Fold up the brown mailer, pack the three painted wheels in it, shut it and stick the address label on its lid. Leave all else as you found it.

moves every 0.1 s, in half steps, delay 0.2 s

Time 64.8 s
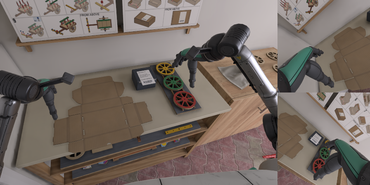C549 R545592354499600501460499592096t515488623i521606624m504606625r487607622l472604602e616596303 L429608325500600500540500408096t515512623i521394624m504394625r487393622l472396602e416615242

hold
R502492499e503490496 L500492500
R501478497e507470492 L501476497e509484500
R501458497503500501500e510448488 L503458496503500501500e516470501
R502448495e506442490 L503448496e519460502
R503442496e503442492 L499442498e517452502
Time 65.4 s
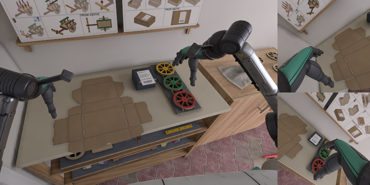C549 R545588354499600501460499592096t515488623i521606624m504606625r487607622l472604602e617590302 L429604325500600500540500408096t515512623i521394624m504394625r487393622l472396602e418612243

R500452500e501448493 L500452500e515456499
R499460503e501452493 L500462500e513458495
R498462501e503452492 L500462500e513458495
R498462501e503450492 L500462500e514460497
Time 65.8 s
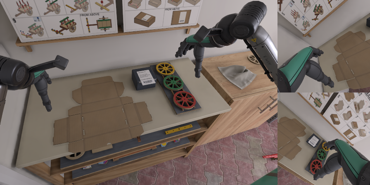C549 R545577354499600502460498592096t515488623i521606624m504606625r487607622l472604602e617579300 L429593324500600501540501408096t515512623i521394624m504394625r487393622l472396602e421603242

R500466500498500501500e503454492 L498468501e516464496
R501480502e506462490 L498482501498500501500e515474494
R498496501e505480493 Le512490498
L501504502
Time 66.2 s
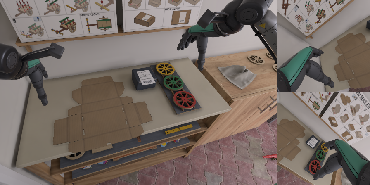C549 R545570354499600501460499592096t515488623i521606624m504606625r487607622l472604602e618570298 L429587324500600500540500408096t515512623i521394624m504394625r487393622l472396602e424595241

hold
R501496502
hold
B500498501
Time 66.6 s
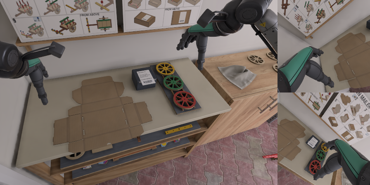C549 R545571354499600500460499592096t515488623i521606624m504606625r487607622l472604602e618569298 L429587325500600500540500408096t515512623i521394624m504394625r487393622l472396602e425596242

B499490504
B497478509
R506500503500500500500 L505498502500500500500 B496466514
L513496502 B495458518
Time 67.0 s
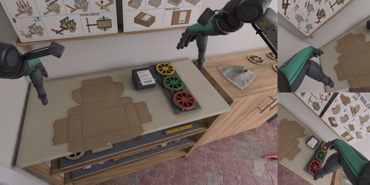C549 R545571355500600501459499591096t515488623i521606624m504606625r487607622l472604602e621569300 L430588324500600500541500409096t515512623i521394624m504394625r487393622l472396602e428596242

B495453520
B494453520
B495458518
B496466515
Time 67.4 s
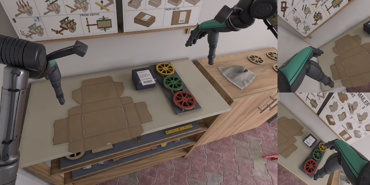C549 R557571362499600501454499589096t515488623i521606624m504606625r487607622l472604602e633569311 L444587325500600500546500411096t515512623i521394624m504394625r487393622l472396602e444596242

B497476510
R494498497 B498488505
hold
hold
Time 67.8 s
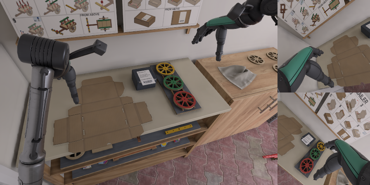C549 R563571367499600500451499587096t515488623i521606624m504606625r487607622l472604602e640569317 L450587326500600500549500413096t515512623i521394624m504394625r487393622l472396602e453596242

hold
hold
hold
hold
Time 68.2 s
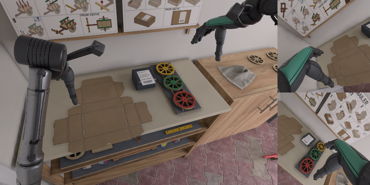C549 R562571366499600501451499587096t515488623i521606624m504606625r487607622l472604602e640569317 L449587325500600500549500413096t515512623i521394624m504394625r487393622l472396602e453596242

hold
hold
hold
hold
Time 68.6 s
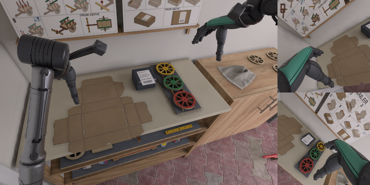C549 R562571366499600501451499587096t515488623i521606624m504606625r487607622l472604602e640569317 L449587325500600500549500413096t515512623i521394624m504394625r487393622l472396602e453596242

R500500500
R493502499497500504500
R480504497495502512500
R464506496490504521500
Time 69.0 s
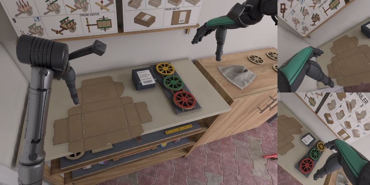C549 R562571366498600500451499587096t515488623i521606624m504606625r487607622l472604602e640570317 L450587325500600500549500413096t515512623i521394624m504394625r487393622l472396602e453596242

R448508495483506529500e491508505
R435508491476508537500e488510506
R422506489469512545500e486512507
R411504485462516553500e483520507
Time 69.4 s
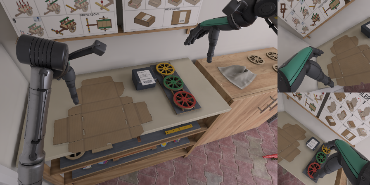C549 R551573364479597489455500589096t515488623i521606624m504606625r487607622l472604602e638571318 L449587325500600500549500413096t515512623i521394624m504394625r487393622l472396602e453596242

R404498484453520561500e480526506
R400490484442522566500e479526507
R401482486432526569500e480526506
R403474492420528571500e476532506
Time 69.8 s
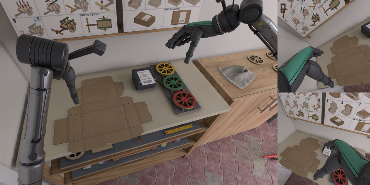C549 R530571360441573466464514592096t515488623i521606624m504606625r487607622l472604602e634576320 L449587325500600500549500413096t515512623i521394624m504394625r487393622l472396602e453596242

R411466501407532573500e472538503
R421462516395532575500e471542501
R436464533386534575500e470542500
R452474554377534575500e470546495
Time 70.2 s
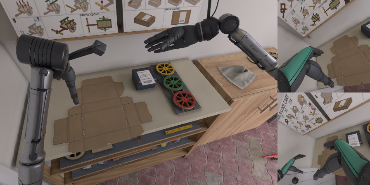C549 R510562360411507455465552578096t515488623i521606624m504606625r487607622l472604602e628583321 L449587325500600500549500413096t515512623i521394624m504394625r487393622l472396602e453596242

R467488571370532574500e469544493
R477504577366526572500e467544492
R482520575363520571500e462542493
R483530572362516574500e458542493
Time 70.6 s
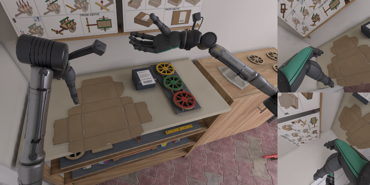C549 R503557375421438503441577524096t515488623i521606624m504606625r487607622l472604602e621592320 L450587325500600500549500413096t515512623i521394624m504394625r487393622l472396602e453596242

R490530573359514584500e450544490
R498538573356516592500e443548485
R502558569357518594500e441546481
R501590554364518591500e442544476
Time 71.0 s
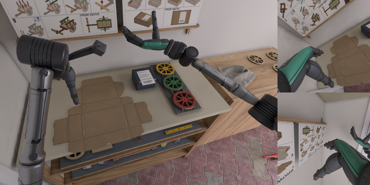C549 R502563393464444575407525474096t515488623i521606624m504606625r487607622l472604602e611601318 L449587325500600500549500413096t515512623i521394624m504394625r487393622l472396602e453596242

R498612535372520587500e446542474
R495622516380520581500e449536472
R487630496387522572500e454534472
R484624481397524562500e457528473
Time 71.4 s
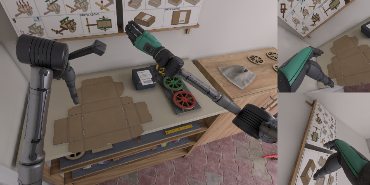C549 R503588402489518598414449499096t515488623i521606624m504606625r487607622l472604602e600609313 L449587325500600500549500413096t515512623i521394624m504394625r487393622l472396602e453596242

R481616467408524552500e460526476
R482602460419522544500e467520476
R481586456431520536500e473516478
R483568459445518529500e477512482
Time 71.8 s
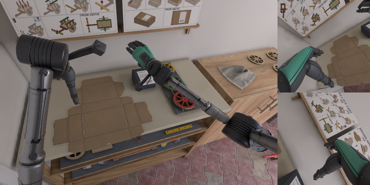C549 R499614395484571568442437552096t515488623i521606624m504606625r487607622l472604602e592614307 L449587325500600500549500413096t515512623i521394624m504394625r487393622l472396602e453596242

R486550464458516519500e482508487
R492534475472510512500
R495516487485504506500
R500508496494502501500
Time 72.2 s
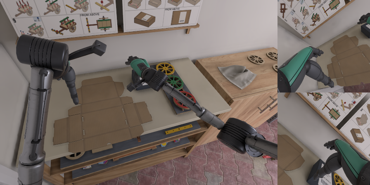C549 R496626387478586545458450576096t515488623i521606624m504606625r487607622l472604602e588616304 L449587325500600500549500413096t515512623i521394624m504394625r487393622l472396602e453596242

hold
hold
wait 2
R500512500 L476538524511508503500
R500526500 L452578547522516507500
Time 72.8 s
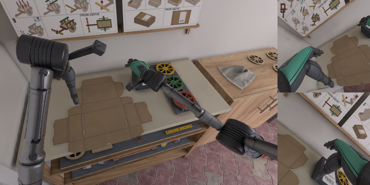C549 R496627387478588543459452578096t515488623i521606624m504606625r487607622l472604602e588616304 L449587325500600500549500413096t515512623i521394624m504394625r487393622l472396602e453596242

R499538498 L437602557525520509500
R497536499 L436598558527520509500
R499536498 L436598558529520508500
R502534499 L437600557530520509500
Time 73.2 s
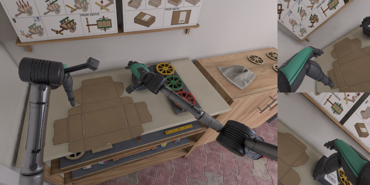C549 R495633387478588543459452577096t515488623i521606624m504606625r487607622l472604602e588618302 L440602335496599513539513409096t515512623i521394624m504394625r487393622l472396602e454604235

R502534499 L437600557530520509500
R500532500 L437598557528520510500
R500522500 L442590553524516508500
L448580547522512507500
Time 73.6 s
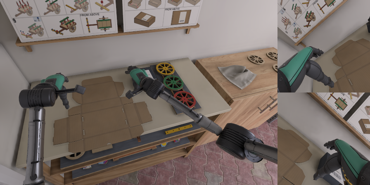C549 R495641386478587543459452577096t515488623i521606624m504606625r487607622l472604602e588619301 L425625349494594534522535409096t515512623i521394624m504394625r487393622l472396602e456608233

L457568543519510506500
L459562537514508506500
L471544526509506504500
L487520514
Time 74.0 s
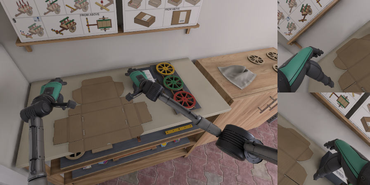C549 R495642386478587543459452577096t515488623i521606624m504606625r487607622l472604602e588620300 L417638358494589545514545412096t515512623i521394624m504394625r487393622l472396602e459604241

hold
hold
hold
hold
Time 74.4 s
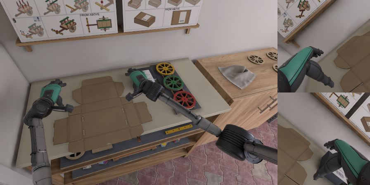C549 R495642386478588543459452577096t515488623i521606624m504606625r487607622l472604602e588620300 L414642361494588548511548413096t515512623i521394624m504394625r487393622l472396602e460601245

hold
hold
Le512508505
hold
hold
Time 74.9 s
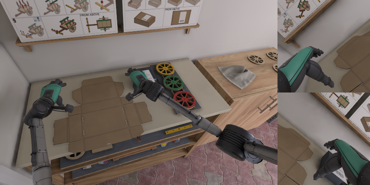C549 R495642386478588543459452577096t515488623i521606624m504606625r487607622l472604602e588620300 L414642361494588548511548413096t515512623i521394624m504394625r487393622l472396602e461602245

hold
hold
R500528500e510494511 L498522496503498501500
R500556500e511494508 L498544496
R503562501 L500554496
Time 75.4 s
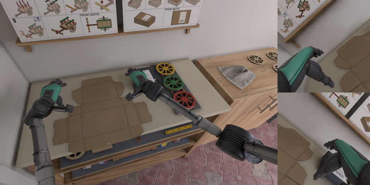C549 R495642386478587543459451577096t515488623i521606624m504606625r487607622l472604602e588619301 L414642361494588548511548413096t515512623i521394624m504394625r487393622l472396602e462603246

R496546497499498503500 L502542499
R497534495 L504534498
R500524496 L504524498
R501512497 L502514499
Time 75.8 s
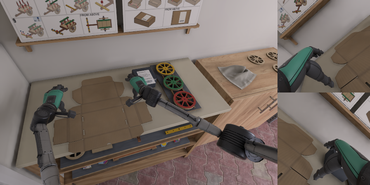C549 R495653386477587543459451577096t515488623i521606624m504606625r487607622l472604602e588620300 L414652360493587549512549414096t515512623i521394624m504394625r487393622l472396602e464601249

L500504500
hold
hold
Rt501498499
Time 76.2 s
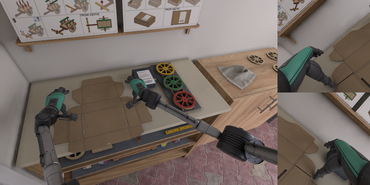C549 R495655386477587542459452577096t514489623i521606624m504606625r487607622l472604602e588620300 L414654360493587549512549414096t515512623i521394624m504394625r487393622l472396602e464600250

Rt502498499
L498504501
Rt502498500 L498508501
L500510500
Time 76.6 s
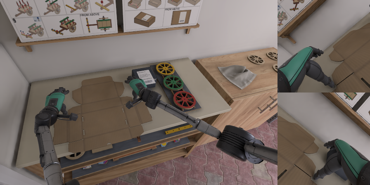C549 R495655386477588542459452577096t514489623i521606624m504606625r487607622l472604602e588620300 L414654360493587549512549414096t515512623i521394624m504394625r487393622l472396602e464599251

hold
Rt502497499 Lt499500500
hold
L502510499
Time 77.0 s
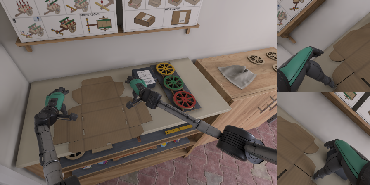C549 R495655386477588542459452577096t515489623i521606624m504606625r487607622l472604602e588620300 L414654360493587548512549414096t516512623i521394624m504394625r487393622l472396602e464597252

Lt498500500
Rt502497499
hold
Rt502497498
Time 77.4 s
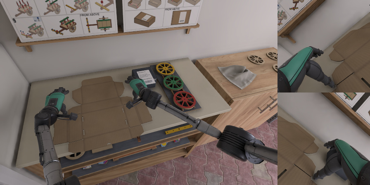C549 R495655386477588542459452577096t515489623i521606624m504606625r487607622l472604602e588620300 L414654360493587548512549413096t515512623i521394624m504394625r487393622l472396602e464597252

hold
R497506495t504497499 L500508496
R494504488t503498499 L506504490500500500500
R488506472495502496500t502500500 L507506474496500500500
R483508455487500493500t504500500 L500508457488502499500t499502499
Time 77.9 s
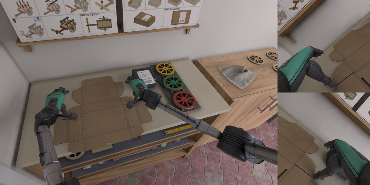C549 R495655385477588542459452577096t515489622i521606624m504606625r487607622l472604602e588620299 L414654359493588547513548413096t515511624i521394624m504394625r487393622l472396602e464601249

R481510438481500490500t502501500 L490512438480500497500t499503499
R478512428478500489500t505500500 L484514430475500495500t500504499
R477512431478500489500t502500500e487498498 L485514431476500497500t501504499
R481512442481500490500t500501500e493490508 L485514440480500497500
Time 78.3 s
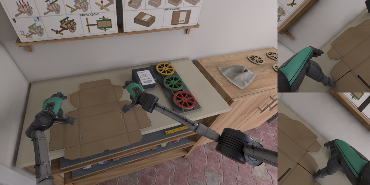C549 R491657373483593532456464582096t516491623i521606624m504606625r487607622l472604602e586622297 L413656348495593536513536408096t513511623i521394624m504394625r487393622l472396602e460609238

R489508465487500493500t502500500e497492511 L491510462487500498500t502503499
R495504487t502500500
Rt502499500 L501504497497500499500t502502500
R500502500t500499500
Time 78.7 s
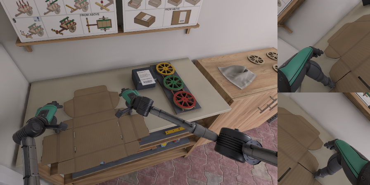C549 R489658365488597523455474585096t516492623i521606624m504606625r487607622l472604602e585620299 L411658339496596526514527405096t514513623i521394624m504394625r487393622l472396602e457610232

Rt503498500 Lt503501500
Rt502498499
R500492504t502498499 L499492503t503501500
R502480508t499498499 L496478505
R501468511501498502500t502499500 L492468506
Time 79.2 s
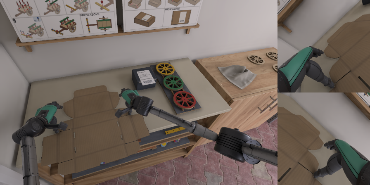C549 R489658365488597523454474585096t516492623i521606624m504606625r487607622l472604602e585620299 L411658339496597525514526404096t514513623i521394624m504394625r487393622l472396602e457610232

R503466510t497498501 L491466505502498499500t499499500
R502474508t497498501 L496474505
Rt499497500
R500498500t500499500
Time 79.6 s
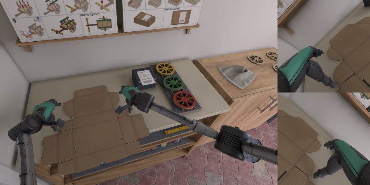C549 R489652366487597523454474585096t516490623i521606624m504606625r487607622l472604602e586619300 L409652340496596526515526405096t516513623i521394624m504394625r487393622l472396602e456608233

Rt501499500
hold
hold
hold
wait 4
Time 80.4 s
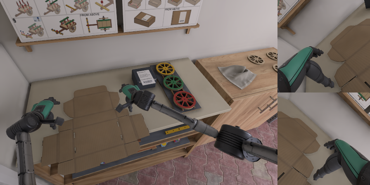C549 R489652367487597523454474585096t515488623i521606624m504606625r487607622l472604602e586619300 L409652340496596526515526405096t515513623i521394624m504394625r487393622l472396602e456608233

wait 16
Lt500499500
Lt512494502i501494498m500498500
Lt544465499i502482491m500486497r499494498l499499499
Lt559434482i504473484m500477494r498484493l497496498
Lt544411462i505469477m500465485r496469482l493489492
Lt500412452i504480483m500470483r496475485l489481483
Lt484443465i502490490m500480487r497479484l491487487
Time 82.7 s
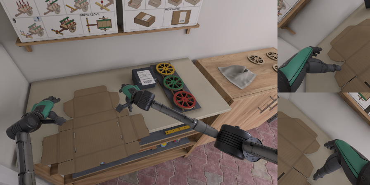C549 R489652367487597523454474585096t515488623i521606624m504606625r487607622l472604602e586619300 L409652340496596526515526405070t575455609i525369610m504370619r486377615l469393601e456608233

Lt481472482i500496495m501489490r498489490l495493492
Lt490491495i500496495m501494494l498497496
Lt494497500r500498497
Rt514509503i501506498m500502500
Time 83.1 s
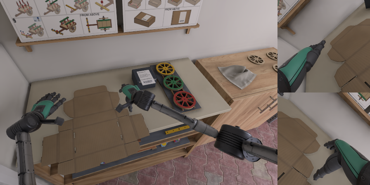C549 R489652367487597523454474585096t515488623i521606624m504606625r487607622l472604602e586619300 L409652340496596526515526405028t559397574i526361603m504348604r482355598l461381591e456608233

Rt544534499i502518491m500514497r499507498l499501499
Rt559565482i504527484m500528492r498516493l497504498 Ll499496495
Rt544586462i505531477m500538482r496531482l493511492 Lt501500500
Rt500588452i504520483r496525484l489519483
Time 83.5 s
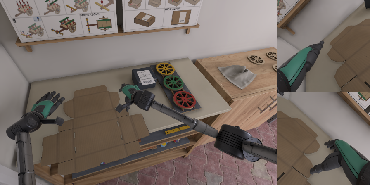C549 R489652367487597523454474585090t556516623i523621617m504620623r487614620l471604603e586619300 L409652340496596526515526405028t555396575i526361602m505347602r482355597l461380589e456608233

Ri502510490m500519485r497521484l491513487
Rt481527484i501504495m501509491r498510490l495507492 Lt497499500
Rt489507498i500504495l498503496
R503500501499498498500t495502499 L504500495500502500500
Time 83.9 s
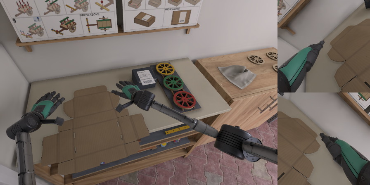C549 R489652367487597523454474585028t560602575i526638603m504651604r483643600l461619591e586619300 L409652340496596526515526405028t556396575i526361602m505347602r482355597l461379588e456608233

R515502512498480496500r500501499 L533512472503512501500t502501500
R529502526497458495500l500501498 L564526442504524500500t502501500
R539500532495446494500l499503496 L587536424506532499500
R542498532495444494500 L590534422508536498500
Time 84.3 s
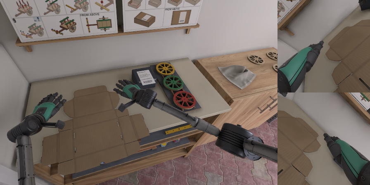C549 R492653369487597520442476578027t555604574i526639602m505653602r482645597l461619590e590618303 L416654335498596528507528404028t555396575i526361602m505347602r483355597l460379588e456613225

R543500534495444496500l499504495 L590536422508536498500
R541500535495444496500 L590538422507536496500
R541500535493444495500 L590538422507534496500
R538500534494446497500 L587538424505534497500l500501500
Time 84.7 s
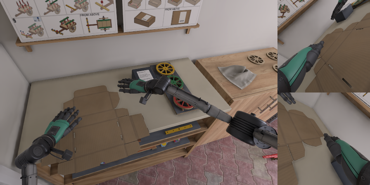C549 R501653376485598510412483545027t555604574i526639602m505653602r482645597l461620589e598610312 L437662317507594533481534408028t556396575i526361602m505347602r483355597l460379588e460621205

R525516518497464499500 L576538434507530496500
R513532502 L559540449507524496500
R504532495499498498500 L535544473509514495500l499496495
L517548493511506494500
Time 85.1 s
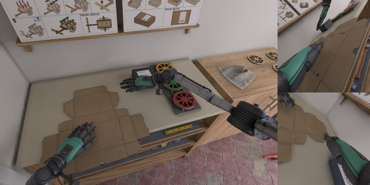C549 R505656379485599504405485526028t555604574i526639602m505653602r482645597l461620589e597606315 L450669306514592536466539414028t556396575i526360602m505347602r483355597l461382591e465624193

L503542505517502498500
L498532510524500503500
L497520511531500508500
R502498499 L498512513538500512500
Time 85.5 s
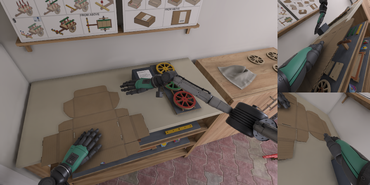C549 R505658379486599504405485526028t555604574i526639602m505653602r482645597l461620588e596606315 L452677307515586549463551422028t556396575i526360602m505347602r483355597l460379588e471628195

L497508515541500515500t499499500
R497502499 L497510515540500513500i501497496
R474510493500500504500 L498508513527500509500i501496495
R448522486502500508500
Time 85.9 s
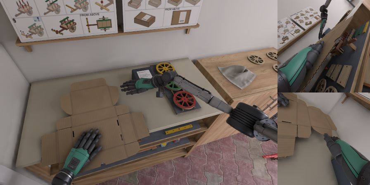C549 R506658378486599504405485526028t555604574i526639602m505653602r482645597l461620588e596606315 L451678310509571569459566437028t555396575i526359601m505347602r483355597l460379588e480632200

R432528481503500510500 Lt500500499i502497495
R429528480503500510500 Li502497495
R430528482503500510500 Li502497495
R434526482504500507500 L500502500496500502500t500500501i501497495
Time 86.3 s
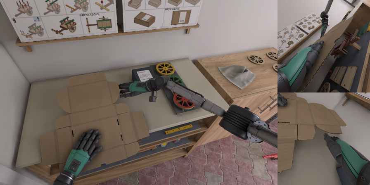C549 R493663375480598505406479526028t555604574i526639602m505653602r482645597l461621588e587607312 L451678311508568573458569441029t554395574i527357598m505347602r483355597l460379588e481633201

R456518489503500505500 L502500495485500497500t501501501i501497495
R482506496 L505498488468500490500i501497494l500498497
Ri501504496 L505498484458500488500i501497494l500498497
Ri501504495 L505498484457500486500i500497496m500501501r500501501
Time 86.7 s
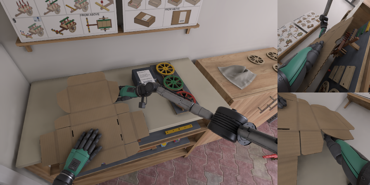C549 R484667373476597506407475526028t555604574i526639602m505653602r482645597l461621588e577606310 L451678309511577563461561431031t555396574i528356596m505346601r482355597l460378587e478632199

Ri501504495 L505506484459500490500i499498498l500499497
R496498502t503499500i501504495 L502512487461500495500i499499499r500501502l500499497
R483496502501502506500t500501500i500504494 L502516490472500499500l500500498
R465490502505504513500t503500499i500503496 Li500501501r500504505l500501499
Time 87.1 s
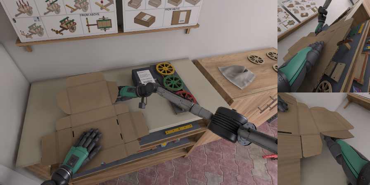C549 R484667372476597507407475525029t555603575i527641600m505653602r482645597l461621588e577606310 L452677306515588544464547419033t555396574i527353593m504343598r482352593l460376584e470628195

R463484499505502513500t501501499 Lm500504505l500503501
R468472490504498512500t500501498 Li500502502m501507508r501506507l500500498
R485454472501488506500i500503496 Li500503503m501505507
R502444452499478503500t501501498e555516510 L504516495491504500500i500505505l500500499
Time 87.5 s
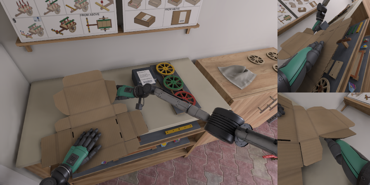C549 R477664372467594509409466525029t556604575i526642599m505653602r482645597l461621588e574607308 L451678306515590542465544417033t555396574i527354593m503343597r481352593l460375582e469627195

R517448433500478500500t500501499e574522509 Lm502506508r502506508
R520460417500482500500t502500499i500502498 Li500504504m503509511l500501501
R525484408t501500500 Lt499499500i500504504m502509510r502508509l500501503
R527504409t502499500i501502497 Li499504505r501505506l500501504
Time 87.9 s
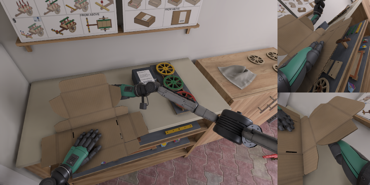C549 R480654358465594505407465512028t555605573i526643597m505653602r482645597l461621588e588611309 L452678305517590541464544418031t555396574i528356595m504345601r482354597l460376582e469627195

R528528415t501500500i501502498 Lt499500500i499505506l500500502
R526542424t502499500i500500499 Lt500500501m501506506r501505505l501501502
R515542447498498501500t502499501i500499501 Li498504505r501506506
R507534474499498503500t502498501l500499500 Li498504505r501506506l500500499
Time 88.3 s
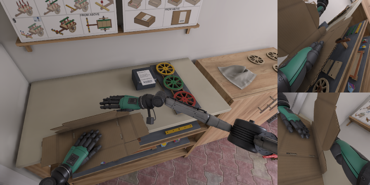C549 R486659341465594505407465512029t555605573i527645596m505653602r482645597l461621588e601618304 L452678306517590541464544418029t555396574i528357597m504347602r482355598l460376584e469627195

R502528490500500504500t501499501 Lt501500500r501505505
R501528493502500504500t501499501 Li498503504l499500500
R500526496502500504500t501499501l499504495 Lr501504504l500501501
R498526496502500504500 Lt501500500
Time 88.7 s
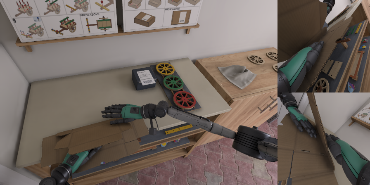C549 R486663338462593505408462512029t556604574i527644597m505653602r482645597l461618591e603621301 L452678306517590541464544418030t556396575i527357597m504347602r482356598l460376584e469627195

R499522498502500504500t501498502 Li498503503
Li498504504
Rt501498502
Rt503498503
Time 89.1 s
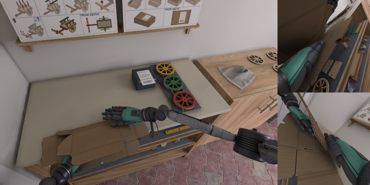C549 R486666338459591505410459512029t554605573i527644597m505653602r482645597l461621588e603622300 L452678306517590541464544418030t556396574i527356597m504347602r482356598l460378585e469627195

R501510502 Lt499500500r501504504
hold
R500510504
R498498514501500493500 Lt499500500
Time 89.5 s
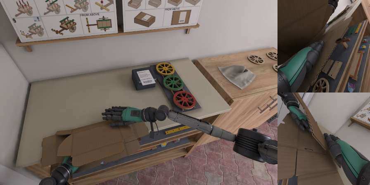C549 R486666338459591505410459512029t556604574i527644597m505653602r482645597l460621588e603622300 L452678306517590541464544418030t555396574i527357597m504347602r482356598l460378585e469627195

R496484527501500488500 Lt498499500
R494476546501500488500t500499502 Lt501500500
R495474559 Lt501500500
R497474572501500497500 Lt500500501
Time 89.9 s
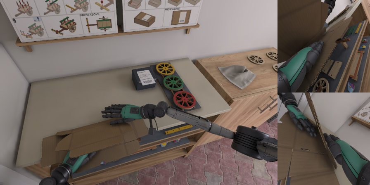C549 R486663342465593504407464512031t557603576i527644597m505653602r482645597l460621588e600619303 L452678306517590541464544418029t555396574i527357597m504347602r482356598l460378585e469627195

R500482579t501499500
R507490582 Lt499500500m502506506r502503504
R519498580500502500500t500500499 L501510497
R538500573500504500500t499501499l500499500 L501490497t501500500
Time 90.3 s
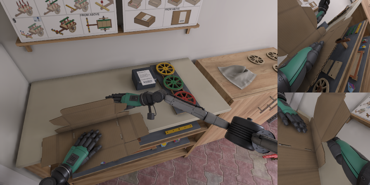C549 R486659358466594504407465512031t556602576i527644597m505653602r482645597l460621588e594614308 L452678306517590541464544418029t555396575i527357597m504347602r482355598l460378585e469627195

R557500567502508499500 L502466495
R588486556502512499500t499501499 L508450476t501500500m501505505
R608474539500516500500l499504495 L514446452498498501500i501498498m499498499r499498498
R601476486498522496500 L512440435502488499500i502497497m499495495r498497496e495474412
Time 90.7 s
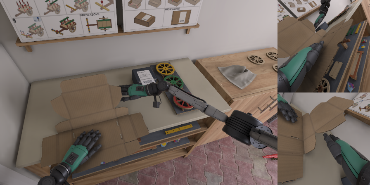C549 R497659371466594506407466516030t556603575i527644597m505653602r482645597l461618591e597612310 L453672304516591538464542417025t556396574i525360601m506352607r484358601l460378585e467625191

R576492425495526491500 L505430432504478498500t501500500i502497496m499495495
R558502382494526489500 L497418434507468496500
R553504371494528488500 L491412439510460497500t499500500i500499499
R552504370494528488500 L490434460508470498500t497499500
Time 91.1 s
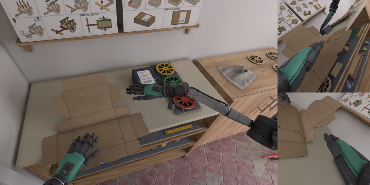C549 R515656361472596510410470533030t555604574i527644597m505653602r482645597l460621588e622613305 L454658291511590543476544413029t557397574i527357597m505347603r482356598l460378585e468619171

R552504374494528488500 L495470482t496499500
R536502414495520491500 L497496499502498499500t496499500
R515502463 Lt501500500
hold
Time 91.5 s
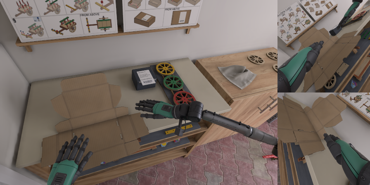C549 R526656337481598511417478551030t555604574i527644597m505653602r482645597l460621588e635617292 L453650285506588547488548413029t553395574i527356597m505347602r482355597l460378585e471616163

L498500501
hold
Lt508504501i499503504m500501501
Lt521524515i497513514m499510509r501504504l501500501
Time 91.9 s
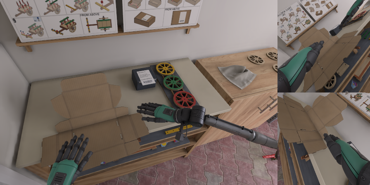C549 R526656337482598511416479551030t555604574i527644597m505653602r482645597l460621588e635617292 L453650286506588547488548413029t556396574i527356597m505347602r482355597l460378585e471616163

Lt519554534i496522520m499526518r503515513l503504506
Lt492581547i496529521m499531518r504520517l507511512
Lt448592537m500531513r504526517l509513513
Lt446567520i498514508m500520507r503522512l508513511
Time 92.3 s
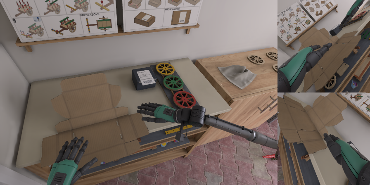C549 R526657337482598511416479551030t555604574i527644597m505653602r482645597l460621588e635617292 L452650286506588547488548413054t576442605i523377616m504370619r485368609l463381590e471616163

Lt462538503i499509504m500515503r501515507l505508506
Lt482516497r501510503
Lt490507498l501502502
Rl500503497 Lm500501500
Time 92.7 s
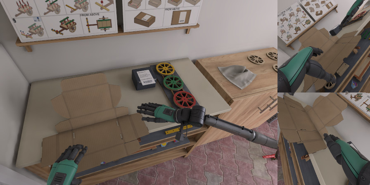C549 R526656337482598511416479551030t555604574i527644597m505653602r482645597l460621588e635617292 L452650286506588547488548413096t521509624i521393624m504393625r487390621l471395602e471616163

Rt507496503i499497504m499499502 Ll501500500
Rt522473517i497488513m499490510r501496504l500502498
Rt518443535i495473522m499479516r502487512l503496505
Rt490417546i495471521m500463520r504472520l506491510
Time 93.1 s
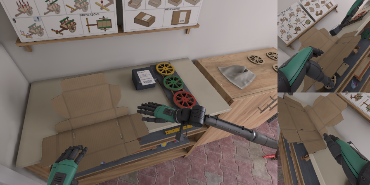C549 R526657337482598511416479551033t563598578i526641601m504651604r482644598l460623585e635617292 L452650286506588547488548413096t515512623i521394624m504394625r488393621l472395602e471616163

Rt444408534i497479513m500466514r504475517l510484515
Rt447437517i499485507m500475507r503476512l508488511
Rt459464501m500488502r502486506
Rt485486497l502495504
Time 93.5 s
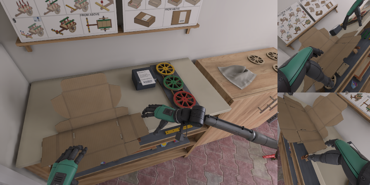C549 R526657337482598511416479550095t532501626i521611622m504611624r487616618l469610599e635617292 L452650286506588547488548413096t515512623i521394624m504394625r488393621l472395602e471616163

Rt493494498
Rt497497499
Rl501500500
hold
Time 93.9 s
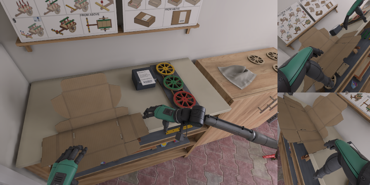C549 R526657337482598511416479551096t515487623i521606624m504607625r488607622l472604602e635617292 L452650286506588547488548413096t515512623i521394624m504394625r488393621l472395602e471616163

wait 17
R463494494500482496500 L507506517500496500500t500493501i500503501m500503500r500504500l500502501
R426488489499464489500 L512512532500494500500t500487501i500509501m500509500r500510500l500507504
R408484487498454488500 L512524528500494500500t500485501i500511501m500512500r500513500l500508504
R407486485498454488500 L511534512500494500500t500487500i500513500m500512500r500513500
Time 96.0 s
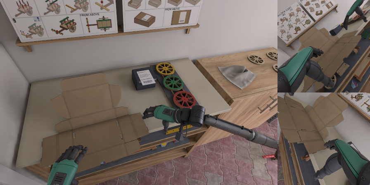C549 R522656336483598509412481544096t515487623i521606624m504607625r488607622l472604602e629617297 L454651288505588547490548413096t515508624i521395625m504395625r488396621l472397603e471618165

R407484485498454488500 L509536500500494500500t500489500i500512500m500512500r500513500l501508503
R408482483498454488500 L505532497t500494500i500511500m500512500r500506500l500507503
R409484484498454488500 L503528496500498500500t500493500i500502500m500502500r500504500l500508503
R407486485499454489500 L499526498t501482499i500507500m500503500r500503500l500507501
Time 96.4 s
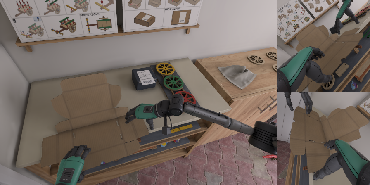C549 R503653333491600503401491513096t515487623i521606624m504607625r488607622l472604602e608615307 L455657290503588547493547412066t515492624i521412625m504411625r488412621l472406607e474620167

R409492489500458491500 L496528497t500499500i500501500
R416498490498466492500 L499524498t500493500i500507500m500505500
R430516496500480496500 L500516496t499509500i500499500m500503500
R445532502 L500506496t500506500
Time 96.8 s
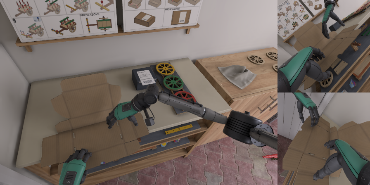C549 R484652330499600501402499482096t515487623i521606624m504607625r488607622l472604602e585608311 L455663290503588547494547412051t515482624i521418625m504415625r488416621l473415609e475621167

R469542505 L499502494i500498500
R488540506 L501502493
R499536507 L500502496
R502528504 L501502497
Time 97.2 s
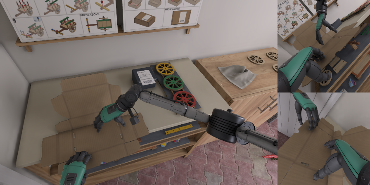C549 R474658330500600500403501476096t515487623i521606624m504607625r488607622l472604602e574607308 L455665289503588547494547412057t515489624i521417625m504417625r488416621l472415609e475620166

R503524501500500500500
R503530501 L498502501
L490500521
Rm499501502 L484496540
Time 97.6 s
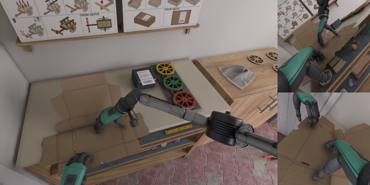C549 R474661330497600500403498475096t515486623i521606624m504606624r488607622l472604602e574608307 L455665288503588548494548412057t515489624i521417625m504417625r488416621l472415609e475620166

Rt500502501 L483488545
R505528502t500503501 L485478537
Rt499504501m499503502 L488464524498500501500
Rm499503502 L490452521496500500500t499497500
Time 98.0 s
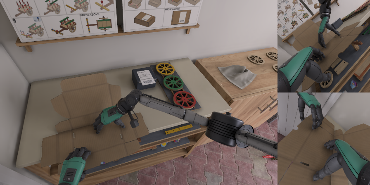C549 R473661330497600501403497476096t516486622i521606624m504605624r488607622l472604602e574608307 L453663295503588547494547412060t516492624i521417625m504417625r488416621l472415609e472623172

L492446524489500501500t499494500
Rt499503501 L491444534482500500500t499492500
Rm501503502 L486452550474500502500t500491500
L479466563470500502500t500491500
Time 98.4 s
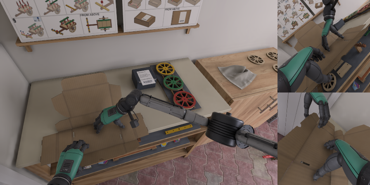C549 R473661330496600501403497476096t516487623i521606624m503605625r488607622l472604602e574608307 L452655298503590543494543410063t515495624i521417625m504417625r488416621l472415609e468622177

L475482569483500502500t500490500
Rm502503501 L474496567503500501500t500489500
Rt497502501 L478508554518500500500t500487500
L482516539524500499500t500487500
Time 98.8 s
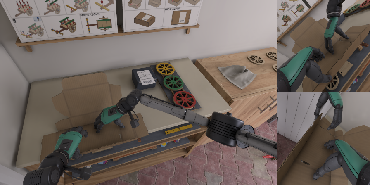C549 R473661331496600501403496476096t516488623i521606624m502606626r488607622l472604602e574608307 L448649309502596529493529405062t515495624i521417625m504417625r488416621l472415609e462623193

Rt497502500 L489514522518500500500t500486500
Rm503503501 L493510513509500500500t499486500
hold
Rm504502500 L496510509t498484500
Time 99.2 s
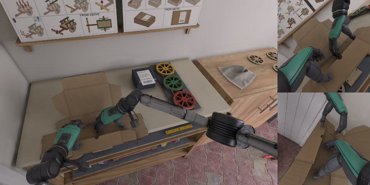C549 R474661331496600501403497477096t515488623i521606624m502607626r488607622l472604602e574608307 L445650315502592540493540409061t516493624i521417625m504417625r488416621l472415609e464624194

Lt498483499
Rt498501500m505501500
Lt498483499
Rt498502501 Lt498483499
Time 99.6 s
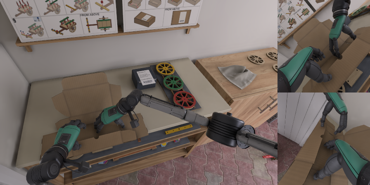C549 R474661331497600501403497477096t515488623i521606624m503608625r488607622l472604602e574608307 L445650315502592540494540409061t516493625i521417625m504417625r488416621l472415609e464624194

Rm505500501 Lt497483498
Rt498504501i500498501m504499501r500499500
Rt499513502i500489502m502493501r500494500l500496502 L500506504489502501500t497482498
Rt500516502i500483502m501486501r500488500l500492504 L509500495467502501500
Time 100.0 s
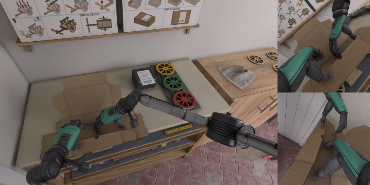C549 R474661331497600501403497477096t515488623i521606624m503608625r488607622l472604602e574608307 L445651315502592540494540409057t515490625i521417625m504417625r488416621l472415609e464624194

Rt500517502r500489500 L511500490452500503500t499488499
Rt500518502i500487500m501485501r500489500l500495503 L508506489445500503500t500495500
Rt500516501i500487500m500486501r500489500l501494503 L508514489445500503500t501500500
Rt500515501i500487500m500486501r500489500l501491503 L508520489445502502500t501504501
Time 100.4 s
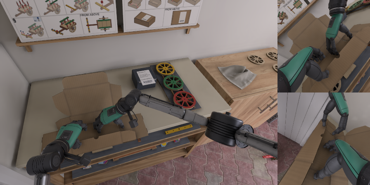C549 R473661331498600501403498476093t515492623i521596625m504604624r488595622l472597606e573607307 L447651312501599516493516402044t513476623i521417625m504417625r488416621l472415609e459621202

Ri500486501m500486501r500489500l500489502 L508526489445502502500t502506501
Rt501514501i500486501m500487501r500488500l500490501 L505528488445504499500t501507501
R509514500t501514501i500486501m500487501r500488500l500488500 L503532492459504499500t501507500
R513486500t501515500i500488500m500488500r500488500l500488500 L501532497479502499500t500506500
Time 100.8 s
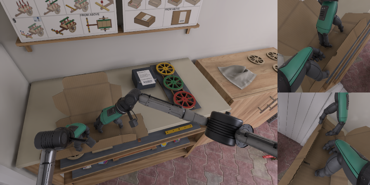C549 R473661330498600501403499476077t514498624i521588625m504593625r488580622l472584609e573607307 L449656307500596473492473404050t515482624i521417625m504417625r488416621l472415609e456616216

R519464502498508496500t501512500i500490500m500488500r500489500l500488500 L501524502t500505500
R523450506497522499500t500510500i500491500m500488500r500494500l500494500 Lt500503500
R534460509494538501500t500511500i500488500m500488500r500496500l500495500 L499520494i500495501m500496501
R543474514491552500500t500511500i500494500m500488500l500496500 Li500494501m500495501
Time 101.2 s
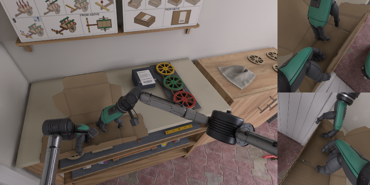C549 R476656330500600500402500479050t515513624i521576626m504580625r488567622l472572609e578608309 L449658307500594466491466406054t515490624i521421625m504420625r488416621l472415609e456616219

R549482515491562500500t500511500i500494500m500495500l500497500 Li500493501
R549482515491564500500t500504500m500495500 Li500492501m500494501
R549486515489564501500t500504500m500497500 Lt500499500i500491501
R546492519488562504500t500507498i500495498m500497499 Li500490500m500493501
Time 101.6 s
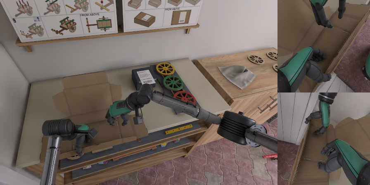C549 R485650333498600495402499517027t515525625i521567626m504568625r488565622l472567609e592612309 L449658307500594467491467406055t515491624i521422625m504420625r488416621l472415609e456616219

R544498520489562506500t502520494i500489496m500494498 Lt500498500i500490500
R542500521489562506500t500503499i500498499m500499499 Li500489500m500493501
R542504521489564506500t499496502i500504502m500501501
R540504520490564507500i500507502 Li500488501m500493502
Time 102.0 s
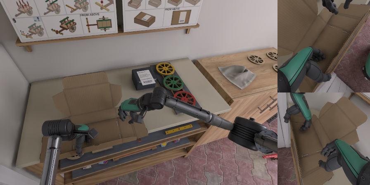C549 R495648336491599490419498559008t516537622i521558623m504563624r488565622l472567609e601617305 L449658307500594467491467406056t515490624i521421625m504419625r488416621l472415609e456616219

R529504517492548506500m500501501e517512485 Lm500493502
R512502510e509502495 Lt500498500i500487500m500492502
Li500487500
R496502502499500498500 Li500486499
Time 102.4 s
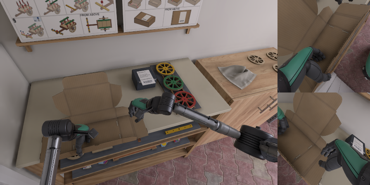C549 R502648339481598489447499585021t515529625i521564625m504565625r488565622l472567609e605620302 L449658307500594467491467406056t515490624i521420626m504418625r488416621l472415609e456615219

hold
R497502504 Li500485499m500492501
R496508522499512503500
R494516550495530507500 Li500485499
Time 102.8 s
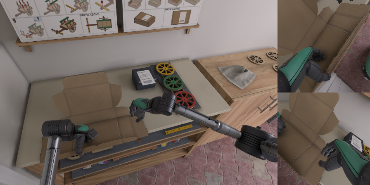C549 R502648339482598489447499585021t515529625i521565625m504565625r488565622l472567609e605620302 L449658307500594467491467406055t515489624i521419625m504418625r488416621l472415609e456615219

R487520574495534507500 Lt499500500i500484500
R478514588498524505500 Li500484499m500492502
R466518569501512502500
R456528532500506500500
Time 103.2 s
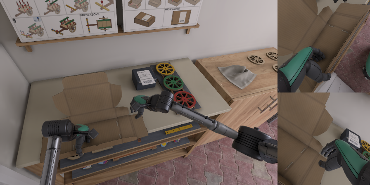C549 R501650350476597490463500593021t515529625i521565625m504565625r488565622l472567609e599620302 L449658307500594467491467406056t515489624i521419625m504417625r488416621l472415609e456615219

R456532493 Li500483499
R470524468
R484508452
R496492441 Li500482499
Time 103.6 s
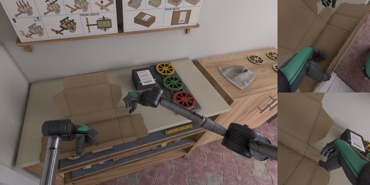C549 R493655354475597491466500594021t515529625i521565625m504565625r488565622l472567609e591620301 L449658307500594467491467406056t515489624i521419625m504417625r488416621l472415609e456615219

R489484440
R472486442e488506490
R451490453i500498500
R436494468i500497500 Li501482499m500492502
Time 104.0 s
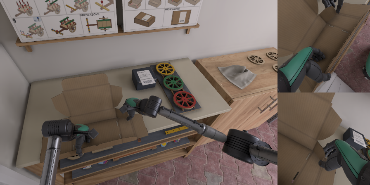C549 R491653342475596492467499594022t515529625i521566626m504565625r488565622l472567609e591622298 L449658307500594467491467406057t515489624i521418625m504417625r488416621l472415609e456615219

R433502488 Li501481499
R437510505
R455510514
R479508511
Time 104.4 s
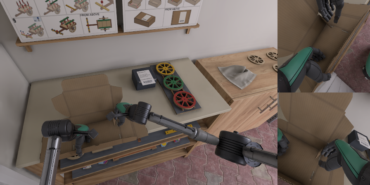C549 R478652336475597491466500594020t515529625i521563625m504565625r488565622l472567609e580620297 L449657307500594467491467406057t515489624i521418626m504417625r488416621l472415609e456615219

R516500501500496500500 Lt500501500
R557494488501492497500i500501500 Li500481498
R589490476502480495500
R602492467504464491500i500501500e614510515
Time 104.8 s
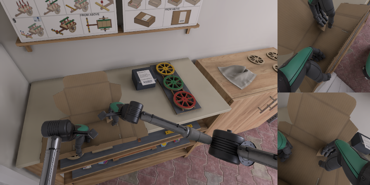C549 R478652337476597491465500594020t515529625i521563625m504565625r488565622l472567609e583621297 L449657307500594467491467406057t515489624i521418626m504417625r488416621l472415609e456615219

R599500460505456488500i500501500
R590510456503458489500 Lt499499500i500481498
R561516448501468493500 Lm499492502
R526518441499480498500
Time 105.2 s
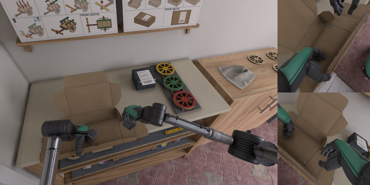C549 R499651329484598491444498583021t515529625i521564625m504565625r488565622l472567609e605622299 L449657307500594467491467406058t515490624i521418626m504417625r488416621l472415609e456615219

R487518448497490499500
R458516468 Lm499493501
R451512505499498498500 Lt500499500
R460508545
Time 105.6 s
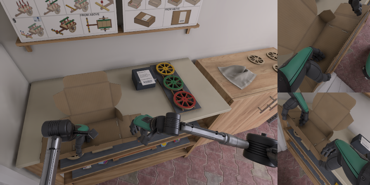C549 R503654318486598489434499575021t515529625i521565625m504565625r488565622l472567609e608624296 L449657307500594467491467406058t514490624i521417625m504417626r488416621l472415609e456615219

R460504566 Li501482498m500493501
R447502563
R431500540502498504500t500501499
R423500513504492507500
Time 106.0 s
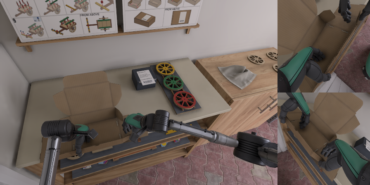C549 R492655327487598488433500574022t515527625i521565625m504565625r488565622l472567609e598622299 L449657307500594467491467406058t515489624i521417625m504417626r488416621l472415609e456615219

R427500486504488512500t501502499e457494500
R439500469505486513500t501503499r500501500
R458500468504488512500r500502500 Lt501500500
R479502482 Li501483498
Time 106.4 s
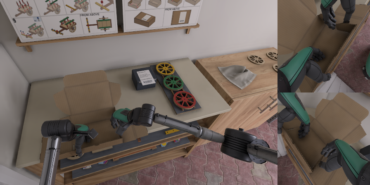C549 R480655326483598490429495570023t514528624i521565625m504566626r487564622l472567609e588621299 L449657307500594467491467406058t515489624i521416625m504417625r488416621l472415609e456615219

Rt502501500
hold
hold
Rt501500501r500499500 Lt499499500
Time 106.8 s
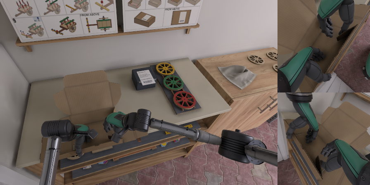C549 R476654323479597490426491567020t515530624i521565625m504565625r488566622l472567609e588621298 L449657307500594467491467406059t516490624i521416625m504417625r488416621l472415609e456616219

Li500484499
R497504506 Lt499498500m499494501
R495506507
Rt501499500
Li501485500
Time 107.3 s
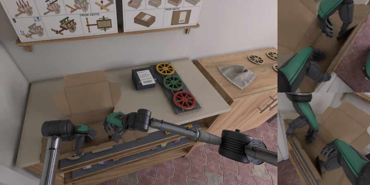C549 R476655323479597490426491567020t515530625i521565625m504565625r488565622l473567609e587621298 L449657307500594467491467406059t515490624i521416625m504416625r488416621l472415609e456616219

R498504505
Rl499501500
R506498511501504497500t501495500i500504500m500504500r500504500l499505500 Li501485499
R525482526503518494500t500488500i500510500m500510500r500510500l500510500 Lm500495501
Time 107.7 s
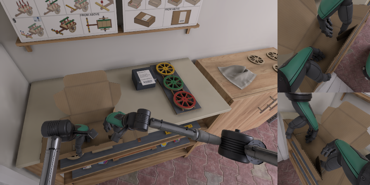C549 R476655323479597490426491567020t516530624i521565625m504565625r488565622l473567609e587621298 L449657307500595467491468406059t515490624i521417626m504416625r488416621l472415609e456615219

R542462532507528492500t500485500i500510500m500510500r500510500l500510500 Lm500496501
R550440519512534498500t500487499
R558438504516536505500t500496500r500503500l500503500 Li500485499
R576460499520544512500t500502500
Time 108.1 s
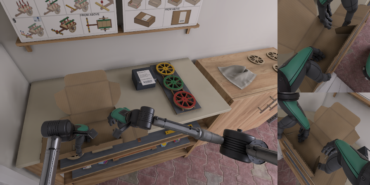C549 R483647328481598499438489578044t515516624i521574625m504575625r488575622l472577609e591622298 L449657307500595467491468406058t515490624i521417626m504416625r488416621l472415609e456616219

R588490500520550512500e566526466 Lt499498501
R588510495520552512500e558526459 Lm500496501
R579522491521554510500e541526454 Lt499498500
R572536483521554505500e525526449 Lt499500500i500488499m500497500r500501500
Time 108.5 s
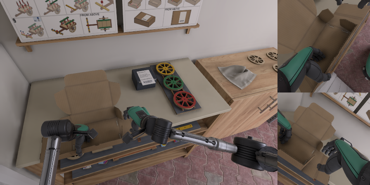C549 R500642328475595520469473591043t516518624i521575625m504575625r488576622l472578609e603627292 L449657307500595467491467406058t515489625i521417626m504416626r488416621l472415609e456615219

R566544479520554503500e512524449 Lt501495500i500499500m500501500r500505500l500505500
R557552479519552502500e499522451 Lt501490499i500505499m500503499
R544564484518550500500e485520454 Lt501487499i500506500m500504500
R529578492517544498500e472516458 Lt501493499i500503500m501501500
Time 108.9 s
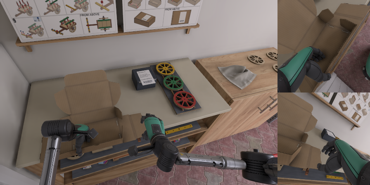C549 R515650325483590541505459591042t516518624i521575625m504575625r488576622l472578609e607632282 L449658307500595467491468406054t515487625i521419625m504418625r488420621l472418609e456616219

R514574502514536497500e464510469 Lt500495499i500505500m501503500r500505500l500505500
R499544523508520498500 Lt500497499i500503500
R490510537 Lt500499500
R490486537 Lt500501501i500499501m500500501
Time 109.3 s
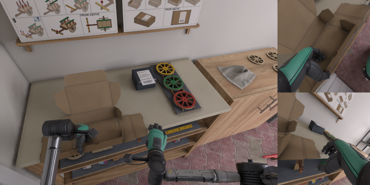C549 R519663327495585552527450583042t516518624i521575625m504575625r488576622l472578609e601634276 L449658307500594467491467406044t516482624i521424624m504422624r488425621l472424609e456616219

R490472523 Lt499502501
R489456513496496500500
R482448505488494502500t500501500 Li500497501m500498501
R470448500478490505500t501502500 Lt500499500
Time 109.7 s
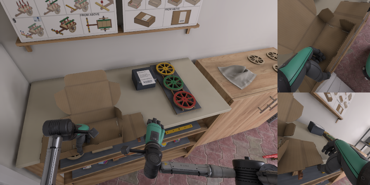C549 R517657331494586550525453584044t514516624i521575625m504575625r488576622l472578609e599633279 L449658307500594467491467406048t515486625i521424625m504423625r488426621l472424609e456616219

R456454498471486506500t501503500
R447464498469480505500t503503500e467492515
R444472497466474504500t504503500e469490518 L499518494
R448478500467464501500t505503500e482490521 Lt498497499
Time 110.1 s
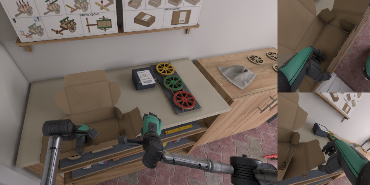C549 R510649330488593534518469593043t511517624i521575625m504575625r488576622l472578609e594632281 L449658307500594467491467406051t517489625i521423625m504422625r488426621l472424609e456616219

R454480502470456500500t506503500e494486532
R460482501475450499500e506478551 Lt499499500
R466482500480448497500e509476552
R470486500486446494500t503502500e509478543
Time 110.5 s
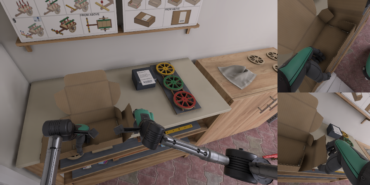C549 R500645328482598509490489599042t516518624i521575625m504575625r488576622l472578609e592629287 L449658307500594467491467406049t516487624i521424625m504423625r488426621l472424609e456616219

R473488496491446491500t500500501e501482529
R477490494494446489500t498499500e498486522
R477492494500446491500t497498500
R479496495505444493500
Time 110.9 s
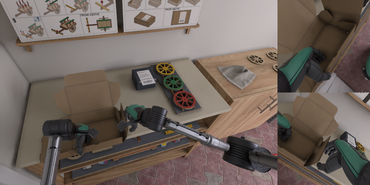C549 R495642327487599495453498588041t517520625i521575625m504575625r488576622l472578609e592625294 L449658307500594467491467406049t516487625i521424625m504423625r488426621l472424609e456616219

R480498497509444495500
R481500498511444499500
R481504498510446502500
R481504498510446502500i501500500
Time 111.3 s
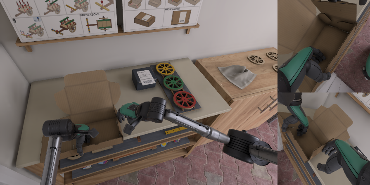C549 R492641326493600497422496563042t515518624i520575625m504575625r488576622l472578609e594621300 L449658307500594467491467406049t516487625i521424625m504423625r488426621l472424609e456616219

R481506498510444502500
R480508501508444503500i502503501
R481512503505444502500i502505501
R479512504503444501500i502507501
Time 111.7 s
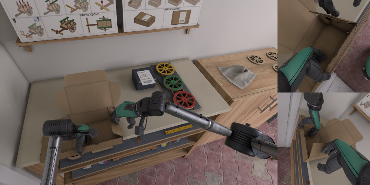C549 R488642326492600502404492528039t515518624i520570624m504575625r488576622l472578609e595618304 L449658307500594467491467406049t515487625i521424625m504423625r488426621l472424609e456616219

R482510505501452502500i502509501
R488506502498472501500i502510501
R494506501i502511502
Ri501512502
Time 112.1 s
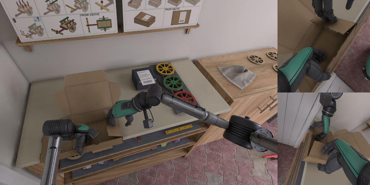C549 R486643327490600500401490496039t515518624i522570624m504575625r488576622l472578609e593614308 L449658307500594467491467406049t515487625i521424625m504423625r488426621l472424609e456616219

Ri501512502
Ri500512501
hold
Ri500512500
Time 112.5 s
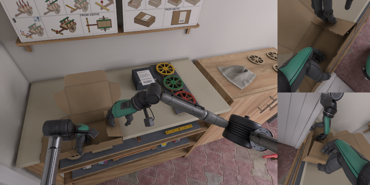C549 R486643327490600500401490496041t515518624i522573625m504575625r488576622l472578609e593614308 L449658307500594467491467406049t515487625i521424625m504423625r488426621l472424609e456616219

Ri500511500
hold
Ri499509501 L493502495497502499500
L486476498502504499500
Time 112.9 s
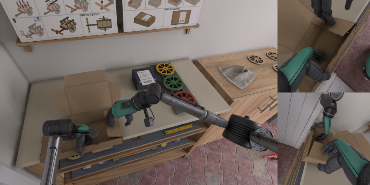C549 R486643327490599500401490496043t515518624i522577625m504575625r488576622l472578609e593614308 L449658307500594467491467406049t515487625i521424625m504423625r488426621l472424609e456616219

L480444506512500498500t500502500i500495500m500497500r500498500l500498501
Ri500502500 L486414512524490499500t500501500i500497500r500493500l500493500
Ri500499500 L492396520528486497500t500503500i500496500m500496500r500491500l501494500
Ri500497500 L495384534528486497500l501494500
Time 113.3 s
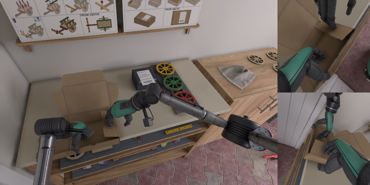C549 R485643327490599499401490496046t515518624i521583626m504575625r488576622l472578609e593614308 L446648308501597475492475403053t515488625i521419625m504420625r488423621l472422609e454614217

Ri500495500 L497376547525488496500l500496500
Ri500494500 L497376551522488495500
Ri500494499 L496380554522490495500
Ri501495499 L495390556521490498500
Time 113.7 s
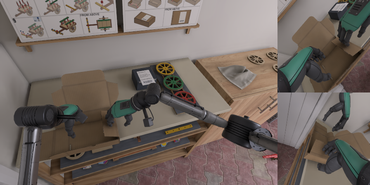C549 R485643327490599500401490496044t515518624i521579626m504575625r488576622l472578609e593614308 L445621319505600495502495400057t515489625i521417626m504417625r488417621l473415609e452610222

Ri501496499 L493420569520492499500
Ri501497500 L488462590517494498500
L485496605515496499500
Ri500500501 L485506609514496502500
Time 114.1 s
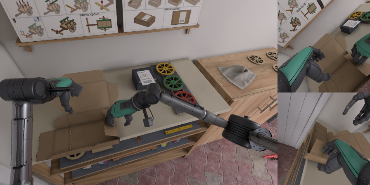C549 R485643327490599500401490496041t515518624i521573625m504575625r488576622l472578609e593614308 L444607332507599507507507400058t515489625i521417626m504417625r488417621l472415609e453604234

Ri500502501 L485508609514496502500
L485506609514496502500
Ri500503501 L484512600514496502500
Ri500504501 L487520583513496502500
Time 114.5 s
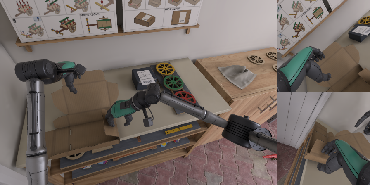C549 R485643327490599500401490496040t515518624i521572625m504575625r488576622l472578609e593614308 L441608355507598516509515402058t515489625i521417626m504417625r488417621l472415609e459595249

L489534557
Ri499505500 L491540534
L494544510
Ri500500499 L502542490503500501500
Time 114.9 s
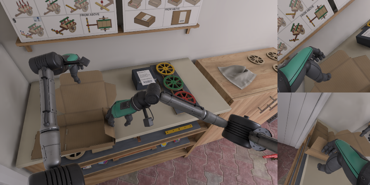C549 R485644327490600500401490496042t515518624i521576626m504575625r488576622l472578609e593614308 L439613368507598521511520403058t515489625i521417626m504417625r488417621l472415609e464588257

L508528471
Ri500498500 L512504462498500501500
Ri500499500 L513484455495500498500
L514472450490500498500
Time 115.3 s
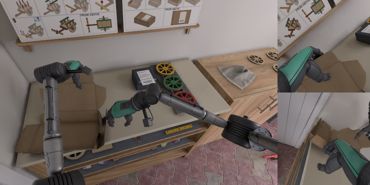C549 R485644327491600500401491496042t515518624i521576625m504575625r488576622l472578609e593614308 L440618364506597522511521403058t515489625i521417626m504417625r488417621l472414609e463595252

L517468446487502498500
L517464446486502498500
L516466444486502498500
L516472444487500498500
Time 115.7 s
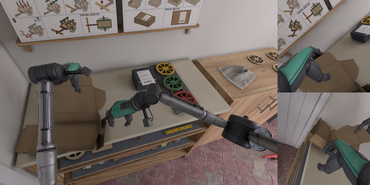C549 R485644327491600500401491496042t515518624i521575625m504575625r488576622l472578609e593614308 L443612353507599515510514401058t515489625i521417626m504417625r488417621l472414609e459599247

L518480443490500498500
L518484443493502499500
R500504500500492500500 L518484443495502498500
R496512502500480500500 L516484444494502497500
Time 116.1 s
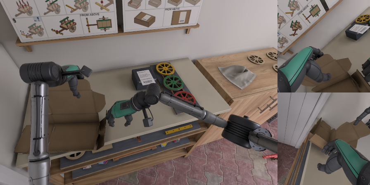C549 R485644327491600500401491496042t515518624i521575625m504575625r488576622l472578609e593614308 L447607342507599508510508401058t515489625i521417626m504417625r488417621l472414609e456602241

R495512503500478500500 L513488455495500498500
L506496477
R499502498500496500500 L502498495497500499500
R500500500 L500500500
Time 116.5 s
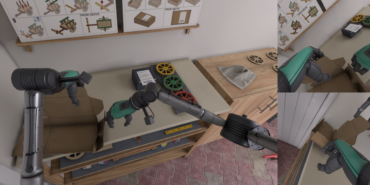C549 R484646327491600499402491484042t515518624i521575625m504575625r488576622l472578609e591613309 L449605333508600506510505401058t515489625i521417626m504417625r488416621l472415609e455604236

hold
hold
hold
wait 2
R503498496
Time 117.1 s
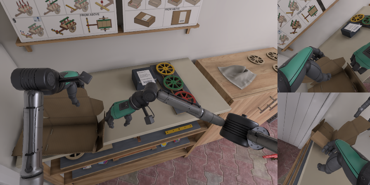C549 R484646327491600499402491484042t515518624i521575625m504575625r488576622l472578609e591613309 L449605333508600505510504401058t515489625i521417626m504417625r488416621l472415609e455604236

R503496496
hold
hold
hold
L486502521502524499500t500506500i500495500m500495500r500494500l501497500
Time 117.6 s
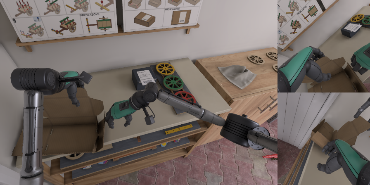C549 R485645327491600499402491484042t515518624i521575625m504575625r488576622l472578609e591613309 L449605333508600505510504401058t515489625i521417626m504417625r488416621l472415609e455604236

L470504542503546501500t500511500i500489500m500489500r500489500l501493499
R500500500 L461506554504552500500t500512500i500488500m500488500r500488500l500492498
L461506556504546500500l500493498
L466502556504530500500l499495498
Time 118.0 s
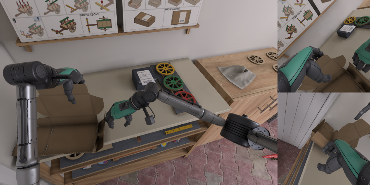C549 R485645327491600499402491484042t515518624i521575625m504575625r488576622l472578609e591613309 L445606340509599504485505401076t515499625i521407626m504408626r488407621l473408608e454597243

L469494554504512500500
L473472530
L472452494503496501500
L469464440499492503500
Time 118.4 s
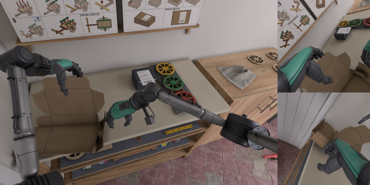C549 R485645327491600499402491484042t515518624i521575625m504575625r488576622l472578609e591613309 L438603349511599505472508404083t515502625i521404626m504404625r488404621l472403606e457584253

L467494393496488505500
L466514369493486504500
L469518367490486503500
L475534382488488502500
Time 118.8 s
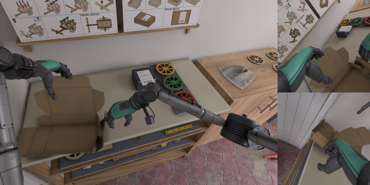C549 R485645327491600499402491484042t515518624i521575625m504575625r488576622l472578609e591613309 L432601332508600504479506402083t515502625i521404626m504404625r488404621l472403606e449593239

L482558401484490504500
L488594425479494504500
L493620443478496505500
L496634453476498506500
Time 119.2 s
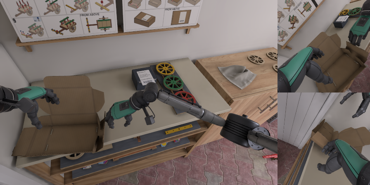C549 R485645327491600499402491484042t515518624i521575625m504575625r488576622l472578609e591613309 L428612310505600495486495401083t515502625i521404626m504404625r488404621l472403606e446603221

L495632460476498506500
L492622480474500507500
L491612500471500506500
L490596512475500504500
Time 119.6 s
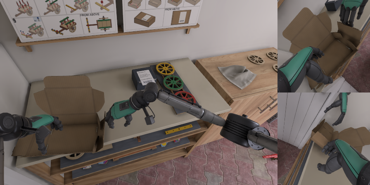C549 R485645327491600499402491484042t515518624i521575625m504575625r488576622l472578609e591613309 L426639302501597478488478403083t515502625i521404626m504404625r488404621l472403606e449609215

L494582510481502503500
L497560506
L499542503
L501524497
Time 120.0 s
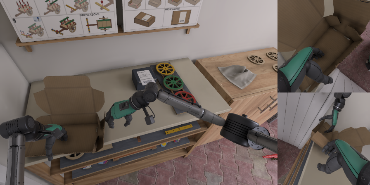C549 R485645327491600499402491484042t515518624i521575625m504575625r488576622l472578609e591613309 L424656304499594465488465407082t515503625i521406626m504406625r488404621l472403606e451609222

hold
Li500497499m500496500
Li500496499
Lt500498500m500495500
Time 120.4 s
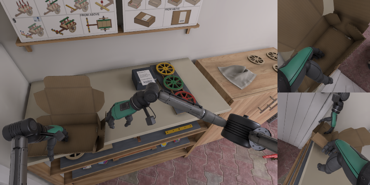C549 R485645327491600499402491484042t515518624i521575625m504575625r488576622l472578609e591613308 L425657304499595468488468406082t515503624i521407626m504407625r488404621l472403606e452610222

Lm500494500
R496500500 L500520496t500499500i500502500m500502501r500503500l500502501
R491496491500508496500 L501522502491498500500i500509500m500505500r500509500l500507503
R486490482501516493500 L501522506t500501500i500506500r500512500l501511503
R484486477500520491500 L500522504i500506500m500505500r500505500
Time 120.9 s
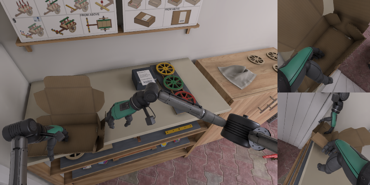C549 R485645326492600499401492486042t515518624i521575625m504575625r488576622l472578609e591613308 L425657305499595468488468406080t515504624i521409625m504409625r488407621l472405607e452610222

R481484476500520491500 L500522500i500505501m500505501r500505500
R479486477501518493500 L500522500t500487502i500505501m500501501r500504500l500503500
R476488479501518493500 L500522500
R465494484501518497500 L500522500496500500500m500498500
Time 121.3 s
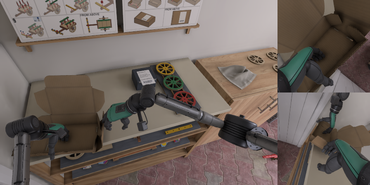C549 R482641321497600500400497500042t515518624i521575625m504575625r488576622l472578609e587613308 L425657307499594466489467406077t515507623i521416625m504416625r488416621l473415609e452609225

R454498490501518502500 L499522498t501489501i500504500m500500499r500504500l500503500
R449502493501514506500 L500522496t501490500i500504500m500501500
R445504495501508511500 L500522496t500489500i499504500m500501500r500504500l500503500
R444506495501504511500m501500500 Lt500489500i499505500
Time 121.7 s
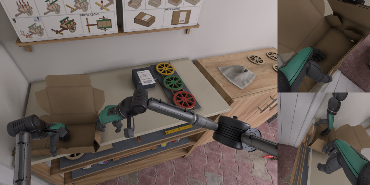C549 R474641318497600501401496512042t515518624i521575625m504575625r488576622l472578609e581613306 L425658308499594467489467406064t515497625i521419625m504418625r488420621l473418609e452609225

R444508495501502506500m501501500 Lt500488500m500501500
R446512496 Lt500487500i500504500m500501500
R453514497501500502500 Lt500487500m500501501
R470512500 Lt500486500i500503500
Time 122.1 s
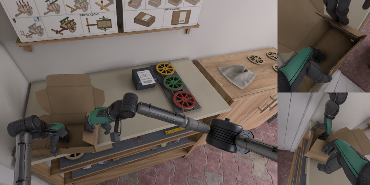C549 R463642317492600501401492514040t515518624i521572625m505575625r488576622l472578609e572611303 L425658307499594467489467406058t515494624i521424625m504419624r488422621l473420609e452609225

Ri500506501m499500500
R495506503i501508502 Lt500492501i500499500m500499501
Ri501509502m499501501 Lt500496501i500496500m500498501
Ri501510502 Lt500499500i500495500m500497501
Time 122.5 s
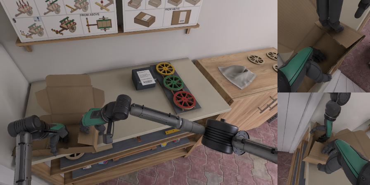C549 R460643317491600502401491514039t515518624i521569624m504575625r488576622l472578609e570611302 L425658307499594466489466406054t515492624i521426625m504421624r488422621l473420609e452609225

R496506502i501511501 Lt500499500i500494500m500496501
Ri500512501 L500510500t500501500i500493501
Ri500513501 L500484500504498498500m500495502
Rm500500499 L500452504512496496500t500501500
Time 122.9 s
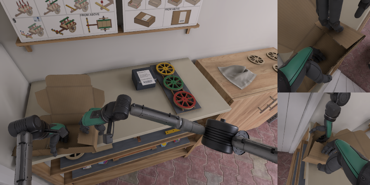C549 R459643317491600502401490514040t515518624i521572625m504575626r488576622l472578609e570611302 L425658307499594466489466407058t515496624i521425625m504421624r488422621l473420609e453609225

Ri500511501 L497418511521494496500t500494500m500499501r500494500l500495500
L498398514528492497500t500489500i500502500m500502500
L497392524528490497500t500497500i500498500m500501500
L498426522t500498500m500499500
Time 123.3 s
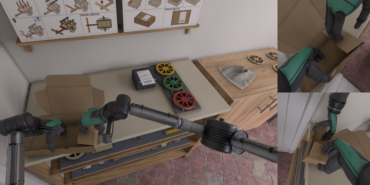C549 R459643317491600501401490514042t515518624i521575625m504575625r488576622l472578609e570611302 L425644309501598479492479403058t515491624i521419625m504417625r488418621l473416609e450609221

L498470513505498497500m500499500
Ri501508500
Ri501507500
hold
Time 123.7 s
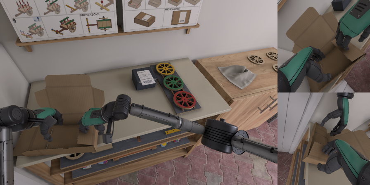C549 R459643317490600501401490514043t515518624i521577626m504575625r488576622l472578609e570611302 L425635312503599486495486401058t515490624i521418625m504417625r488416621l473415609e450607221

R500500500500500500500
Ri501506501
hold
Ri500502501
Ri500502500
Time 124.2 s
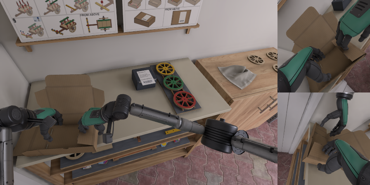C549 R459642317490599501401490514044t515518624i522579626m504575625r488576622l472578609e570611302 L425635312503599486495486401058t515490624i521418625m504417625r488416621l473415609e450607221

R500504500i500501500 L499492503
R498508501501500497500i499500500 L499472512504498500500
R499512503500500496500i500499500 L498458517506496499500
Ri500499500 L499470512
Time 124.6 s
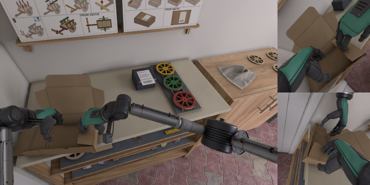C549 R459642317490599501401490514044t515518624i521579626m504575625r488576622l472578609e570611302 L425634313503599486495486401058t515490624i521418625m504417625r488416621l473415609e449607222

Ri500499500 L498474510504498498500
Ri500498500 L499440523512494498500
L497402542521490496500
Ri500498500 L500394556523490497500
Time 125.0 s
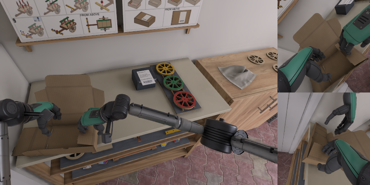C549 R458642317491600501401490514043t515518624i521578626m504575625r488576622l472578609e569610302 L425626316504599490497491400058t515490624i521417625m504417625r488416621l473415609e449605225

Ri500497500 L504416568523492497500
L508452586526492498500
Ri499496500 L512482602527494500500
L515498607528494501500
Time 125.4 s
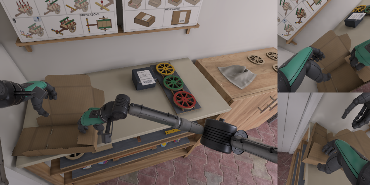C549 R458643317490600501401490514043t515518624i521577626m504575625r488576622l472578609e569610302 L425607328507599507504507400057t515490624i521417625m504417625r488416621l473415609e450599234

L514500605528494501500
L513506599525496501500
L510512585521496501500
L505526563
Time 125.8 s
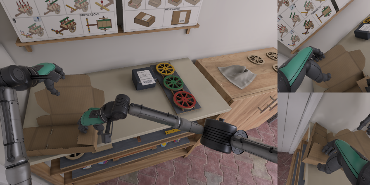C549 R458643317491600501401490514042t515518624i521575626m504575625r488576622l472578609e569610302 L428606353507596528508527404057t515490624i521417625m504417625r488416621l473415609e456596245

L501538536505498502500
L497544508
L499538485
L500522469498500501500
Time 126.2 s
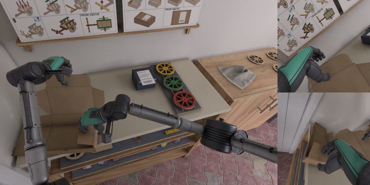C549 R459643317491600501401491514042t515518624i521575626m504575625r488576622l472578609e569610302 L429612362506594533509532406057t515490624i521417625m504417625r488416621l473415609e459595250

Ri501499499 L504504460496500500500
L504484451488502499500
L505474445483502498500
L504468442480502497500
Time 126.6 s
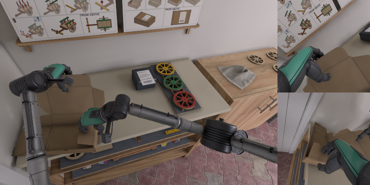C549 R459643317491600501401491514041t515518624i521574625m504575625r488576622l472578609e569610302 L429614355506595531509530405057t515490624i521417625m504417625r488416621l473415609e458601243

Ri500500501 L504470442478502498500
L505474444479502499500
L505480444479502499500
L503482444478502498500
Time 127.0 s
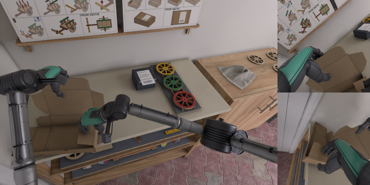C549 R459643317491600501401491514041t515518624i521574625m504575625r488576622l472578609e569610302 L430608342507598516508516402057t515490624i521417625m504417625r488416621l473414609e454600239

Ri499500500 L502484452481502498500
L501490472
L502498490495500498500
Ri500501500
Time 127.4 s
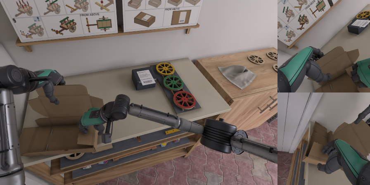C549 R459643317491600501401491514041t515518624i521574625m504575625r488576622l472578609e569610302 L431605332508600505507505400058t515490624i521417625m504417625r488416621l473415609e451599236

hold
hold
R502510504499490498500
R501516506500480500500 L500496500
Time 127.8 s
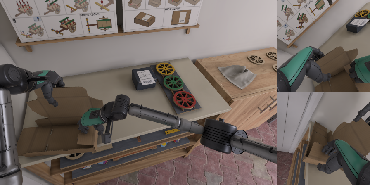C549 R459643317491600501401491514042t515518624i521574625m504575625r488576622l472578609e569610302 L431605332508600504507503400058t515490624i521417625m504417625r488416621l473415609e451598237

R501514506500484500500 L500476504
L498456501
R504504503 L497454472
L492476441
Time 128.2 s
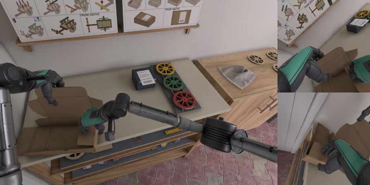C549 R458645318491600500401491505042t515518624i521576625m504575625r488576622l472578609e569610302 L431602332508600504507503400058t515490624i521417625m504417625r488416621l473415609e450596238

R503504501 L488530430494506501500
L487584435486510503500
L487620441479514504500
L488628446477514503500
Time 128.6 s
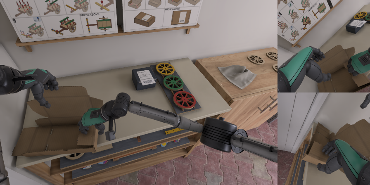C549 R459645318491600500401491504042t515518624i521576625m504575625r488576622l472578609e569610302 L430602321507600501505501400058t515490624i521417625m504417625r488416621l473415609e448601229

Ri500499500 L488630446475514504500
L487630448476514506500
L490628463473512505500
L493622483472510503500
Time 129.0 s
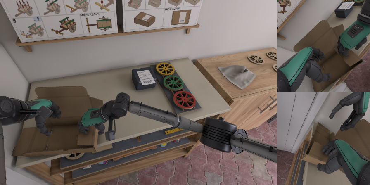C549 R459645318491600500401491505042t515518624i521576625m504575625r488576622l472578609e569610302 L427628309504599485495485401058t515490624i521417625m504417625r488416621l473415609e449607219

Ri500498500 L495608503475508504500
L496590513479506504500
L497564515
L498542514496502502500
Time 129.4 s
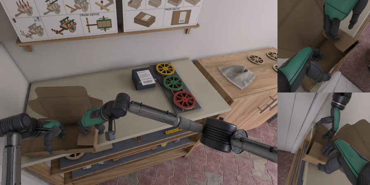C549 R458645318491600500401491505042t515518624i521576625m504575625r488576622l472578609e569610302 L425652306500594467489467406058t515490624i521417625m504417625r488416621l473415609e452609224

L499522507
Lt500498500i500495500m500497501
L499518498t500497500i500493501m500495501
Li500492501
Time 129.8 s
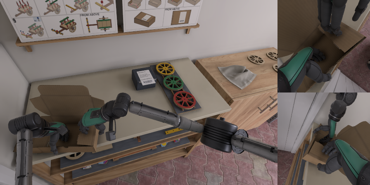C549 R459645317491600501401491505042t515518624i521575625m504575625r488576622l472578609e569610302 L425658308499594465488465407055t515491624i521423625m504421624r488416621l473415609e453608227

Li500490501m500494501
Li500489500m499493501
R499506503499498498500t500503500i500497500m500498500r500497500l500497500 Lt499497500i500488500m499492501
R498518505500492496500t500505500i500495500m500496500r500495500l500495500 Li499487501m499492502
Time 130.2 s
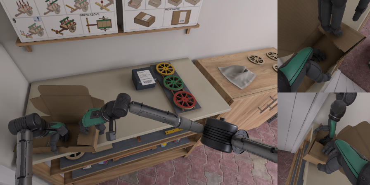C549 R459645317491600501401491505042t515518624i521575625m504575625r488576622l472578609e569610302 L425658308499594465488466407054t515490624i521423625m504421624r488416621l473415609e453608227

R500530509501486493500r500495500 Li499486501m499491502
R500540509500486491500t500505500i500494500m500496501r500495500l500495500 Lt500497500i500485501
R499544507500490491500t500504500i500494500m500496501r500495500l500495500 Li500484500m500491502
R501544506500494491500t500504500i500494500m500496501r500495500l500495500 Li500484500m500490502
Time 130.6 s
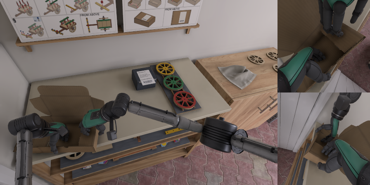C549 R459649318494600500400494497033t515523624i521571626m504572625r488570622l472573609e567609302 L425658308499594466488466407053t515489624i521422625m504419625r488416621l473415609e453608227

R503540505500498491500t500504500i500501500m500502500r500495500l500495500e495494503 L498514501497500499500i500483500
R501538506t500504500i500501500r500499500l500495500e498492505 L497492508502502499500t500499501i500482500
R501534506t500505500l501494500e500496504 L497464515506502499500i500482499m500490502
R500520504499500503500t500505500l501494500e503502501 L495434516517496498500t500502500
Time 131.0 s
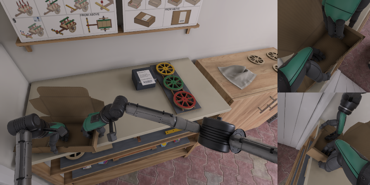C549 R459657319499600500400499495028t515528625i521570626m504572625r488566622l472566609e565607302 L425656309499594467487467406062t515487625i521409626m504412627r488416621l473415609e453609226

R500502500499500507500t500507498i500495499m500498500r500499500l500502500e509504500 L494412505526486498500i500506500m500504499
R501494497499500507500t502521493i500486497m500494499r500497499l500504500e512506501 L492414475530472498500i500512500m500507498
R501494497500500509500t503533485i499479493m501490497r500495498 L490428451528462497500i500512501m500507499
R502494499500500509500t504534484i499478493m501491497r500494498 L492458459517472498500i500507500
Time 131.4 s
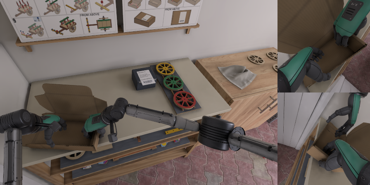C549 R459658319495600500400495495023t516532624i521569626m504570625r488566622l472565609e567608302 L423642310502598482496482402062t515489624i521410625m504413626r488416621l473415609e450609220

R503490501498500510500t504533484i499476491m500491497l500499500 L495482482m500502500
R504492503498500510500t503530486
R504492503499500512500i500476492m500492498r501495499l500497500 L501500502
R504490498499500512500t503520489i500479492m500494498l500497500
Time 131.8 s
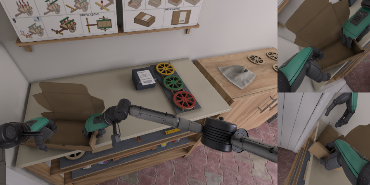C549 R459657319488599499401488495003t516545620i520563624m504563623r487562620l472566609e570610303 L422637304504599490508490401057t515489624i521417625m504417625r488416621l473415609e450611211

R504490500498500510500t503521489
R502492499501500506500t502522489i498478491m500493498l500498500
R500498500501500502500r500496499l500498500
R499508498500500491500
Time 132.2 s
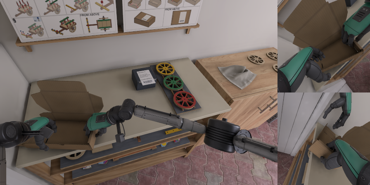C549 R460655319482598499402482495003t517544620i522562625m504562623r488562621l472563609e574612303 L422637304504599490508490401057t515489624i521417625m504417625r488416621l473415609e450611211

R498518501500500482500
R496520500501500477500
R496520500501500477500t502524488i499477491m501493497r500497499l500499500
R497512499502500486500
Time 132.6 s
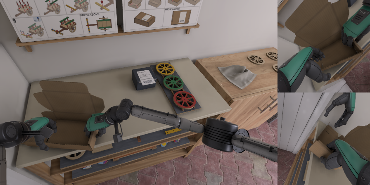C549 R460658319492600499400492495003t516543621i521561625m504561623r488560621l472562609e569610302 L422637305504599490508489401057t515489624i521417625m504417625r488416621l473415609e450611211

hold
Rt503527486m500493497l500499500
hold
hold
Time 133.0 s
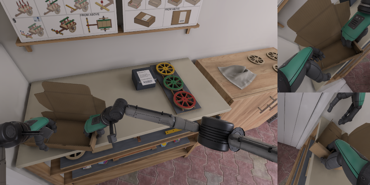C549 R460659319498600500400498495003t515542622i517560625m504560623r488559620l472561609e566608302 L422637304504599490508490401057t515489624i521417625m504417625r488416621l473415609e450611211

hold
R500496500500500504500
R502490499499500512500
R503486501499500516500
R504484500499500516500
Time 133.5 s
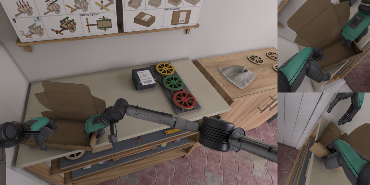C549 R460658319493600500400493495003t514542622i517561625m503560623r488559620l472560609e568609302 L422637305504599490508489401057t515489624i521417625m504417625r488416621l473415609e450611211

R504484498499500516500t504526487i503477490
R502486499499500516500
R502492499
R500496500t504524488i504476489m501492496r500498499
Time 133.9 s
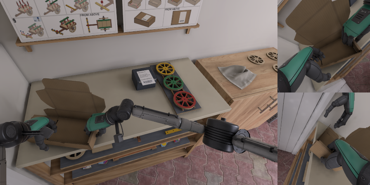C549 R460656319483599499402483495003t515543622i515561625m503560623r488559620l472560609e573612303 L422637305504599490508490401057t515489624i521417625m504417625r488416621l473415609e450611211

R497506499500500491500
R497516499500500482500
R496520500501500477500t499526487i496480491l501498499
R496518502502500478500i494483493
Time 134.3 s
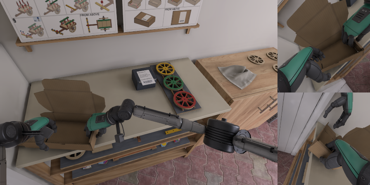C549 R460657319490599499401490495003t518541623i527559625m504559623r488559620l472560609e571611302 L422637305504599490508489401057t515489624i521417625m504417625r488416621l473415609e450611211

R498512501502500486500
Ri495482492
hold
hold
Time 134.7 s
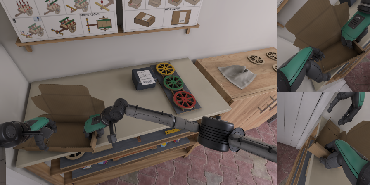C549 R459659319498600500400498494003t517541623i522560625m504559622r487559620l473559609e565608302 L422637304504599490508490401057t515489624i521417625m504417625r488416621l473415609e450611211

R519502506500496500500i498480491
R536502508500492500500
R547502512499490498500
R548502511499490498500 L504500498
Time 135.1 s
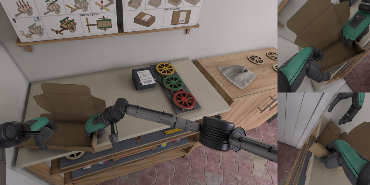C549 R463659320498600500400498492003t515542622i518560625m504559622r487559620l473558609e569609303 L422637304504599490508490401057t515489624i521417625m504417625r488416621l473415609e450611211

R548502511500490500500i503478491 L512502494502496495500
R547502512500488500500 L520506487504492491500
R542502512498486501500 L527508483505490488500
R539502514497484499500 L528508481505492488500
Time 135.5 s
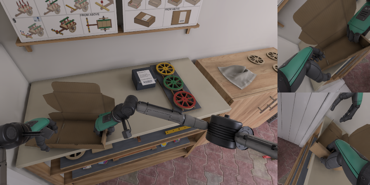C549 R473659322498600500401498483003t515541622i519560625m504559622r487558620l473558608e577611306 L426637303509599492511491401057t515489624i521417625m504417625r488416621l473415609e451612209

R535502516499482498500 L527508483504492487500
R532502519499482498500 L526508484504492487500
R531502520500480500500 L518506491
R532502522500480500500t502526488i501479491 L507502496501498497500
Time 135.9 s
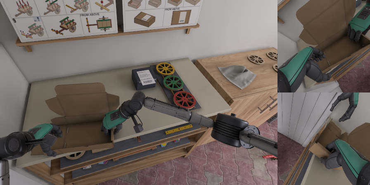C549 R479659325499600500404498472003t515541622i519560625m504559622r488558620l473558608e582611308 L431639300517598496515493401057t515489624i521417625m504417625r488416621l473415609e453616204

R531502520500480500500
R527502517499480498500
R518502513t500527487i495484493
Rt500527487i494486494m501494498
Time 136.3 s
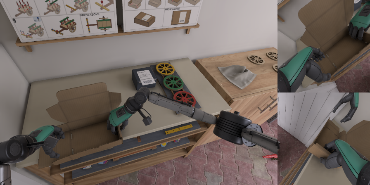C549 R485659329498600499409498459003t516540623i527558625m504559622r487559620l473559609e583609310 L432639300518598496516493402057t515489624i521417625m504417625r488416621l473415609e454616203

R504502503500500500500
R501502502t502525488i497484493
Rt502524489m500494497 B500499500
Rt502523489l501499500 B498492498
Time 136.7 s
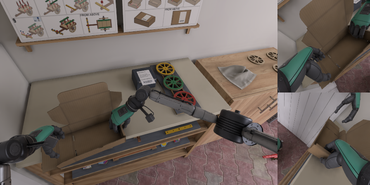C549 R486659329499600499410499457004t515540623i523559625m505559623r487559620l473559609e584609310 L432639299518598496516493402057t515489624i521417625m504417625r488416621l473415609e454616203

B495480494
B491468489
Rt502525489i498481493m501492497 B489460487
B489458487
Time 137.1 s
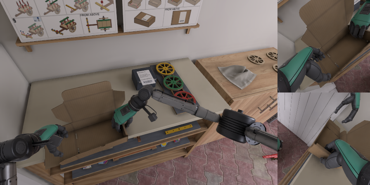C549 R494659332499600500409499459004t515541623i522559625m504559623r487559620l473559609e592609311 L439640303519598496515493401057t515489624i521417625m504417625r488416621l473415609e461616206

B491463489
B493474491
Rt503524489i499482492m500493497l499500500
Rt502521491i499483493r500498499 L489504497
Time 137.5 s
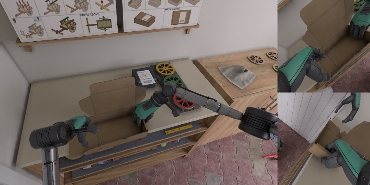C549 R514659338498600499408498462004t515541623i521559626m505559623r487559620l473559609e610609314 L459639311517598495511493401057t515489624i521417625m504417625r488416621l473415609e475616213

Rt502520491m500494497
Rt502520492i499485494
Rr500499500
hold
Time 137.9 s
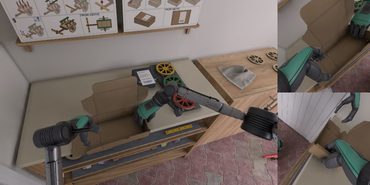C549 R514659338499600499408499462004t515540624i522559625m505559623r487559620l472559609e611609314 L458639311518598495511493401057t515489624i521417625m504417625r488416621l473415609e475616214

Rt503520492
Ri498486494
hold
hold
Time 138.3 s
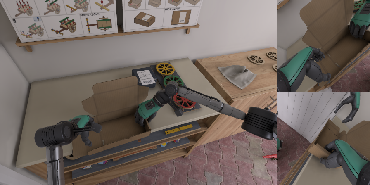C549 R514659338499600499408499462004t515540624i522558625m505559623r487559620l472559609e611609314 L458639311518598495511493401057t515489624i521417625m504417625r488416621l473415609e476616214

hold
R500500500
hold
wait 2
R500500500
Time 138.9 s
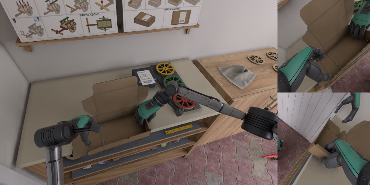C549 R514659338499600499408499462004t515540624i522559625m505559623r488559620l472559609e611609314 L458639311518598495511493401057t515489624i521417625m504417625r488416621l473415609e476616214

hold
hold
hold
Rt504521491r501498499
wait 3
Rt503517493i499488495m500495498 L502498486t500498500i500502500m500502500r500502500l500501500
Rt501506498i499495498m500498499r500499500 L501500475500498500500t500493500i500508500m500508500r500508500l500507500
Rt500499500i500501500m500501500r500501500 L485508488504492498500t500488500i500512500m500512500r500512500l500511500
Rt500499500i500501500m500501500l500502500 L468518512509484495500t500489500i500512500m500512500r500512500l500511500
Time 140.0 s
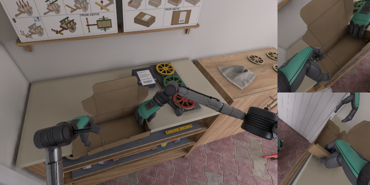C549 R514659338499600499408499462005t515540624i522559625m504559623r488559620l472559609e611609314 L458639309518598495512493401053t515487624i521419625m504419625r488418621l473417609e476616211

Rt500498500i500502500m500502500r500502500l500503500 L456526527511480494500t500490500i500512500m500511500r500512500l500510500
R500496500t500498500i500502500m500502500r500503500l500504500 L451528532510478493500t500492500i500505500m500505500r500505500l500504500
R500472500t500494500i500505500m500506500r500506500l500506500 L442536539508484494500t500497500i500504500m500504500r500505500l500504500
R500444500t500486500i500510500m500512501r500511501l500510500 L436544551505490493500t500497500l500503500
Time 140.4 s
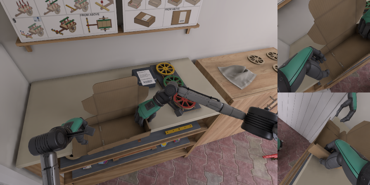C549 R514659338499600499408499462010t515537624i521562625m504561623r488561620l472562609e611609314 L450644313522598504524499403026t515475625i521434625m504433626r488433622l473429609e477618213

R501428502t500483500i500513500m500516502r500515501l499514500 L445536567503490496500t500496498i500504499m500503499
R500428500500502500500i500509500m500511502r500510501l500511500 L462522578500488500500t500498500i500501500m500501500
R503434492499512498500m500505501l500507500 L497520567
R506444486501524497500m500499500 L525526543
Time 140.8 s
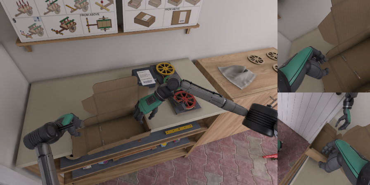C549 R514646338499600500407499463039t515521624i522574625m504576625r488575621l472575609e612606317 L440651326526596508532499405019t515470624i521436625m504436625r488435621l473432610e477614228

R518466486501536497500 L526520520
R530488493499542498500 L511508508
R526514498498532501500
R513528500500518500500 L501500502
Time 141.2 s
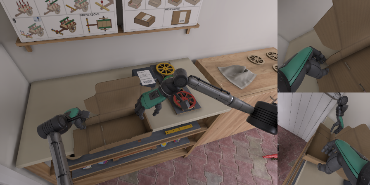C549 R518638337500600500401500485041t515519624i522575625m504576625r488576621l472578609e619607317 L443655332525597508533499406021t515471624i521435625m504435626r488435621l473432610e479615232

R504524500
hold
hold
hold
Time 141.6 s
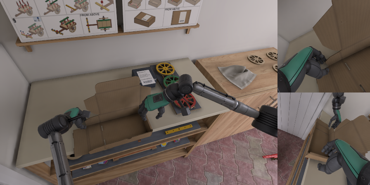C549 R520643337500600500400500493041t515519624i522575625m504576625r488576621l472578609e622609316 L443655332524597508533500406021t515471624i521435625m504435626r488435621l473432610e479615232

hold
R506504503500504500500
R511512508500508500500
R511520508500508500500
R504524503
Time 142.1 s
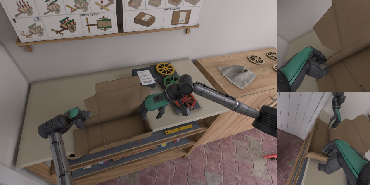C549 R521644337500600500400500495041t515519624i522575625m504576625r488576621l472578609e623609316 L443655332524597508533500406021t515471624i521435625m504435626r488435621l473432610e479615232

R502526499
R502530499
R504530500m499501502
R504522500
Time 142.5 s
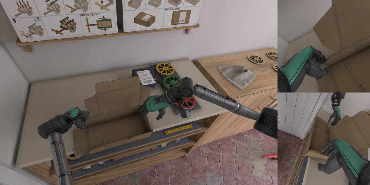C549 R521646338498600501400498497040t515519624i522575625m504573622r488576621l472578609e624611315 L443655332524597508533500406021t515471624i521435625m504435626r488435621l473432610e479615232

R506494499
R501468497497502495500m500504505 L499500503
R470460491498514496500m500503504
R438466480499528498500m500501501
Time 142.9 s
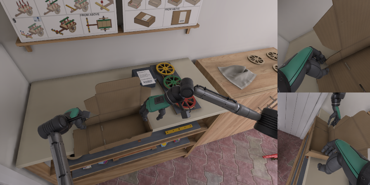C549 R521644338500600500400500498041t515519624i522575625m504575625r488576621l472578609e624610315 L443655332524597508533499406021t515471624i521435625m504435626r488435621l473432610e479615232

R412486469500538496500m500499499
R406496467500542496500
R436498477501528497500
R475498491
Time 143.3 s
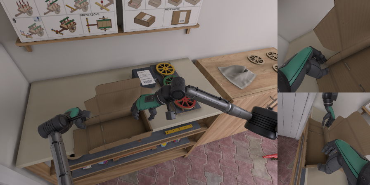C549 R506640333502600499402502521041t515519624i522575625m504575626r488576621l472578609e610609314 L443655332524597508533500406021t515471624i521435625m504435626r488435621l473432610e479615232

R498498501501502502500
hold
R500506500t500497501i499503500m500503500r500502500l500503500
R490534498t500492501i499509500m500508500r500508500l500507500
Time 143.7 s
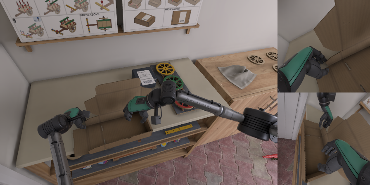C549 R503640332502600499404502526041t515519624i522575625m504575626r488576621l472578609e607609313 L443655332524597508533500406021t515471624i521435625m504435626r488435621l473432610e479615232

R483566498t500486500i500514500m500513500r500513500l500512500
R487582498t500486500i500514500m500514500r500514500l500511499e494516485
R496578497
R502562499l500504499
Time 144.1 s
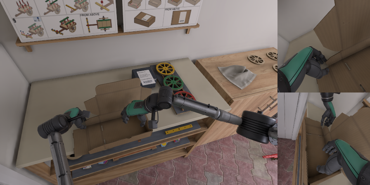C549 R500651331502600499403502526066t514507625i521588626m504587626r488588622l472590609e605611310 L443655332524597508533500406021t515471624i521435625m504435626r488435621l473432610e479615232

R502546499
R500536500
R500532500
R504532498
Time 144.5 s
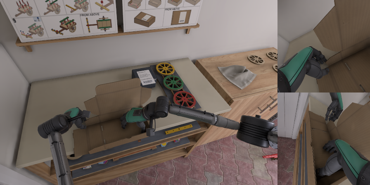C549 R500660331500600500403501526074t514502625i521591626m504590625r488592621l472593608e606614308 L443655332524597508533500406021t515471624i521435625m504435626r488435621l473432610e479615232

Rm501504501
Rt501501500
Rm501505501
R506530499i500502500 L496502505
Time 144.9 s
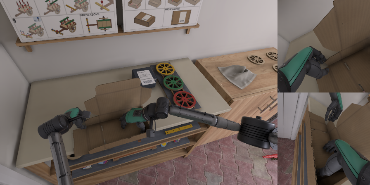C549 R499661331500600500404499526074t514501625i521591625m503589625r488592621l472594607e605614308 L443654332524597508533500406021t515471624i521435625m504435626r488435621l473432610e479615232

Rt502501500m501506501 L493502517500506500500
Rt502501500m501507501 L495502530500510500500
Rt502501500 L514502522500508500500
Ri500502500 L535504502500504500500
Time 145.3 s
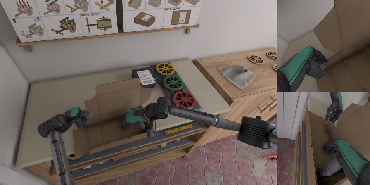C549 R500661331499600500404499526074t514501624i521591625m504589625r488592621l472594607e606614308 L443655334525597507529500404021t515471624i521435625m504435625r488435621l473432610e479613236

Rm501508501 L542504472
Rm501508502 L536502452
Rm501508502 L542500451
Rm501508502 L557500466
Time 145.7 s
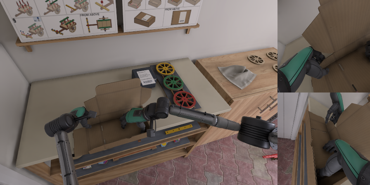C549 R500661331499600500403499526074t515502624i521591626m504590625r488592621l472594607e606614308 L451654329524597507528500404022t515471624i521434626m504435626r488435621l473432610e480618228

Rt502502501m501509502 L567502490
Ri500502500 L568502514i500503499
Rm501510502 L558504533i500503499
Ri500500499 L541504544
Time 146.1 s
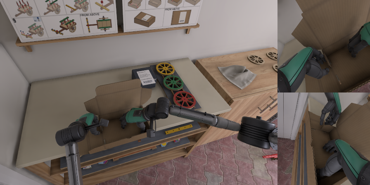C549 R500661331499600501404499526075t515502624i521593626m504590625r488592621l472594607e606614308 L463654326524597507528500404021t515471625i521435625m504435626r488435621l473432610e484622222

Ri500499500 L522502534
Rt502501500m501510502 L503502514i500499500m500497500
L472498481500506500500i500499501
Ri500499500 L446492452499512503500m500496501
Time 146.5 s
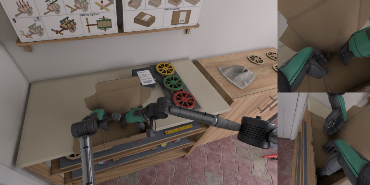C549 R500660332500600501404499527074t515503625i521593625m504592625r488592621l472594607e605614308 L469654331524597507528500404019t515471625i521437625m504438625r488435621l473432610e486623225

Rt501500500 L428484431497526508500
Rt501499500m501509501 L427482425497540511500m501500500
L437490422498544510500m500501500
L453504418498538505500
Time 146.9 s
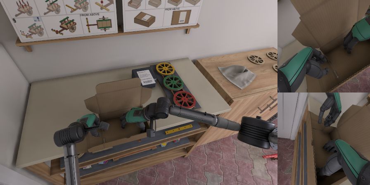C549 R500660332499600501404499527074t516503624i521591625m504592625r488592621l472594607e606614308 L456651317519598502507500400021t515471625i521436626m504434626r488435621l473432610e479619217

L486516426499528503500
Rt500499500 L521518444498516501500
L545520474497508499500
L548516506
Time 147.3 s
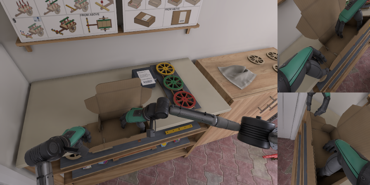C549 R500660332499600501404499527074t516503624i521591625m504592625r488592621l472594607e606614308 L455653304516599499491500400021t515471625i521436626m504435626r488435621l473432610e476617206

Rt500498500m502509501 L524510542499500498500
L497504564
L495500577
L513498577
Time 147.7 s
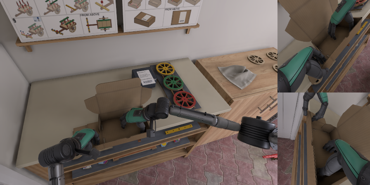C549 R500661332499600501404499527074t515503624i521591625m504592625r488592621l472594607e606614308 L460655311517598498490500401022t515472625i521436626m504435626r488435621l473432610e478619210

Rt500498500 L539498566
L559500548
Rt500497500 L567502526t501497499i500497500
L565504507t503496499m501498500
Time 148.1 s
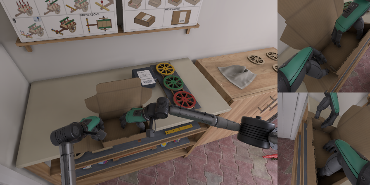C549 R499661332500600501404499527075t515503624i521591625m504594625r488592621l472594607e605614308 L467654322517598498490500401021t512473625i521437625m504437625r488435621l473432610e480619221

L542504498
Rm501507502 Lt503499500
Rm501506502
Rt500496499 Li500501500
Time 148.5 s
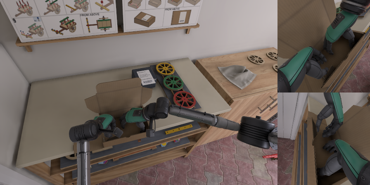C549 R499661332500600501404499527075t515503625i521591625m504594625r488592621l472594607e605614308 L476654322517599498490500401020t515469624i521435625m504435625r488435621l473432610e482621220

Rm501505502 L498502501m500501500
Lt501501501
hold
Rm501505502 Lt501502501
L493500504502502499500t501504500i500497500m500498500r500497500l500498500
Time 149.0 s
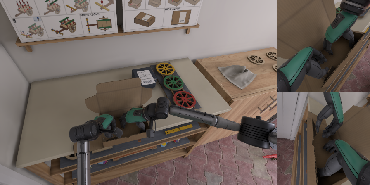C549 R499661332499600501404499527076t515502624i521591625m504593625r488592621l472594607e606614308 L476654322517599498490500401019t516470624i521436625m504435625r488435621l473432610e482621220

L471488513506506499500t501511500i500492500m500492500r500492500l500493500
Rm501505502 L448470518513506500500t500515499i500490500m500490500r499489500l500490500
Rt499497500m501504501 L437446505520492503500t500514499i500492500m499489500r499489500e492494488
Rt499497501m502501501 L440434484522474504500m498490501r500495500
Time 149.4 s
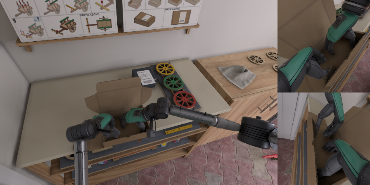C549 R499660332498600501404498527077t516502624i521591625m504596626r488592621l472594607e606614308 L470650324517598504487506401038t516481624i521428625m505429625r488427622l473425610e481620221

Rm502501501 L436450463523460501500t499500500m499497500r500499500
Rm502501501 L425480451526452498500t499496501
Rt499499500i500499500m501502501 L425506447526448498500m500501500
Rt500508500i500496500m501498500 L431518446523446501500
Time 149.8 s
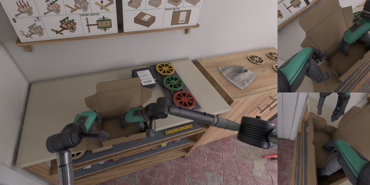C549 R499660332499600501404499527077t516501625i521591625m504595625r488592621l472594607e605614308 L456641317512596526515524404044t515483624i521425625m504424625r487424621l473422610e482622209

Rt500517500i500491501m501495500 L442530445521446505500
Rt501524499i500488500m501493500 L451540444520446508500e593542454
Rt501521499i500491500 L458550450518446509500
Rt501517499i500492500m500494500 L464562458518448509500
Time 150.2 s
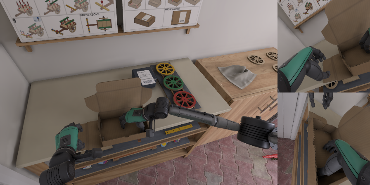C549 R499661331500600500404500527074t515503625i521590626m504594625r488592621l472594607e605614308 L446646307498591541544537418042t515482625i521425625m504424625r487424621l473422610e495628195

Rt501510500i500497500 L474578471514454509500e605532511
Rt501504500i500499500 L482586487509462509500e584522522
Rt501501500i500501500m500499500 L486560516505476506500e536512531
Rt501499501i501502501m500499501 L489524540e494504532
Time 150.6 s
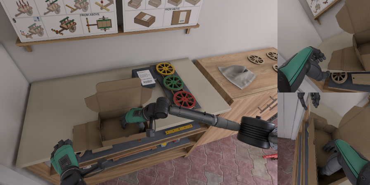C549 R500660331500600500403500526065t515509624i520587625m504591625r488592621l472594607e605614308 L439659300479586546565548441042t515482625i521425625m504424625r487424621l473422610e515635196

Rt500498501m500500501 L489494544e472498524
Rt500497500i501503500 L492480531e465494511
Rt500496500i501504500 L497464520496502497500e462490497
Rm500501500 L505452513493504495500e461490493
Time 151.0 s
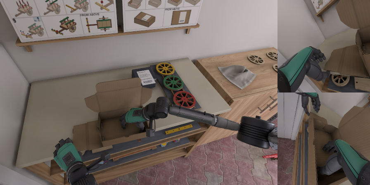C549 R499660331500600500403500526065t515508625i520586626m504590625r488592621l472594607e605614308 L437660307475585546567549445043t514483625i521425625m504424625r487424621l473422610e512635201

Rt500496500i500505500 L517448516486508487500t501497499
L530452523478514480500
Rt500495500 L542462528475520477500t502496499
L547472530474524475500t504496500
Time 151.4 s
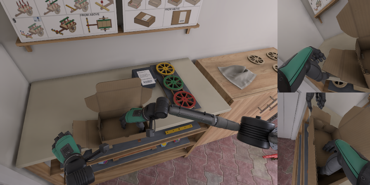C549 R499660331500600500403500526065t515508625i520586626m504590625r488592621l472594607e605614308 L441650309485591539567539437044t512483624i521425625m504424625r487424621l473422610e502632201

Ri501505500 L544478529473532478500t505497500
L540482529473542483500t505497500
L533484525477550485500t505497500
L529484521478554489500t504497500
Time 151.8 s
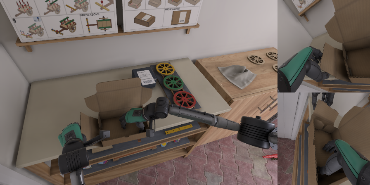C549 R499660331500600500403500526065t515508625i520586626m504590625r488592621l472594607e605614308 L450645313504597523555517418042t514482624i521425625m504424625r487424621l473422610e490627207

L524484517484554495500
L523488515487554500500
L522490511490554503500t499501500
L521492510492556506500t498502500
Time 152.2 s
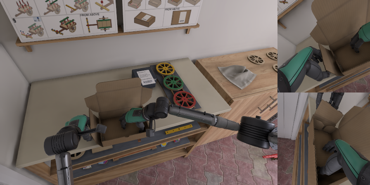C549 R499660331500600500403500526065t515508625i520586626m504590625r488592621l472594607e605614308 L457642316513599505516503401040t517479624i521425625m504424625r487424621l473422610e480620214

L518496509499556507500
L516500510504556507500
L515502508507554505500
L514502509510554506500
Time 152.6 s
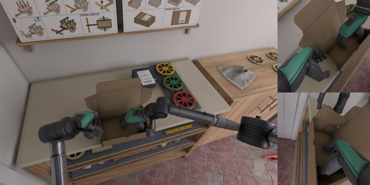C549 R499660331500600500403500526065t515508625i520586626m504590625r488592621l472594607e605614308 L460640317509600500481502402041t516481624i521425625m504424625r487424621l473422610e476616219

L514506511509556504500
L515508512509556504500
L516512514508556503500i502496501
L515514515505556502500i502495501
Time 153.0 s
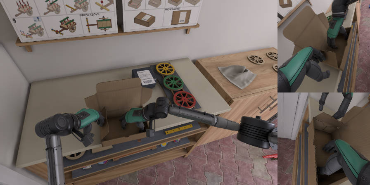C549 R499660331500600500403500526065t515508625i520586626m504590625r488592621l472594607e605614308 L463641319506600505441507419039t516481624i520429625m504424625r487424621l473422610e474613224

L513516516502558499500i502494501
L510518515500554500500i501493501
L506514512500534500500i501493501
hold
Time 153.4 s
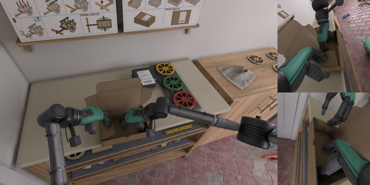C549 R499660331500600500403500526065t515508625i520586626m504590625r488592621l472594607e605614308 L466643321507600505417509445040t516481624i522427625m504424625r487424621l473422610e474608235

Li500495500
hold
hold
L492516506498514501500t499498500i499501500m500503500r500503500l500501500
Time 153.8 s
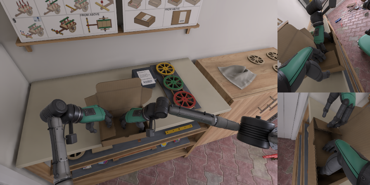C549 R499660331500600500403500526065t515508625i520586626m504590625r488592621l472594607e605614308 L466643322508600505414509449043t516481624i522423625m504424625r487424621l473422610e475608237

L488528511497528504500t499496500i499504500m500505500r500505500l500503500
L493534513496530505500i499505500m500505500
L500536513497522506500t500496500i500505500m500505500r500505500l500504500
L503536510497514506500i500505500m500504500r500505500l500504500
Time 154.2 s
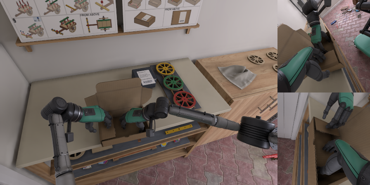C549 R499660331500600500403500526065t515508625i520586626m504590625r488592621l472594607e605614308 L465647323507600503408507462036t515478624i521425625m504429625r487428621l473425609e475604243

L498538505497508508500t500497500i500505500m500503501r500505500l500504500
L496536505i500505500m500498501r500505500l500504500
R507528501 L495530503497500504500t500497501i500505500r500505500l500505500
R504508503500508496500 L496528502t500497500i500505500r501500500l500505500
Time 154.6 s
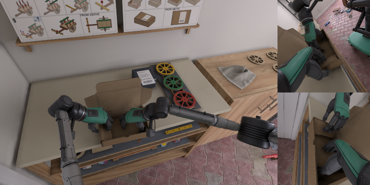C549 R499660331500600500403500526065t515508625i520586626m504590625r488592621l472594607e605614308 L466653324503600501405503469029t515475624i521431625m504432625r487434621l473429610e477603247

R500482504500514496500 L496528502t500496500i500501500m500499500r500499500l500505500
R498448505499512498500t500496500i500504500m500500501 L498518501501500497500t500495500i500499500r500499500l500505500
R499416503500508500500i500502500 L498504501502500495500t500499500i500502500l500502500
R506406499 L499496498503500492500t501486496i500511497m500504499r500502499
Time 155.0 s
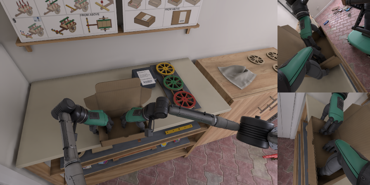C549 R499654332501600499406501533074t515503625i521591626m504591625r488592621l472594607e605613309 L465658324503600501405504469026t515472625i521432626m504430625r487433622l473436610e478603248

R517410498 L499494498503498492500t503473489i499519494m500508497r500505499
R548434502507494496500 L497492499503498492500t504463483i499522492m501510497r501506498
R581466505513490495500e575496524 L496492500503500492500i499521492
R603484507518488495500 L496490500504500491500i499523492m501508498r501505499l500501500
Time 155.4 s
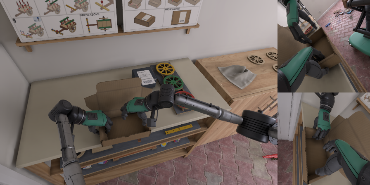C549 R504639332502600502406501533075t515502625i521592626m504592626r488592621l472594607e608610313 L465657324508600502405509469018t515467623i521435625m504434624r487434621l473436610e478602248

R602490506518488495500 L500490500503500489500i499524491m500508497r500505499l500502500
R567494503 L499490498503500489500t503472487i499523491m500508498r500505499l500503500
R525498501504496498500 L497492499503500492500m500506498l500503500
L495496498502500495500t502477489i499521491m500507498l501505499
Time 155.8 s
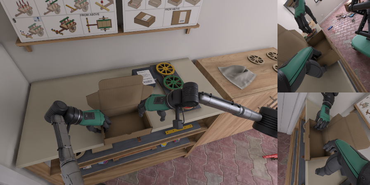C549 R522636334503599513404499526075t515502625i521592626m504592626r488592621l472594607e625610315 L465655324516599505406516469003t516458620i521440624m504439623r488438621l472437610e478600250

R497502499 L497500499i498522491
L502508499497500508500
L505516502494500519500
L505522502492500524500t501475488i499524489m500507497r500502500
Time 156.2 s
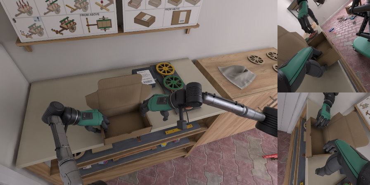C549 R522636334504599514403500526075t515502625i521592626m504592626r488592621l472594607e626610315 L464655324516599505406517469003t517458621i521440625m504440623r488440620l473440609e477600250

L505520502493500522500
L502514499496500513500
Lt503473486i502523490m501506498r500502500l499500500
hold
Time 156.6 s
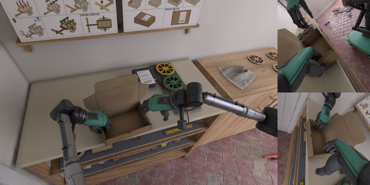C549 R522636334504599514403500526075t515502625i521592626m504592626r488592621l472594607e626610315 L465658324502600500405502469003t515460622i517441625m504441623r488441620l473441609e478603248

hold
hold
Lt501472487r500502499l500501500
B504500500
B511501500
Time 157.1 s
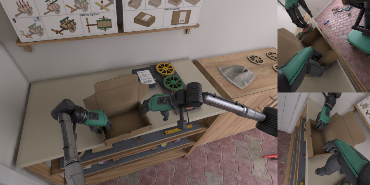C549 R523636334504599513403500526075t515502625i521592626m504592626r488592621l472594607e626610315 L465658324502600501405502469003t516460622i520441625m505441623r488442620l472442609e478603248

B520501500
Lt501474487i500522490l500501500 B527501500
Lt501475488i500521491 B533502499
Lt500476488 B535502499
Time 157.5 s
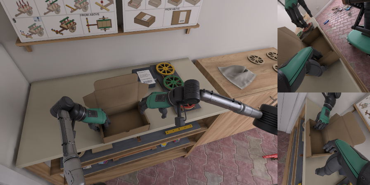C549 R519636340503599514403500526075t515502625i521592626m504592626r488592621l472594607e622610322 L461658330502600501405502469004t516460623i519442625m505441623r488442620l472442609e474603254

Lt500477489 B536502499
Ll500501500 B535502500
B532502500
B526501500
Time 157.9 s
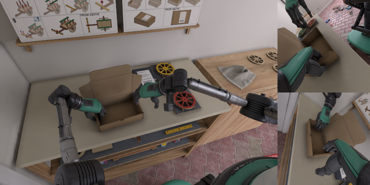C549 R512636353504599513403500526075t515502625i521592626m504592626r488592621l472594607e615610334 L454658343502600500405502469004t515460623i518442625m505441623r488442620l472443609e467603267

B519501499
B511501499
hold
hold
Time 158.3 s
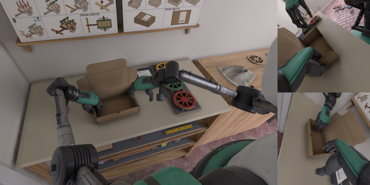C549 R508636361504599513403500526075t515502625i521592626m504592626r488592621l472594607e611610341 L450658351502600500405502469004t515460623i518442625m505441623r488442620l472443609e463603274

hold
hold
hold
L504500500500506500500t500478490m500506497
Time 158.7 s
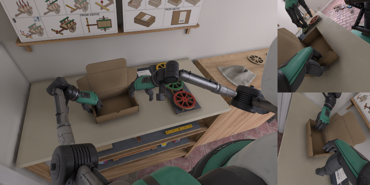C549 R508636360504599514403500526075t515502625i521592626m504592626r488592621l472594607e611610342 L450658351502600500405502469004t515460623i518442625m505441623r488442620l472443609e463603275

L511500499500510500500
L515502499500514500500
L515502499500514500500
L514500497500514500500
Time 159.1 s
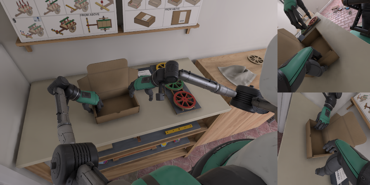C549 R508636360504599513403500526075t515502625i521592626m504592626r488592621l472594607e611610342 L452658351501600501403502476004t515460623i518442625m504442623r488443620l472444609e464603275

L514500497500512500500
L510502497500508500500
hold
hold
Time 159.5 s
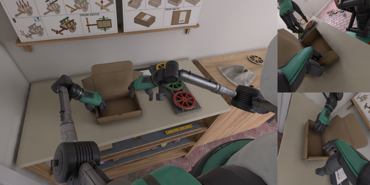C549 R508636360504599513403500526075t515502625i521592626m504592626r488592621l472594607e611610342 L454658350501600500401501483004t515460623i518442625m504442623r488443620l472444609e464603276

hold
R539500509504498500500t500493500i500507500m500508500r500508500l500506497 Lt500489496i501511496m500503499r500501500
R578500520508498498500t501487499i500510500m500513500r500512500l500510495 Lt500499500i500501500m500501500r500501500
R601502526508498498500t501487498i500510499m500514499r500509500l500510495 Lt500501500i500499500m500499500r500499500l500499500
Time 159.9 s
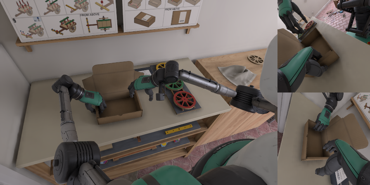C549 R510636361504599515403500525078t515501625i521593626m504593626r488594622l472595607e614610341 L454658350502600500401502483004t515460623i518442625m504442623r488443620l472444609e464603276

R601502524508498498500i500507498m500508499r500507500 Lt500501500i500498500m500498500r500498500l500498500
R598504524510498497500t500497499r500504500 Lt500501500i500498500m500497500r500497500l500497500
R598502524510498497500 L498496501t500502500i500497500m500497500r500496500l500496500
R598502524507498496500 L500470500t500512500i500491500m500490501r500490501l500490500
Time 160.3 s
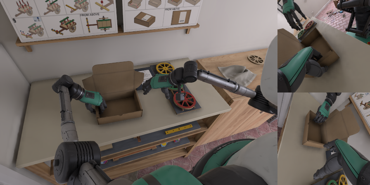C549 R531636366504598522403499524096t515488623i521601626m504606625r488605622l472605602e634606339 L455658350501600500401501483009t515463624i518439625m504440623r488441620l472442609e464603276

R599502525507498496500 L500442500t500518500i502485499m500485501r500489501l498484501
R599502525510498497500 L500428500i502488500m500487502r500488501l500485500
R599502525510498497500 L500428500500496500500i502494500m500494501r500492501l501489500
R598502524508498498500 L503436501498478501500t500503501
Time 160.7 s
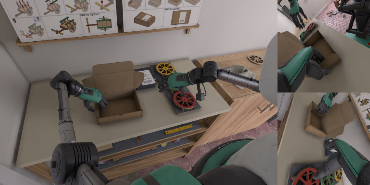C549 R554637373505595529402499522096t515488623i521601626m504606625r488606622l472605602e654597334 L454647350501600501401501483040t514480624i520425625m504425625r488428621l471425609e463602275

R592506522508498498500 L501448502499460503500i501500500r500498500
R559526514 L490470494499450503500
R524550508 L477490482500452500500
R503564501 L478516484499466498500
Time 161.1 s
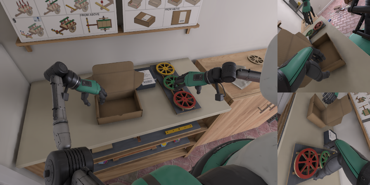C549 R569639376506594534402498521096t515488623i521601626m504606625r488606622l472605602e668581327 L454638350499600500408499461042t514481625i521425625m504425625r488425622l473422609e460604269

R500560500 L487530493500482500500
R500540500 L496524497500492500500
hold
hold
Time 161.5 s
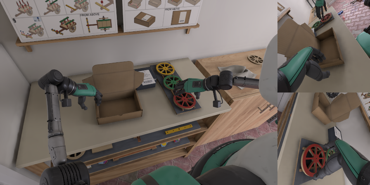C549 R569650377506594533402499521096t515488623i521601626m504606625r488606622l472605602e667586326 L451642348500600499416500446041t514481625i521425625m504425625r488425621l473422609e460608263

hold
hold
hold
hold
hold
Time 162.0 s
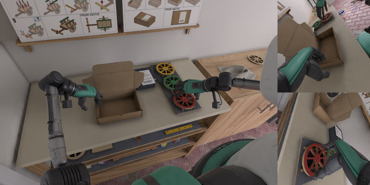C549 R569650377506594533402499521096t515488623i521601626m504606625r488606622l472605602e666586326 L451642348500600500416500445041t514481625i521425625m504425625r488425621l473422609e460608263

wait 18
L500512500
L500526500
L502536499
L502534499
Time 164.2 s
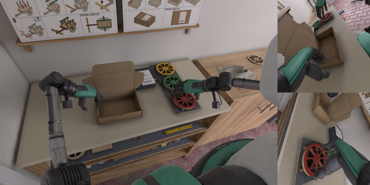C549 R569650377506594533402499521096t515488623i521602626m504606625r488606622l472605602e666586326 L451645348500600500416500446041t514481625i521425625m504425625r488425621l473422609e460609263

L499528498
L498520496m500497503
L496494497r500499501
L494468497496498500500m500496504
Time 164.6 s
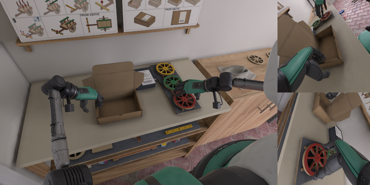C549 R570650376506594533402499521096t515488623i521602625m504606625r488606622l472605602e666586326 L452647348500600502416501446040t514481625i521425625m504428623r488425621l473422609e461609262

L488452495502486495500m500496503
L481448490508470489500m499500500
L474458484514454484500m500501499
L467466484517444480500
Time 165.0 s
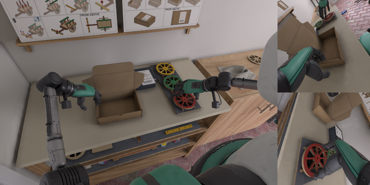C549 R569650377506594533402499521096t515488623i521602625m504606625r488606622l472605602e666586326 L449639347504600503422505437042t514481625i521425625m504423627r488424622l473422609e459609259

L462472484518442477500
L462472484518440479500
L464472483518440479500
L468474483517444480500
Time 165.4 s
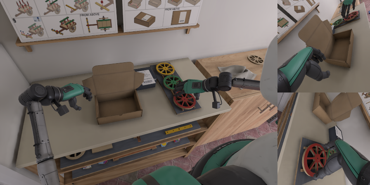C549 R569650377506594533402499521096t515488623i521602625m504606625r488606622l472605602e666586326 L442632344514597522460526412042t514481625i521425625m504424626r488424622l473422609e460615246

L480484488511466487500
L491494496504486495500
L498500501
hold
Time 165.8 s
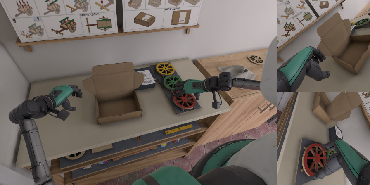C549 R569650376506594533402499521096t515488623i521602625m504606625r488606622l472605602e666586326 L438629343516594531482534408042t514481625i521425625m504424626r488424622l473422609e464619239

hold
hold
hold
hold
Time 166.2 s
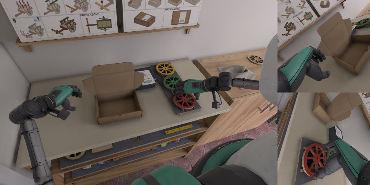C549 R569650377506594533402499521096t515488623i521602625m504606625r488606622l472605602e666586326 L438629343516594531482534408042t514481625i521425625m504424626r488424622l473422609e464619239

hold
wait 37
Ri500504499
Rt500494498i500510496m500504498r500502499
Rt499486493i500517491m500512494r500508496l499504498
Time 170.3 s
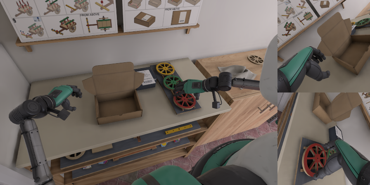C549 R569650377506594533402499521096t515488623i521605624m504606625r488606622l472605602e666586326 L438629343516594531482534408042t514481625i521425625m504424626r488424622l473422609e464619239

Rt500480488i500520487m500519488r500516490l499509493
Rt500482487i500517486m500519486r500518487l498517485
Rt502489489
Ri500505494m500507494r500508493
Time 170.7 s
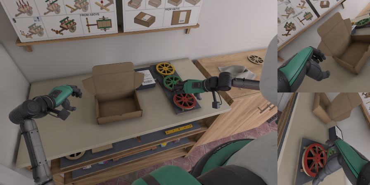C549 R569650377506594533402499521096t515469612i521624613m504623614r488620613l472611597e666586326 L438629343516594531482534408042t514481625i521425625m504424626r488424622l473422609e464619239

Rt501498497r500506495
Rt499499499i500501499l499504496
R500510500t498504505i500495505m500494505r500495505l501494506
R503528501t499510508i500490509m500488509r500489510l502488510
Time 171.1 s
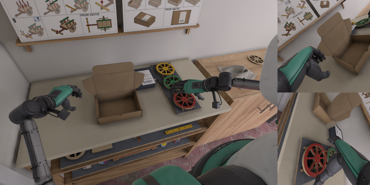C549 R569650377506594533402499521096t516464606i521629607m504630609r487630605l470621588e666586326 L438629343516594531482534408042t514481625i521425625m504424626r488424622l473422609e464619239

R504542503t500512509i500489510m500487510r500488510l502489510
R504544503t500511507i500487509m500488509r500487509l501490508
R500534500i500486509m500488508r500487507
R499518498t500504502i500492504m500495503r500494504
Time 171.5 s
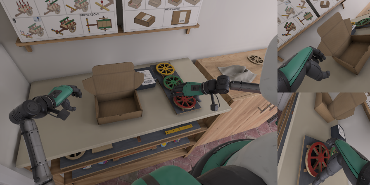C549 R569657377506594533402499521096t515475616i521618617m504617619r488618616l472610598e665590326 L438629343516594531482534408042t514481625i521425625m504424626r488424622l473422609e464619239

Rt500498500i500499500m500494503r500495503
Rt501499499i500492503m500500499r500496502l500498501
Rt501501500m500499500
Rt500506502i501489505m500494502r500495501l500497502
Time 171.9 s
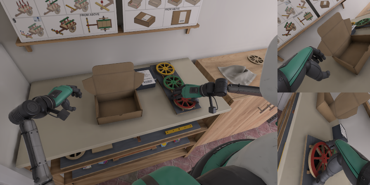C549 R569659377505594534402498521096t515474616i520614620m504610623r488609621l472605602e665591326 L438629343516594531482534408042t514481625i521425625m504424626r488424622l473422609e464619239

Rt500509504r500494500l500496502
Rt499507503m500495502
Rt499507502r500499500
Rt498507502i501489504r500498501
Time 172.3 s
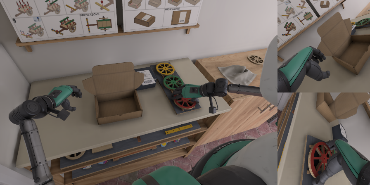C549 R569659377505594534402498521096t516477617i521613621m504609624r487604621l473601604e665591326 L438629343516594531482534408042t514481625i521425625m504424626r488424622l473422609e464619239

hold
Rt498507502i500487505m500493501r501496501
R503490501
R503462501t498509503i500487505
R499428503t497510503i500486505m501492501
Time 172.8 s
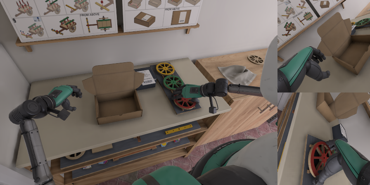C549 R569659377505594534402498521096t515478618i521614621m504610624r487605621l473600604e665590326 L438629343516594531482534408042t514481625i521425625m504424626r488424622l473422609e464619239

R498404501t498512504i499487505m501490502r500498500l500500501
R478410493500498500500t501510503m500498500r499504500l499505497
R434444482500492500500t502499502i500507498m500506500r499507499e464534526
R412478478500490500500t502498501m500507499e441568533
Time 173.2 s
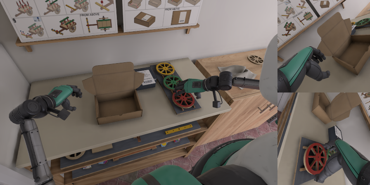C549 R568642377506594534402499521094t513490621i521599626m504601626r488602622l472601604e667584327 L438629343516594531482534408042t514481625i521425625m504424626r488424622l473422609e464619239

R442494487l500502499e457546522
Rt500498500
hold
R504500498500500500500
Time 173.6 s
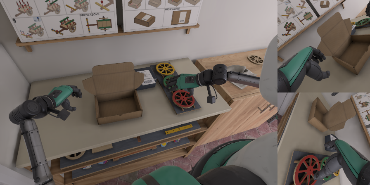C549 R556639374505594534401499516096t515489623i521607624m504608625r487608621l472606601e659592331 L438629343516594531482534408042t514481625i521425625m504424626r488424622l473422609e464619239

hold
hold
R515516503500502500500t500497498i500503498m500502498r500503499l500502499
R533532508500504500500t500491495i500509495m500508495r500508495l500507495
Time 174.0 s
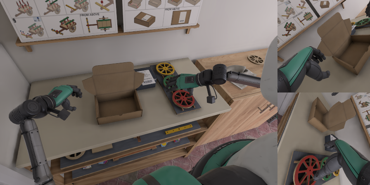C549 R557639374505594534401499516096t515487623i521607624m504608625r487608621l472606601e659592331 L438629343516594531482534408042t514481625i521425625m504424626r488424622l473422609e464619239

R543540509500504500500t500487493i500513492m500512493r501510493l500511491
R543540509500504500500t501484490i500521487m500516490r501512491l499513488
R543542509500504500500t499487491i500516488m500511492r500514490
R539538509500504500500t500492493i500511490m500509493r500511492
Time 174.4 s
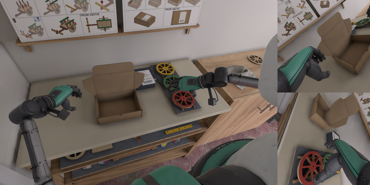C549 R563645375505594534402499519096t515477618i521613621m504617619r488616616l472613596e664589328 L438629343516594531482534408042t514481625i521425625m504424626r488424622l473422609e464619239

R523524506t500496496i500503495l499504496
R510508502i500502497r500502498l499504496
Rt500499499m500501499
Rl499502497
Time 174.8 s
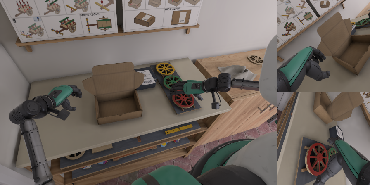C549 R569652377506594534402499521096t515466609i521627610m504628611r488629607l471620589e666586327 L438629343516594531482534408042t514481625i521425625m504424626r488424622l473422609e464619239

hold
hold
R495516507t500507505i500493505m500494505r500494505l501495505
R489530513t500512508i500488509m500488509r500489509l501490509
R491538509t500513508i500487509m500487509r500488509l501488510
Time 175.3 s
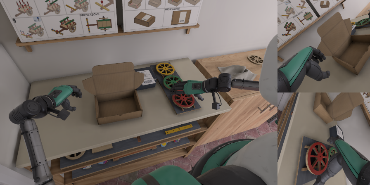C549 R569653377506594534402499521096t515466609i521626610m504627611r488628607l471620589e666587327 L438629343516594531482534408042t514481625i521425625m504424626r488424622l473422609e464619239

R496534505t500508505i500488508m500487508r500488508l500490507
R500522500t500504503i500490507m500489507r500489507
Rt501497500i500501499m500496503r500495503
Rt501495497i500497501m500501499r500495503
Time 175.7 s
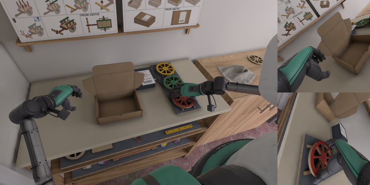C549 R568659379506594534402499521096t514476616i521614620m504612622r488613618l473603603e664592327 L438629343516594531482534408042t514481625i521425625m504424626r488424622l473422609e464619239

Rt501502500i500494502m500500498
Rt501510504i500490504m500496500
Rt500509504i500492503m500497501
Rt500503501m500497502r500499500l499502499
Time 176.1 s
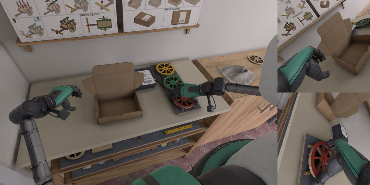C549 R568660379506594534402499521096t515475616i521612621m504611622r488608621l473602603e664592327 L438629343516594531482534408042t514481625i521425625m504424626r488424622l473422609e464619239

Rt500502501i500491504m500496502r500497500l499501500
Rt500503501i500490504
Rt499505502
Rt499507502r500498501
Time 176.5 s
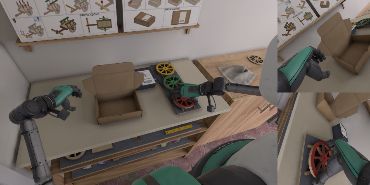C549 R568659379506594534402499521096t515476617i521612621m504610623r488606621l472603603e664592327 L438629343516594531482534408042t514481625i521425625m504424626r488424622l473422609e464619239

R503498501t499507503i500489504m500496501
R501472502
R500440500t498507503i499486505m500495501r500496501
R500410500t498509503r500497501
R492402497
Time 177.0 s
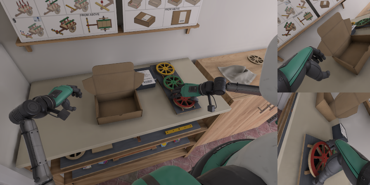C549 R568656379506594534402499521096t516477617i522612621m504610624r488606622l472603603e665589327 L438629343516594531482534408042t514481625i521425625m504424626r488424622l473422609e464619239

R452428486500496500500t498510503i499486504m501495500
R409464473500490500500
R383486466500488500500
R379488466500488500500
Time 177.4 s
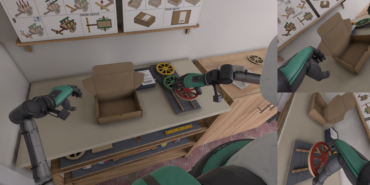C549 R562640377505594534402499519096t515478618i521612621m504610623r487605622l472603603e661591331 L438629343516594531482534408042t514481625i521425625m504424626r488424622l473422609e464619239

R381488465500488500500
R382488464500488500500
R384496468500488500500
R384506472501488502500t498508502i499485504m501494501r501496501
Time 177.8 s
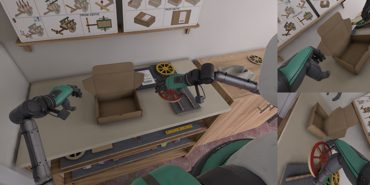C549 R538638370503594534401499510096t515478618i521612621m504610623r487606622l472603603e639605338 L438629343516594531482534408042t514481625i521425625m504424626r488424622l473422609e464619239

R382512476501488502500e393520515
R382512476501488502500
R392512479501490502500
R403514483501494502500
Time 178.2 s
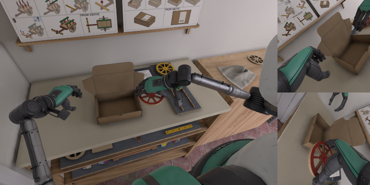C549 R513639364500594534400500502096t515478618i521611621m504610623r488605622l472603603e616610341 L438629343516594531482534408042t514481625i521425625m504424626r488424622l473422609e464619239

R413514489
R417514491501498502500
R420514494t497507502m500494501
R425514494
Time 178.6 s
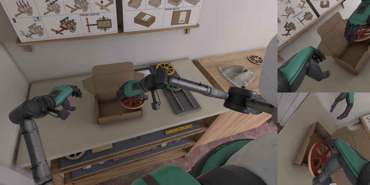C549 R493642361499594534400500498096t515478618i522611621m504610623r488605622l472603603e598610340 L438629343516594531482534408042t514481625i521425625m504424626r488424622l473422609e464619239

R452508498
hold
hold
hold
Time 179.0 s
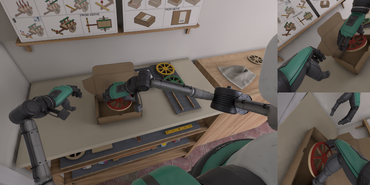C549 R480644360499594534400500498096t515478617i521610621m504609623r488605622l472603603e588609338 L438629343516594531482534408042t514481625i521425625m504424626r488424622l473422609e464619239

hold
hold
R500502500
hold
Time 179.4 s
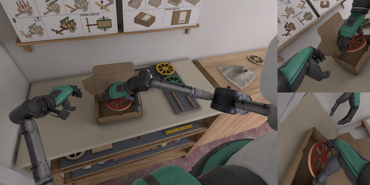C549 R481644360498594534400499498096t515478617i521610621m504609623r488605622l472603603e588609338 L438629343516594531482534408042t514481625i521425625m504424626r488424622l473422609e464619239

hold
hold
R495522503
R491544505
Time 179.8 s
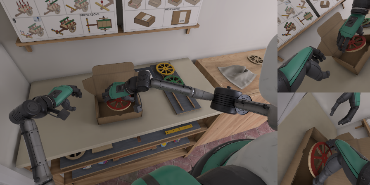C549 R481644360498594534400499498096t515478617i521610621m504609623r488605622l472603603e589609338 L438629343516594531482534408042t514481625i521425625m504424626r488424622l473422609e464619239

R490556503
R491552505
R496548505
R497542504t498506502i498486505r501496501
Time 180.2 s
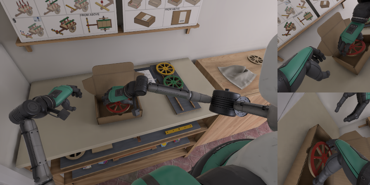C549 R479654361499594534400499498096t515478617i521610621m504609623r488605622l472603603e587611335 L438629343516594531482534408042t514481625i521425625m504424626r488424622l473422609e464619239

R499534503
R499524503
R501512502
R501506502
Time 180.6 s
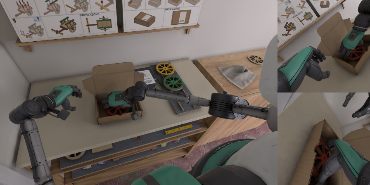C549 R478662361498594534400499498096t515477617i521611621m504609623r488605622l472603603e586613333 L438629343516594531482534408042t514481625i521425625m504424626r488424622l473422609e464619239

hold
hold
R500500500500500500500
hold
hold
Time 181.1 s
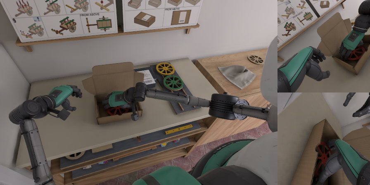C549 R478662361497594534400498497096t515477617i521611621m504609623r488605622l472603603e586613333 L438629343516594531482534408042t514481625i521425625m504424626r488424622l473422609e464619239

hold
R500500500500500500500
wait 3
Rm501495501
Rt501503502i499493503m500498501r501498501
Rt500499500i500501500m500501500r500501500
Rt499499499i500501499m500501499l500501499
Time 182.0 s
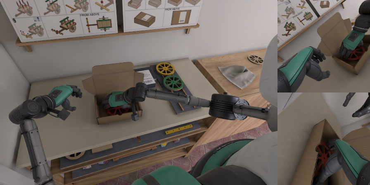C549 R478662361497594534400497497096t516476617i521612621m504609624r488605622l472603603e587613333 L438629343516594531482534408042t514481625i521425625m504424626r488424622l473422609e464619239

Rt499499499i500501499m500502498r500502499l500502498
Rt503498498i500501499m500502498r500503499l500503498
Rt500497498i500503498m500503498r500504498l500504497
Rt498493494i500510492m500511492r500513492l499514490
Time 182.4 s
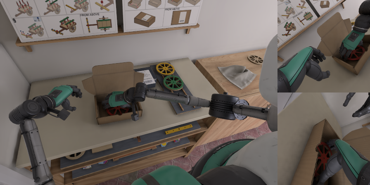C549 R478662362497594534400498497096t517474616i521614620m504612622r488607621l472606601e586613333 L438629343516594531482534408042t514481625i521425625m504424626r488424622l473422609e464619239

Rt498491492i500514489m500511492r500516489l498516486
Rt499494494i500511491m500512492
Rm500508494r500508494l499506493
Rr500506495
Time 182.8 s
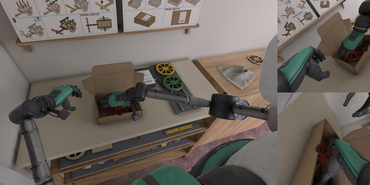C549 R478662362497594534400498497096t515465608i521626610m504623614r488622612l471619591e586613333 L438629343516594531482534408042t514481625i521425625m504424626r488424622l473422609e464619239

Rl499504496
Rr500503497
hold
R502488499501500497500
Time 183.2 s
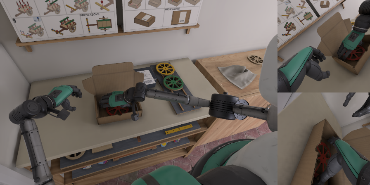C549 R478662362497594534400498497096t515465608i521628609m503628610r488628607l470622587e586613333 L438629343516594531482534408042t514481625i521425625m504424626r488424622l473422609e464619239

R504470498501502497500
R506450495l500501499
R511438490
R512430485
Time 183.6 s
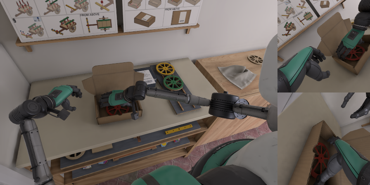C549 R479657361498594534400499498096t515465608i521628609m503628610r488628606l470623586e587612334 L438629343516594531482534408042t514481625i521425625m504424626r488424622l473422609e464619239

R517428485
R546440489
R592460500
R624478510
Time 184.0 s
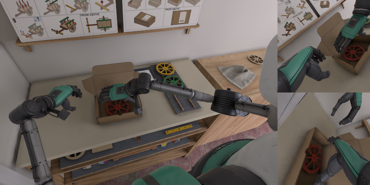C549 R483643358498594535400498498096t515465608i521628609m503628610r488628606l470623586e592611337 L438629343516594531482534408042t514481625i521425625m504424626r488424622l473422609e464619239

R637486517499504498500
R635490522499508498500
R634492528498510496500
R628492535496512497500
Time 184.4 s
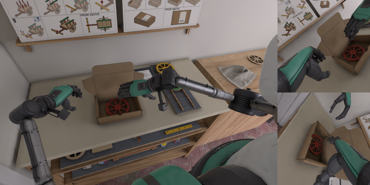C549 R510639361498594535400498501096t515465608i521628609m503628610r488628606l470623586e616612339 L438629343516594531482534408042t514481625i521425625m504424626r488424622l473422609e464619239

R622494545499514498500
R605498567499516498500
R582504597499520498500e556462500
R567508616499518498500
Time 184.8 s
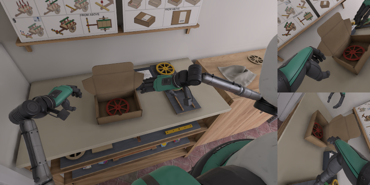C549 R534637371502594535400498510096t515465608i521628609m503628610r488628606l470623586e639606337 L438629343516594531482534408042t514481625i521425625m504424626r488424622l473422609e464619239

R565510617499512498500
R567510612500508500500
R569508606
R562516589
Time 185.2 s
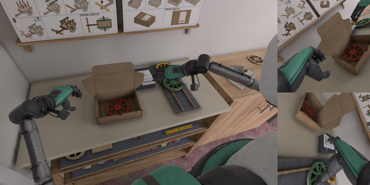C549 R548639394506594533402499519096t515465608i521628609m503628610r488628606l470623586e644600338 L438629343516594531482534408042t514481625i521425625m504424626r488424622l473422609e464619239

R547530568500502500500
R528548542
R511562517
R501552502
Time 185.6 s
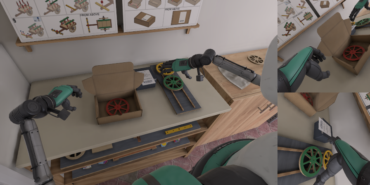C549 R558647409506594533402499521096t515465608i521628609m503628610r488628606l470623586e645599339 L438629343516594531482534408042t514481625i521425625m504424626r488424622l473422609e464619239

R499526498
hold
hold
hold
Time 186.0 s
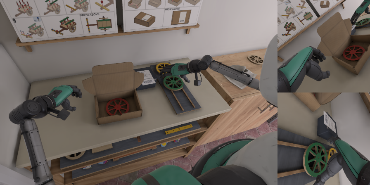C549 R558652409506594533402499521096t515465608i521628609m503628610r488628606l470623586e644601338 L438629343516594531482534408042t514481625i521425625m504424626r488424622l473422609e464619239

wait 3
R499498498
hold
hold
R500502500i500499501l501499501
R501516502t500506506i500493506m501495505r500495505l502494506
R501532502t500511509i500488509m501489509r500489509l502490510
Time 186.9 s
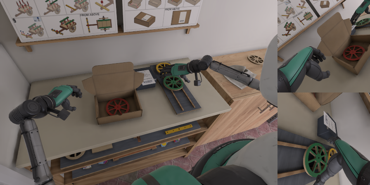C549 R558652409506594533402499521096t515465608i521628609m503628610r488628606l470623586e644601338 L438629343516594531482534408042t514481625i521425625m504424626r488424622l473422609e464619239

R501538502t500512509i500487510m500489509r500488509l501491509
R500532500t500509506i500486509m500488509r500487509l500491508
R500518500i500492505m500489507r500489507l500491507
R500508500t501499500i500497501m500495503r500495503l500495503
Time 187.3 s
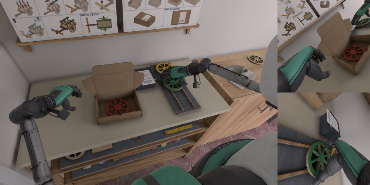C549 R558658410506594533402499521096t515476617i521616619m504618619r488618615l472614595e643604337 L438629343516594531482534408042t514481625i521425625m504424626r488424622l473422609e464619239

Rt501494495i500494503m500499500r500494503l500495503
Rt501501499i500490504m500499499r500495502l500496503
Rt500507502i500489504m500497500
Rt500507503i501494502m500499500
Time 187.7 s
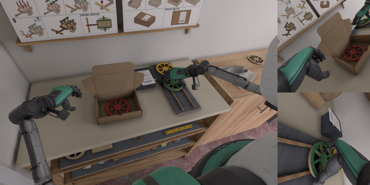C549 R558659409506594533402499521096t515471613i520613621m504611623r488608621l472605601e643604337 L438629343516594531482534408042t514481625i521425625m504424626r488424622l473422609e464619239

hold
Rt499501500
Rt498501500i500493503m500498500
Rt498502501i500492504
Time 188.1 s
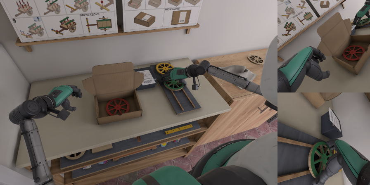C549 R558659409506594533402499521096t515476616i521613621m504611622r488606622l472603603e643604337 L438629343516594531482534408042t514481625i521425625m504424626r488424622l473422609e464619239

Rt499504502
R500496500i500490504r500499500
R500474500
R501442502
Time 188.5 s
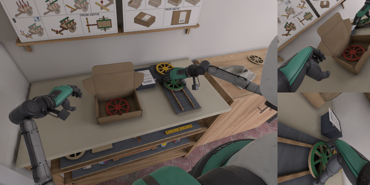C549 R558659409506594533402499521096t514476617i521614621m504610622r488606622l472603603e643604337 L438629343516594531482534408042t514481625i521425625m504424626r488424622l473422609e464619239

R501410502t499505501m500495502r500499500
R494402492t501508502i500493502m500494503r500501500l500502498
R464426458500498500500t501510504
R435464423500494500500t501501502i500504499m500502501r500503499
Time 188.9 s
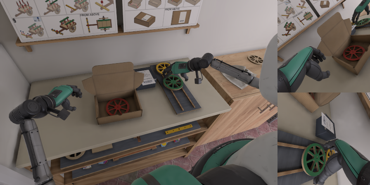C549 R558644409506594534402499521096t514482618i521603625m504606624r488605622l472603603e645599339 L438629343516594531482534408042t514481625i521425625m504424626r488424622l473422609e464619239

R444490436t501499501
R477496474t501499501l500501500
Rt500502502
hold
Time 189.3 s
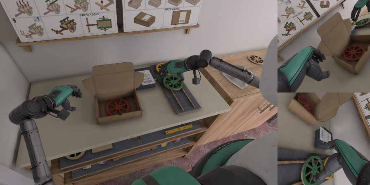C549 R548639398505594534402499518096t515484621i521607624m504608625r488608621l472605601e643600339 L438629343516594531482534408042t514481625i521425625m504424626r488424622l473422609e464619239

R505504504t500496498i500506497m500505497r500505497l500504497
R515518517500502500500t500491495i500510494m500511493r500509495l500508494
R526534529t499485491i500515490m500515489r500512492l500510492
R532542535500502500500t502483488i500514489m500515488r500514490l499512490
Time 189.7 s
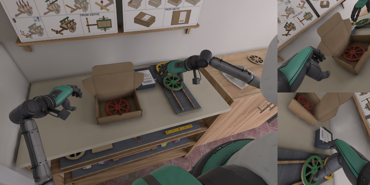C549 R550640400505594534402499519096t515483621i521609623m504612622r488612618l472609599e644600339 L438629343516594531482534408042t514481625i521425625m504424626r488424622l473422609e464619239

R533542537500502500500t499489492i500513489m500511492
R533542537500502500500t500495495r500509493l498507492
R528536533500502500500t499499497
R516520519t500499498
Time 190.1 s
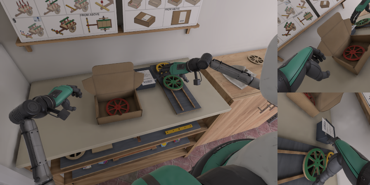C549 R556649407506594533402499520096t515467610i521626611m504628611r487626608l471621588e644601338 L438629343516594531482534408042t514481625i521425625m504424626r488424622l473422609e464619239

R505506506l500501499
hold
hold
hold
R500516500t500503504i500495504m500495504r500496503l500499502
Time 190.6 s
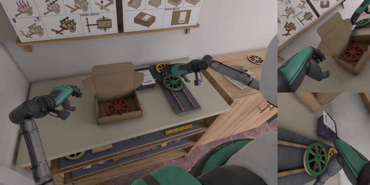C549 R559652410506594533402499520096t515466608i521627610m504628611r487629606l470623585e644602338 L438629343516594531482534408042t514481625i521425625m504424626r488424622l473422609e464619239

R500530500t500509507i500489508m500489508r500491508l502494507
R500538500t500512509i500487510m500487510r500488509l502492509
R500532500t500510507i500487509m500487509r500488509l502490510
R502520499t500506504i500489507m500489507r500487508l501489509
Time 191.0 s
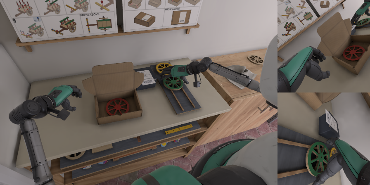C549 R558658410506594533402499520096t515475616i521617618m504617619r487619614l472617592e643603337 L438629343516594531482534408042t514481625i521425625m504424626r488424622l473422609e464619239

R502506499t500501501i500498501m500494503r500493504l500490508
Rt501496497i500494502m500499499r500494503l500494504
Rt501503500i501491503m500499499r500495502l500495503
Rt500511504i500488504m500497500r500496502
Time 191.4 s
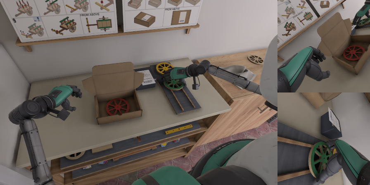C549 R558659410506594533402499520096t515475616i520613620m504611623r488610620l472607600e643604337 L438629343516594531482534408042t514481625i521425625m504424626r488424622l473422609e464619239

Rt500516506m500495501
Rt499514506i500488505m500493503r500498500l499502499
Rt500515505i500487506m500492503r500496501l499501500
Rt500513504i500484506
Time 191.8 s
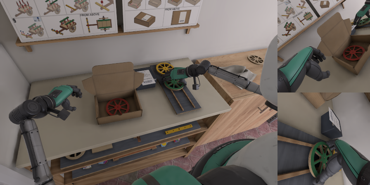C549 R559659410506594533402499520096t515479619i521614621m504611623r487607621l473601604e643604337 L438629343516594531482534408042t514481625i521425625m504424626r488424622l473422609e464619239

Rt499512503r501495501
hold
hold
hold
R500490500t497512503
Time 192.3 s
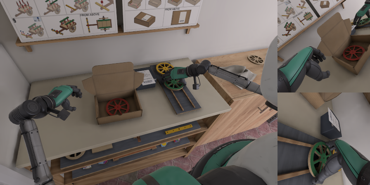C549 R559659410505594534402498520096t516479619i521614620m504610624r487604621l472602604e643604337 L438629343516594531482534408042t514481625i521425625m504424626r488424622l473422609e464619239

R500472500
R501454502
R501442502t501512503i499483505m500490501r500498500
R499428503t502507502i500501500m500499500r500504500l500504498
R494426492t502496501i500512497m500506499r499507499
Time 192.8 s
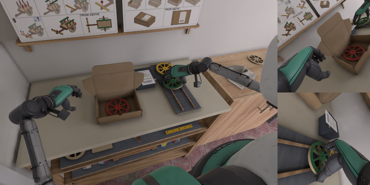C549 R559652410506594533402499520095t513489621i521595627m504603625r488602622l472602604e645601338 L438629343516594531482534408042t514481625i521425625m504424626r488424622l473422609e464619239

R468446460500498500500i501513497
R464476458i500511496
R478494475i500505498
R496500497
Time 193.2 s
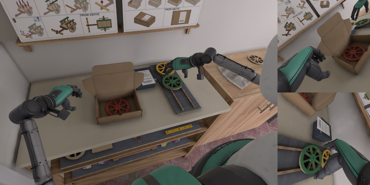C549 R555640405505594534402499520096t515487623i521603625m504607625r487608621l472604602e645599339 L438629343516594531482534408042t514481625i521425625m504424626r488424622l473422609e464619239

hold
Rt500499500i500501500m500501500l500502499
R505514509t500493496i500507496m500506496r500506496l500504497
R511536521t500489494i500513492m500512492r501507495l500509493
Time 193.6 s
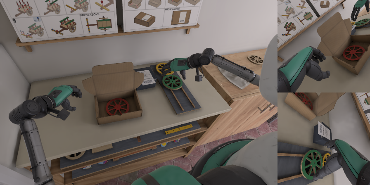C549 R554640404506594533402499520096t515486622i521607623m504608625r487608621l472604602e645599339 L438629343516594531482534408042t514481625i521425625m504424626r488424622l473422609e464619239

R517554529500502500500t501485490i500515489m500515489r500517488l499513489
R518558531t505485489i500515488m500515489r500513491l497516485
R514542522t502490491
R506518511t498495494r500506495
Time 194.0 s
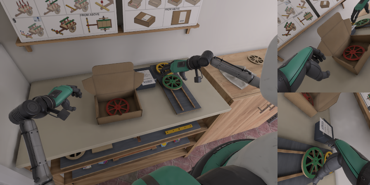C549 R556647408506594533402499520096t516473616i521620615m504621616r488620613l473613596e643602338 L438629343516594531482534408042t514481625i521425625m504424626r488424622l473422609e464619239

Rt496499498l499504496
Rl499503496
hold
R500500500
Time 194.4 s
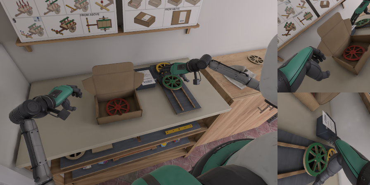C549 R557651410506594533402499520096t515466608i521627609m504628610r487629606l470622588e643602338 L438629343516594531482534408042t514481625i521425625m504424626r488424622l473422609e464619239

R500512500
R500530500
R502540499
R499538498
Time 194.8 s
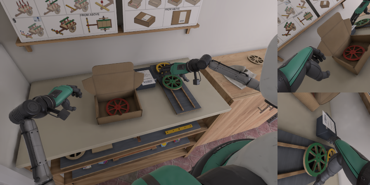C549 R557654411506594533402499520096t515466608i521628609m504628610r487629606l471621588e642603338 L438629343516594531482534408042t514481625i521425625m504424626r488424622l473422609e464619239

R499526498
hold
hold
hold
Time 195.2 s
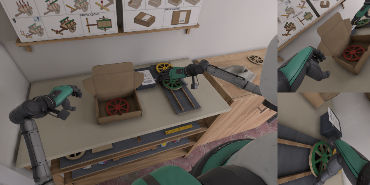C549 R557660410506594533402499520096t515466608i521628609m504628610r487629606l471621588e641605337 L438629343516594531482534408042t514481625i521425625m504424626r488424622l473422609e464619239

Rt500502503i500495504m500496503r500496503l501495505
Rt500508507i500489508m500491508r500491508l501490509
Rt500511509i500487510m500488510r500489509l501488510
Rt500511507i500487509m500488509r500488509l500490507
Ri500488507m500487507r500487508
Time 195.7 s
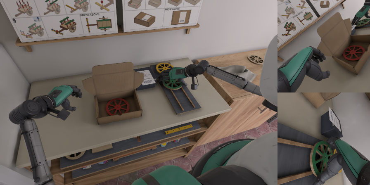C549 R557660410506594533402499520096t515470613i521621615m504623615r487623611l472612596e641605337 L438629343516594531482534408042t514481625i521425625m504424626r488424622l473422609e464619239

Rt501498499i500498500m500501498r500494504l499503498
Rt501498498i500498500m500503497
Ri500500499
Rt500505502i500494503m500496502r500497501l500501500
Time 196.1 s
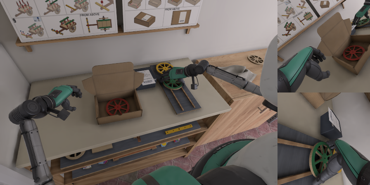C549 R557659410506594534402499520096t515474616i521614620m504613621r487611620l472604602e641605337 L438629343516594531482534408042t514481625i521425625m504424626r488424622l473422609e464619239

Rt500507503i500493503r500496502l500498501
hold
Rt500505502i500493503m500497502r500497501l500498501
Rt499505502i500491504m500496502r500497501l500499501
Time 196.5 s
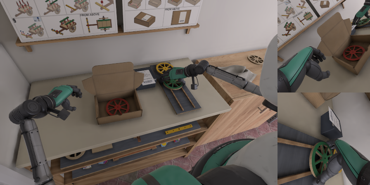C549 R557660410506594534402499520096t516478617i521612620m504612621r487609621l472605601e641605337 L438629343516594531482534408042t514481625i521425625m504424626r488424622l473422609e464619239

Ri500490504m500495502
Ri500489504r500499500
hold
Ri500491503m500497500r500499500
hold
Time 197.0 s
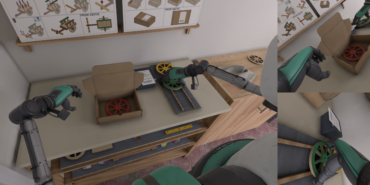C549 R557659410506594533402498520096t516479618i521612621m504611622r487608621l472604602e641605337 L438629343516594531482534408042t514481625i521425625m504424626r488424622l473422609e464619239

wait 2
R501486502
R501468502
R500446504t498504501r501499500
R498436501
R498426501
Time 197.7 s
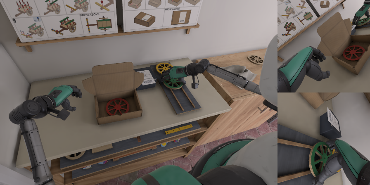C549 R557656411506594534402499520096t516479618i521612621m504611622r487608621l472604602e642603338 L438629343516594531482534408042t514481625i521425625m504424626r488424622l473422609e464619239

R494424492
R468446456500498500500
R436470416500494500500
R419486391499492498500
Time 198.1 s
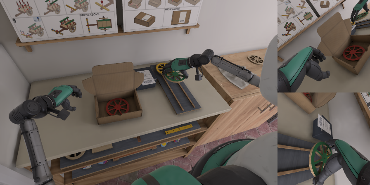C549 R556641410506594534402499520096t516479618i521612621m504611622r488608621l472604602e644600339 L438629343516594531482534408042t514481625i521425625m504424626r488424622l473422609e464619239

R419486387500492500500
R428490382500488500500t498502500m501497501
R436494380498484501500
R430498392498482501500
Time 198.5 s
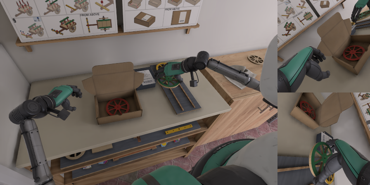C549 R540638388504594534401499515096t515479618i521612621m504611622r488608621l472604603e639604339 L438629343516594531482534408042t514481625i521425625m504424626r488424622l473422609e464619239

R416502413500484500500
R392508439500486500500
R375512459500490500500t499502501m500496501r500498501
R373512471500492500500
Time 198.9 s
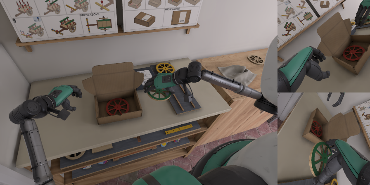C549 R525638367500594535400499504096t515479617i521612621m504611622r488608620l472604603e627610339 L438629343516594531482534408042t514481625i521425625m504424626r488424622l473422609e464619239

R380512477500494500500
R394514483t499503501i499491504m500497501r500497501
R404516489
R409516493e418488493
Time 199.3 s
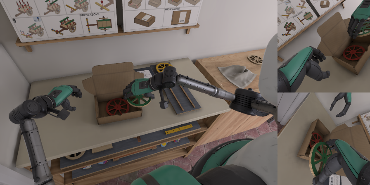C549 R499641361499594534400500499096t516478618i521612621m504611622r488607621l472604603e603612339 L438629343516594531482534408042t514481625i521425625m504424626r488424622l473422609e464619239

R414514495r500495502e423484490
R444508497501498502500
hold
Ri499490503r501497501
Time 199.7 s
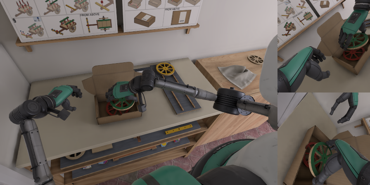C549 R481644359499594534400500498096t516478618i521613621m504611623r487606622l472604603e588609337 L438629343516594531482534408042t514481625i521425625m504424626r488424622l473422609e464619239

hold
hold
hold
R495528503
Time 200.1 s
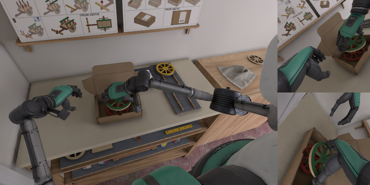C549 R480644359498594534400499498096t516478618i521612621m504611623r488606622l472604603e588610337 L438629343516594531482534408042t514481625i521425625m504424626r488424622l473422609e464619239

R491556505
R493568504
R496558505
R497546504
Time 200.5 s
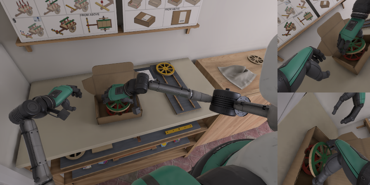C549 R479651360499594534400499498096t516478618i521612621m504611623r488606622l472604603e587611335 L438629343516594531482534408042t514481625i521425625m504424626r488424622l473422609e464619239

R497534504
R499518503
hold
hold
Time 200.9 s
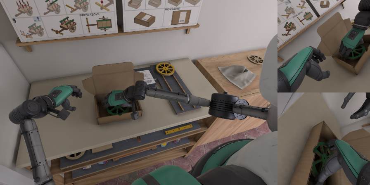C549 R478660361498594534400499498096t516478618i521612621m504611623r488606622l472604603e586613333 L438629343516594531482534408042t514481625i521425625m504424626r488424622l473422609e464619239

Rt502502501i500494502m500498500r500498500
Rt498501501i500498501m500499500r500499500
Rt499500500i500501500m500501500r500501500
Rt500499499i500501499m500502499r500502499l500501499
Rt500499499i500501499m500502499r500502499l500502498
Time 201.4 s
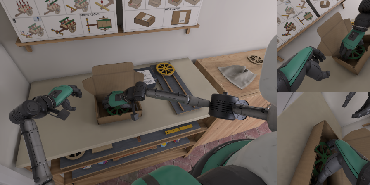C549 R478660361498594534400499498096t517477617i521612621m504611623r487606622l472604603e586613333 L438629343516594531482534408042t514481625i521425625m504424626r488424622l473422609e464619239

Rt501497498i500501498m500503498r500503498l500503498
Rt500495497i500507495m500507495r500507496l499509494
Rt497490492i500512491m500513491r500518488l498518485
Rt498491492i500512491m500513490r500515489
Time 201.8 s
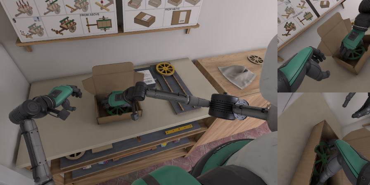C549 R478660361498594534400499498096t517475616i521614619m504614621r487610620l473604602e586613333 L438629343516594531482534408042t514481625i521425625m504424626r488424622l473422609e464619239

Rt498495495
Rt500499498r500506495l499505495
hold
Rl499504496
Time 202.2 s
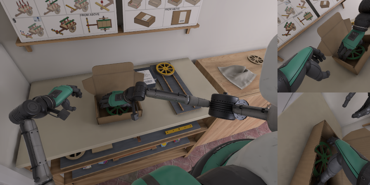C549 R478660361498594534400499498096t515465608i521627610m504627611r487625609l472618591e586613333 L438629343516594531482534408042t514481625i521425625m504424626r488424622l473422609e464619239

Rl499503496
R502496499
R501480497
R503462496
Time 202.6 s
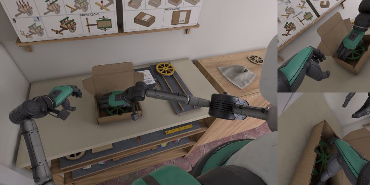C549 R478660361498594534400499497096t515466608i521627609m504628610r487629607l471622588e586613333 L438629343516594531482534408042t514481625i521425625m504424626r488424622l473422609e464619239

R505446493
R511440490
R514434488
R525434487
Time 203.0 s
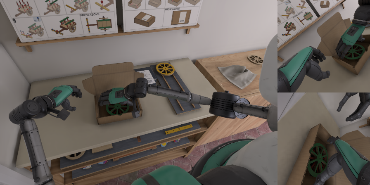C549 R480651360498594534400499498096t515466608i521627609m504628610r487629607l471621588e588612335 L438629343516594531482534408042t514481625i521425625m504424626r488424622l473422609e464619239

R564450494
R608470505
R633484514499504498500
R638486519499506498500e629496510
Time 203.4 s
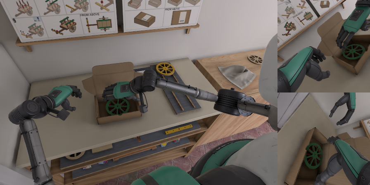C549 R492640359498594535400499498096t515466608i521627609m504628610r487629607l471621588e599612338 L438629343516594531482534408042t514481625i521425625m504424626r488424622l473422609e464619239

R636490524497508499500
R631492531499512498500
R625494541499514498500
R618496554499516498500
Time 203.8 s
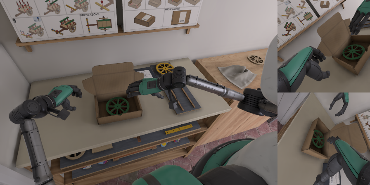C549 R523637364500594535400498505096t515466608i521627609m504628610r487629607l471621588e626610339 L438629343516594531482534408042t514481625i521425625m504424626r488424622l473422609e464619239

R596500581499518498500
R571504607499518498500
R548506624499514498500
R534506627500510500500
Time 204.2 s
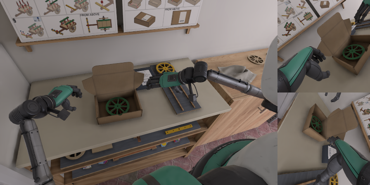C549 R540637379504594534401498515096t515466608i521627609m504628610r487629607l471621588e641604337 L438629343516594531482534408042t514481625i521425625m504424626r488424622l473422609e464619239

R522506626
R518504626
R516504627502502499500
R516504627
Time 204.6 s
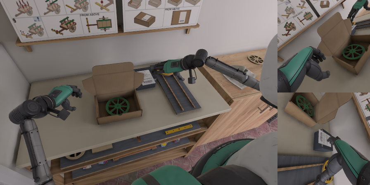C549 R545639405505594533402499519096t515466608i521627609m504628610r487629607l471621588e637601342 L438629343516594531482534408042t514481625i521425625m504424626r488424622l473422609e464619239

R515506625
R515506621503502501500
R513518599
R510534571
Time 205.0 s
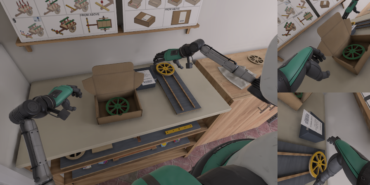C549 R549640433506594533402499520096t515466608i521627609m504628610r487629607l471621588e623598348 L438629343516594531482534408042t514481625i521425625m504424626r488424622l473422609e464619239

R506552537
R502560512
R500544500
R499518498
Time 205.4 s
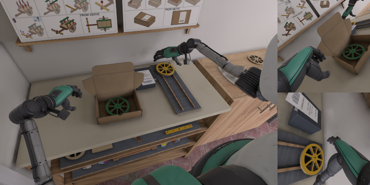C549 R550651440506594533402499520096t515466608i521627609m504628610r487629607l471622588e613597350 L438629343516594531482534408042t514481625i521425625m504424626r488424622l473422609e464619239

hold
hold
R498518501
R497534504
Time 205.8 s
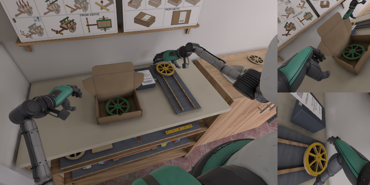C549 R550652440506594534402499520096t515466608i521627609m504628610r487629607l470622587e612597350 L438629343516594531482534408042t514481625i521425625m504424626r488424622l473422609e464619239

R498540501
R498532501
R500520500
hold
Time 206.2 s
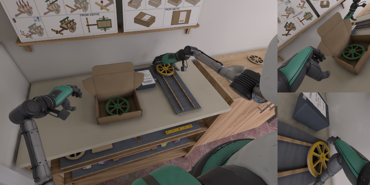C549 R549659440506594534402499520096t515466608i521627609m504628610r487629607l470622587e608598349 L438629343516594531482534408042t514481625i521425625m504424626r488424622l473422609e464619239

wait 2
Rt500502502i500497502m500497502r500496503l501496504
Rt500508507i500492507m500492507r500491507l501491508
Rt500511509i500488509m500488509r500487510l501488511
Rt500511508i500488509m500488509r500488509l500489509
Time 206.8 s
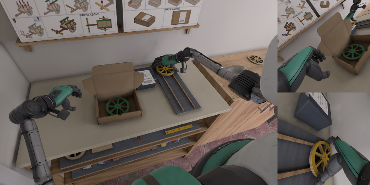C549 R549660441506594534402499520096t515467609i521626610m504627611r487627608l471619590e608598349 L438629343516594531482534408042t514481625i521425625m504424626r488424622l473422609e464619239

Rt500506504i500487508m500487508r500487508l500495504
Rt500496497i500498501m500501499r500496502l500501499
R502502499t500497497m500503497
Rt500501499m500503496
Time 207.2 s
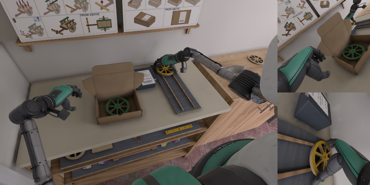C549 R549660440505594534402498520096t515476617i521615620m504613622r487612619l472607601e608598349 L438629343516594531482534408042t514481625i521425625m504424626r488424622l473422609e464619239

Rt500505502i500494502m500496501r501500500l500502499
Rt500508504r500497502l499499500
Ri500493503m500496503r500496502l499499501
Rt500506503i500494503m500497502r500496502l500497502
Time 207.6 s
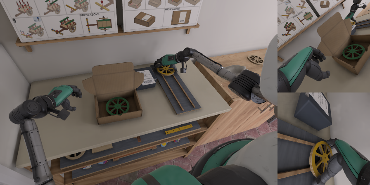C549 R549660440506594534402499520096t515476616i521613619m504614619r488613618l472608600e608598349 L438629343516594531482534408042t514481625i521425625m504424626r488424622l473422609e464619239

Rt500506502i500493503m500496502r500497502
Ri500492504r500497501l500497502
Ri499491504m500496502
hold
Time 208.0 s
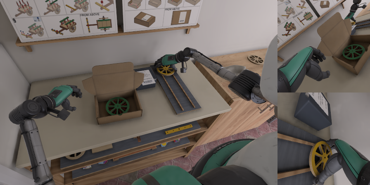C549 R549660440506594534402498520096t516480618i521614620m504612622r488608621l472605602e608598349 L438629343516594531482534408042t514481625i521425625m504424626r488424622l473422609e464619239

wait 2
R500486500
R500468500
R500446500
R500434500t498504501r501500500
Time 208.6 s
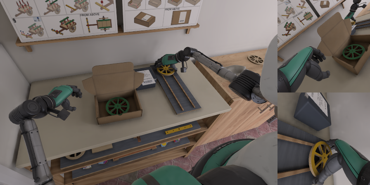C549 R549657440506594534402499520096t516479618i521613620m504612622r487607621l472604602e609598349 L438629343516594531482534408042t514481625i521425625m504424626r488424622l473422609e464619239

R500424500r501497501
R498424492r501500500
R490448451e555502494
R482478404497498499500t497504501m501497500r500497501e579520479
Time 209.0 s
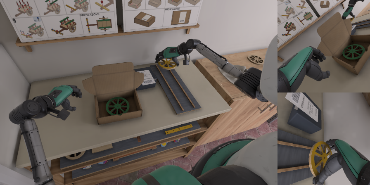C549 R549641439506594534402498521096t516479618i521613620m504612623r488608621l472604602e614595350 L438629343516594531482534408042t514481625i521425625m504424626r488424622l473422609e464619239

R474494372497496499500i500491503r500498501
R473494365498494501500
R473494365
R473494365498496501500
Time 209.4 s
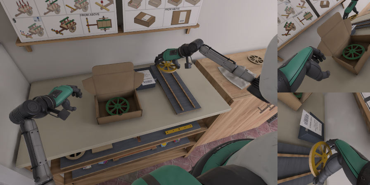C549 R545639418505594534402499519096t515480618i522613620m504612622r488608621l472604602e630600345 L438629343516594531482534408042t514481625i521425625m504424626r488424622l473422609e464619239

R473494365497496499500t499504502m500497501r500497501
R471494366497494499500
R464496370497488499500
R452498374497484499500
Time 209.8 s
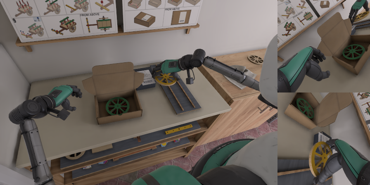C549 R539637387504594534401498515096t514479618i522612620m504612622r487607621l472604602e638603340 L438629343516594531482534408042t514481625i521425625m504424626r488424622l473422609e464619239

R431500394498482501500
R413504419500484500500t500504501i499492503m500498500
R393508445500488500500
R379512462500490500500
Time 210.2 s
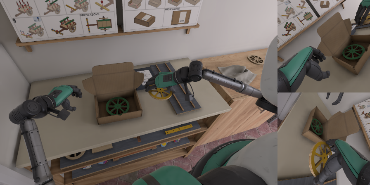C549 R524638367500594535400499503096t515479618i522612620m504612622r487607622l472604602e632608339 L438629343516594531482534408042t514481625i521425625m504424626r488424622l473422609e464619239

R377512471500492500500
R382512478500494500500
R395514485
R405514491501498502500
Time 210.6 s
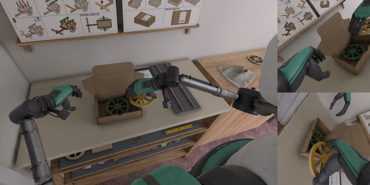C549 R499641362499594534400500499096t515479618i521612620m504611622r487607622l472604602e608612340 L438629343516594531482534408042t514481625i521425625m504424626r488424622l473422609e464619239

R410514492
R415514492
R444510495
Ri499492503r501497501
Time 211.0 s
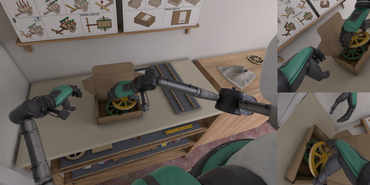C549 R483643360499594534400500498096t515479618i521612620m504611622r487607622l472604602e590610337 L438629343516594531482534408042t514481625i521425625m504424626r488424622l473422609e464619239

R499500503
hold
R500502500 Lt501502499i500498500m500499499r500498500l500499500
R496522502 Lt501508499i500493500m500493499r500493500l500493500
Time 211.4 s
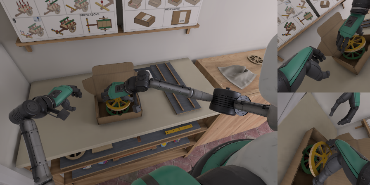C549 R480644360498594534400499498096t515478618i521612621m504611622r488606622l472604602e588610337 L438629343516594531482534408042t514481625i521425625m504424626r488424622l473422609e464619239

R491544505 Lt500513500i500488500m500488500r500487500l500488500
R492556506 Lt500517500i500484500m500483500r500484500l500486498
R497552506 Lt500518500i500485500m500482500r500483499l500486496
R500542504 Lt500518499i500485500m500482500r500482499l500488495
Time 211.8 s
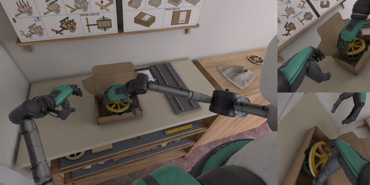C549 R479651360499594534400499498096t515478618i521612621m504611622r488606622l472604602e587611335 L438629343516594531482534408065t515493624i521413625m504413625r488412622l472410609e464619239

R500528504 Lt500514499i500489500m500486500r500489500l499489495
R499514503 Lm500492500r500493500
Li500496499r500497500
Li500497499l500498499
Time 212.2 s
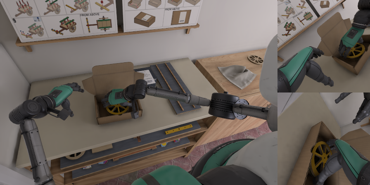C549 R478658361498594534400499498096t515478618i521612620m504611622r488606622l472604602e586613333 L438629343516594531482534408096t515511623i521397625m504394625r488396622l472397603e464619239

hold
R502500499 Lr500499500
Rt498504502i499493503r500498501
Rt498501501i500497501m500499500r500499500
Rt500499500i500501500m500501500r500501500
Rt500499499i500501499m500502499r500501499l500501499
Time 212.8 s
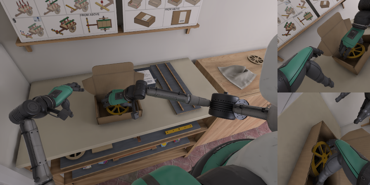C549 R479658361498594534400499498096t515477618i521613620m504612622r487607622l472604602e586613333 L438629343516594531482534408096t515512623i521394624m504394625r487393622l472396602e464619239

Rt501499499i500502499r500502499l500502498
Rt501498498i500502498m500503498r500503498l500503498
Rt502495497i500506496m500506496r500507496l499509494
Rt498491493i500511491m500511492r500514490l499514489
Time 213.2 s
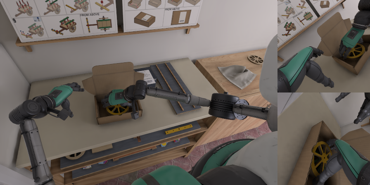C549 R479658361498594534400499498096t516476616i521615619m504614621r487609621l472603603e586613333 L438629343516594531482534408096t515512623i521394624m504394625r487393622l472396602e464619239

Rt499491492i500511491m500511492r500517488l498516486
Rt498495495m500509493
Rm500505496r500508494l499507493
hold
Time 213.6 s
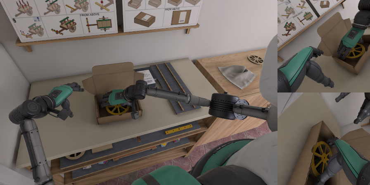C549 R479658361498594534400499498096t515466608i522627609m504626612r487627608l471619591e586613333 L438629343516594531482534408096t515512623i521394624m504394625r487393622l472396602e464619239

Rl499504496
hold
R500496500
R501476497
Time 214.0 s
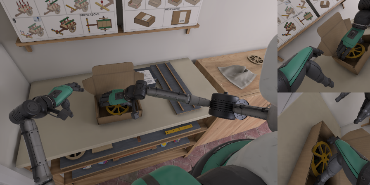C549 R479658361498594534400499498096t515466609i522627609m504628610r487629607l470622587e586613333 L438629343516594531482534408096t515512623i521394624m504394625r487393622l472396602e464619239

R503448494l500501499e507486517
R512426485
R525418478
R556436482500506500500
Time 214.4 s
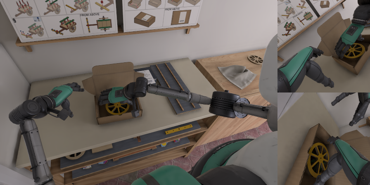C549 R479649360498594534400499498096t515466609i522627609m504628610r487629607l470624585e588611336 L438629343516594531482534408096t515512623i521394624m504394625r487393622l472396602e464619239

R588462491500510500500
R606482497499514498500
R607484498496516500500
R594484503481524503500
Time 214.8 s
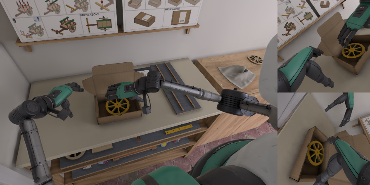C549 R495639357499594535400498504096t515466609i522627609m504628610r487629607l470624585e601613338 L438629343516594531482534408096t515512623i521394624m504394625r487393622l472396602e464619239

R578482511466532509500
R570482518457536513500
R568484519455538514500
R570484518455538514500
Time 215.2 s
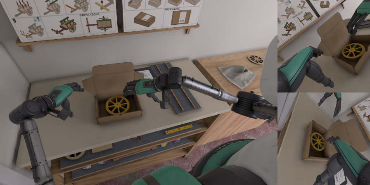C549 R512636358498599516403494525096t515466609i522627609m504628610r487629607l470624585e617615337 L438629343516594531482534408096t515512623i521394624m504394625r487393622l472396602e464619239

R570484518455538514500
R570484518454538515500
R565484516456536516500
R542490512472524510500
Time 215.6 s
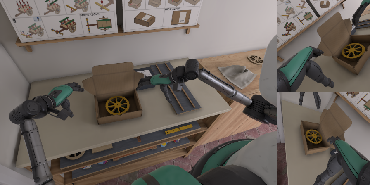C549 R528632361485597482416497554096t515466609i522627609m504628610r487629607l470624585e629616333 L438629343516594531482534408096t515512623i521394624m504394625r487393622l472396602e464619239

R518496504
hold
hold
hold
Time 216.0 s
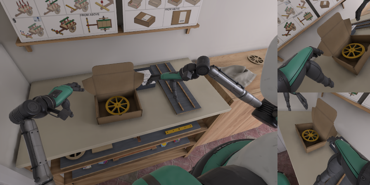C549 R531631362481595475420500561096t515466609i522627609m504628610r487629607l470624585e634616330 L438629343516594531482534408096t515512623i521394624m504394625r487393622l472396602e464619239

Rt501501502i500498503m500499501
Rt502507506i500491508m500495505r500497503l500499501
Rt502514510i499481513m500491508r500490508l501495506
Rt500519512i500482512m500482513r500487510l501488512
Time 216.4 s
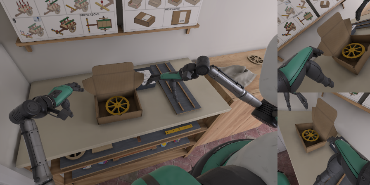C549 R531631362481595475420500560096t515468611i521625612m504627612r487628607l470623585e634616330 L438629343516594531482534408096t515512623i521394624m504394625r487393622l472396602e464619239

Rt501516509i500488507m500486509r500486510l501486513
Ri500493504m500487507
Rt499504501i500497501r500491505l501493505
Ri500498501r500493503l501495504
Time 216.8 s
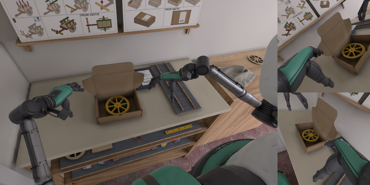C549 R531631362481595475420500560096t517487623i521608623m504610624r487613619l471610599e634616330 L438629343516594531482534408096t515512623i521394624m504394625r487393622l472396602e464619239

R502500499498502501500t498506501i500498500m500497500r500493502l501495503 L504500500502502499500
R515500490489516514500t500511502i500495501m500492500r500490501l500492504 L541500501515508494500
R531500482478532532500t500516502i500489501m500488500r500487500l500490505 L583500504529518487500
R527502486472542542500t500514500i500486500m500488500r500488500l500489505 L610502504539524484500
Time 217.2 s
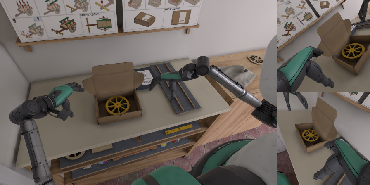C549 R532631361473592473425498566091t515496624i521601625m504602625r487602622l473599605e636617329 L443629343519591537479540411096t515512623i521394624m504394625r487393622l472396602e465621238

R507500501471544544500t500511500i500489500m500488500r500488500l500488503 L615500505541524483500
R492500511471544544500t500509500i500490500m500488500r500488500l500487501 L612504507540524482500
R488502515470544542500t500511500i500488500m500488500r500488500l500489500 L607506510540524482500
R488502515470544542500t500504500i500489500m500488500r500489500l500496500 L597508517538520482500
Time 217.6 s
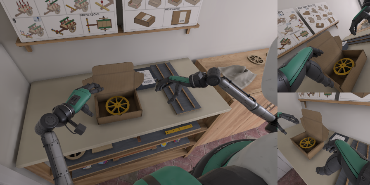C549 R533631361442575469447494584065t515508625i521588626m504588625r487588622l473584610e644623313 L465628345535577554472563428096t515512623i521394624m504394625r487393622l472396602e480630235

R490500519472542542500t500502500i500496500m500495500r500495500l500498500 L584510531536512483500e565520521
R482502548483528527500t500502500i500497500m500495500r500496500 L553518554531496482500e539510523
R468504582492512511500m500498500 L523528574527482482500e517504525
R457506604t500504500 L499538572520474483500e515504524
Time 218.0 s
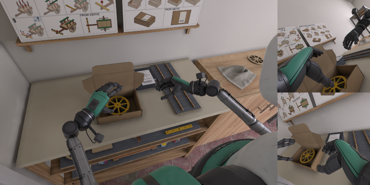C549 R530630366417551477473500596050t515514625i521578626m504578625r487578622l473579609e638629300 L482630352547556568476583449096t515512623i521394624m504394625r487393622l472396602e492634238

R455506604t500505499i500496499m500498499 L490542559519472485500e523504522
R454504567t500501500i500499500m499500500 L492542536515478490500e519502515
R450502521 L498538517509486495500e509500509
R449502488m500501500 L498532505504492498500e496498502
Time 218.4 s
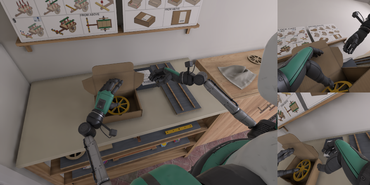C549 R520631385416549476473501596041t515519624i521575625m504576625r487577622l473579609e627629315 L480637365540540582493591459096t515512623i521394624m504394625r488393622l472396602e495635243

R449502475i500501500 L498530501e488498499
R469502462 L498524501e490498498
R492502450 Lt499506498
R495502446 Lt498511497
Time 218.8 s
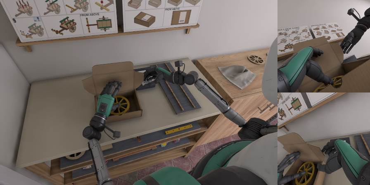C549 R511632379417550477474500596045t515517625i521577625m504577625r487577622l473579609e620630314 L480642365537538585496592460094t517503625i521394624m504394625r488393622l472396602e494634243

R480502448i500497500 Lt497513496
R458500454i500496500m500499501 Lt499516495
R441502465i501495500 Lt499517494
R432504486500498500500i501494500e461498516 Lr499500500
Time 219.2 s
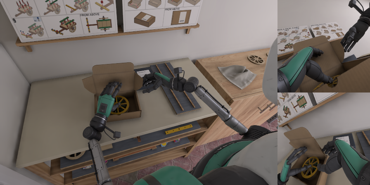C549 R509632371416550478475500597046t515517625i520579626m504577625r487577622l473579609e619633307 L480642366537538585496592460095t515503625i521394624m504394625r488393622l472396602e494634243

R432506508e464488539 Lt501517495
R442508532e469482552 Lt501516496
R454512542e468482546
R472510533i500502500m500502500e479488529 Lt503516495
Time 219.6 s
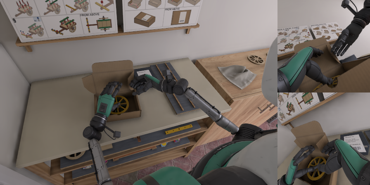C549 R496633371416550477474500597042t515517625i521573625m504574625r487577622l473579609e611631312 L480642366537538585496592461096t513504624i521394624m504394625r487393622l472396602e494634243

R490504512i500503500m500504500
R521494480 Lt505518493r501500500
R552488457m500505500 Lt503519493
R577490471 Lt504521492
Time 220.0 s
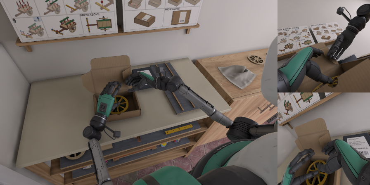C549 R494633373416550477474500597043t515517625i521576626m504574625r487577622l473579609e610631314 L480642366537538585495592461094t514503625i521394624m504394625r487393622l472396602e494634243

R589492497 Lt501522492
R592482508m500499500 Lt502523491
R587470502 Lt501524490
R555474498 Lt500525489
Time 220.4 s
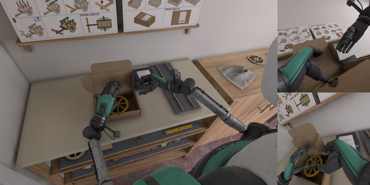C549 R511631370416550478474500597045t515517625i521576625m504578625r487577622l473579609e625631311 L480641366537538585495592461096t515505625i521394624m504394625r488393622l472396602e494634243

R521488498 Lt501526489
Lt500526488
Lt502527488
Lt501528487
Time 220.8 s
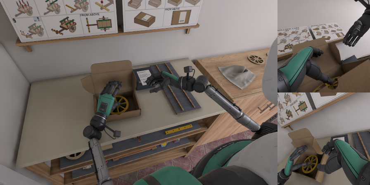C549 R518627370416550477474500597044t515517625i521576625m504577625r487577622l473579609e632629310 L480641366537538585495592461096t515506624i521394624m504394625r488393622l472396602e494634244

Lt503529486
Lt501529485
R499502503 Lt500530485
Lt500531484
Lt500531484
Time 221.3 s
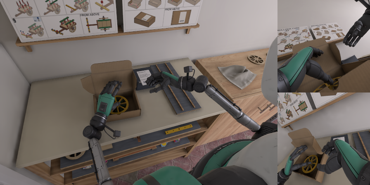C549 R518627370416550477474500596044t515517625i521576625m504577625r487577622l473579609e632629310 L480641366537537585496592461096t515507624i521394624m504394625r488393622l472396602e494634244

hold
Lt501530485
R500500487505502493500t500495500i500505500m500504500r500505500l499505500 L497518499496500500500t500505498i500505501m500505500r500505500l500503502
R505500457518504479500t500490500i500511500m500510500r500511500l499511500 L494514505494500501500t500493500i500510501m500511500r500510500l500508504e485496501
R504500446529504469500t500485500i500515500m500515500r500515500l500512499 L491506509492500502500t500490500i500512501m500512500r500512500l501509505e478494500
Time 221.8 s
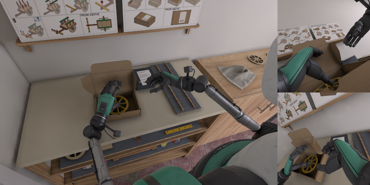C549 R519628370417550478474500597044t515517625i521576625m504577625r487577622l473579609e632629310 L480641366537537585496592461096t515508624i521394624m504394625r488393622l472396602e494634244

R500498466533506465500t500482500i500517500m500518500r500516500l501512497 L493488508t498492499i500512500m500512500r500511500l501508504e481494498
R495498487533506465500t500482499i500516500m500518500r500518500l500512495 L498470496493506504500i500512500m500512500r500512500l501507503
R495496496533506465500t500485498i500512499m500515500r500515500l500512494 L510464477481516512500i500512500m500512500r500512500l500511502
R495498494533506465500i500508498l499509495 L516460453476526519500t500513498i500512500m500512500r500512500l500511502
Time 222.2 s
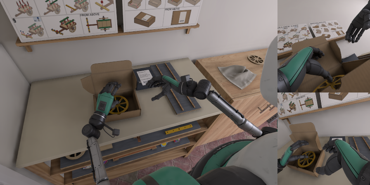C549 R520628363429570493476486596080t515500625i521594626m504594625r487594622l473593608e630631306 L479640367537541583495590457073t515497627i521409625m504408625r488407622l473406607e489633242

R493498495533506465500 L517454428476532519500t500503500i500502500m500501500r500507500l500508500
R493498495533506465500 L499454420477528516500t501484499i500506499m500503499r500505500l500505500
R495498494535506464500l500501500e470498520 L462464427481512515500t500496499i500503500m500504500l500502500
R495498494533506465500e470498520 L427474441482496514500t500496499m500505500r499503500l500503500
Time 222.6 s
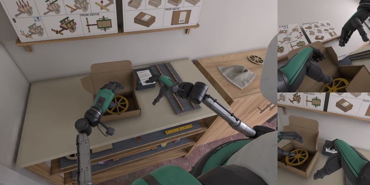C549 R519628363449585514475469592096t515488623i521601626m504606625r487606622l472604602e624632309 L482632356544559568476581446068t515502625i521420625m504418625r488420622l473418609e472625230

R494500497533506465500e469498518 L411480449483488511500t500498499m500504500
R491500491532506466500 L411484463479486499500t500489500m500502500
R485500483532506470500 L421496482470484477500t500489500i500506500m500503500e458454488
R473506469530504480500 L429502498463482459500t501476497i500513498m500507499
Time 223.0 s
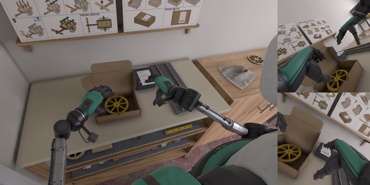C549 R519628363472588537469455584096t515488623i521601626m504606625r487606622l472605602e617631312 L467628344537571560471570435054t515492624i521423625m504423625r487423622l473421609e462615220

R457512448527502491500 L433506505459482451500t500498500i500499500m500500501
R433514445522500500500e449506484 L435506505458482450500t500502500i500495500m500498500
R406510466520498503500e425498494 L435506505458482450500
R384508490520498503500e406490501 L435506505460480449500
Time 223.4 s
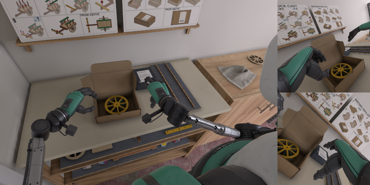C549 R513629355484582555466443574096t515488623i521601626m504606625r487606622l472605602e609632310 L454628343551572546498555416033t515476624i521429625m504427625r487423622l473421609e454608224

R378510500520498503500e399482501 L435508505461480450500t500501500
R386512514522496504500e410470517 L435508505459482451500
R408518539525496505500e431454549 L436506506459482451500
R432528560528494506500e449446567 L448508525466484461500
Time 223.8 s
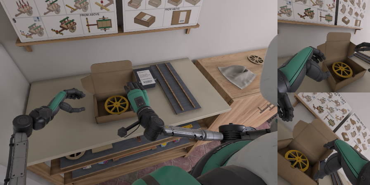C549 R489631353482572567466432565096t515488623i521601626m504606625r487606622l472605602e589629311 L441629343571561535525525406044t515483624i521424625m504424625r487423622l473421609e450603231

R452538563528494506500e459448560 L465508563483490480500
R466542551522496504500e462456540 L482506595
R481542532515498503500e471470522 L488504608
R491538518508498503500e479480511 L501502589499500503500
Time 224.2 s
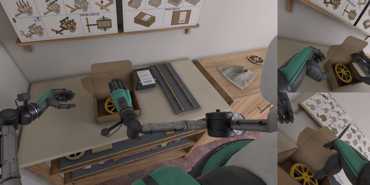C549 R475636364477556579467419548096t515488623i521601626m504606625r487606622l472605602e579618322 L431630351581549531536500407044t515483624i521424625m504424625r487423622l473421609e450601250

R499536507e487488505 L527502556
R502528504 L546504523
R503522501t502495499 L556506505
Rt504490498 L551504489
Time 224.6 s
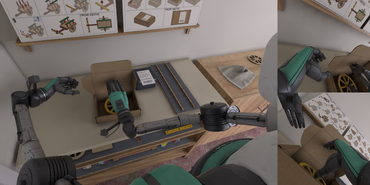C549 R473642367475551582468416543094t513494624i521601626m504606625r487606622l472605602e575615323 L433631367581549531536499407044t515483624i521424625m504424625r487423622l473421609e453599263

Rt504487496 L536504465
Rt505484495 L529502451
Rt506483495 L538502451
Rt507481494 L553502468
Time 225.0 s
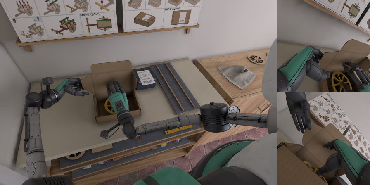C549 R473643366476552582467416543091t512497625i521601626m504606625r487606622l472605602e575615323 L443631362581550531536500407045t515483624i521422625m504423625r487423622l473421609e452604249

Rt508480494 L563502487i500506500
Rm500502500 L565502512i501508500
Rt507481494 L560506534i501509500e506506515
Rt507480493 L545508551i501504500e510506540
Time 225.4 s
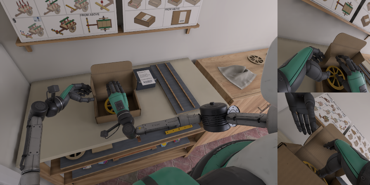C549 R473643367476551583467416542092t512496624i521601626m504605625r487606622l472605602e575615323 L453631356580550532537500407045t515483624i520421625m504423625r487423622l473421609e451606240

Rt507478492 L525510561e515508555
Rt510477491m500499500 L514510553i500498500e516508553
Rt509476490 L508508532i500497500e510504533
Rt510474489 L503504514501502502500i500497500m500497501e504500512
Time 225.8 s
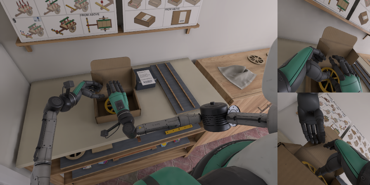C549 R473643367476551582467416543093t513496625i521601626m504607625r487606622l472605602e575615323 L461633366581550531536499407041t515483624i521427625m504426625r487423622l473421609e454607249

Rt509473489 Lm500497501
Rt507472488 Lm500496501r501498500
Rt506471487 Lr501497500
Rt506470486 L494500489m500496501
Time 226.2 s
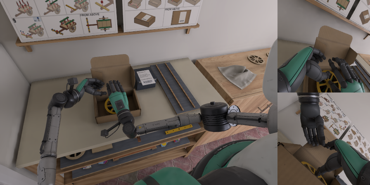C549 R473642367476551583467416542094t514495625i521601626m504606625r487606622l472605602e575615323 L461633368581550531536500407043t515483624i521424625m504426625r487425622l473421609e454607250

Rt506469486 L482492453
Rt505468485 L459490434m500496501r500498500
L430492444499500498500r499500500
Rt505470486 L414490461m500499500
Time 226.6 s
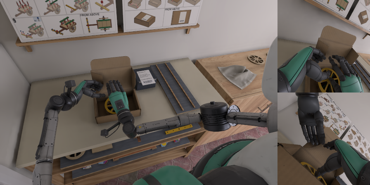C549 R473642367475551582467416542095t514494625i521601626m504606625r487606622l472605602e575615323 L458632360580551531536500407044t515483624i521424625m504423626r488422622l473421609e452606242

L415476463m500502499r500501500
Rt506470486 L433458479500508509500r500501500
L463444519497520529500
Rt507470486 L484436560495532543500
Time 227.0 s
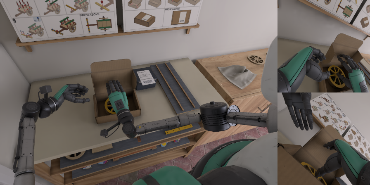C549 R473642367475551582467416542095t513494625i521602626m504606625r487606622l472605602e575615323 L442627352580552530534501406044t515483624i521424625m504423625r488423622l473421609e449602241

L495434577494536550500
Rt508469486 L497434581494534553500
L499434584495524555500
Rt509469485 L502436591497516556500
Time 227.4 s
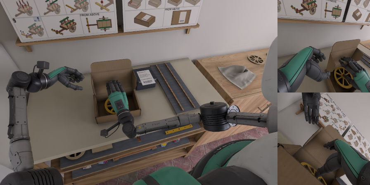C549 R473642367475551582467416542096t513493624i521602626m504606625r487606622l472605602e575615323 L440615365564576510511505401044t515483624i521424625m504423625r487423622l473421609e449590263

Rt507469485 L506442598499506559500
Rt507469485 L524454594498502562500
Rt508469485 L557474576498500562500e519468533
Rt509469485 L585494555498500553500e510490515
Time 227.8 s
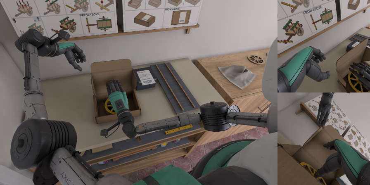C549 R473642367476551583467416542096t514492624i521602625m504606625r487606622l472605602e575615323 L440604383529595504501504400044t515483624i521424625m504423625r487423622l473421609e455576281

L595508536497500538500e512500514
Rt510468485 L593512528493500522500e521498523
L591512523491500509500
L572512517490500503500
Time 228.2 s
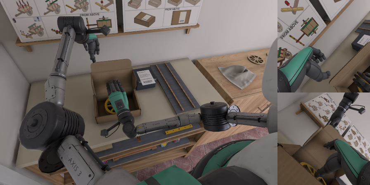C549 R473642367476551583467415542096t514492624i521602625m504606625r487606622l472605602e575615323 L457604391501600501501501400044t515483624i521424625m504423625r487423622l473421609e458574285

Rt509468484 L537506510
Rt510468485
L496502500
Rt509468484
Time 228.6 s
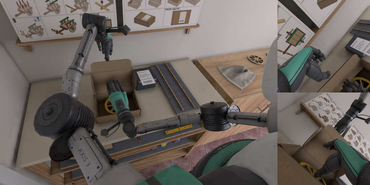C549 R473642367476551583467416542096t514492624i521602625m504606625r487606622l472605602e575615323 L467605393499600496501496400044t515483624i521424625m504423625r487423622l473421609e462573289

hold
hold
Rt508468483 L497504504
Rt508467483
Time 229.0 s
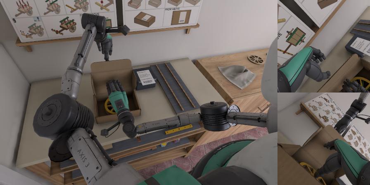C549 R473642367476551583467415542096t515492624i521602625m504606625r487606622l472605602e575615323 L467605393499600496501496400044t515483624i521424625m504423625r487423622l473421609e462574289

Rt508467482
Rt509466482
Rt510466481
hold
R504524498496500500500t510466482 L503502489495500498500
R504524498493500499500t510467482 L508504476490500498500
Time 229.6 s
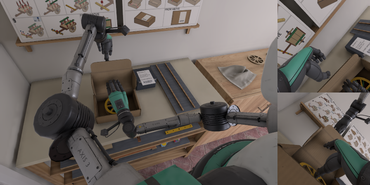C549 R473642368476551583467415542096t515491624i521602625m504606625r487606622l472605602e575615323 L467605394500600496501496400044t515483624i521424625m504423625r487423622l473421609e462574289

R504524498t510467483 L513504468488500499500
Rt510468483 L512506467487500500500
R503524501t510471484 L513510468479500499500
Rm500502501 L510516472475500499500
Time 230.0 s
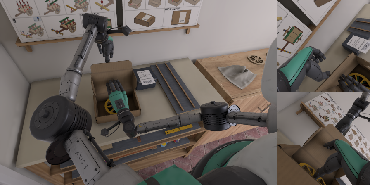C549 R473642367475552582467416543096t515489623i521602625m504605625r487606622l472605602e576615324 L470606386500599488501488401042t514480624i521424625m504423625r487423622l473421609e460574287

Rt511472485 L509524478470500500500t502504501
Rr500502500 L507532478469500500500t504507501
Rm501504500r500502499 L504538482466500500500t504510502
Rt511473486r500503499 L502544486466498500500t505512502
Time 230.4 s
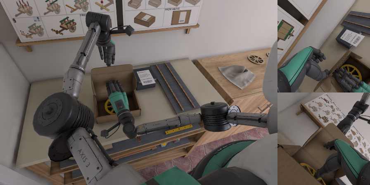C549 R473641366475551583467415542096t515489623i521602625m504604626r487605622l472605602e576615323 L472608381500596471500471404037t512475623i521424625m504423625r487423622l473421609e464572291

Rt510473486m500506500 L501552488470498500500t506514502
Rm500507499r500504499 L500552491478500500500t506513502
Rt509473486r500505499 L498538496487500500500t506512501
Rt508474487m500507499
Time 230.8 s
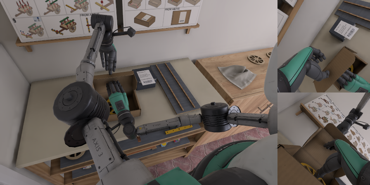C549 R473641366475551583467415542096t514489623i521602625m504604626r488605622l472605602e576615323 L473615377500588452500452412046t515485625i521424625m504423625r487423622l473421609e472571297

Rt506474487m500507499 Lt502500500
Rm501507499 L496508505t501497500
Rt507475487r500502500 Lt500495500
Rm501507499 Lt499494500
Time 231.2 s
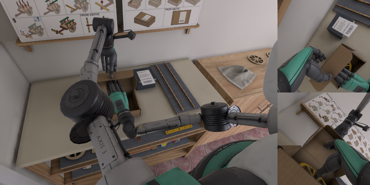C549 R473642366475553581467416544096t514489623i521603625m503605625r488608621l472605602e576615323 L473617377500586450501450414052t518491625i521424625m504423625r487423622l473421609e473571298

Rt507475487 Lt499493500
Rt506475488r499500500 Lt499493500
Rt506476488r500498500 Lt499493500
Rt506477489 Lt499493499
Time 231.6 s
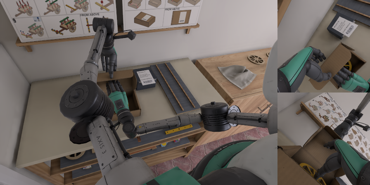C549 R473642366475553581467417545096t513489623i521603625m504608625r487609621l472605602e576615323 L473617377500586450501450414048t516486625i521424625m504423625r487423622l473421609e473571298

Rr500498500 Lt499493499
Rt506478489m500503499 Lt499493499
Rt506479490m500501500
Rm500499500 Lt499494500
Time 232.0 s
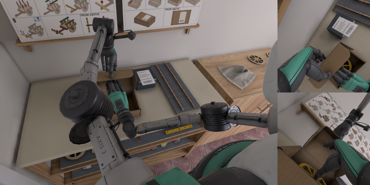C549 R473642366475553581467417545096t513489623i521603625m504611625r487607621l472605602e576615323 L473617377500586450501450414045t516484624i521424625m504423625r487423622l473421609e473571298

Rt506480491
Rm500498500
R505526509503500501500t507482492i500502499m500496500r500499500l500499501
R503522510507500501500t507482492
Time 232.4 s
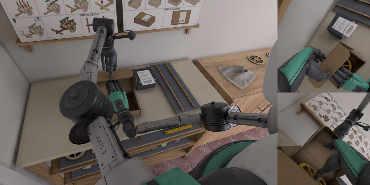C549 R473642366476554581467417545096t513489623i521603625m504609625r487607621l472605602e576615323 L473617377500586450501450414044t515483625i521424625m504423625r487423622l473421609e473571298

R503520510510500502500t507483493m500497501
R501520511510500502500t507484493 Lt499495499
R501518511508502503500t507486494
R502514512507502501500t508487494
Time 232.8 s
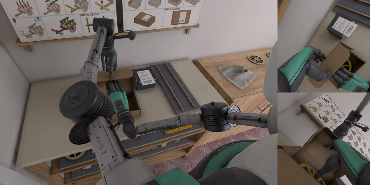C549 R473641366475550583467415541096t513487623i521601626m504606625r487606622l472603603e575615323 L473617377500586450501450414044t515483625i521424625m504423625r487423622l473421609e473571298

R504508507503502501500t508489495
R507494501491502500500t508490496e512498510
R513480486479504499500t507492497e518492522
R523468466467504497500t505495498e525494526 Lt499495500
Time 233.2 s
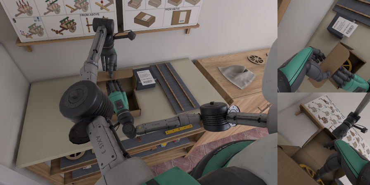C549 R473640367476551583467416543096t517484622i521601626m504606626r487606622l472603603e576615324 L473617377500586450501450414044t515482624i521424625m504423625r487423622l473421609e473571298

R537462449463506494500t498504502e534504518
R555460440466504495500t494509504e542514512
R573466444470504495500t494509504e555520510 L499508494503500501500
R590476456470504495500e566522511 L503518480507502501500
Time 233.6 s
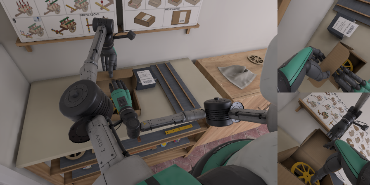C549 R482633355480571567466430564096t518485622i521601626m504606626r487606622l472603603e583615328 L473617377500586450501450414042t515481624i521424625m504423625r487423622l473421609e473571298

R603482481475504495500e582520511 L507528465513502500500t498497499
R613480514485502497500e602514515 L509530452521502498500
R619476538492502497500e615502522 L510524454521500498500
R621474547495502498500e621488525 L506516472t499498500
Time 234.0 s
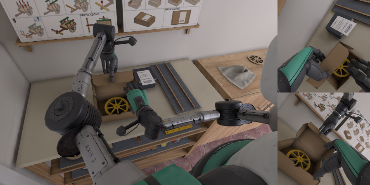C549 R501630352483580557466441573096t516488623i521601626m504606626r487606622l472603603e599619331 L474621371499590457500457410043t515481624i521424625m504423625r487423622l473421609e462578288

R602478540495502498500
R556486525
R516496510499500498500
hold
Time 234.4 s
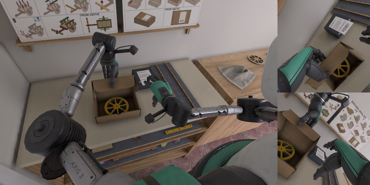C549 R520626360483582554466444575096t516488623i521601626m504606626r487606622l472603603e619617334 L475623368500592462500462408045t514483624i521424625m504423625r487423622l473421609e457581282

hold
R490504494502490486500t499508502i500499500m500496500r500495500l500498501
R482508487502478470500t499513502i500493500m500490500r500489500l500493503
R476510483501472463500t499514501i500492499m500489500r500488500l500493504
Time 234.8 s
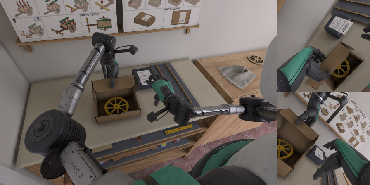C549 R520626359485583554462444574096t516490623i521600626m504605626r487605622l472603603e618616335 L475623368500592462500462408044t515483624i521423625m504423625r487423622l473421609e458581283

R476510483500472462500t500509500m500489500r500488500
R475510482500472462500i500494499m500489500r500488500l500495503
R475510482501470463500i500490500m500489500r500488500l500493503e474478520 Li499501500
R476510483501470463500t500487498i500487500m500488500r500488500l500490503
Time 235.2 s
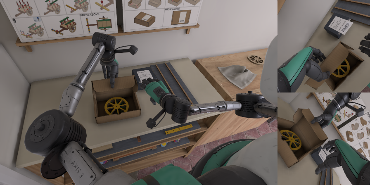C549 R514628355499584554432460561070t515505626i521590625m504589626r487587622l472595607e613614338 L475623368500592462500462408044t515483624i521423625m504423625r487423622l473421609e458581283

R476512483501472463500i500488500m500488500r500488500l500488501
R475512482501472463500i500488500m500488500r500489500l500488500
R475512482501472463500t500504500i500499500m500500499r500498500
R476512481499472464500t500520502i500495499m500499499r500499500l500495500 Lt500496500i501502500
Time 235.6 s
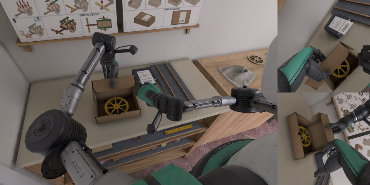C549 R510630352509583555415478547068t515493624i521576625m504576626r487574622l472581609e607610341 L475623368500592462500462408044t515483624i520424625m504423625r487423622l473421609e458581283

R476512483499472464500t500504500i500496500m500495500r500498500
R472512485501470468500t500504499i500495500m500496500l500495500
R467516488503468471500t500503498m500496500
R456524498507464483500t500507499m500498500
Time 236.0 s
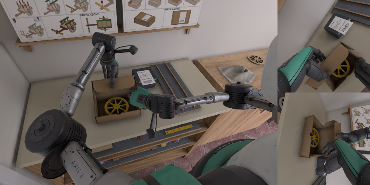C549 R506633348518579559404501528054t515502625i521571625m504572625r487571622l472576609e599606343 L475623368500592462500462408044t515483624i521424625m504423625r487423622l473421609e458581283

R446528508508460494500t500511500e491484509
R440532511507456501500t500513500
R443530512506458503500t500514500
R463522508504472503500t501511499i500494499m500497499
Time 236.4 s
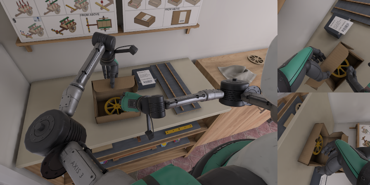C549 R495638349507574567400508502042t515513625i521570625m505570625r487571622l472573609e595603344 L475623368500592462500462408044t515483625i521424625m504423625r487423622l473421609e458581283

R484510504t502523495i500487497m500493498
R491512509t500502500i500501500m499500500
R487522518t499498501
R481528524
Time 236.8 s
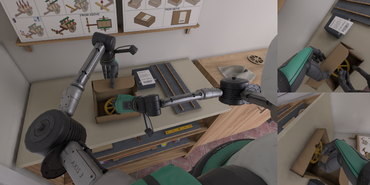C549 R489641351498573569401508489016t516532622i521562624m504566624r487571622l472573609e595603344 L475623368500592462500462408044t515482625i521424625m504423625r487423622l473421609e458581283

R481528524
R484524522 Li499501500
R489522522
R492518520 Lt499496500
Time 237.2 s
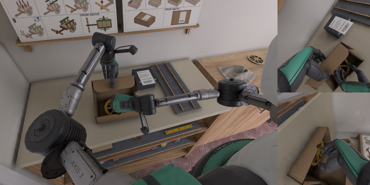C549 R485647355498573568401508490031t515524624i521570625m504570625r487571622l472573609e593604343 L475623368500592462500462408044t515483625i521424625m504423625r487423622l473421609e458581283

R496516518
R497508511
Lt499497499
Li501501500
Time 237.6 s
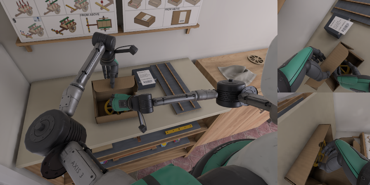C549 R484650359498573568401508490031t515524624i521570625m504570625r487571622l472573609e592604343 L475623368500592462500462408044t515482625i520424626m504423625r487423622l473421609e458581283

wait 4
Li500501499
hold
hold
R500506500 Lt499497500i500501500
R499512498
R499516498
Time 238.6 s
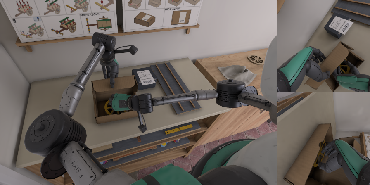C549 R484650359498573568401507489031t515524624i521570625m504570625r487571622l472573609e592604343 L475623368500592462500462408044t515482624i521424625m504423625r487423622l473421609e458581282

R500514500
hold
hold
hold
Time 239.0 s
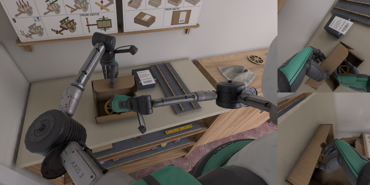C549 R484652358497573569401507489030t515524624i520569625m504570625r487571622l472573609e592605342 L475623368500592462500462408044t515482624i521423625m504423625r487423622l473421609e458581282

R500510509i502502501
R500510513 Li500502501
R498510519i502503502
R499510521i502505502 Lt499498500
R498508514
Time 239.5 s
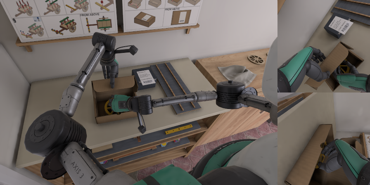C549 R483652359497573568401506489030t515524624i521568625m504570625r487571622l472573609e592605342 L475623368500592462500462408044t515482624i521423626m504423625r487423622l473421609e458581282

Ri501505501
hold
Lt500497500i500502499
Ri501505500
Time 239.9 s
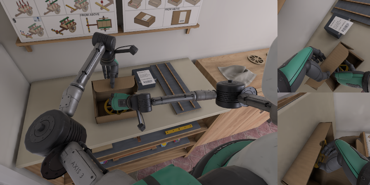C549 R483652361497573568401506489030t515524624i521569625m504570625r487571622l472573609e591604342 L475623368500592462500462408044t515483624i521424625m504423625r487423622l473421609e458581282

hold
R503510505i501506501
R502514504
R502518504 Lt499496500
R502524504501502497500i501506501
R504528503
Ri502508502 Li500502500
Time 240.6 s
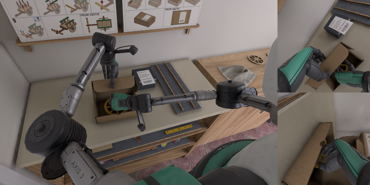C549 R483652361497573569401506489030t515524624i521568625m504570625r487571622l472573609e591605342 L475623368500592462500462408044t515483625i521424625m504423625r487423622l473421609e458581282

Ri502509502
Ri503510502 Lt500497500
Ri503510502
Ri503511502
Ri504511502
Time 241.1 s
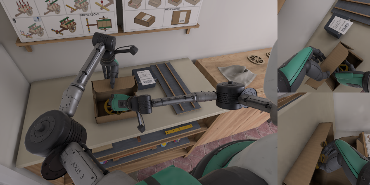C549 R483653361496572569401505489030t515524624i519568625m504570625r487571622l472573609e591605341 L475623368500592462500462408044t515482625i521423625m504423625r487423622l473421609e458581282

R504524507
R503524510i504512502 Li500503500
R503526514i505512503 Lt500497499
R500526518i505513503e495494503
R502526521i505514503
Ri505516503
Lt500497500
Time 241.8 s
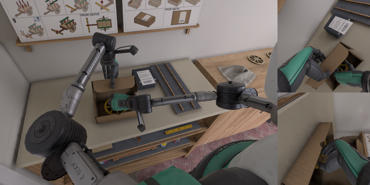C549 R482652361496572569401505489029t515524624i521566625m504570625r487571622l472573609e591604342 L475622367500593462500462407044t515483624i521423626m504423625r487423622l473421609e458581282

Ri504517502
Ri504518502 Li500504499
Ri504519502
Ri503519502
R504528516i503520502
R503528519 Li501504500
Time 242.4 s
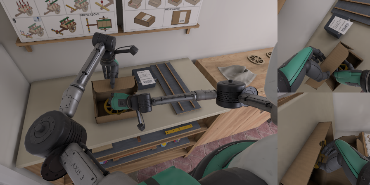C549 R482652362496572569401505489030t515524624i522567625m504570625r487571622l472573609e591604342 L475622367500593462500462407045t515483624i521424625m504423625r487423622l473421609e458581282

R501528520499504494500i503519502
Ri503519502
hold
R504520512i504520502
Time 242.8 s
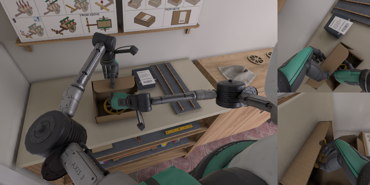C549 R482652362496573569401505489030t515524624i521569625m504570625r487571622l472573609e591604342 L475622367500593462500462407045t515483624i521424625m504423625r487423622l473421609e458581282

R505514509
R504506507
R502500504 Lt500495499i500503499
R500494500
R501492497i501508500
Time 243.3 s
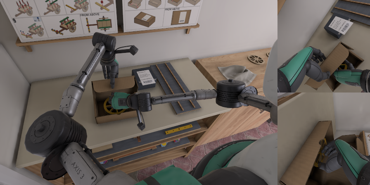C549 R483651362498573569401506490035t515524624i523579627m504570625r487571622l472573609e591604343 L475623368500593462500462407044t515484624i521425625m504423625r487423622l473421609e458581283

R501492497i500501500 Lt500495500i499501500
R501492497i498492499
R504486487i497486499
R509476473i498486498
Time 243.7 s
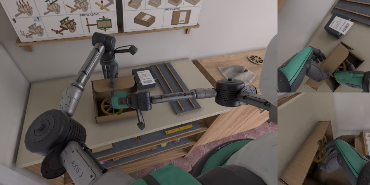C549 R483650362499573568401507491039t515524624i524586627m504570625r487571622l472573609e591603343 L475623368500592462500462408044t515483624i521425625m504423625r487423622l473421609e458581283

R516470465 Li500501500
R520468460
R526468455i500498500
R532468454499502498500
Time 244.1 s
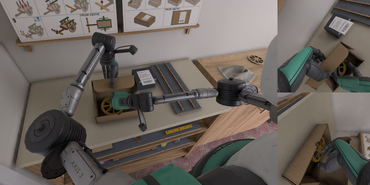C549 R486644355498573569401507490032t515524624i521571625m504570625r487571622l472573609e593603344 L475623368500592462500462408043t515482624i521424625m504423625r487423622l473421609e458581283

R541470465497516499500
R549474481493532499500e507502501 Li500501501
R554478490490540498500
R555478494490542498500 Lt499496500
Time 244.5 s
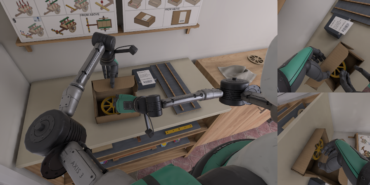C549 R495638348505574567400507501031t515524624i521570625m504570625r487571622l472573609e596604344 L475623368500592462500462408043t515482624i521424625m504423625r487423622l473421609e458581283

R557478493490542498500
R553478493491540500500
R534486496493526499500 Li501501499
R512496498497512499500
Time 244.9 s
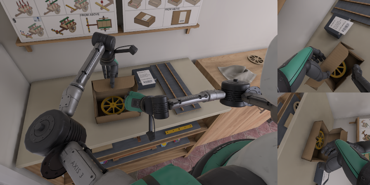C549 R506634346521578558403507525031t515524624i521570625m504570625r487571622l472573609e597605343 L475623368500593462500462407044t515482625i521424626m504423625r487423622l473421609e458581283

R500500500 Lt500497499
hold
hold
R511494512500514518500t500503500i500498500m500497500r500497500l500497500 Lt499497500
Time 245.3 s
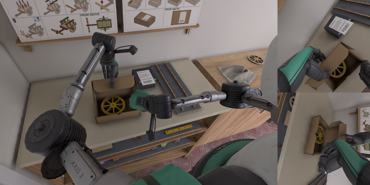C549 R509633346526580555406508533031t515524624i521570625m504570625r487571622l472573609e597606343 L475623368500592462500462408043t515482624i521424625m504423625r487423622l473421609e458581283

R523490522501526538500t500504499m500499500
R530488527503534548500t501513497i499494499m501497499l500497500
R530486527502534551500t500502500i500499500m500499500 L501504497503500501500i499500500
R530488527502534551500t501508498i500496499m500497499 L503510485512500501500
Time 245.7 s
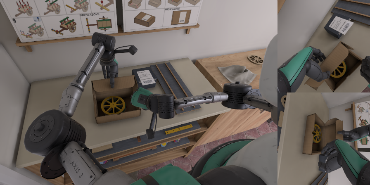C549 R511632349518583553410492543026t515527624i521568625m504568625r487568622l472570609e604609342 L475623368500592462500462408044t515482624i522424625m504423625r487423622l473421609e458581283

R528488528503534548500t500495502i500501501m500500501e550516488 L505516470520500499500
R527488526503534548500t500496501e545514486 L505522461524500499500t500497500e458520427
R527488526503534548500 L506524463527500500500
R529490526503534548500i500501500 L505518475518500500500t500498500
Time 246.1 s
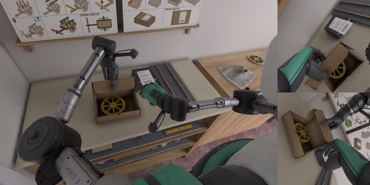C549 R517629354500586551432463563020t515531624i521565625m504566625r487568622l472570609e615612339 L476624365500596471500471404044t515482624i521423625m504423625r487423622l473421609e452584273

R526490525502532544500
R518494518501522529500 Li501502501
Li501503501
Li501503500
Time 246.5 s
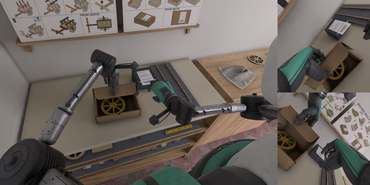C549 R522627359484583554463445574025t515527624i521567626m504567626r487568622l472570609e621616335 L477626361500598481500481402045t515483625i520422625m504423625r487423622l473421609e449585267

Li501503500
R498502501499498503500
R493510508490490512500 L497504504496500500500t499496499i501504500
R489518517482480521500 L496502509491500500500
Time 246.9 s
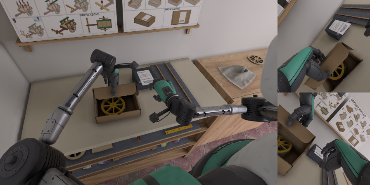C549 R522627360484582554466444575025t515527624i521567626m504567626r487568622l472570609e621616334 L477626361500598481501481402045t516483625i521423626m504423625r487423622l473421609e449585267

R487522523475474526500e559476505 L495498512489502501500t498496499
R486524525474472529500 L497498511489502501500i500503499
R486524525473472530500 L497500506
R485526523473472530500 Lt498494500i499503499
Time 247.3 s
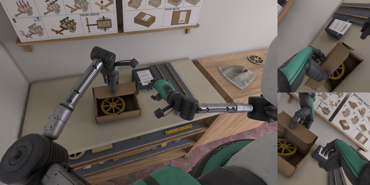C549 R519630363465585540463448577025t515527624i521567626m504567626r487568622l472570609e631612335 L476626363500597476500476403046t516484624i522424626m504423625r487423622l473421609e451584271

R485526523473474530500 Lt497494500
R485526523474474529500 Lt497494500
R484524522475476526500 Lt497494499i500503500
R480520517479478524500
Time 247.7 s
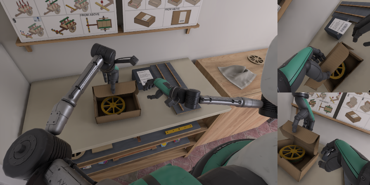C549 R514636367440579513457455578025t515527624i521567626m504567626r487568622l472570609e639609335 L476625363500597474500474403045t515483625i521424625m504423625r487423622l473421609e451584272

R474512507488488515500
R471504497
R474500493 Li500503500
R482500496500500500500
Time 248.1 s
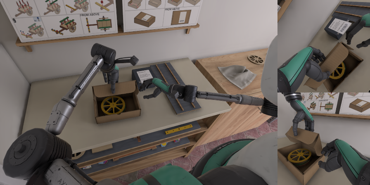C549 R510639368431573499454458578025t515527624i521567626m504567626r487568622l472570609e637610335 L476625363500597474500474403044t515483624i521424625m504423625r487423622l473421609e451584272

R489500497
hold
hold
hold
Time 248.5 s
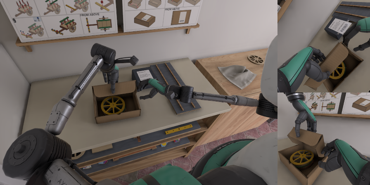C549 R507639367431573499454458578025t515527624i521567625m504567626r487568622l472570609e635611335 L476625363500597475500475403044t515483624i521424625m504423625r487423622l473421609e451584272

R499506494 L498510492506502499500t498495500
R501512488e502504495 L500516482513502500500
R502516486500502500500e503508492 L501522475518502500500
R501516488 L502522474520502499500
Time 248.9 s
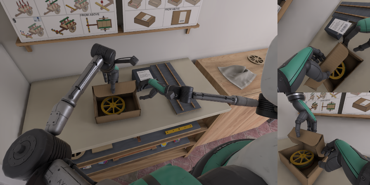C549 R507640366431572499454458578025t515527624i521567625m504567626r487568622l472570609e635611335 L476626362500598479499479402044t515483625i521424625m504423625r487423622l473421609e450585269

R500518491 L503524476520500499500
R501516493 L502524478518500500500
L502520486i501503500
hold
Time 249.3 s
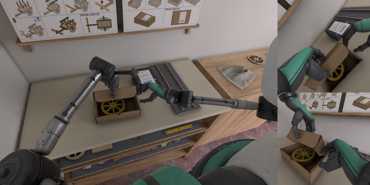C549 R507643364431572499455458579024t515527624i521567625m504567626r487568622l472570609e635613332 L477629359500600492500492400044t515483625i521424625m504423625r487423622l473421609e446588258

Lt498494499
R498502501
L499510498500500500500
L500522487516500501500t498494498
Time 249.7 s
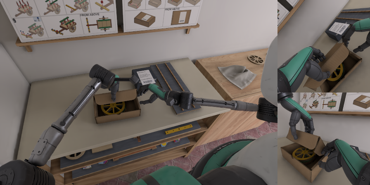C549 R507644364431572500455458579024t515527624i521566625m504567626r487568622l472570609e635614332 L477630358500600495499495400045t515483625i521424625m504423625r487423622l473421609e446588257

R503500501 L502536474534500500500t498493498
R521496501504502498500 L503542467542500498500
R538492499512508496500 L504542469542500498500
R546484485527518495500 L504540473538502500500
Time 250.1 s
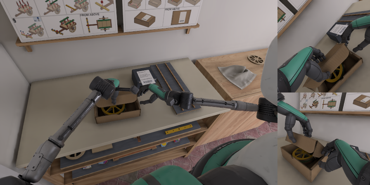C549 R509643364431573500455457579025t515527624i521567625m504567626r487568622l472570609e637613332 L478635354500599516500516401044t515483624i521423625m504423625r487423622l473421609e444591245

R545474470539528493500 L506536477534502500500i500505500
R545468461547536491500e513540435 L503522485522502500500t499495500m500501500
R541464465548538493500e504536442 L503512492i500506500m500502500
R525456501547530505500e495526460 Li500507500
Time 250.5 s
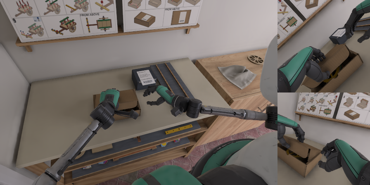C549 R520638359439571535468438572025t515527624i521567625m504567626r487568622l472570609e642619321 L478641351500592539500539408045t514482624i521422626m504422625r487423622l473421609e445594233

R511454539546520515500e487518480 Lm500503500
R505474563548516514500e481512494 Li500507499
R506504564547516505500e476512501 L500502500i500508499
R509542556543514491500
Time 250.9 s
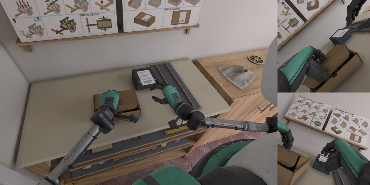C549 R523630366442554561482418554025t515527624i521567625m504567626r487568622l472570609e641623316 L479641351500592539500539408045t514483624i521423626m504423626r487423622l473421609e445595232

R510568545531510482500 Lt500494500i500507499
R507554526517506485500 Lm501503499
Li500507498
hold
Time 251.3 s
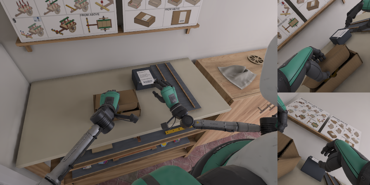C549 R525640376451542576478409536025t515527624i521567625m504567626r487568622l472570609e637624316 L479641351500592539500539408045t514483625i521424626m504423626r487423622l473421609e445595232

Lt500494499
R499502503500500500500 L499502498496500500500t501496499i499504499m500500499r500498500l500498500
R492514524505500502500 L495506494478500500500t501499499i499501500m500497500r500496500l500496500
R485526546509500504500 L491512487462500501500i499500500
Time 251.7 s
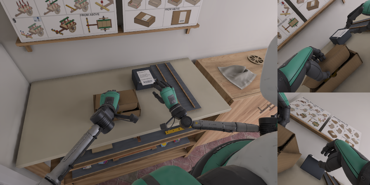C549 R525640376451542577478409536025t515527624i521567625m504567626r487568622l472570609e636624316 L479641351500592538500538408045t515483625i521424625m505423625r487423622l473421609e445594232

R483528554507500505500 L493518481462500501500t500499499m499497500
R484522551505500504500 L501524477473500500500t499500500i500501500
R485512544504500503500 L506524477485500501500t499503500i500501500
R488504538 L507524478t500504501i500501500
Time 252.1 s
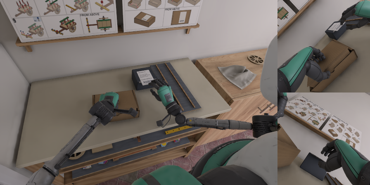C549 R522645386450536578481407531025t515527624i521567625m504567626r487568622l472570609e629625320 L478645346500599517500517401047t515483624i520421625m504420625r487419622l473417609e444591237

R488500533 L504518487i500501500
R490500532 Lt500502500i501500500
R493500522 Li501501500m501501501
hold
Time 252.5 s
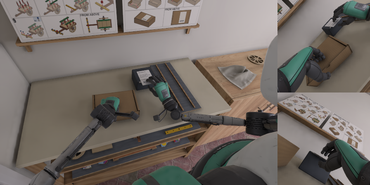C549 R519645393450535579481406530025t515527624i521567625m504567626r487568622l472570609e624625323 L479648343500599515500515401052t515486625i520420625m503418625r487419622l473417609e444592236

hold
Lm500501501
Rt500503500i500497500m500497500r500497500l500497500 L501500502497502499500i500499500
Rt500505500i500495500m500494500r500495500l500495500 L497482506493506499500
Ri500494500r500495500l500495500 L493460513488512499500m501502500e490474521
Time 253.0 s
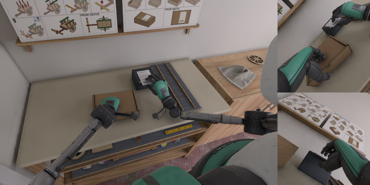C549 R519645394450535579481406530025t515527624i521567626m504567626r487568622l472569609e624625323 L478648343499599515500515401052t515487624i521421625m504419625r487419622l473417609e444592236

Rt500504500i500494500m500494500r500495500l500495500 L485446519488518502500
Rt500504500i500494500m500494500r500495500l500495500 L475450522488524502500m500500499
Rt500504500i500494500m500494500r500495500l500495500 L458464528486532503500
Rt500504500i500494500m500494500r500495500l500495500 L443474534485538506500
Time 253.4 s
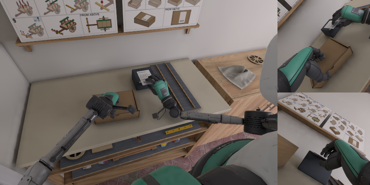C549 R519646395450535579481406530013t515532624i521560626m504560626r487561622l472563609e624624323 L476640346500600507490507401052t515487624i521420625m504420625r487419622l473417609e442587241

Rt500504500i500494500m500494500r500495500l500495500 L437480539483542507500
Rt500504500m500499499r500495500l500495500 L435480540483544507500
Rt500504500i500499499m500500499r500495500l500495500 L435480540483544507500
Rt500505500 L440482536486542507500
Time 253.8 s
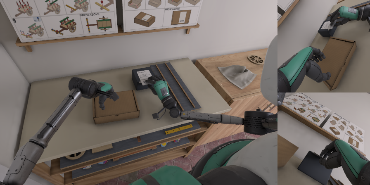C549 R519645394450535579481406530002t515537624i521554626m504554626r487555622l472557609e624624323 L465635352497600496463495407052t515487624i521420625m504420625r487419622l473417609e443584252

Rt500501500i500496499m500499500r500496500l500496500 L462488522491526505500
Rt500506498i499491498m500496499r500498499l500495500 L484494508496510502500
Rt501512495i499488497m500495498r501497499
Rt502517493i499488495m500495497r501496498
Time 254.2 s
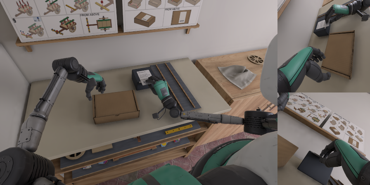C549 R519645395450535579481406530000t515539625i521554626m504555626r487552622l472552609e624624323 L455632358493599489443486419052t515487624i521420625m504420625r487419622l473417609e446583263

Ri499488495
Rt501516494i499487495m501494498
hold
hold
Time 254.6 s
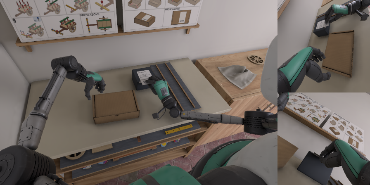C549 R519645395450535579481406529000t516541624i521553626m504553625r487552622l472549609e624624323 L455632358492599489443486419052t515487624i521420625m504420625r487419622l473417609e446583263

Rm500495498
hold
L502500499
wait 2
L500498500
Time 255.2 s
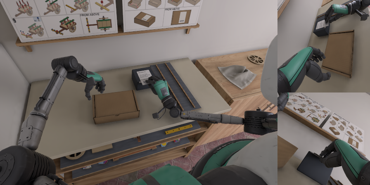C549 R519645395450535579481406529000t516541624i522552626m504553625r487551622l472549609e624624323 L455632357492599489443486419052t515487624i521420625m504420625r487419622l473417609e446583262

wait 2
R503498494
R504492487
R508486476500500500500 L500500500
R510480463503500501500
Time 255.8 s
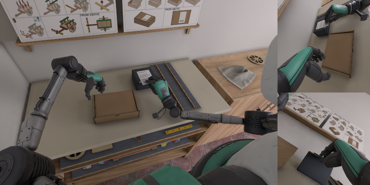C549 R519644394450535579481406530000t516541624i522552626m504552625r488551622l472549609e625624323 L455632358492599488443486419052t515487624i521420625m504420625r487419622l473417609e446583262

R515472456506500503500
R514466461510500506500
R511460465512500510500
R510454468514500509500
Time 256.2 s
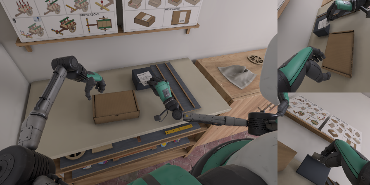C549 R521640387449532580483405527000t516541624i522551626m504552625r488548621l472549609e629625320 L455632357492599489443486419052t515487624i521420625m504420625r487419622l473417609e446583262

R509444470516500510500
R509440473516500510500
R507460483
R503484494504500503500
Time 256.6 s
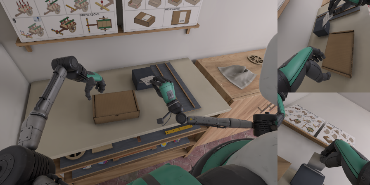C549 R523629381448521583489402517000t515541624i522551626m504552625r488548620l472549609e633624320 L455632358492599488443486419052t515487624i521420625m504420625r487419622l473417609e446583262

hold
hold
R478498480501502502500t502516493
R459494460500506500500
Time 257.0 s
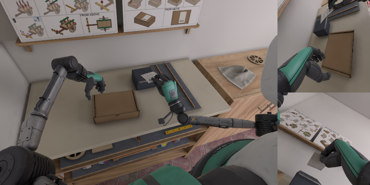C549 R524626380447517583491402515000t515541624i522551626m504552625r488548620l472549609e633624320 L455632358492599489443486419052t515487624i521420625m504420625r487419622l473417609e446583262

R449492450500510500500e452526482
R447494451500510500500
R439498453
R430502455
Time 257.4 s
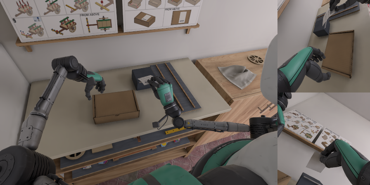C549 R516625372451517586492401515000t516541624i522551626m504552625r488548620l472549609e624629316 L455632358492599489443486419052t515487624i521420625m504420625r487419622l473417609e446583262

R423502456
R422504457
R424506463
R431506471
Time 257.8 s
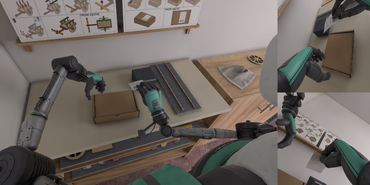C549 R502625363453517587492401515000t516541624i522551626m504552625r488548620l472549609e609632312 L455632358492599489443486419052t515487624i521420625m504420625r487419622l473417609e446583262

R436510477
R441510481
R462506488t503516494i498488495m500495497
hold
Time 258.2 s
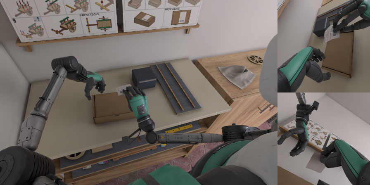C549 R487627357453517587492401515000t516541624i522551626m504552625r488548620l472549609e596631309 L455632358492599489443486419052t515487624i521420625m504420625r487419622l473417609e446583262

hold
hold
hold
hold
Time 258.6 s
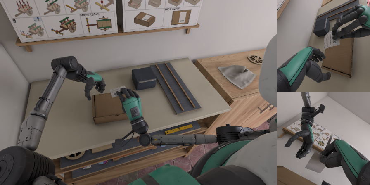C549 R484627356453517586492401515000t516541624i523551626m503553625r488548620l472549609e594631308 L455632358492599489443486419052t515487624i521420625m504420625r487419622l473417609e446583262

R495510496498508505500
R492520493498514513500e457490486
R491526491497518515500e443484489
R494524492496518513500e444482493
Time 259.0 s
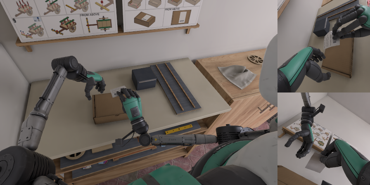C549 R484629356455517588495401516000t516541624i523551626m503553625r488548620l472549609e590630307 L455632358492599489443486419052t515487624i521420625m504420625r487419622l473417609e446583262

R495516494497512508500
hold
hold
R503498501i497487495m501493497
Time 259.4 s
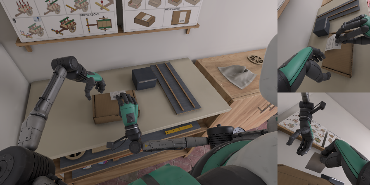C549 R482633354463515592505402518000t516541624i523551626m503553625r488548620l472549609e582628306 L455632358492599489443486419052t515487624i521420625m504420625r487419622l473417609e446583262

hold
hold
R499510498 L531508508500514500500
R499522498e490494503 L566518518500526500500
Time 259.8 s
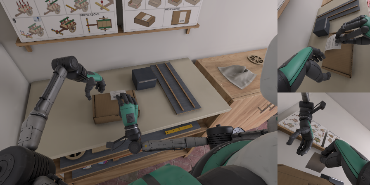C549 R483633354463515591505402518000t516541624i522550626m504552625r488548620l472549609e582628306 L455632358492599489443486419052t515487624i521420625m504420625r487419622l473417609e446583262

R501526497e488494506 L581526521500528500500
R503526496e489494506 L574526520500522500500
R503526492e490496498 L565528516500514500500
R503522489e492496497 L554528513
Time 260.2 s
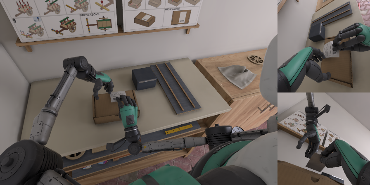C549 R483637354462515591505402518000t516541624i522550626m504552625r488548620l472549609e580627306 L467636361490599490431486429052t515487624i521420625m504420625r487419622l473417609e450586269

R503514492 L531528507
L512528501
L502528499
L500524500
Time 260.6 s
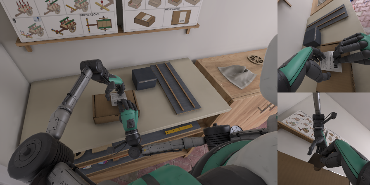C549 R483641352462515591505402518000t516541624i522550626m504552625r488548620l472549609e579626306 L476642363490599490428486432052t515487624i521420625m504420625r487419622l473417609e452588271

L500514500
L499510498
Li500498501m500499501
hold
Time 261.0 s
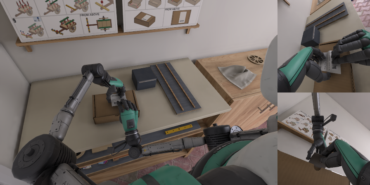C549 R483641352462515591505402518000t516541624i522550626m504552625r488548620l472549609e579626306 L476645363491599491428487432051t515487624i521421625m504420625r487419622l473417609e453590271

Rt503512496i498492497m500496498 Li499497501
Rt501504499i499497499m500499499 Lm500498501
Rt500499500i500501500m500501500r500501500l500501500 Li499496500
Rt500499500m500502500r500502500l500502500
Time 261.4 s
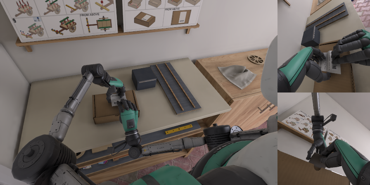C549 R483641352462515591505402518000t515540624i521550626m504552625r488548620l472549609e579626306 L476644364491599491428487432051t515487624i521422625m504421625r487419622l473417609e453590271

Rt500498500i501502501m500502500r500503500l500503500 Li500495500m500498501
Rt500498499i501505501m500503500r500503500l500503500
Rt500495499i500509500m500506500r500508500l500507500
Rt500488500i500516501m500510500r500509500l499515500 Lm500497501
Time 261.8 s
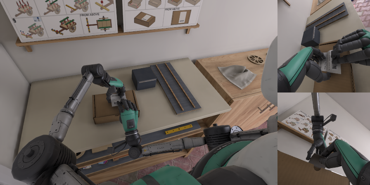C549 R483641352462515591505402518000t515537624i522550626m504554625r488551620l472551609e579626306 L476645363491599491428487432051t515487624i521421625m504420625r487419622l473417609e453590271

Rt500481500i499519500m500513500r500512501l499516500 Li500495500
Rt500481499i500514499m500511500r500510501l500511500
Rt500484499r500511501l501509500
Rt500485499i500501499
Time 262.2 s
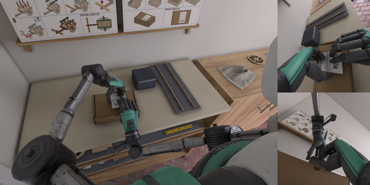C549 R483640352462515592505402518024t515527624i521567626m504565625r488561621l472566609e579626306 L476645363491599491428487432052t515487624i521420625m504420625r487419622l473417609e453590271

Rt500485500 Lm500497501
hold
Rt501485501
Li500497501
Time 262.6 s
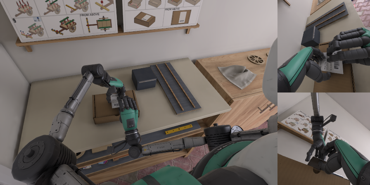C549 R483639352462515591505402518031t515524622i521570625m504570625r488570622l473572609e579626306 L476645363490599491428487432052t515487624i521419625m504420625r487419622l473417609e453590271

R501512497t501485502
R505512479e501502497
R509512461e504502500 Lm500497501
R512512449t501487501e504504500
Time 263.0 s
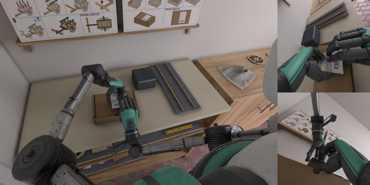C549 R484639351462515591505402518034t515521624i521570625m504570625r488570622l473572609e580626306 L476644363491599491428487432052t515487624i521420626m504420625r487419622l473417609e453590271

R519510450e512506505
R544496464500496496500t499489500e554516522
R575482479500492491500t498491500e601522533
R596470489499490489500t498501500 Li501498499
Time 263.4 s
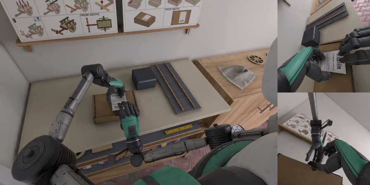C549 R486640342462515591504402518040t517515625i521570625m504570625r488570622l473572609e585628308 L476644363491599492428488432053t515487624i521419626m504419626r487419622l473417609e453590271

R601464490501490488500t499512500 L497510499m500498500
R601464490501490488500t500514500 L481510503
R594468490502492490500 L467508501496498502500
R560480494501494493500 L477508474496490502500e481494472
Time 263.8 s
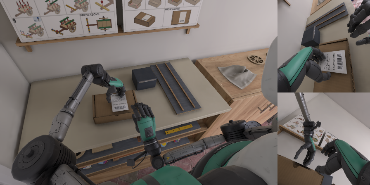C549 R505634339457519588495402519039t515516625i521570625m504570625r488570622l473572609e611630317 L476645364491599491428487432053t515487624i522418625m504419625r487419622l473417609e453590271

R522492500 L501510441498484501500i499501500m499499501e466494439
L517510419498480501500i499502500m499500501
L522510416498480501500i500503501m500501501
L530510437496484502500i501504501m500502500
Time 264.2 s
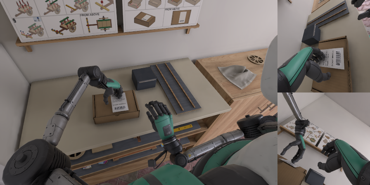C549 R516631339455521587490402519032t515523625i521570625m504570625r488570622l473572609e620627319 L474644357491599491433488427055t515487624i521416625m504417625r487419622l473417609e447588261

L537508467496492500500m501503500
L532508501496500500500i501502500
R501500502 L522506529496506500500
L503506555498514501500i501497500m500499500
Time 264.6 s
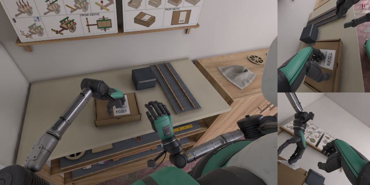C549 R515631338455521587490402518032t515523625i521570625m504570625r488570622l473572609e619628319 L480645347492599490440487421051t515487624i521422625m504420626r487419622l473417609e445589255

L489504569498518501500i500495500
L478502575498520501500i500494501m500496501
L477494568498518501500i499494501m500495501
L483470541499512503500i499495501
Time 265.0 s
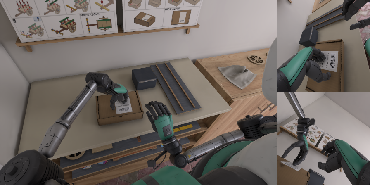C549 R516630338455521587490402518032t515523625i521570625m504570625r488570622l473572609e620628319 L480645360491599490432487428049t515487624i522422625m504423625r487419622l473417609e451590268

L483444507501502502500i499497500m500496501
L462434470501492502500i500501500m499500500e466470466
L431446446500482500500e454470438
L410454434500476500500m500502499
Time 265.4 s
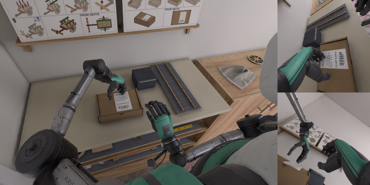C549 R515631339455521587490402519032t515523625i521570625m504570625r488570622l473572609e620628319 L476638365490599490429486431054t515487624i521417626m504418626r487419622l473417609e451586270

L404458433499474498500
L406460432499476498500
L412462435498478501500
L442474458498484501500
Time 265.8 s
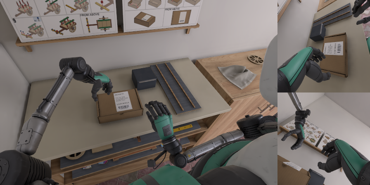C549 R515631338455521587490402518032t515523625i521570625m504570625r488570622l473572609e620628319 L459628351492599489441486420053t515487624i521419626m504419625r487419622l473417609e442581254

L478488484
hold
hold
hold
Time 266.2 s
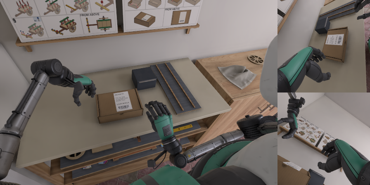C549 R515630338455521587490402518032t515523625i521570625m504570625r488570622l473572609e620628319 L449624344493599488448486415053t515487624i521419626m504420625r487419622l473417609e441579248

hold
L542518503500508500500
L588534509500518500500
L613544514500522500500e510518524
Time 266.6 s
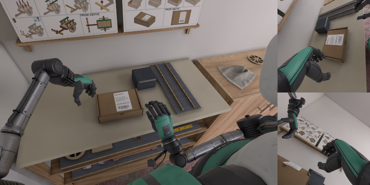C549 R515631338455521587490402518032t515523625i521570625m504570625r488570622l473572609e620628319 L449624344493599488448486416053t515487624i521419626m504420625r487419622l473417609e441579248

L611542514500522500500
L599544514500522500500
L587548511502522499500
L565548512502520499500
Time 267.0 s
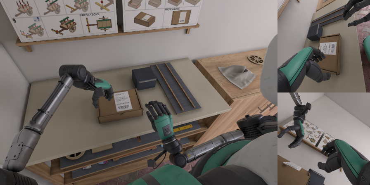C549 R516631338455521587490402518032t515523625i521570625m504570625r488570622l473572609e620628319 L471633347491599489436485425053t515487624i521419626m504420625r487419622l473417609e444584255

L542546512500518500500
L522542507
L508534503
L500520500502500499500
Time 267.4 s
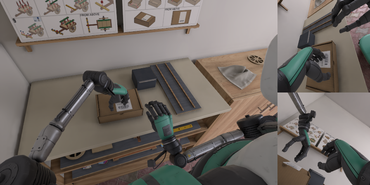C549 R515631338455521587490402518032t515523625i521570625m504570625r488570622l473572609e619628319 L483642349489599490426485434053t515487624i521419626m504420625r487419622l473417609e447589260

L497506499
L495492503
L494478510
L492476529i500500499
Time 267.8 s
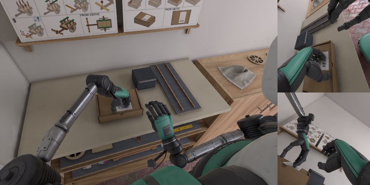C549 R516630338455521587490402518032t515523625i521570625m504570625r488570622l473572609e620628319 L484645349490599491426487434052t515487624i521420626m504420625r487419622l473417609e447590260

L491486539
L492502536
L491512527
L495520516e507500514
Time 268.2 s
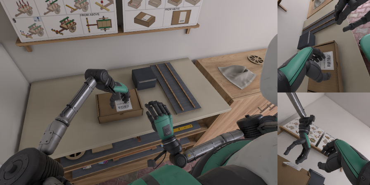C549 R515631338455521587490402518032t515523625i521570625m504570625r488570622l473572609e620628319 L482642355490599491426486434052t515487624i521420625m504420625r487419622l473417609e450589265

L497522508
L499516503
Li500500501m500499501
L497508499498500501500
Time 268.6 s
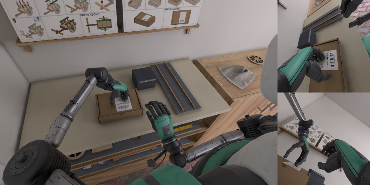C549 R515630338455521587490402518032t515523625i521570625m504570625r488570622l473572609e619628319 L481645359490599491426487434051t515487624i521421625m504421624r487419622l473417609e451589268

Li500498501
Lm500498501
Lm500497501
R501498502t500498499i500503500m500503500r500503500l500503500 L497506499t500502500i499495500m499495501r500498500l500497500
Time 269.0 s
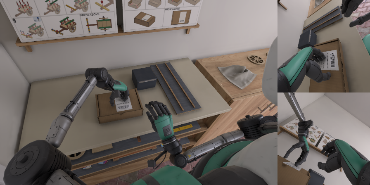C549 R516631338455521587490402518032t515523625i521570625m504570625r488570622l473572609e619628319 L481645359490599491426487434051t515487624i521421625m504421625r487419622l473417609e451589268

R517494507t500492499i500508500m500508500r500508500l500508500 L497486499t500508500i499488500m499488501r500492500l500492500
R535490511497498499500t500487500i500514500m500514500r500513500l500513500 L494464497498498501500t500513500i499480499m499480500r500487500l500489498
R545488513497496499500t500483500i500517500m500517500r500517500l500513500 L467446484498488501500t500514500i500484499m500483499r500487500l500490497
R547488512497496499500t500482500i500518500m500518500r500517500l500516497 L434440464500478500500t500509500i500493500m501493499r500491500
R546488510497496499500t500486500i500513500m500513500r500513500l500512497 L409440450500472500500i500500501m501500500l500496499
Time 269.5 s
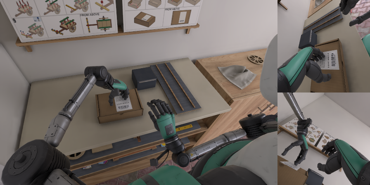C549 R520629340454522586490402519051t515514624i521580625m504580625r488580622l473583610e626625321 L480640358490599491426486434075t515496624i521406625m503406626r487410622l473408608e449587266

R543488509497498499500e545476517 L403442447500470500500i500502501l500499500
R528492506 L401444448500468500500i500502500m500502500l500499500e470464430
R511496503 L407446451498468501500e477464438
R501498502500500500500 L439464469498480501500
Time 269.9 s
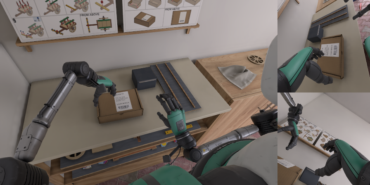C549 R529627342452524584488403521083t515498624i521596625m504596625r488596622l473595607e635621323 L462628348492599489441487420084t515502624i521403626m504403625r487404622l473404606e442581251

hold
hold
hold
hold
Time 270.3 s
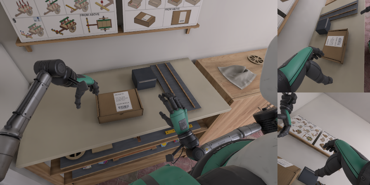C549 R529627342452524584488403521083t515497624i521596625m504596625r488596622l473595607e635621324 L452622343493599488451486414083t515502624i521404625m504404625r487403622l473404606e440578246

hold
hold
hold
hold
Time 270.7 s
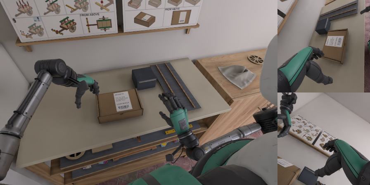C549 R529627342452524584488403521083t515497624i521596625m504596625r488596622l473595607e635621324 L452623343493599488451486414083t515502624i521404625m504404625r487403622l473404606e440578246

hold
hold
hold
hold
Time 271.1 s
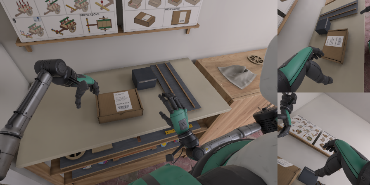C549 R529627342452524584488403521083t515497624i521596625m504596625r488596622l473595607e635621324 L452623343493599488451486414083t515502624i521404625m504404625r487403622l473404606e440578246

hold
hold
hold
hold
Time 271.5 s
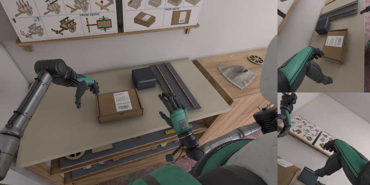C549 R529627342452524584488403521083t515497624i521596625m504596625r488596622l473595607e635621324 L452623343493599488451486414083t515502624i521404625m504404625r487403622l473404606e440578246

done
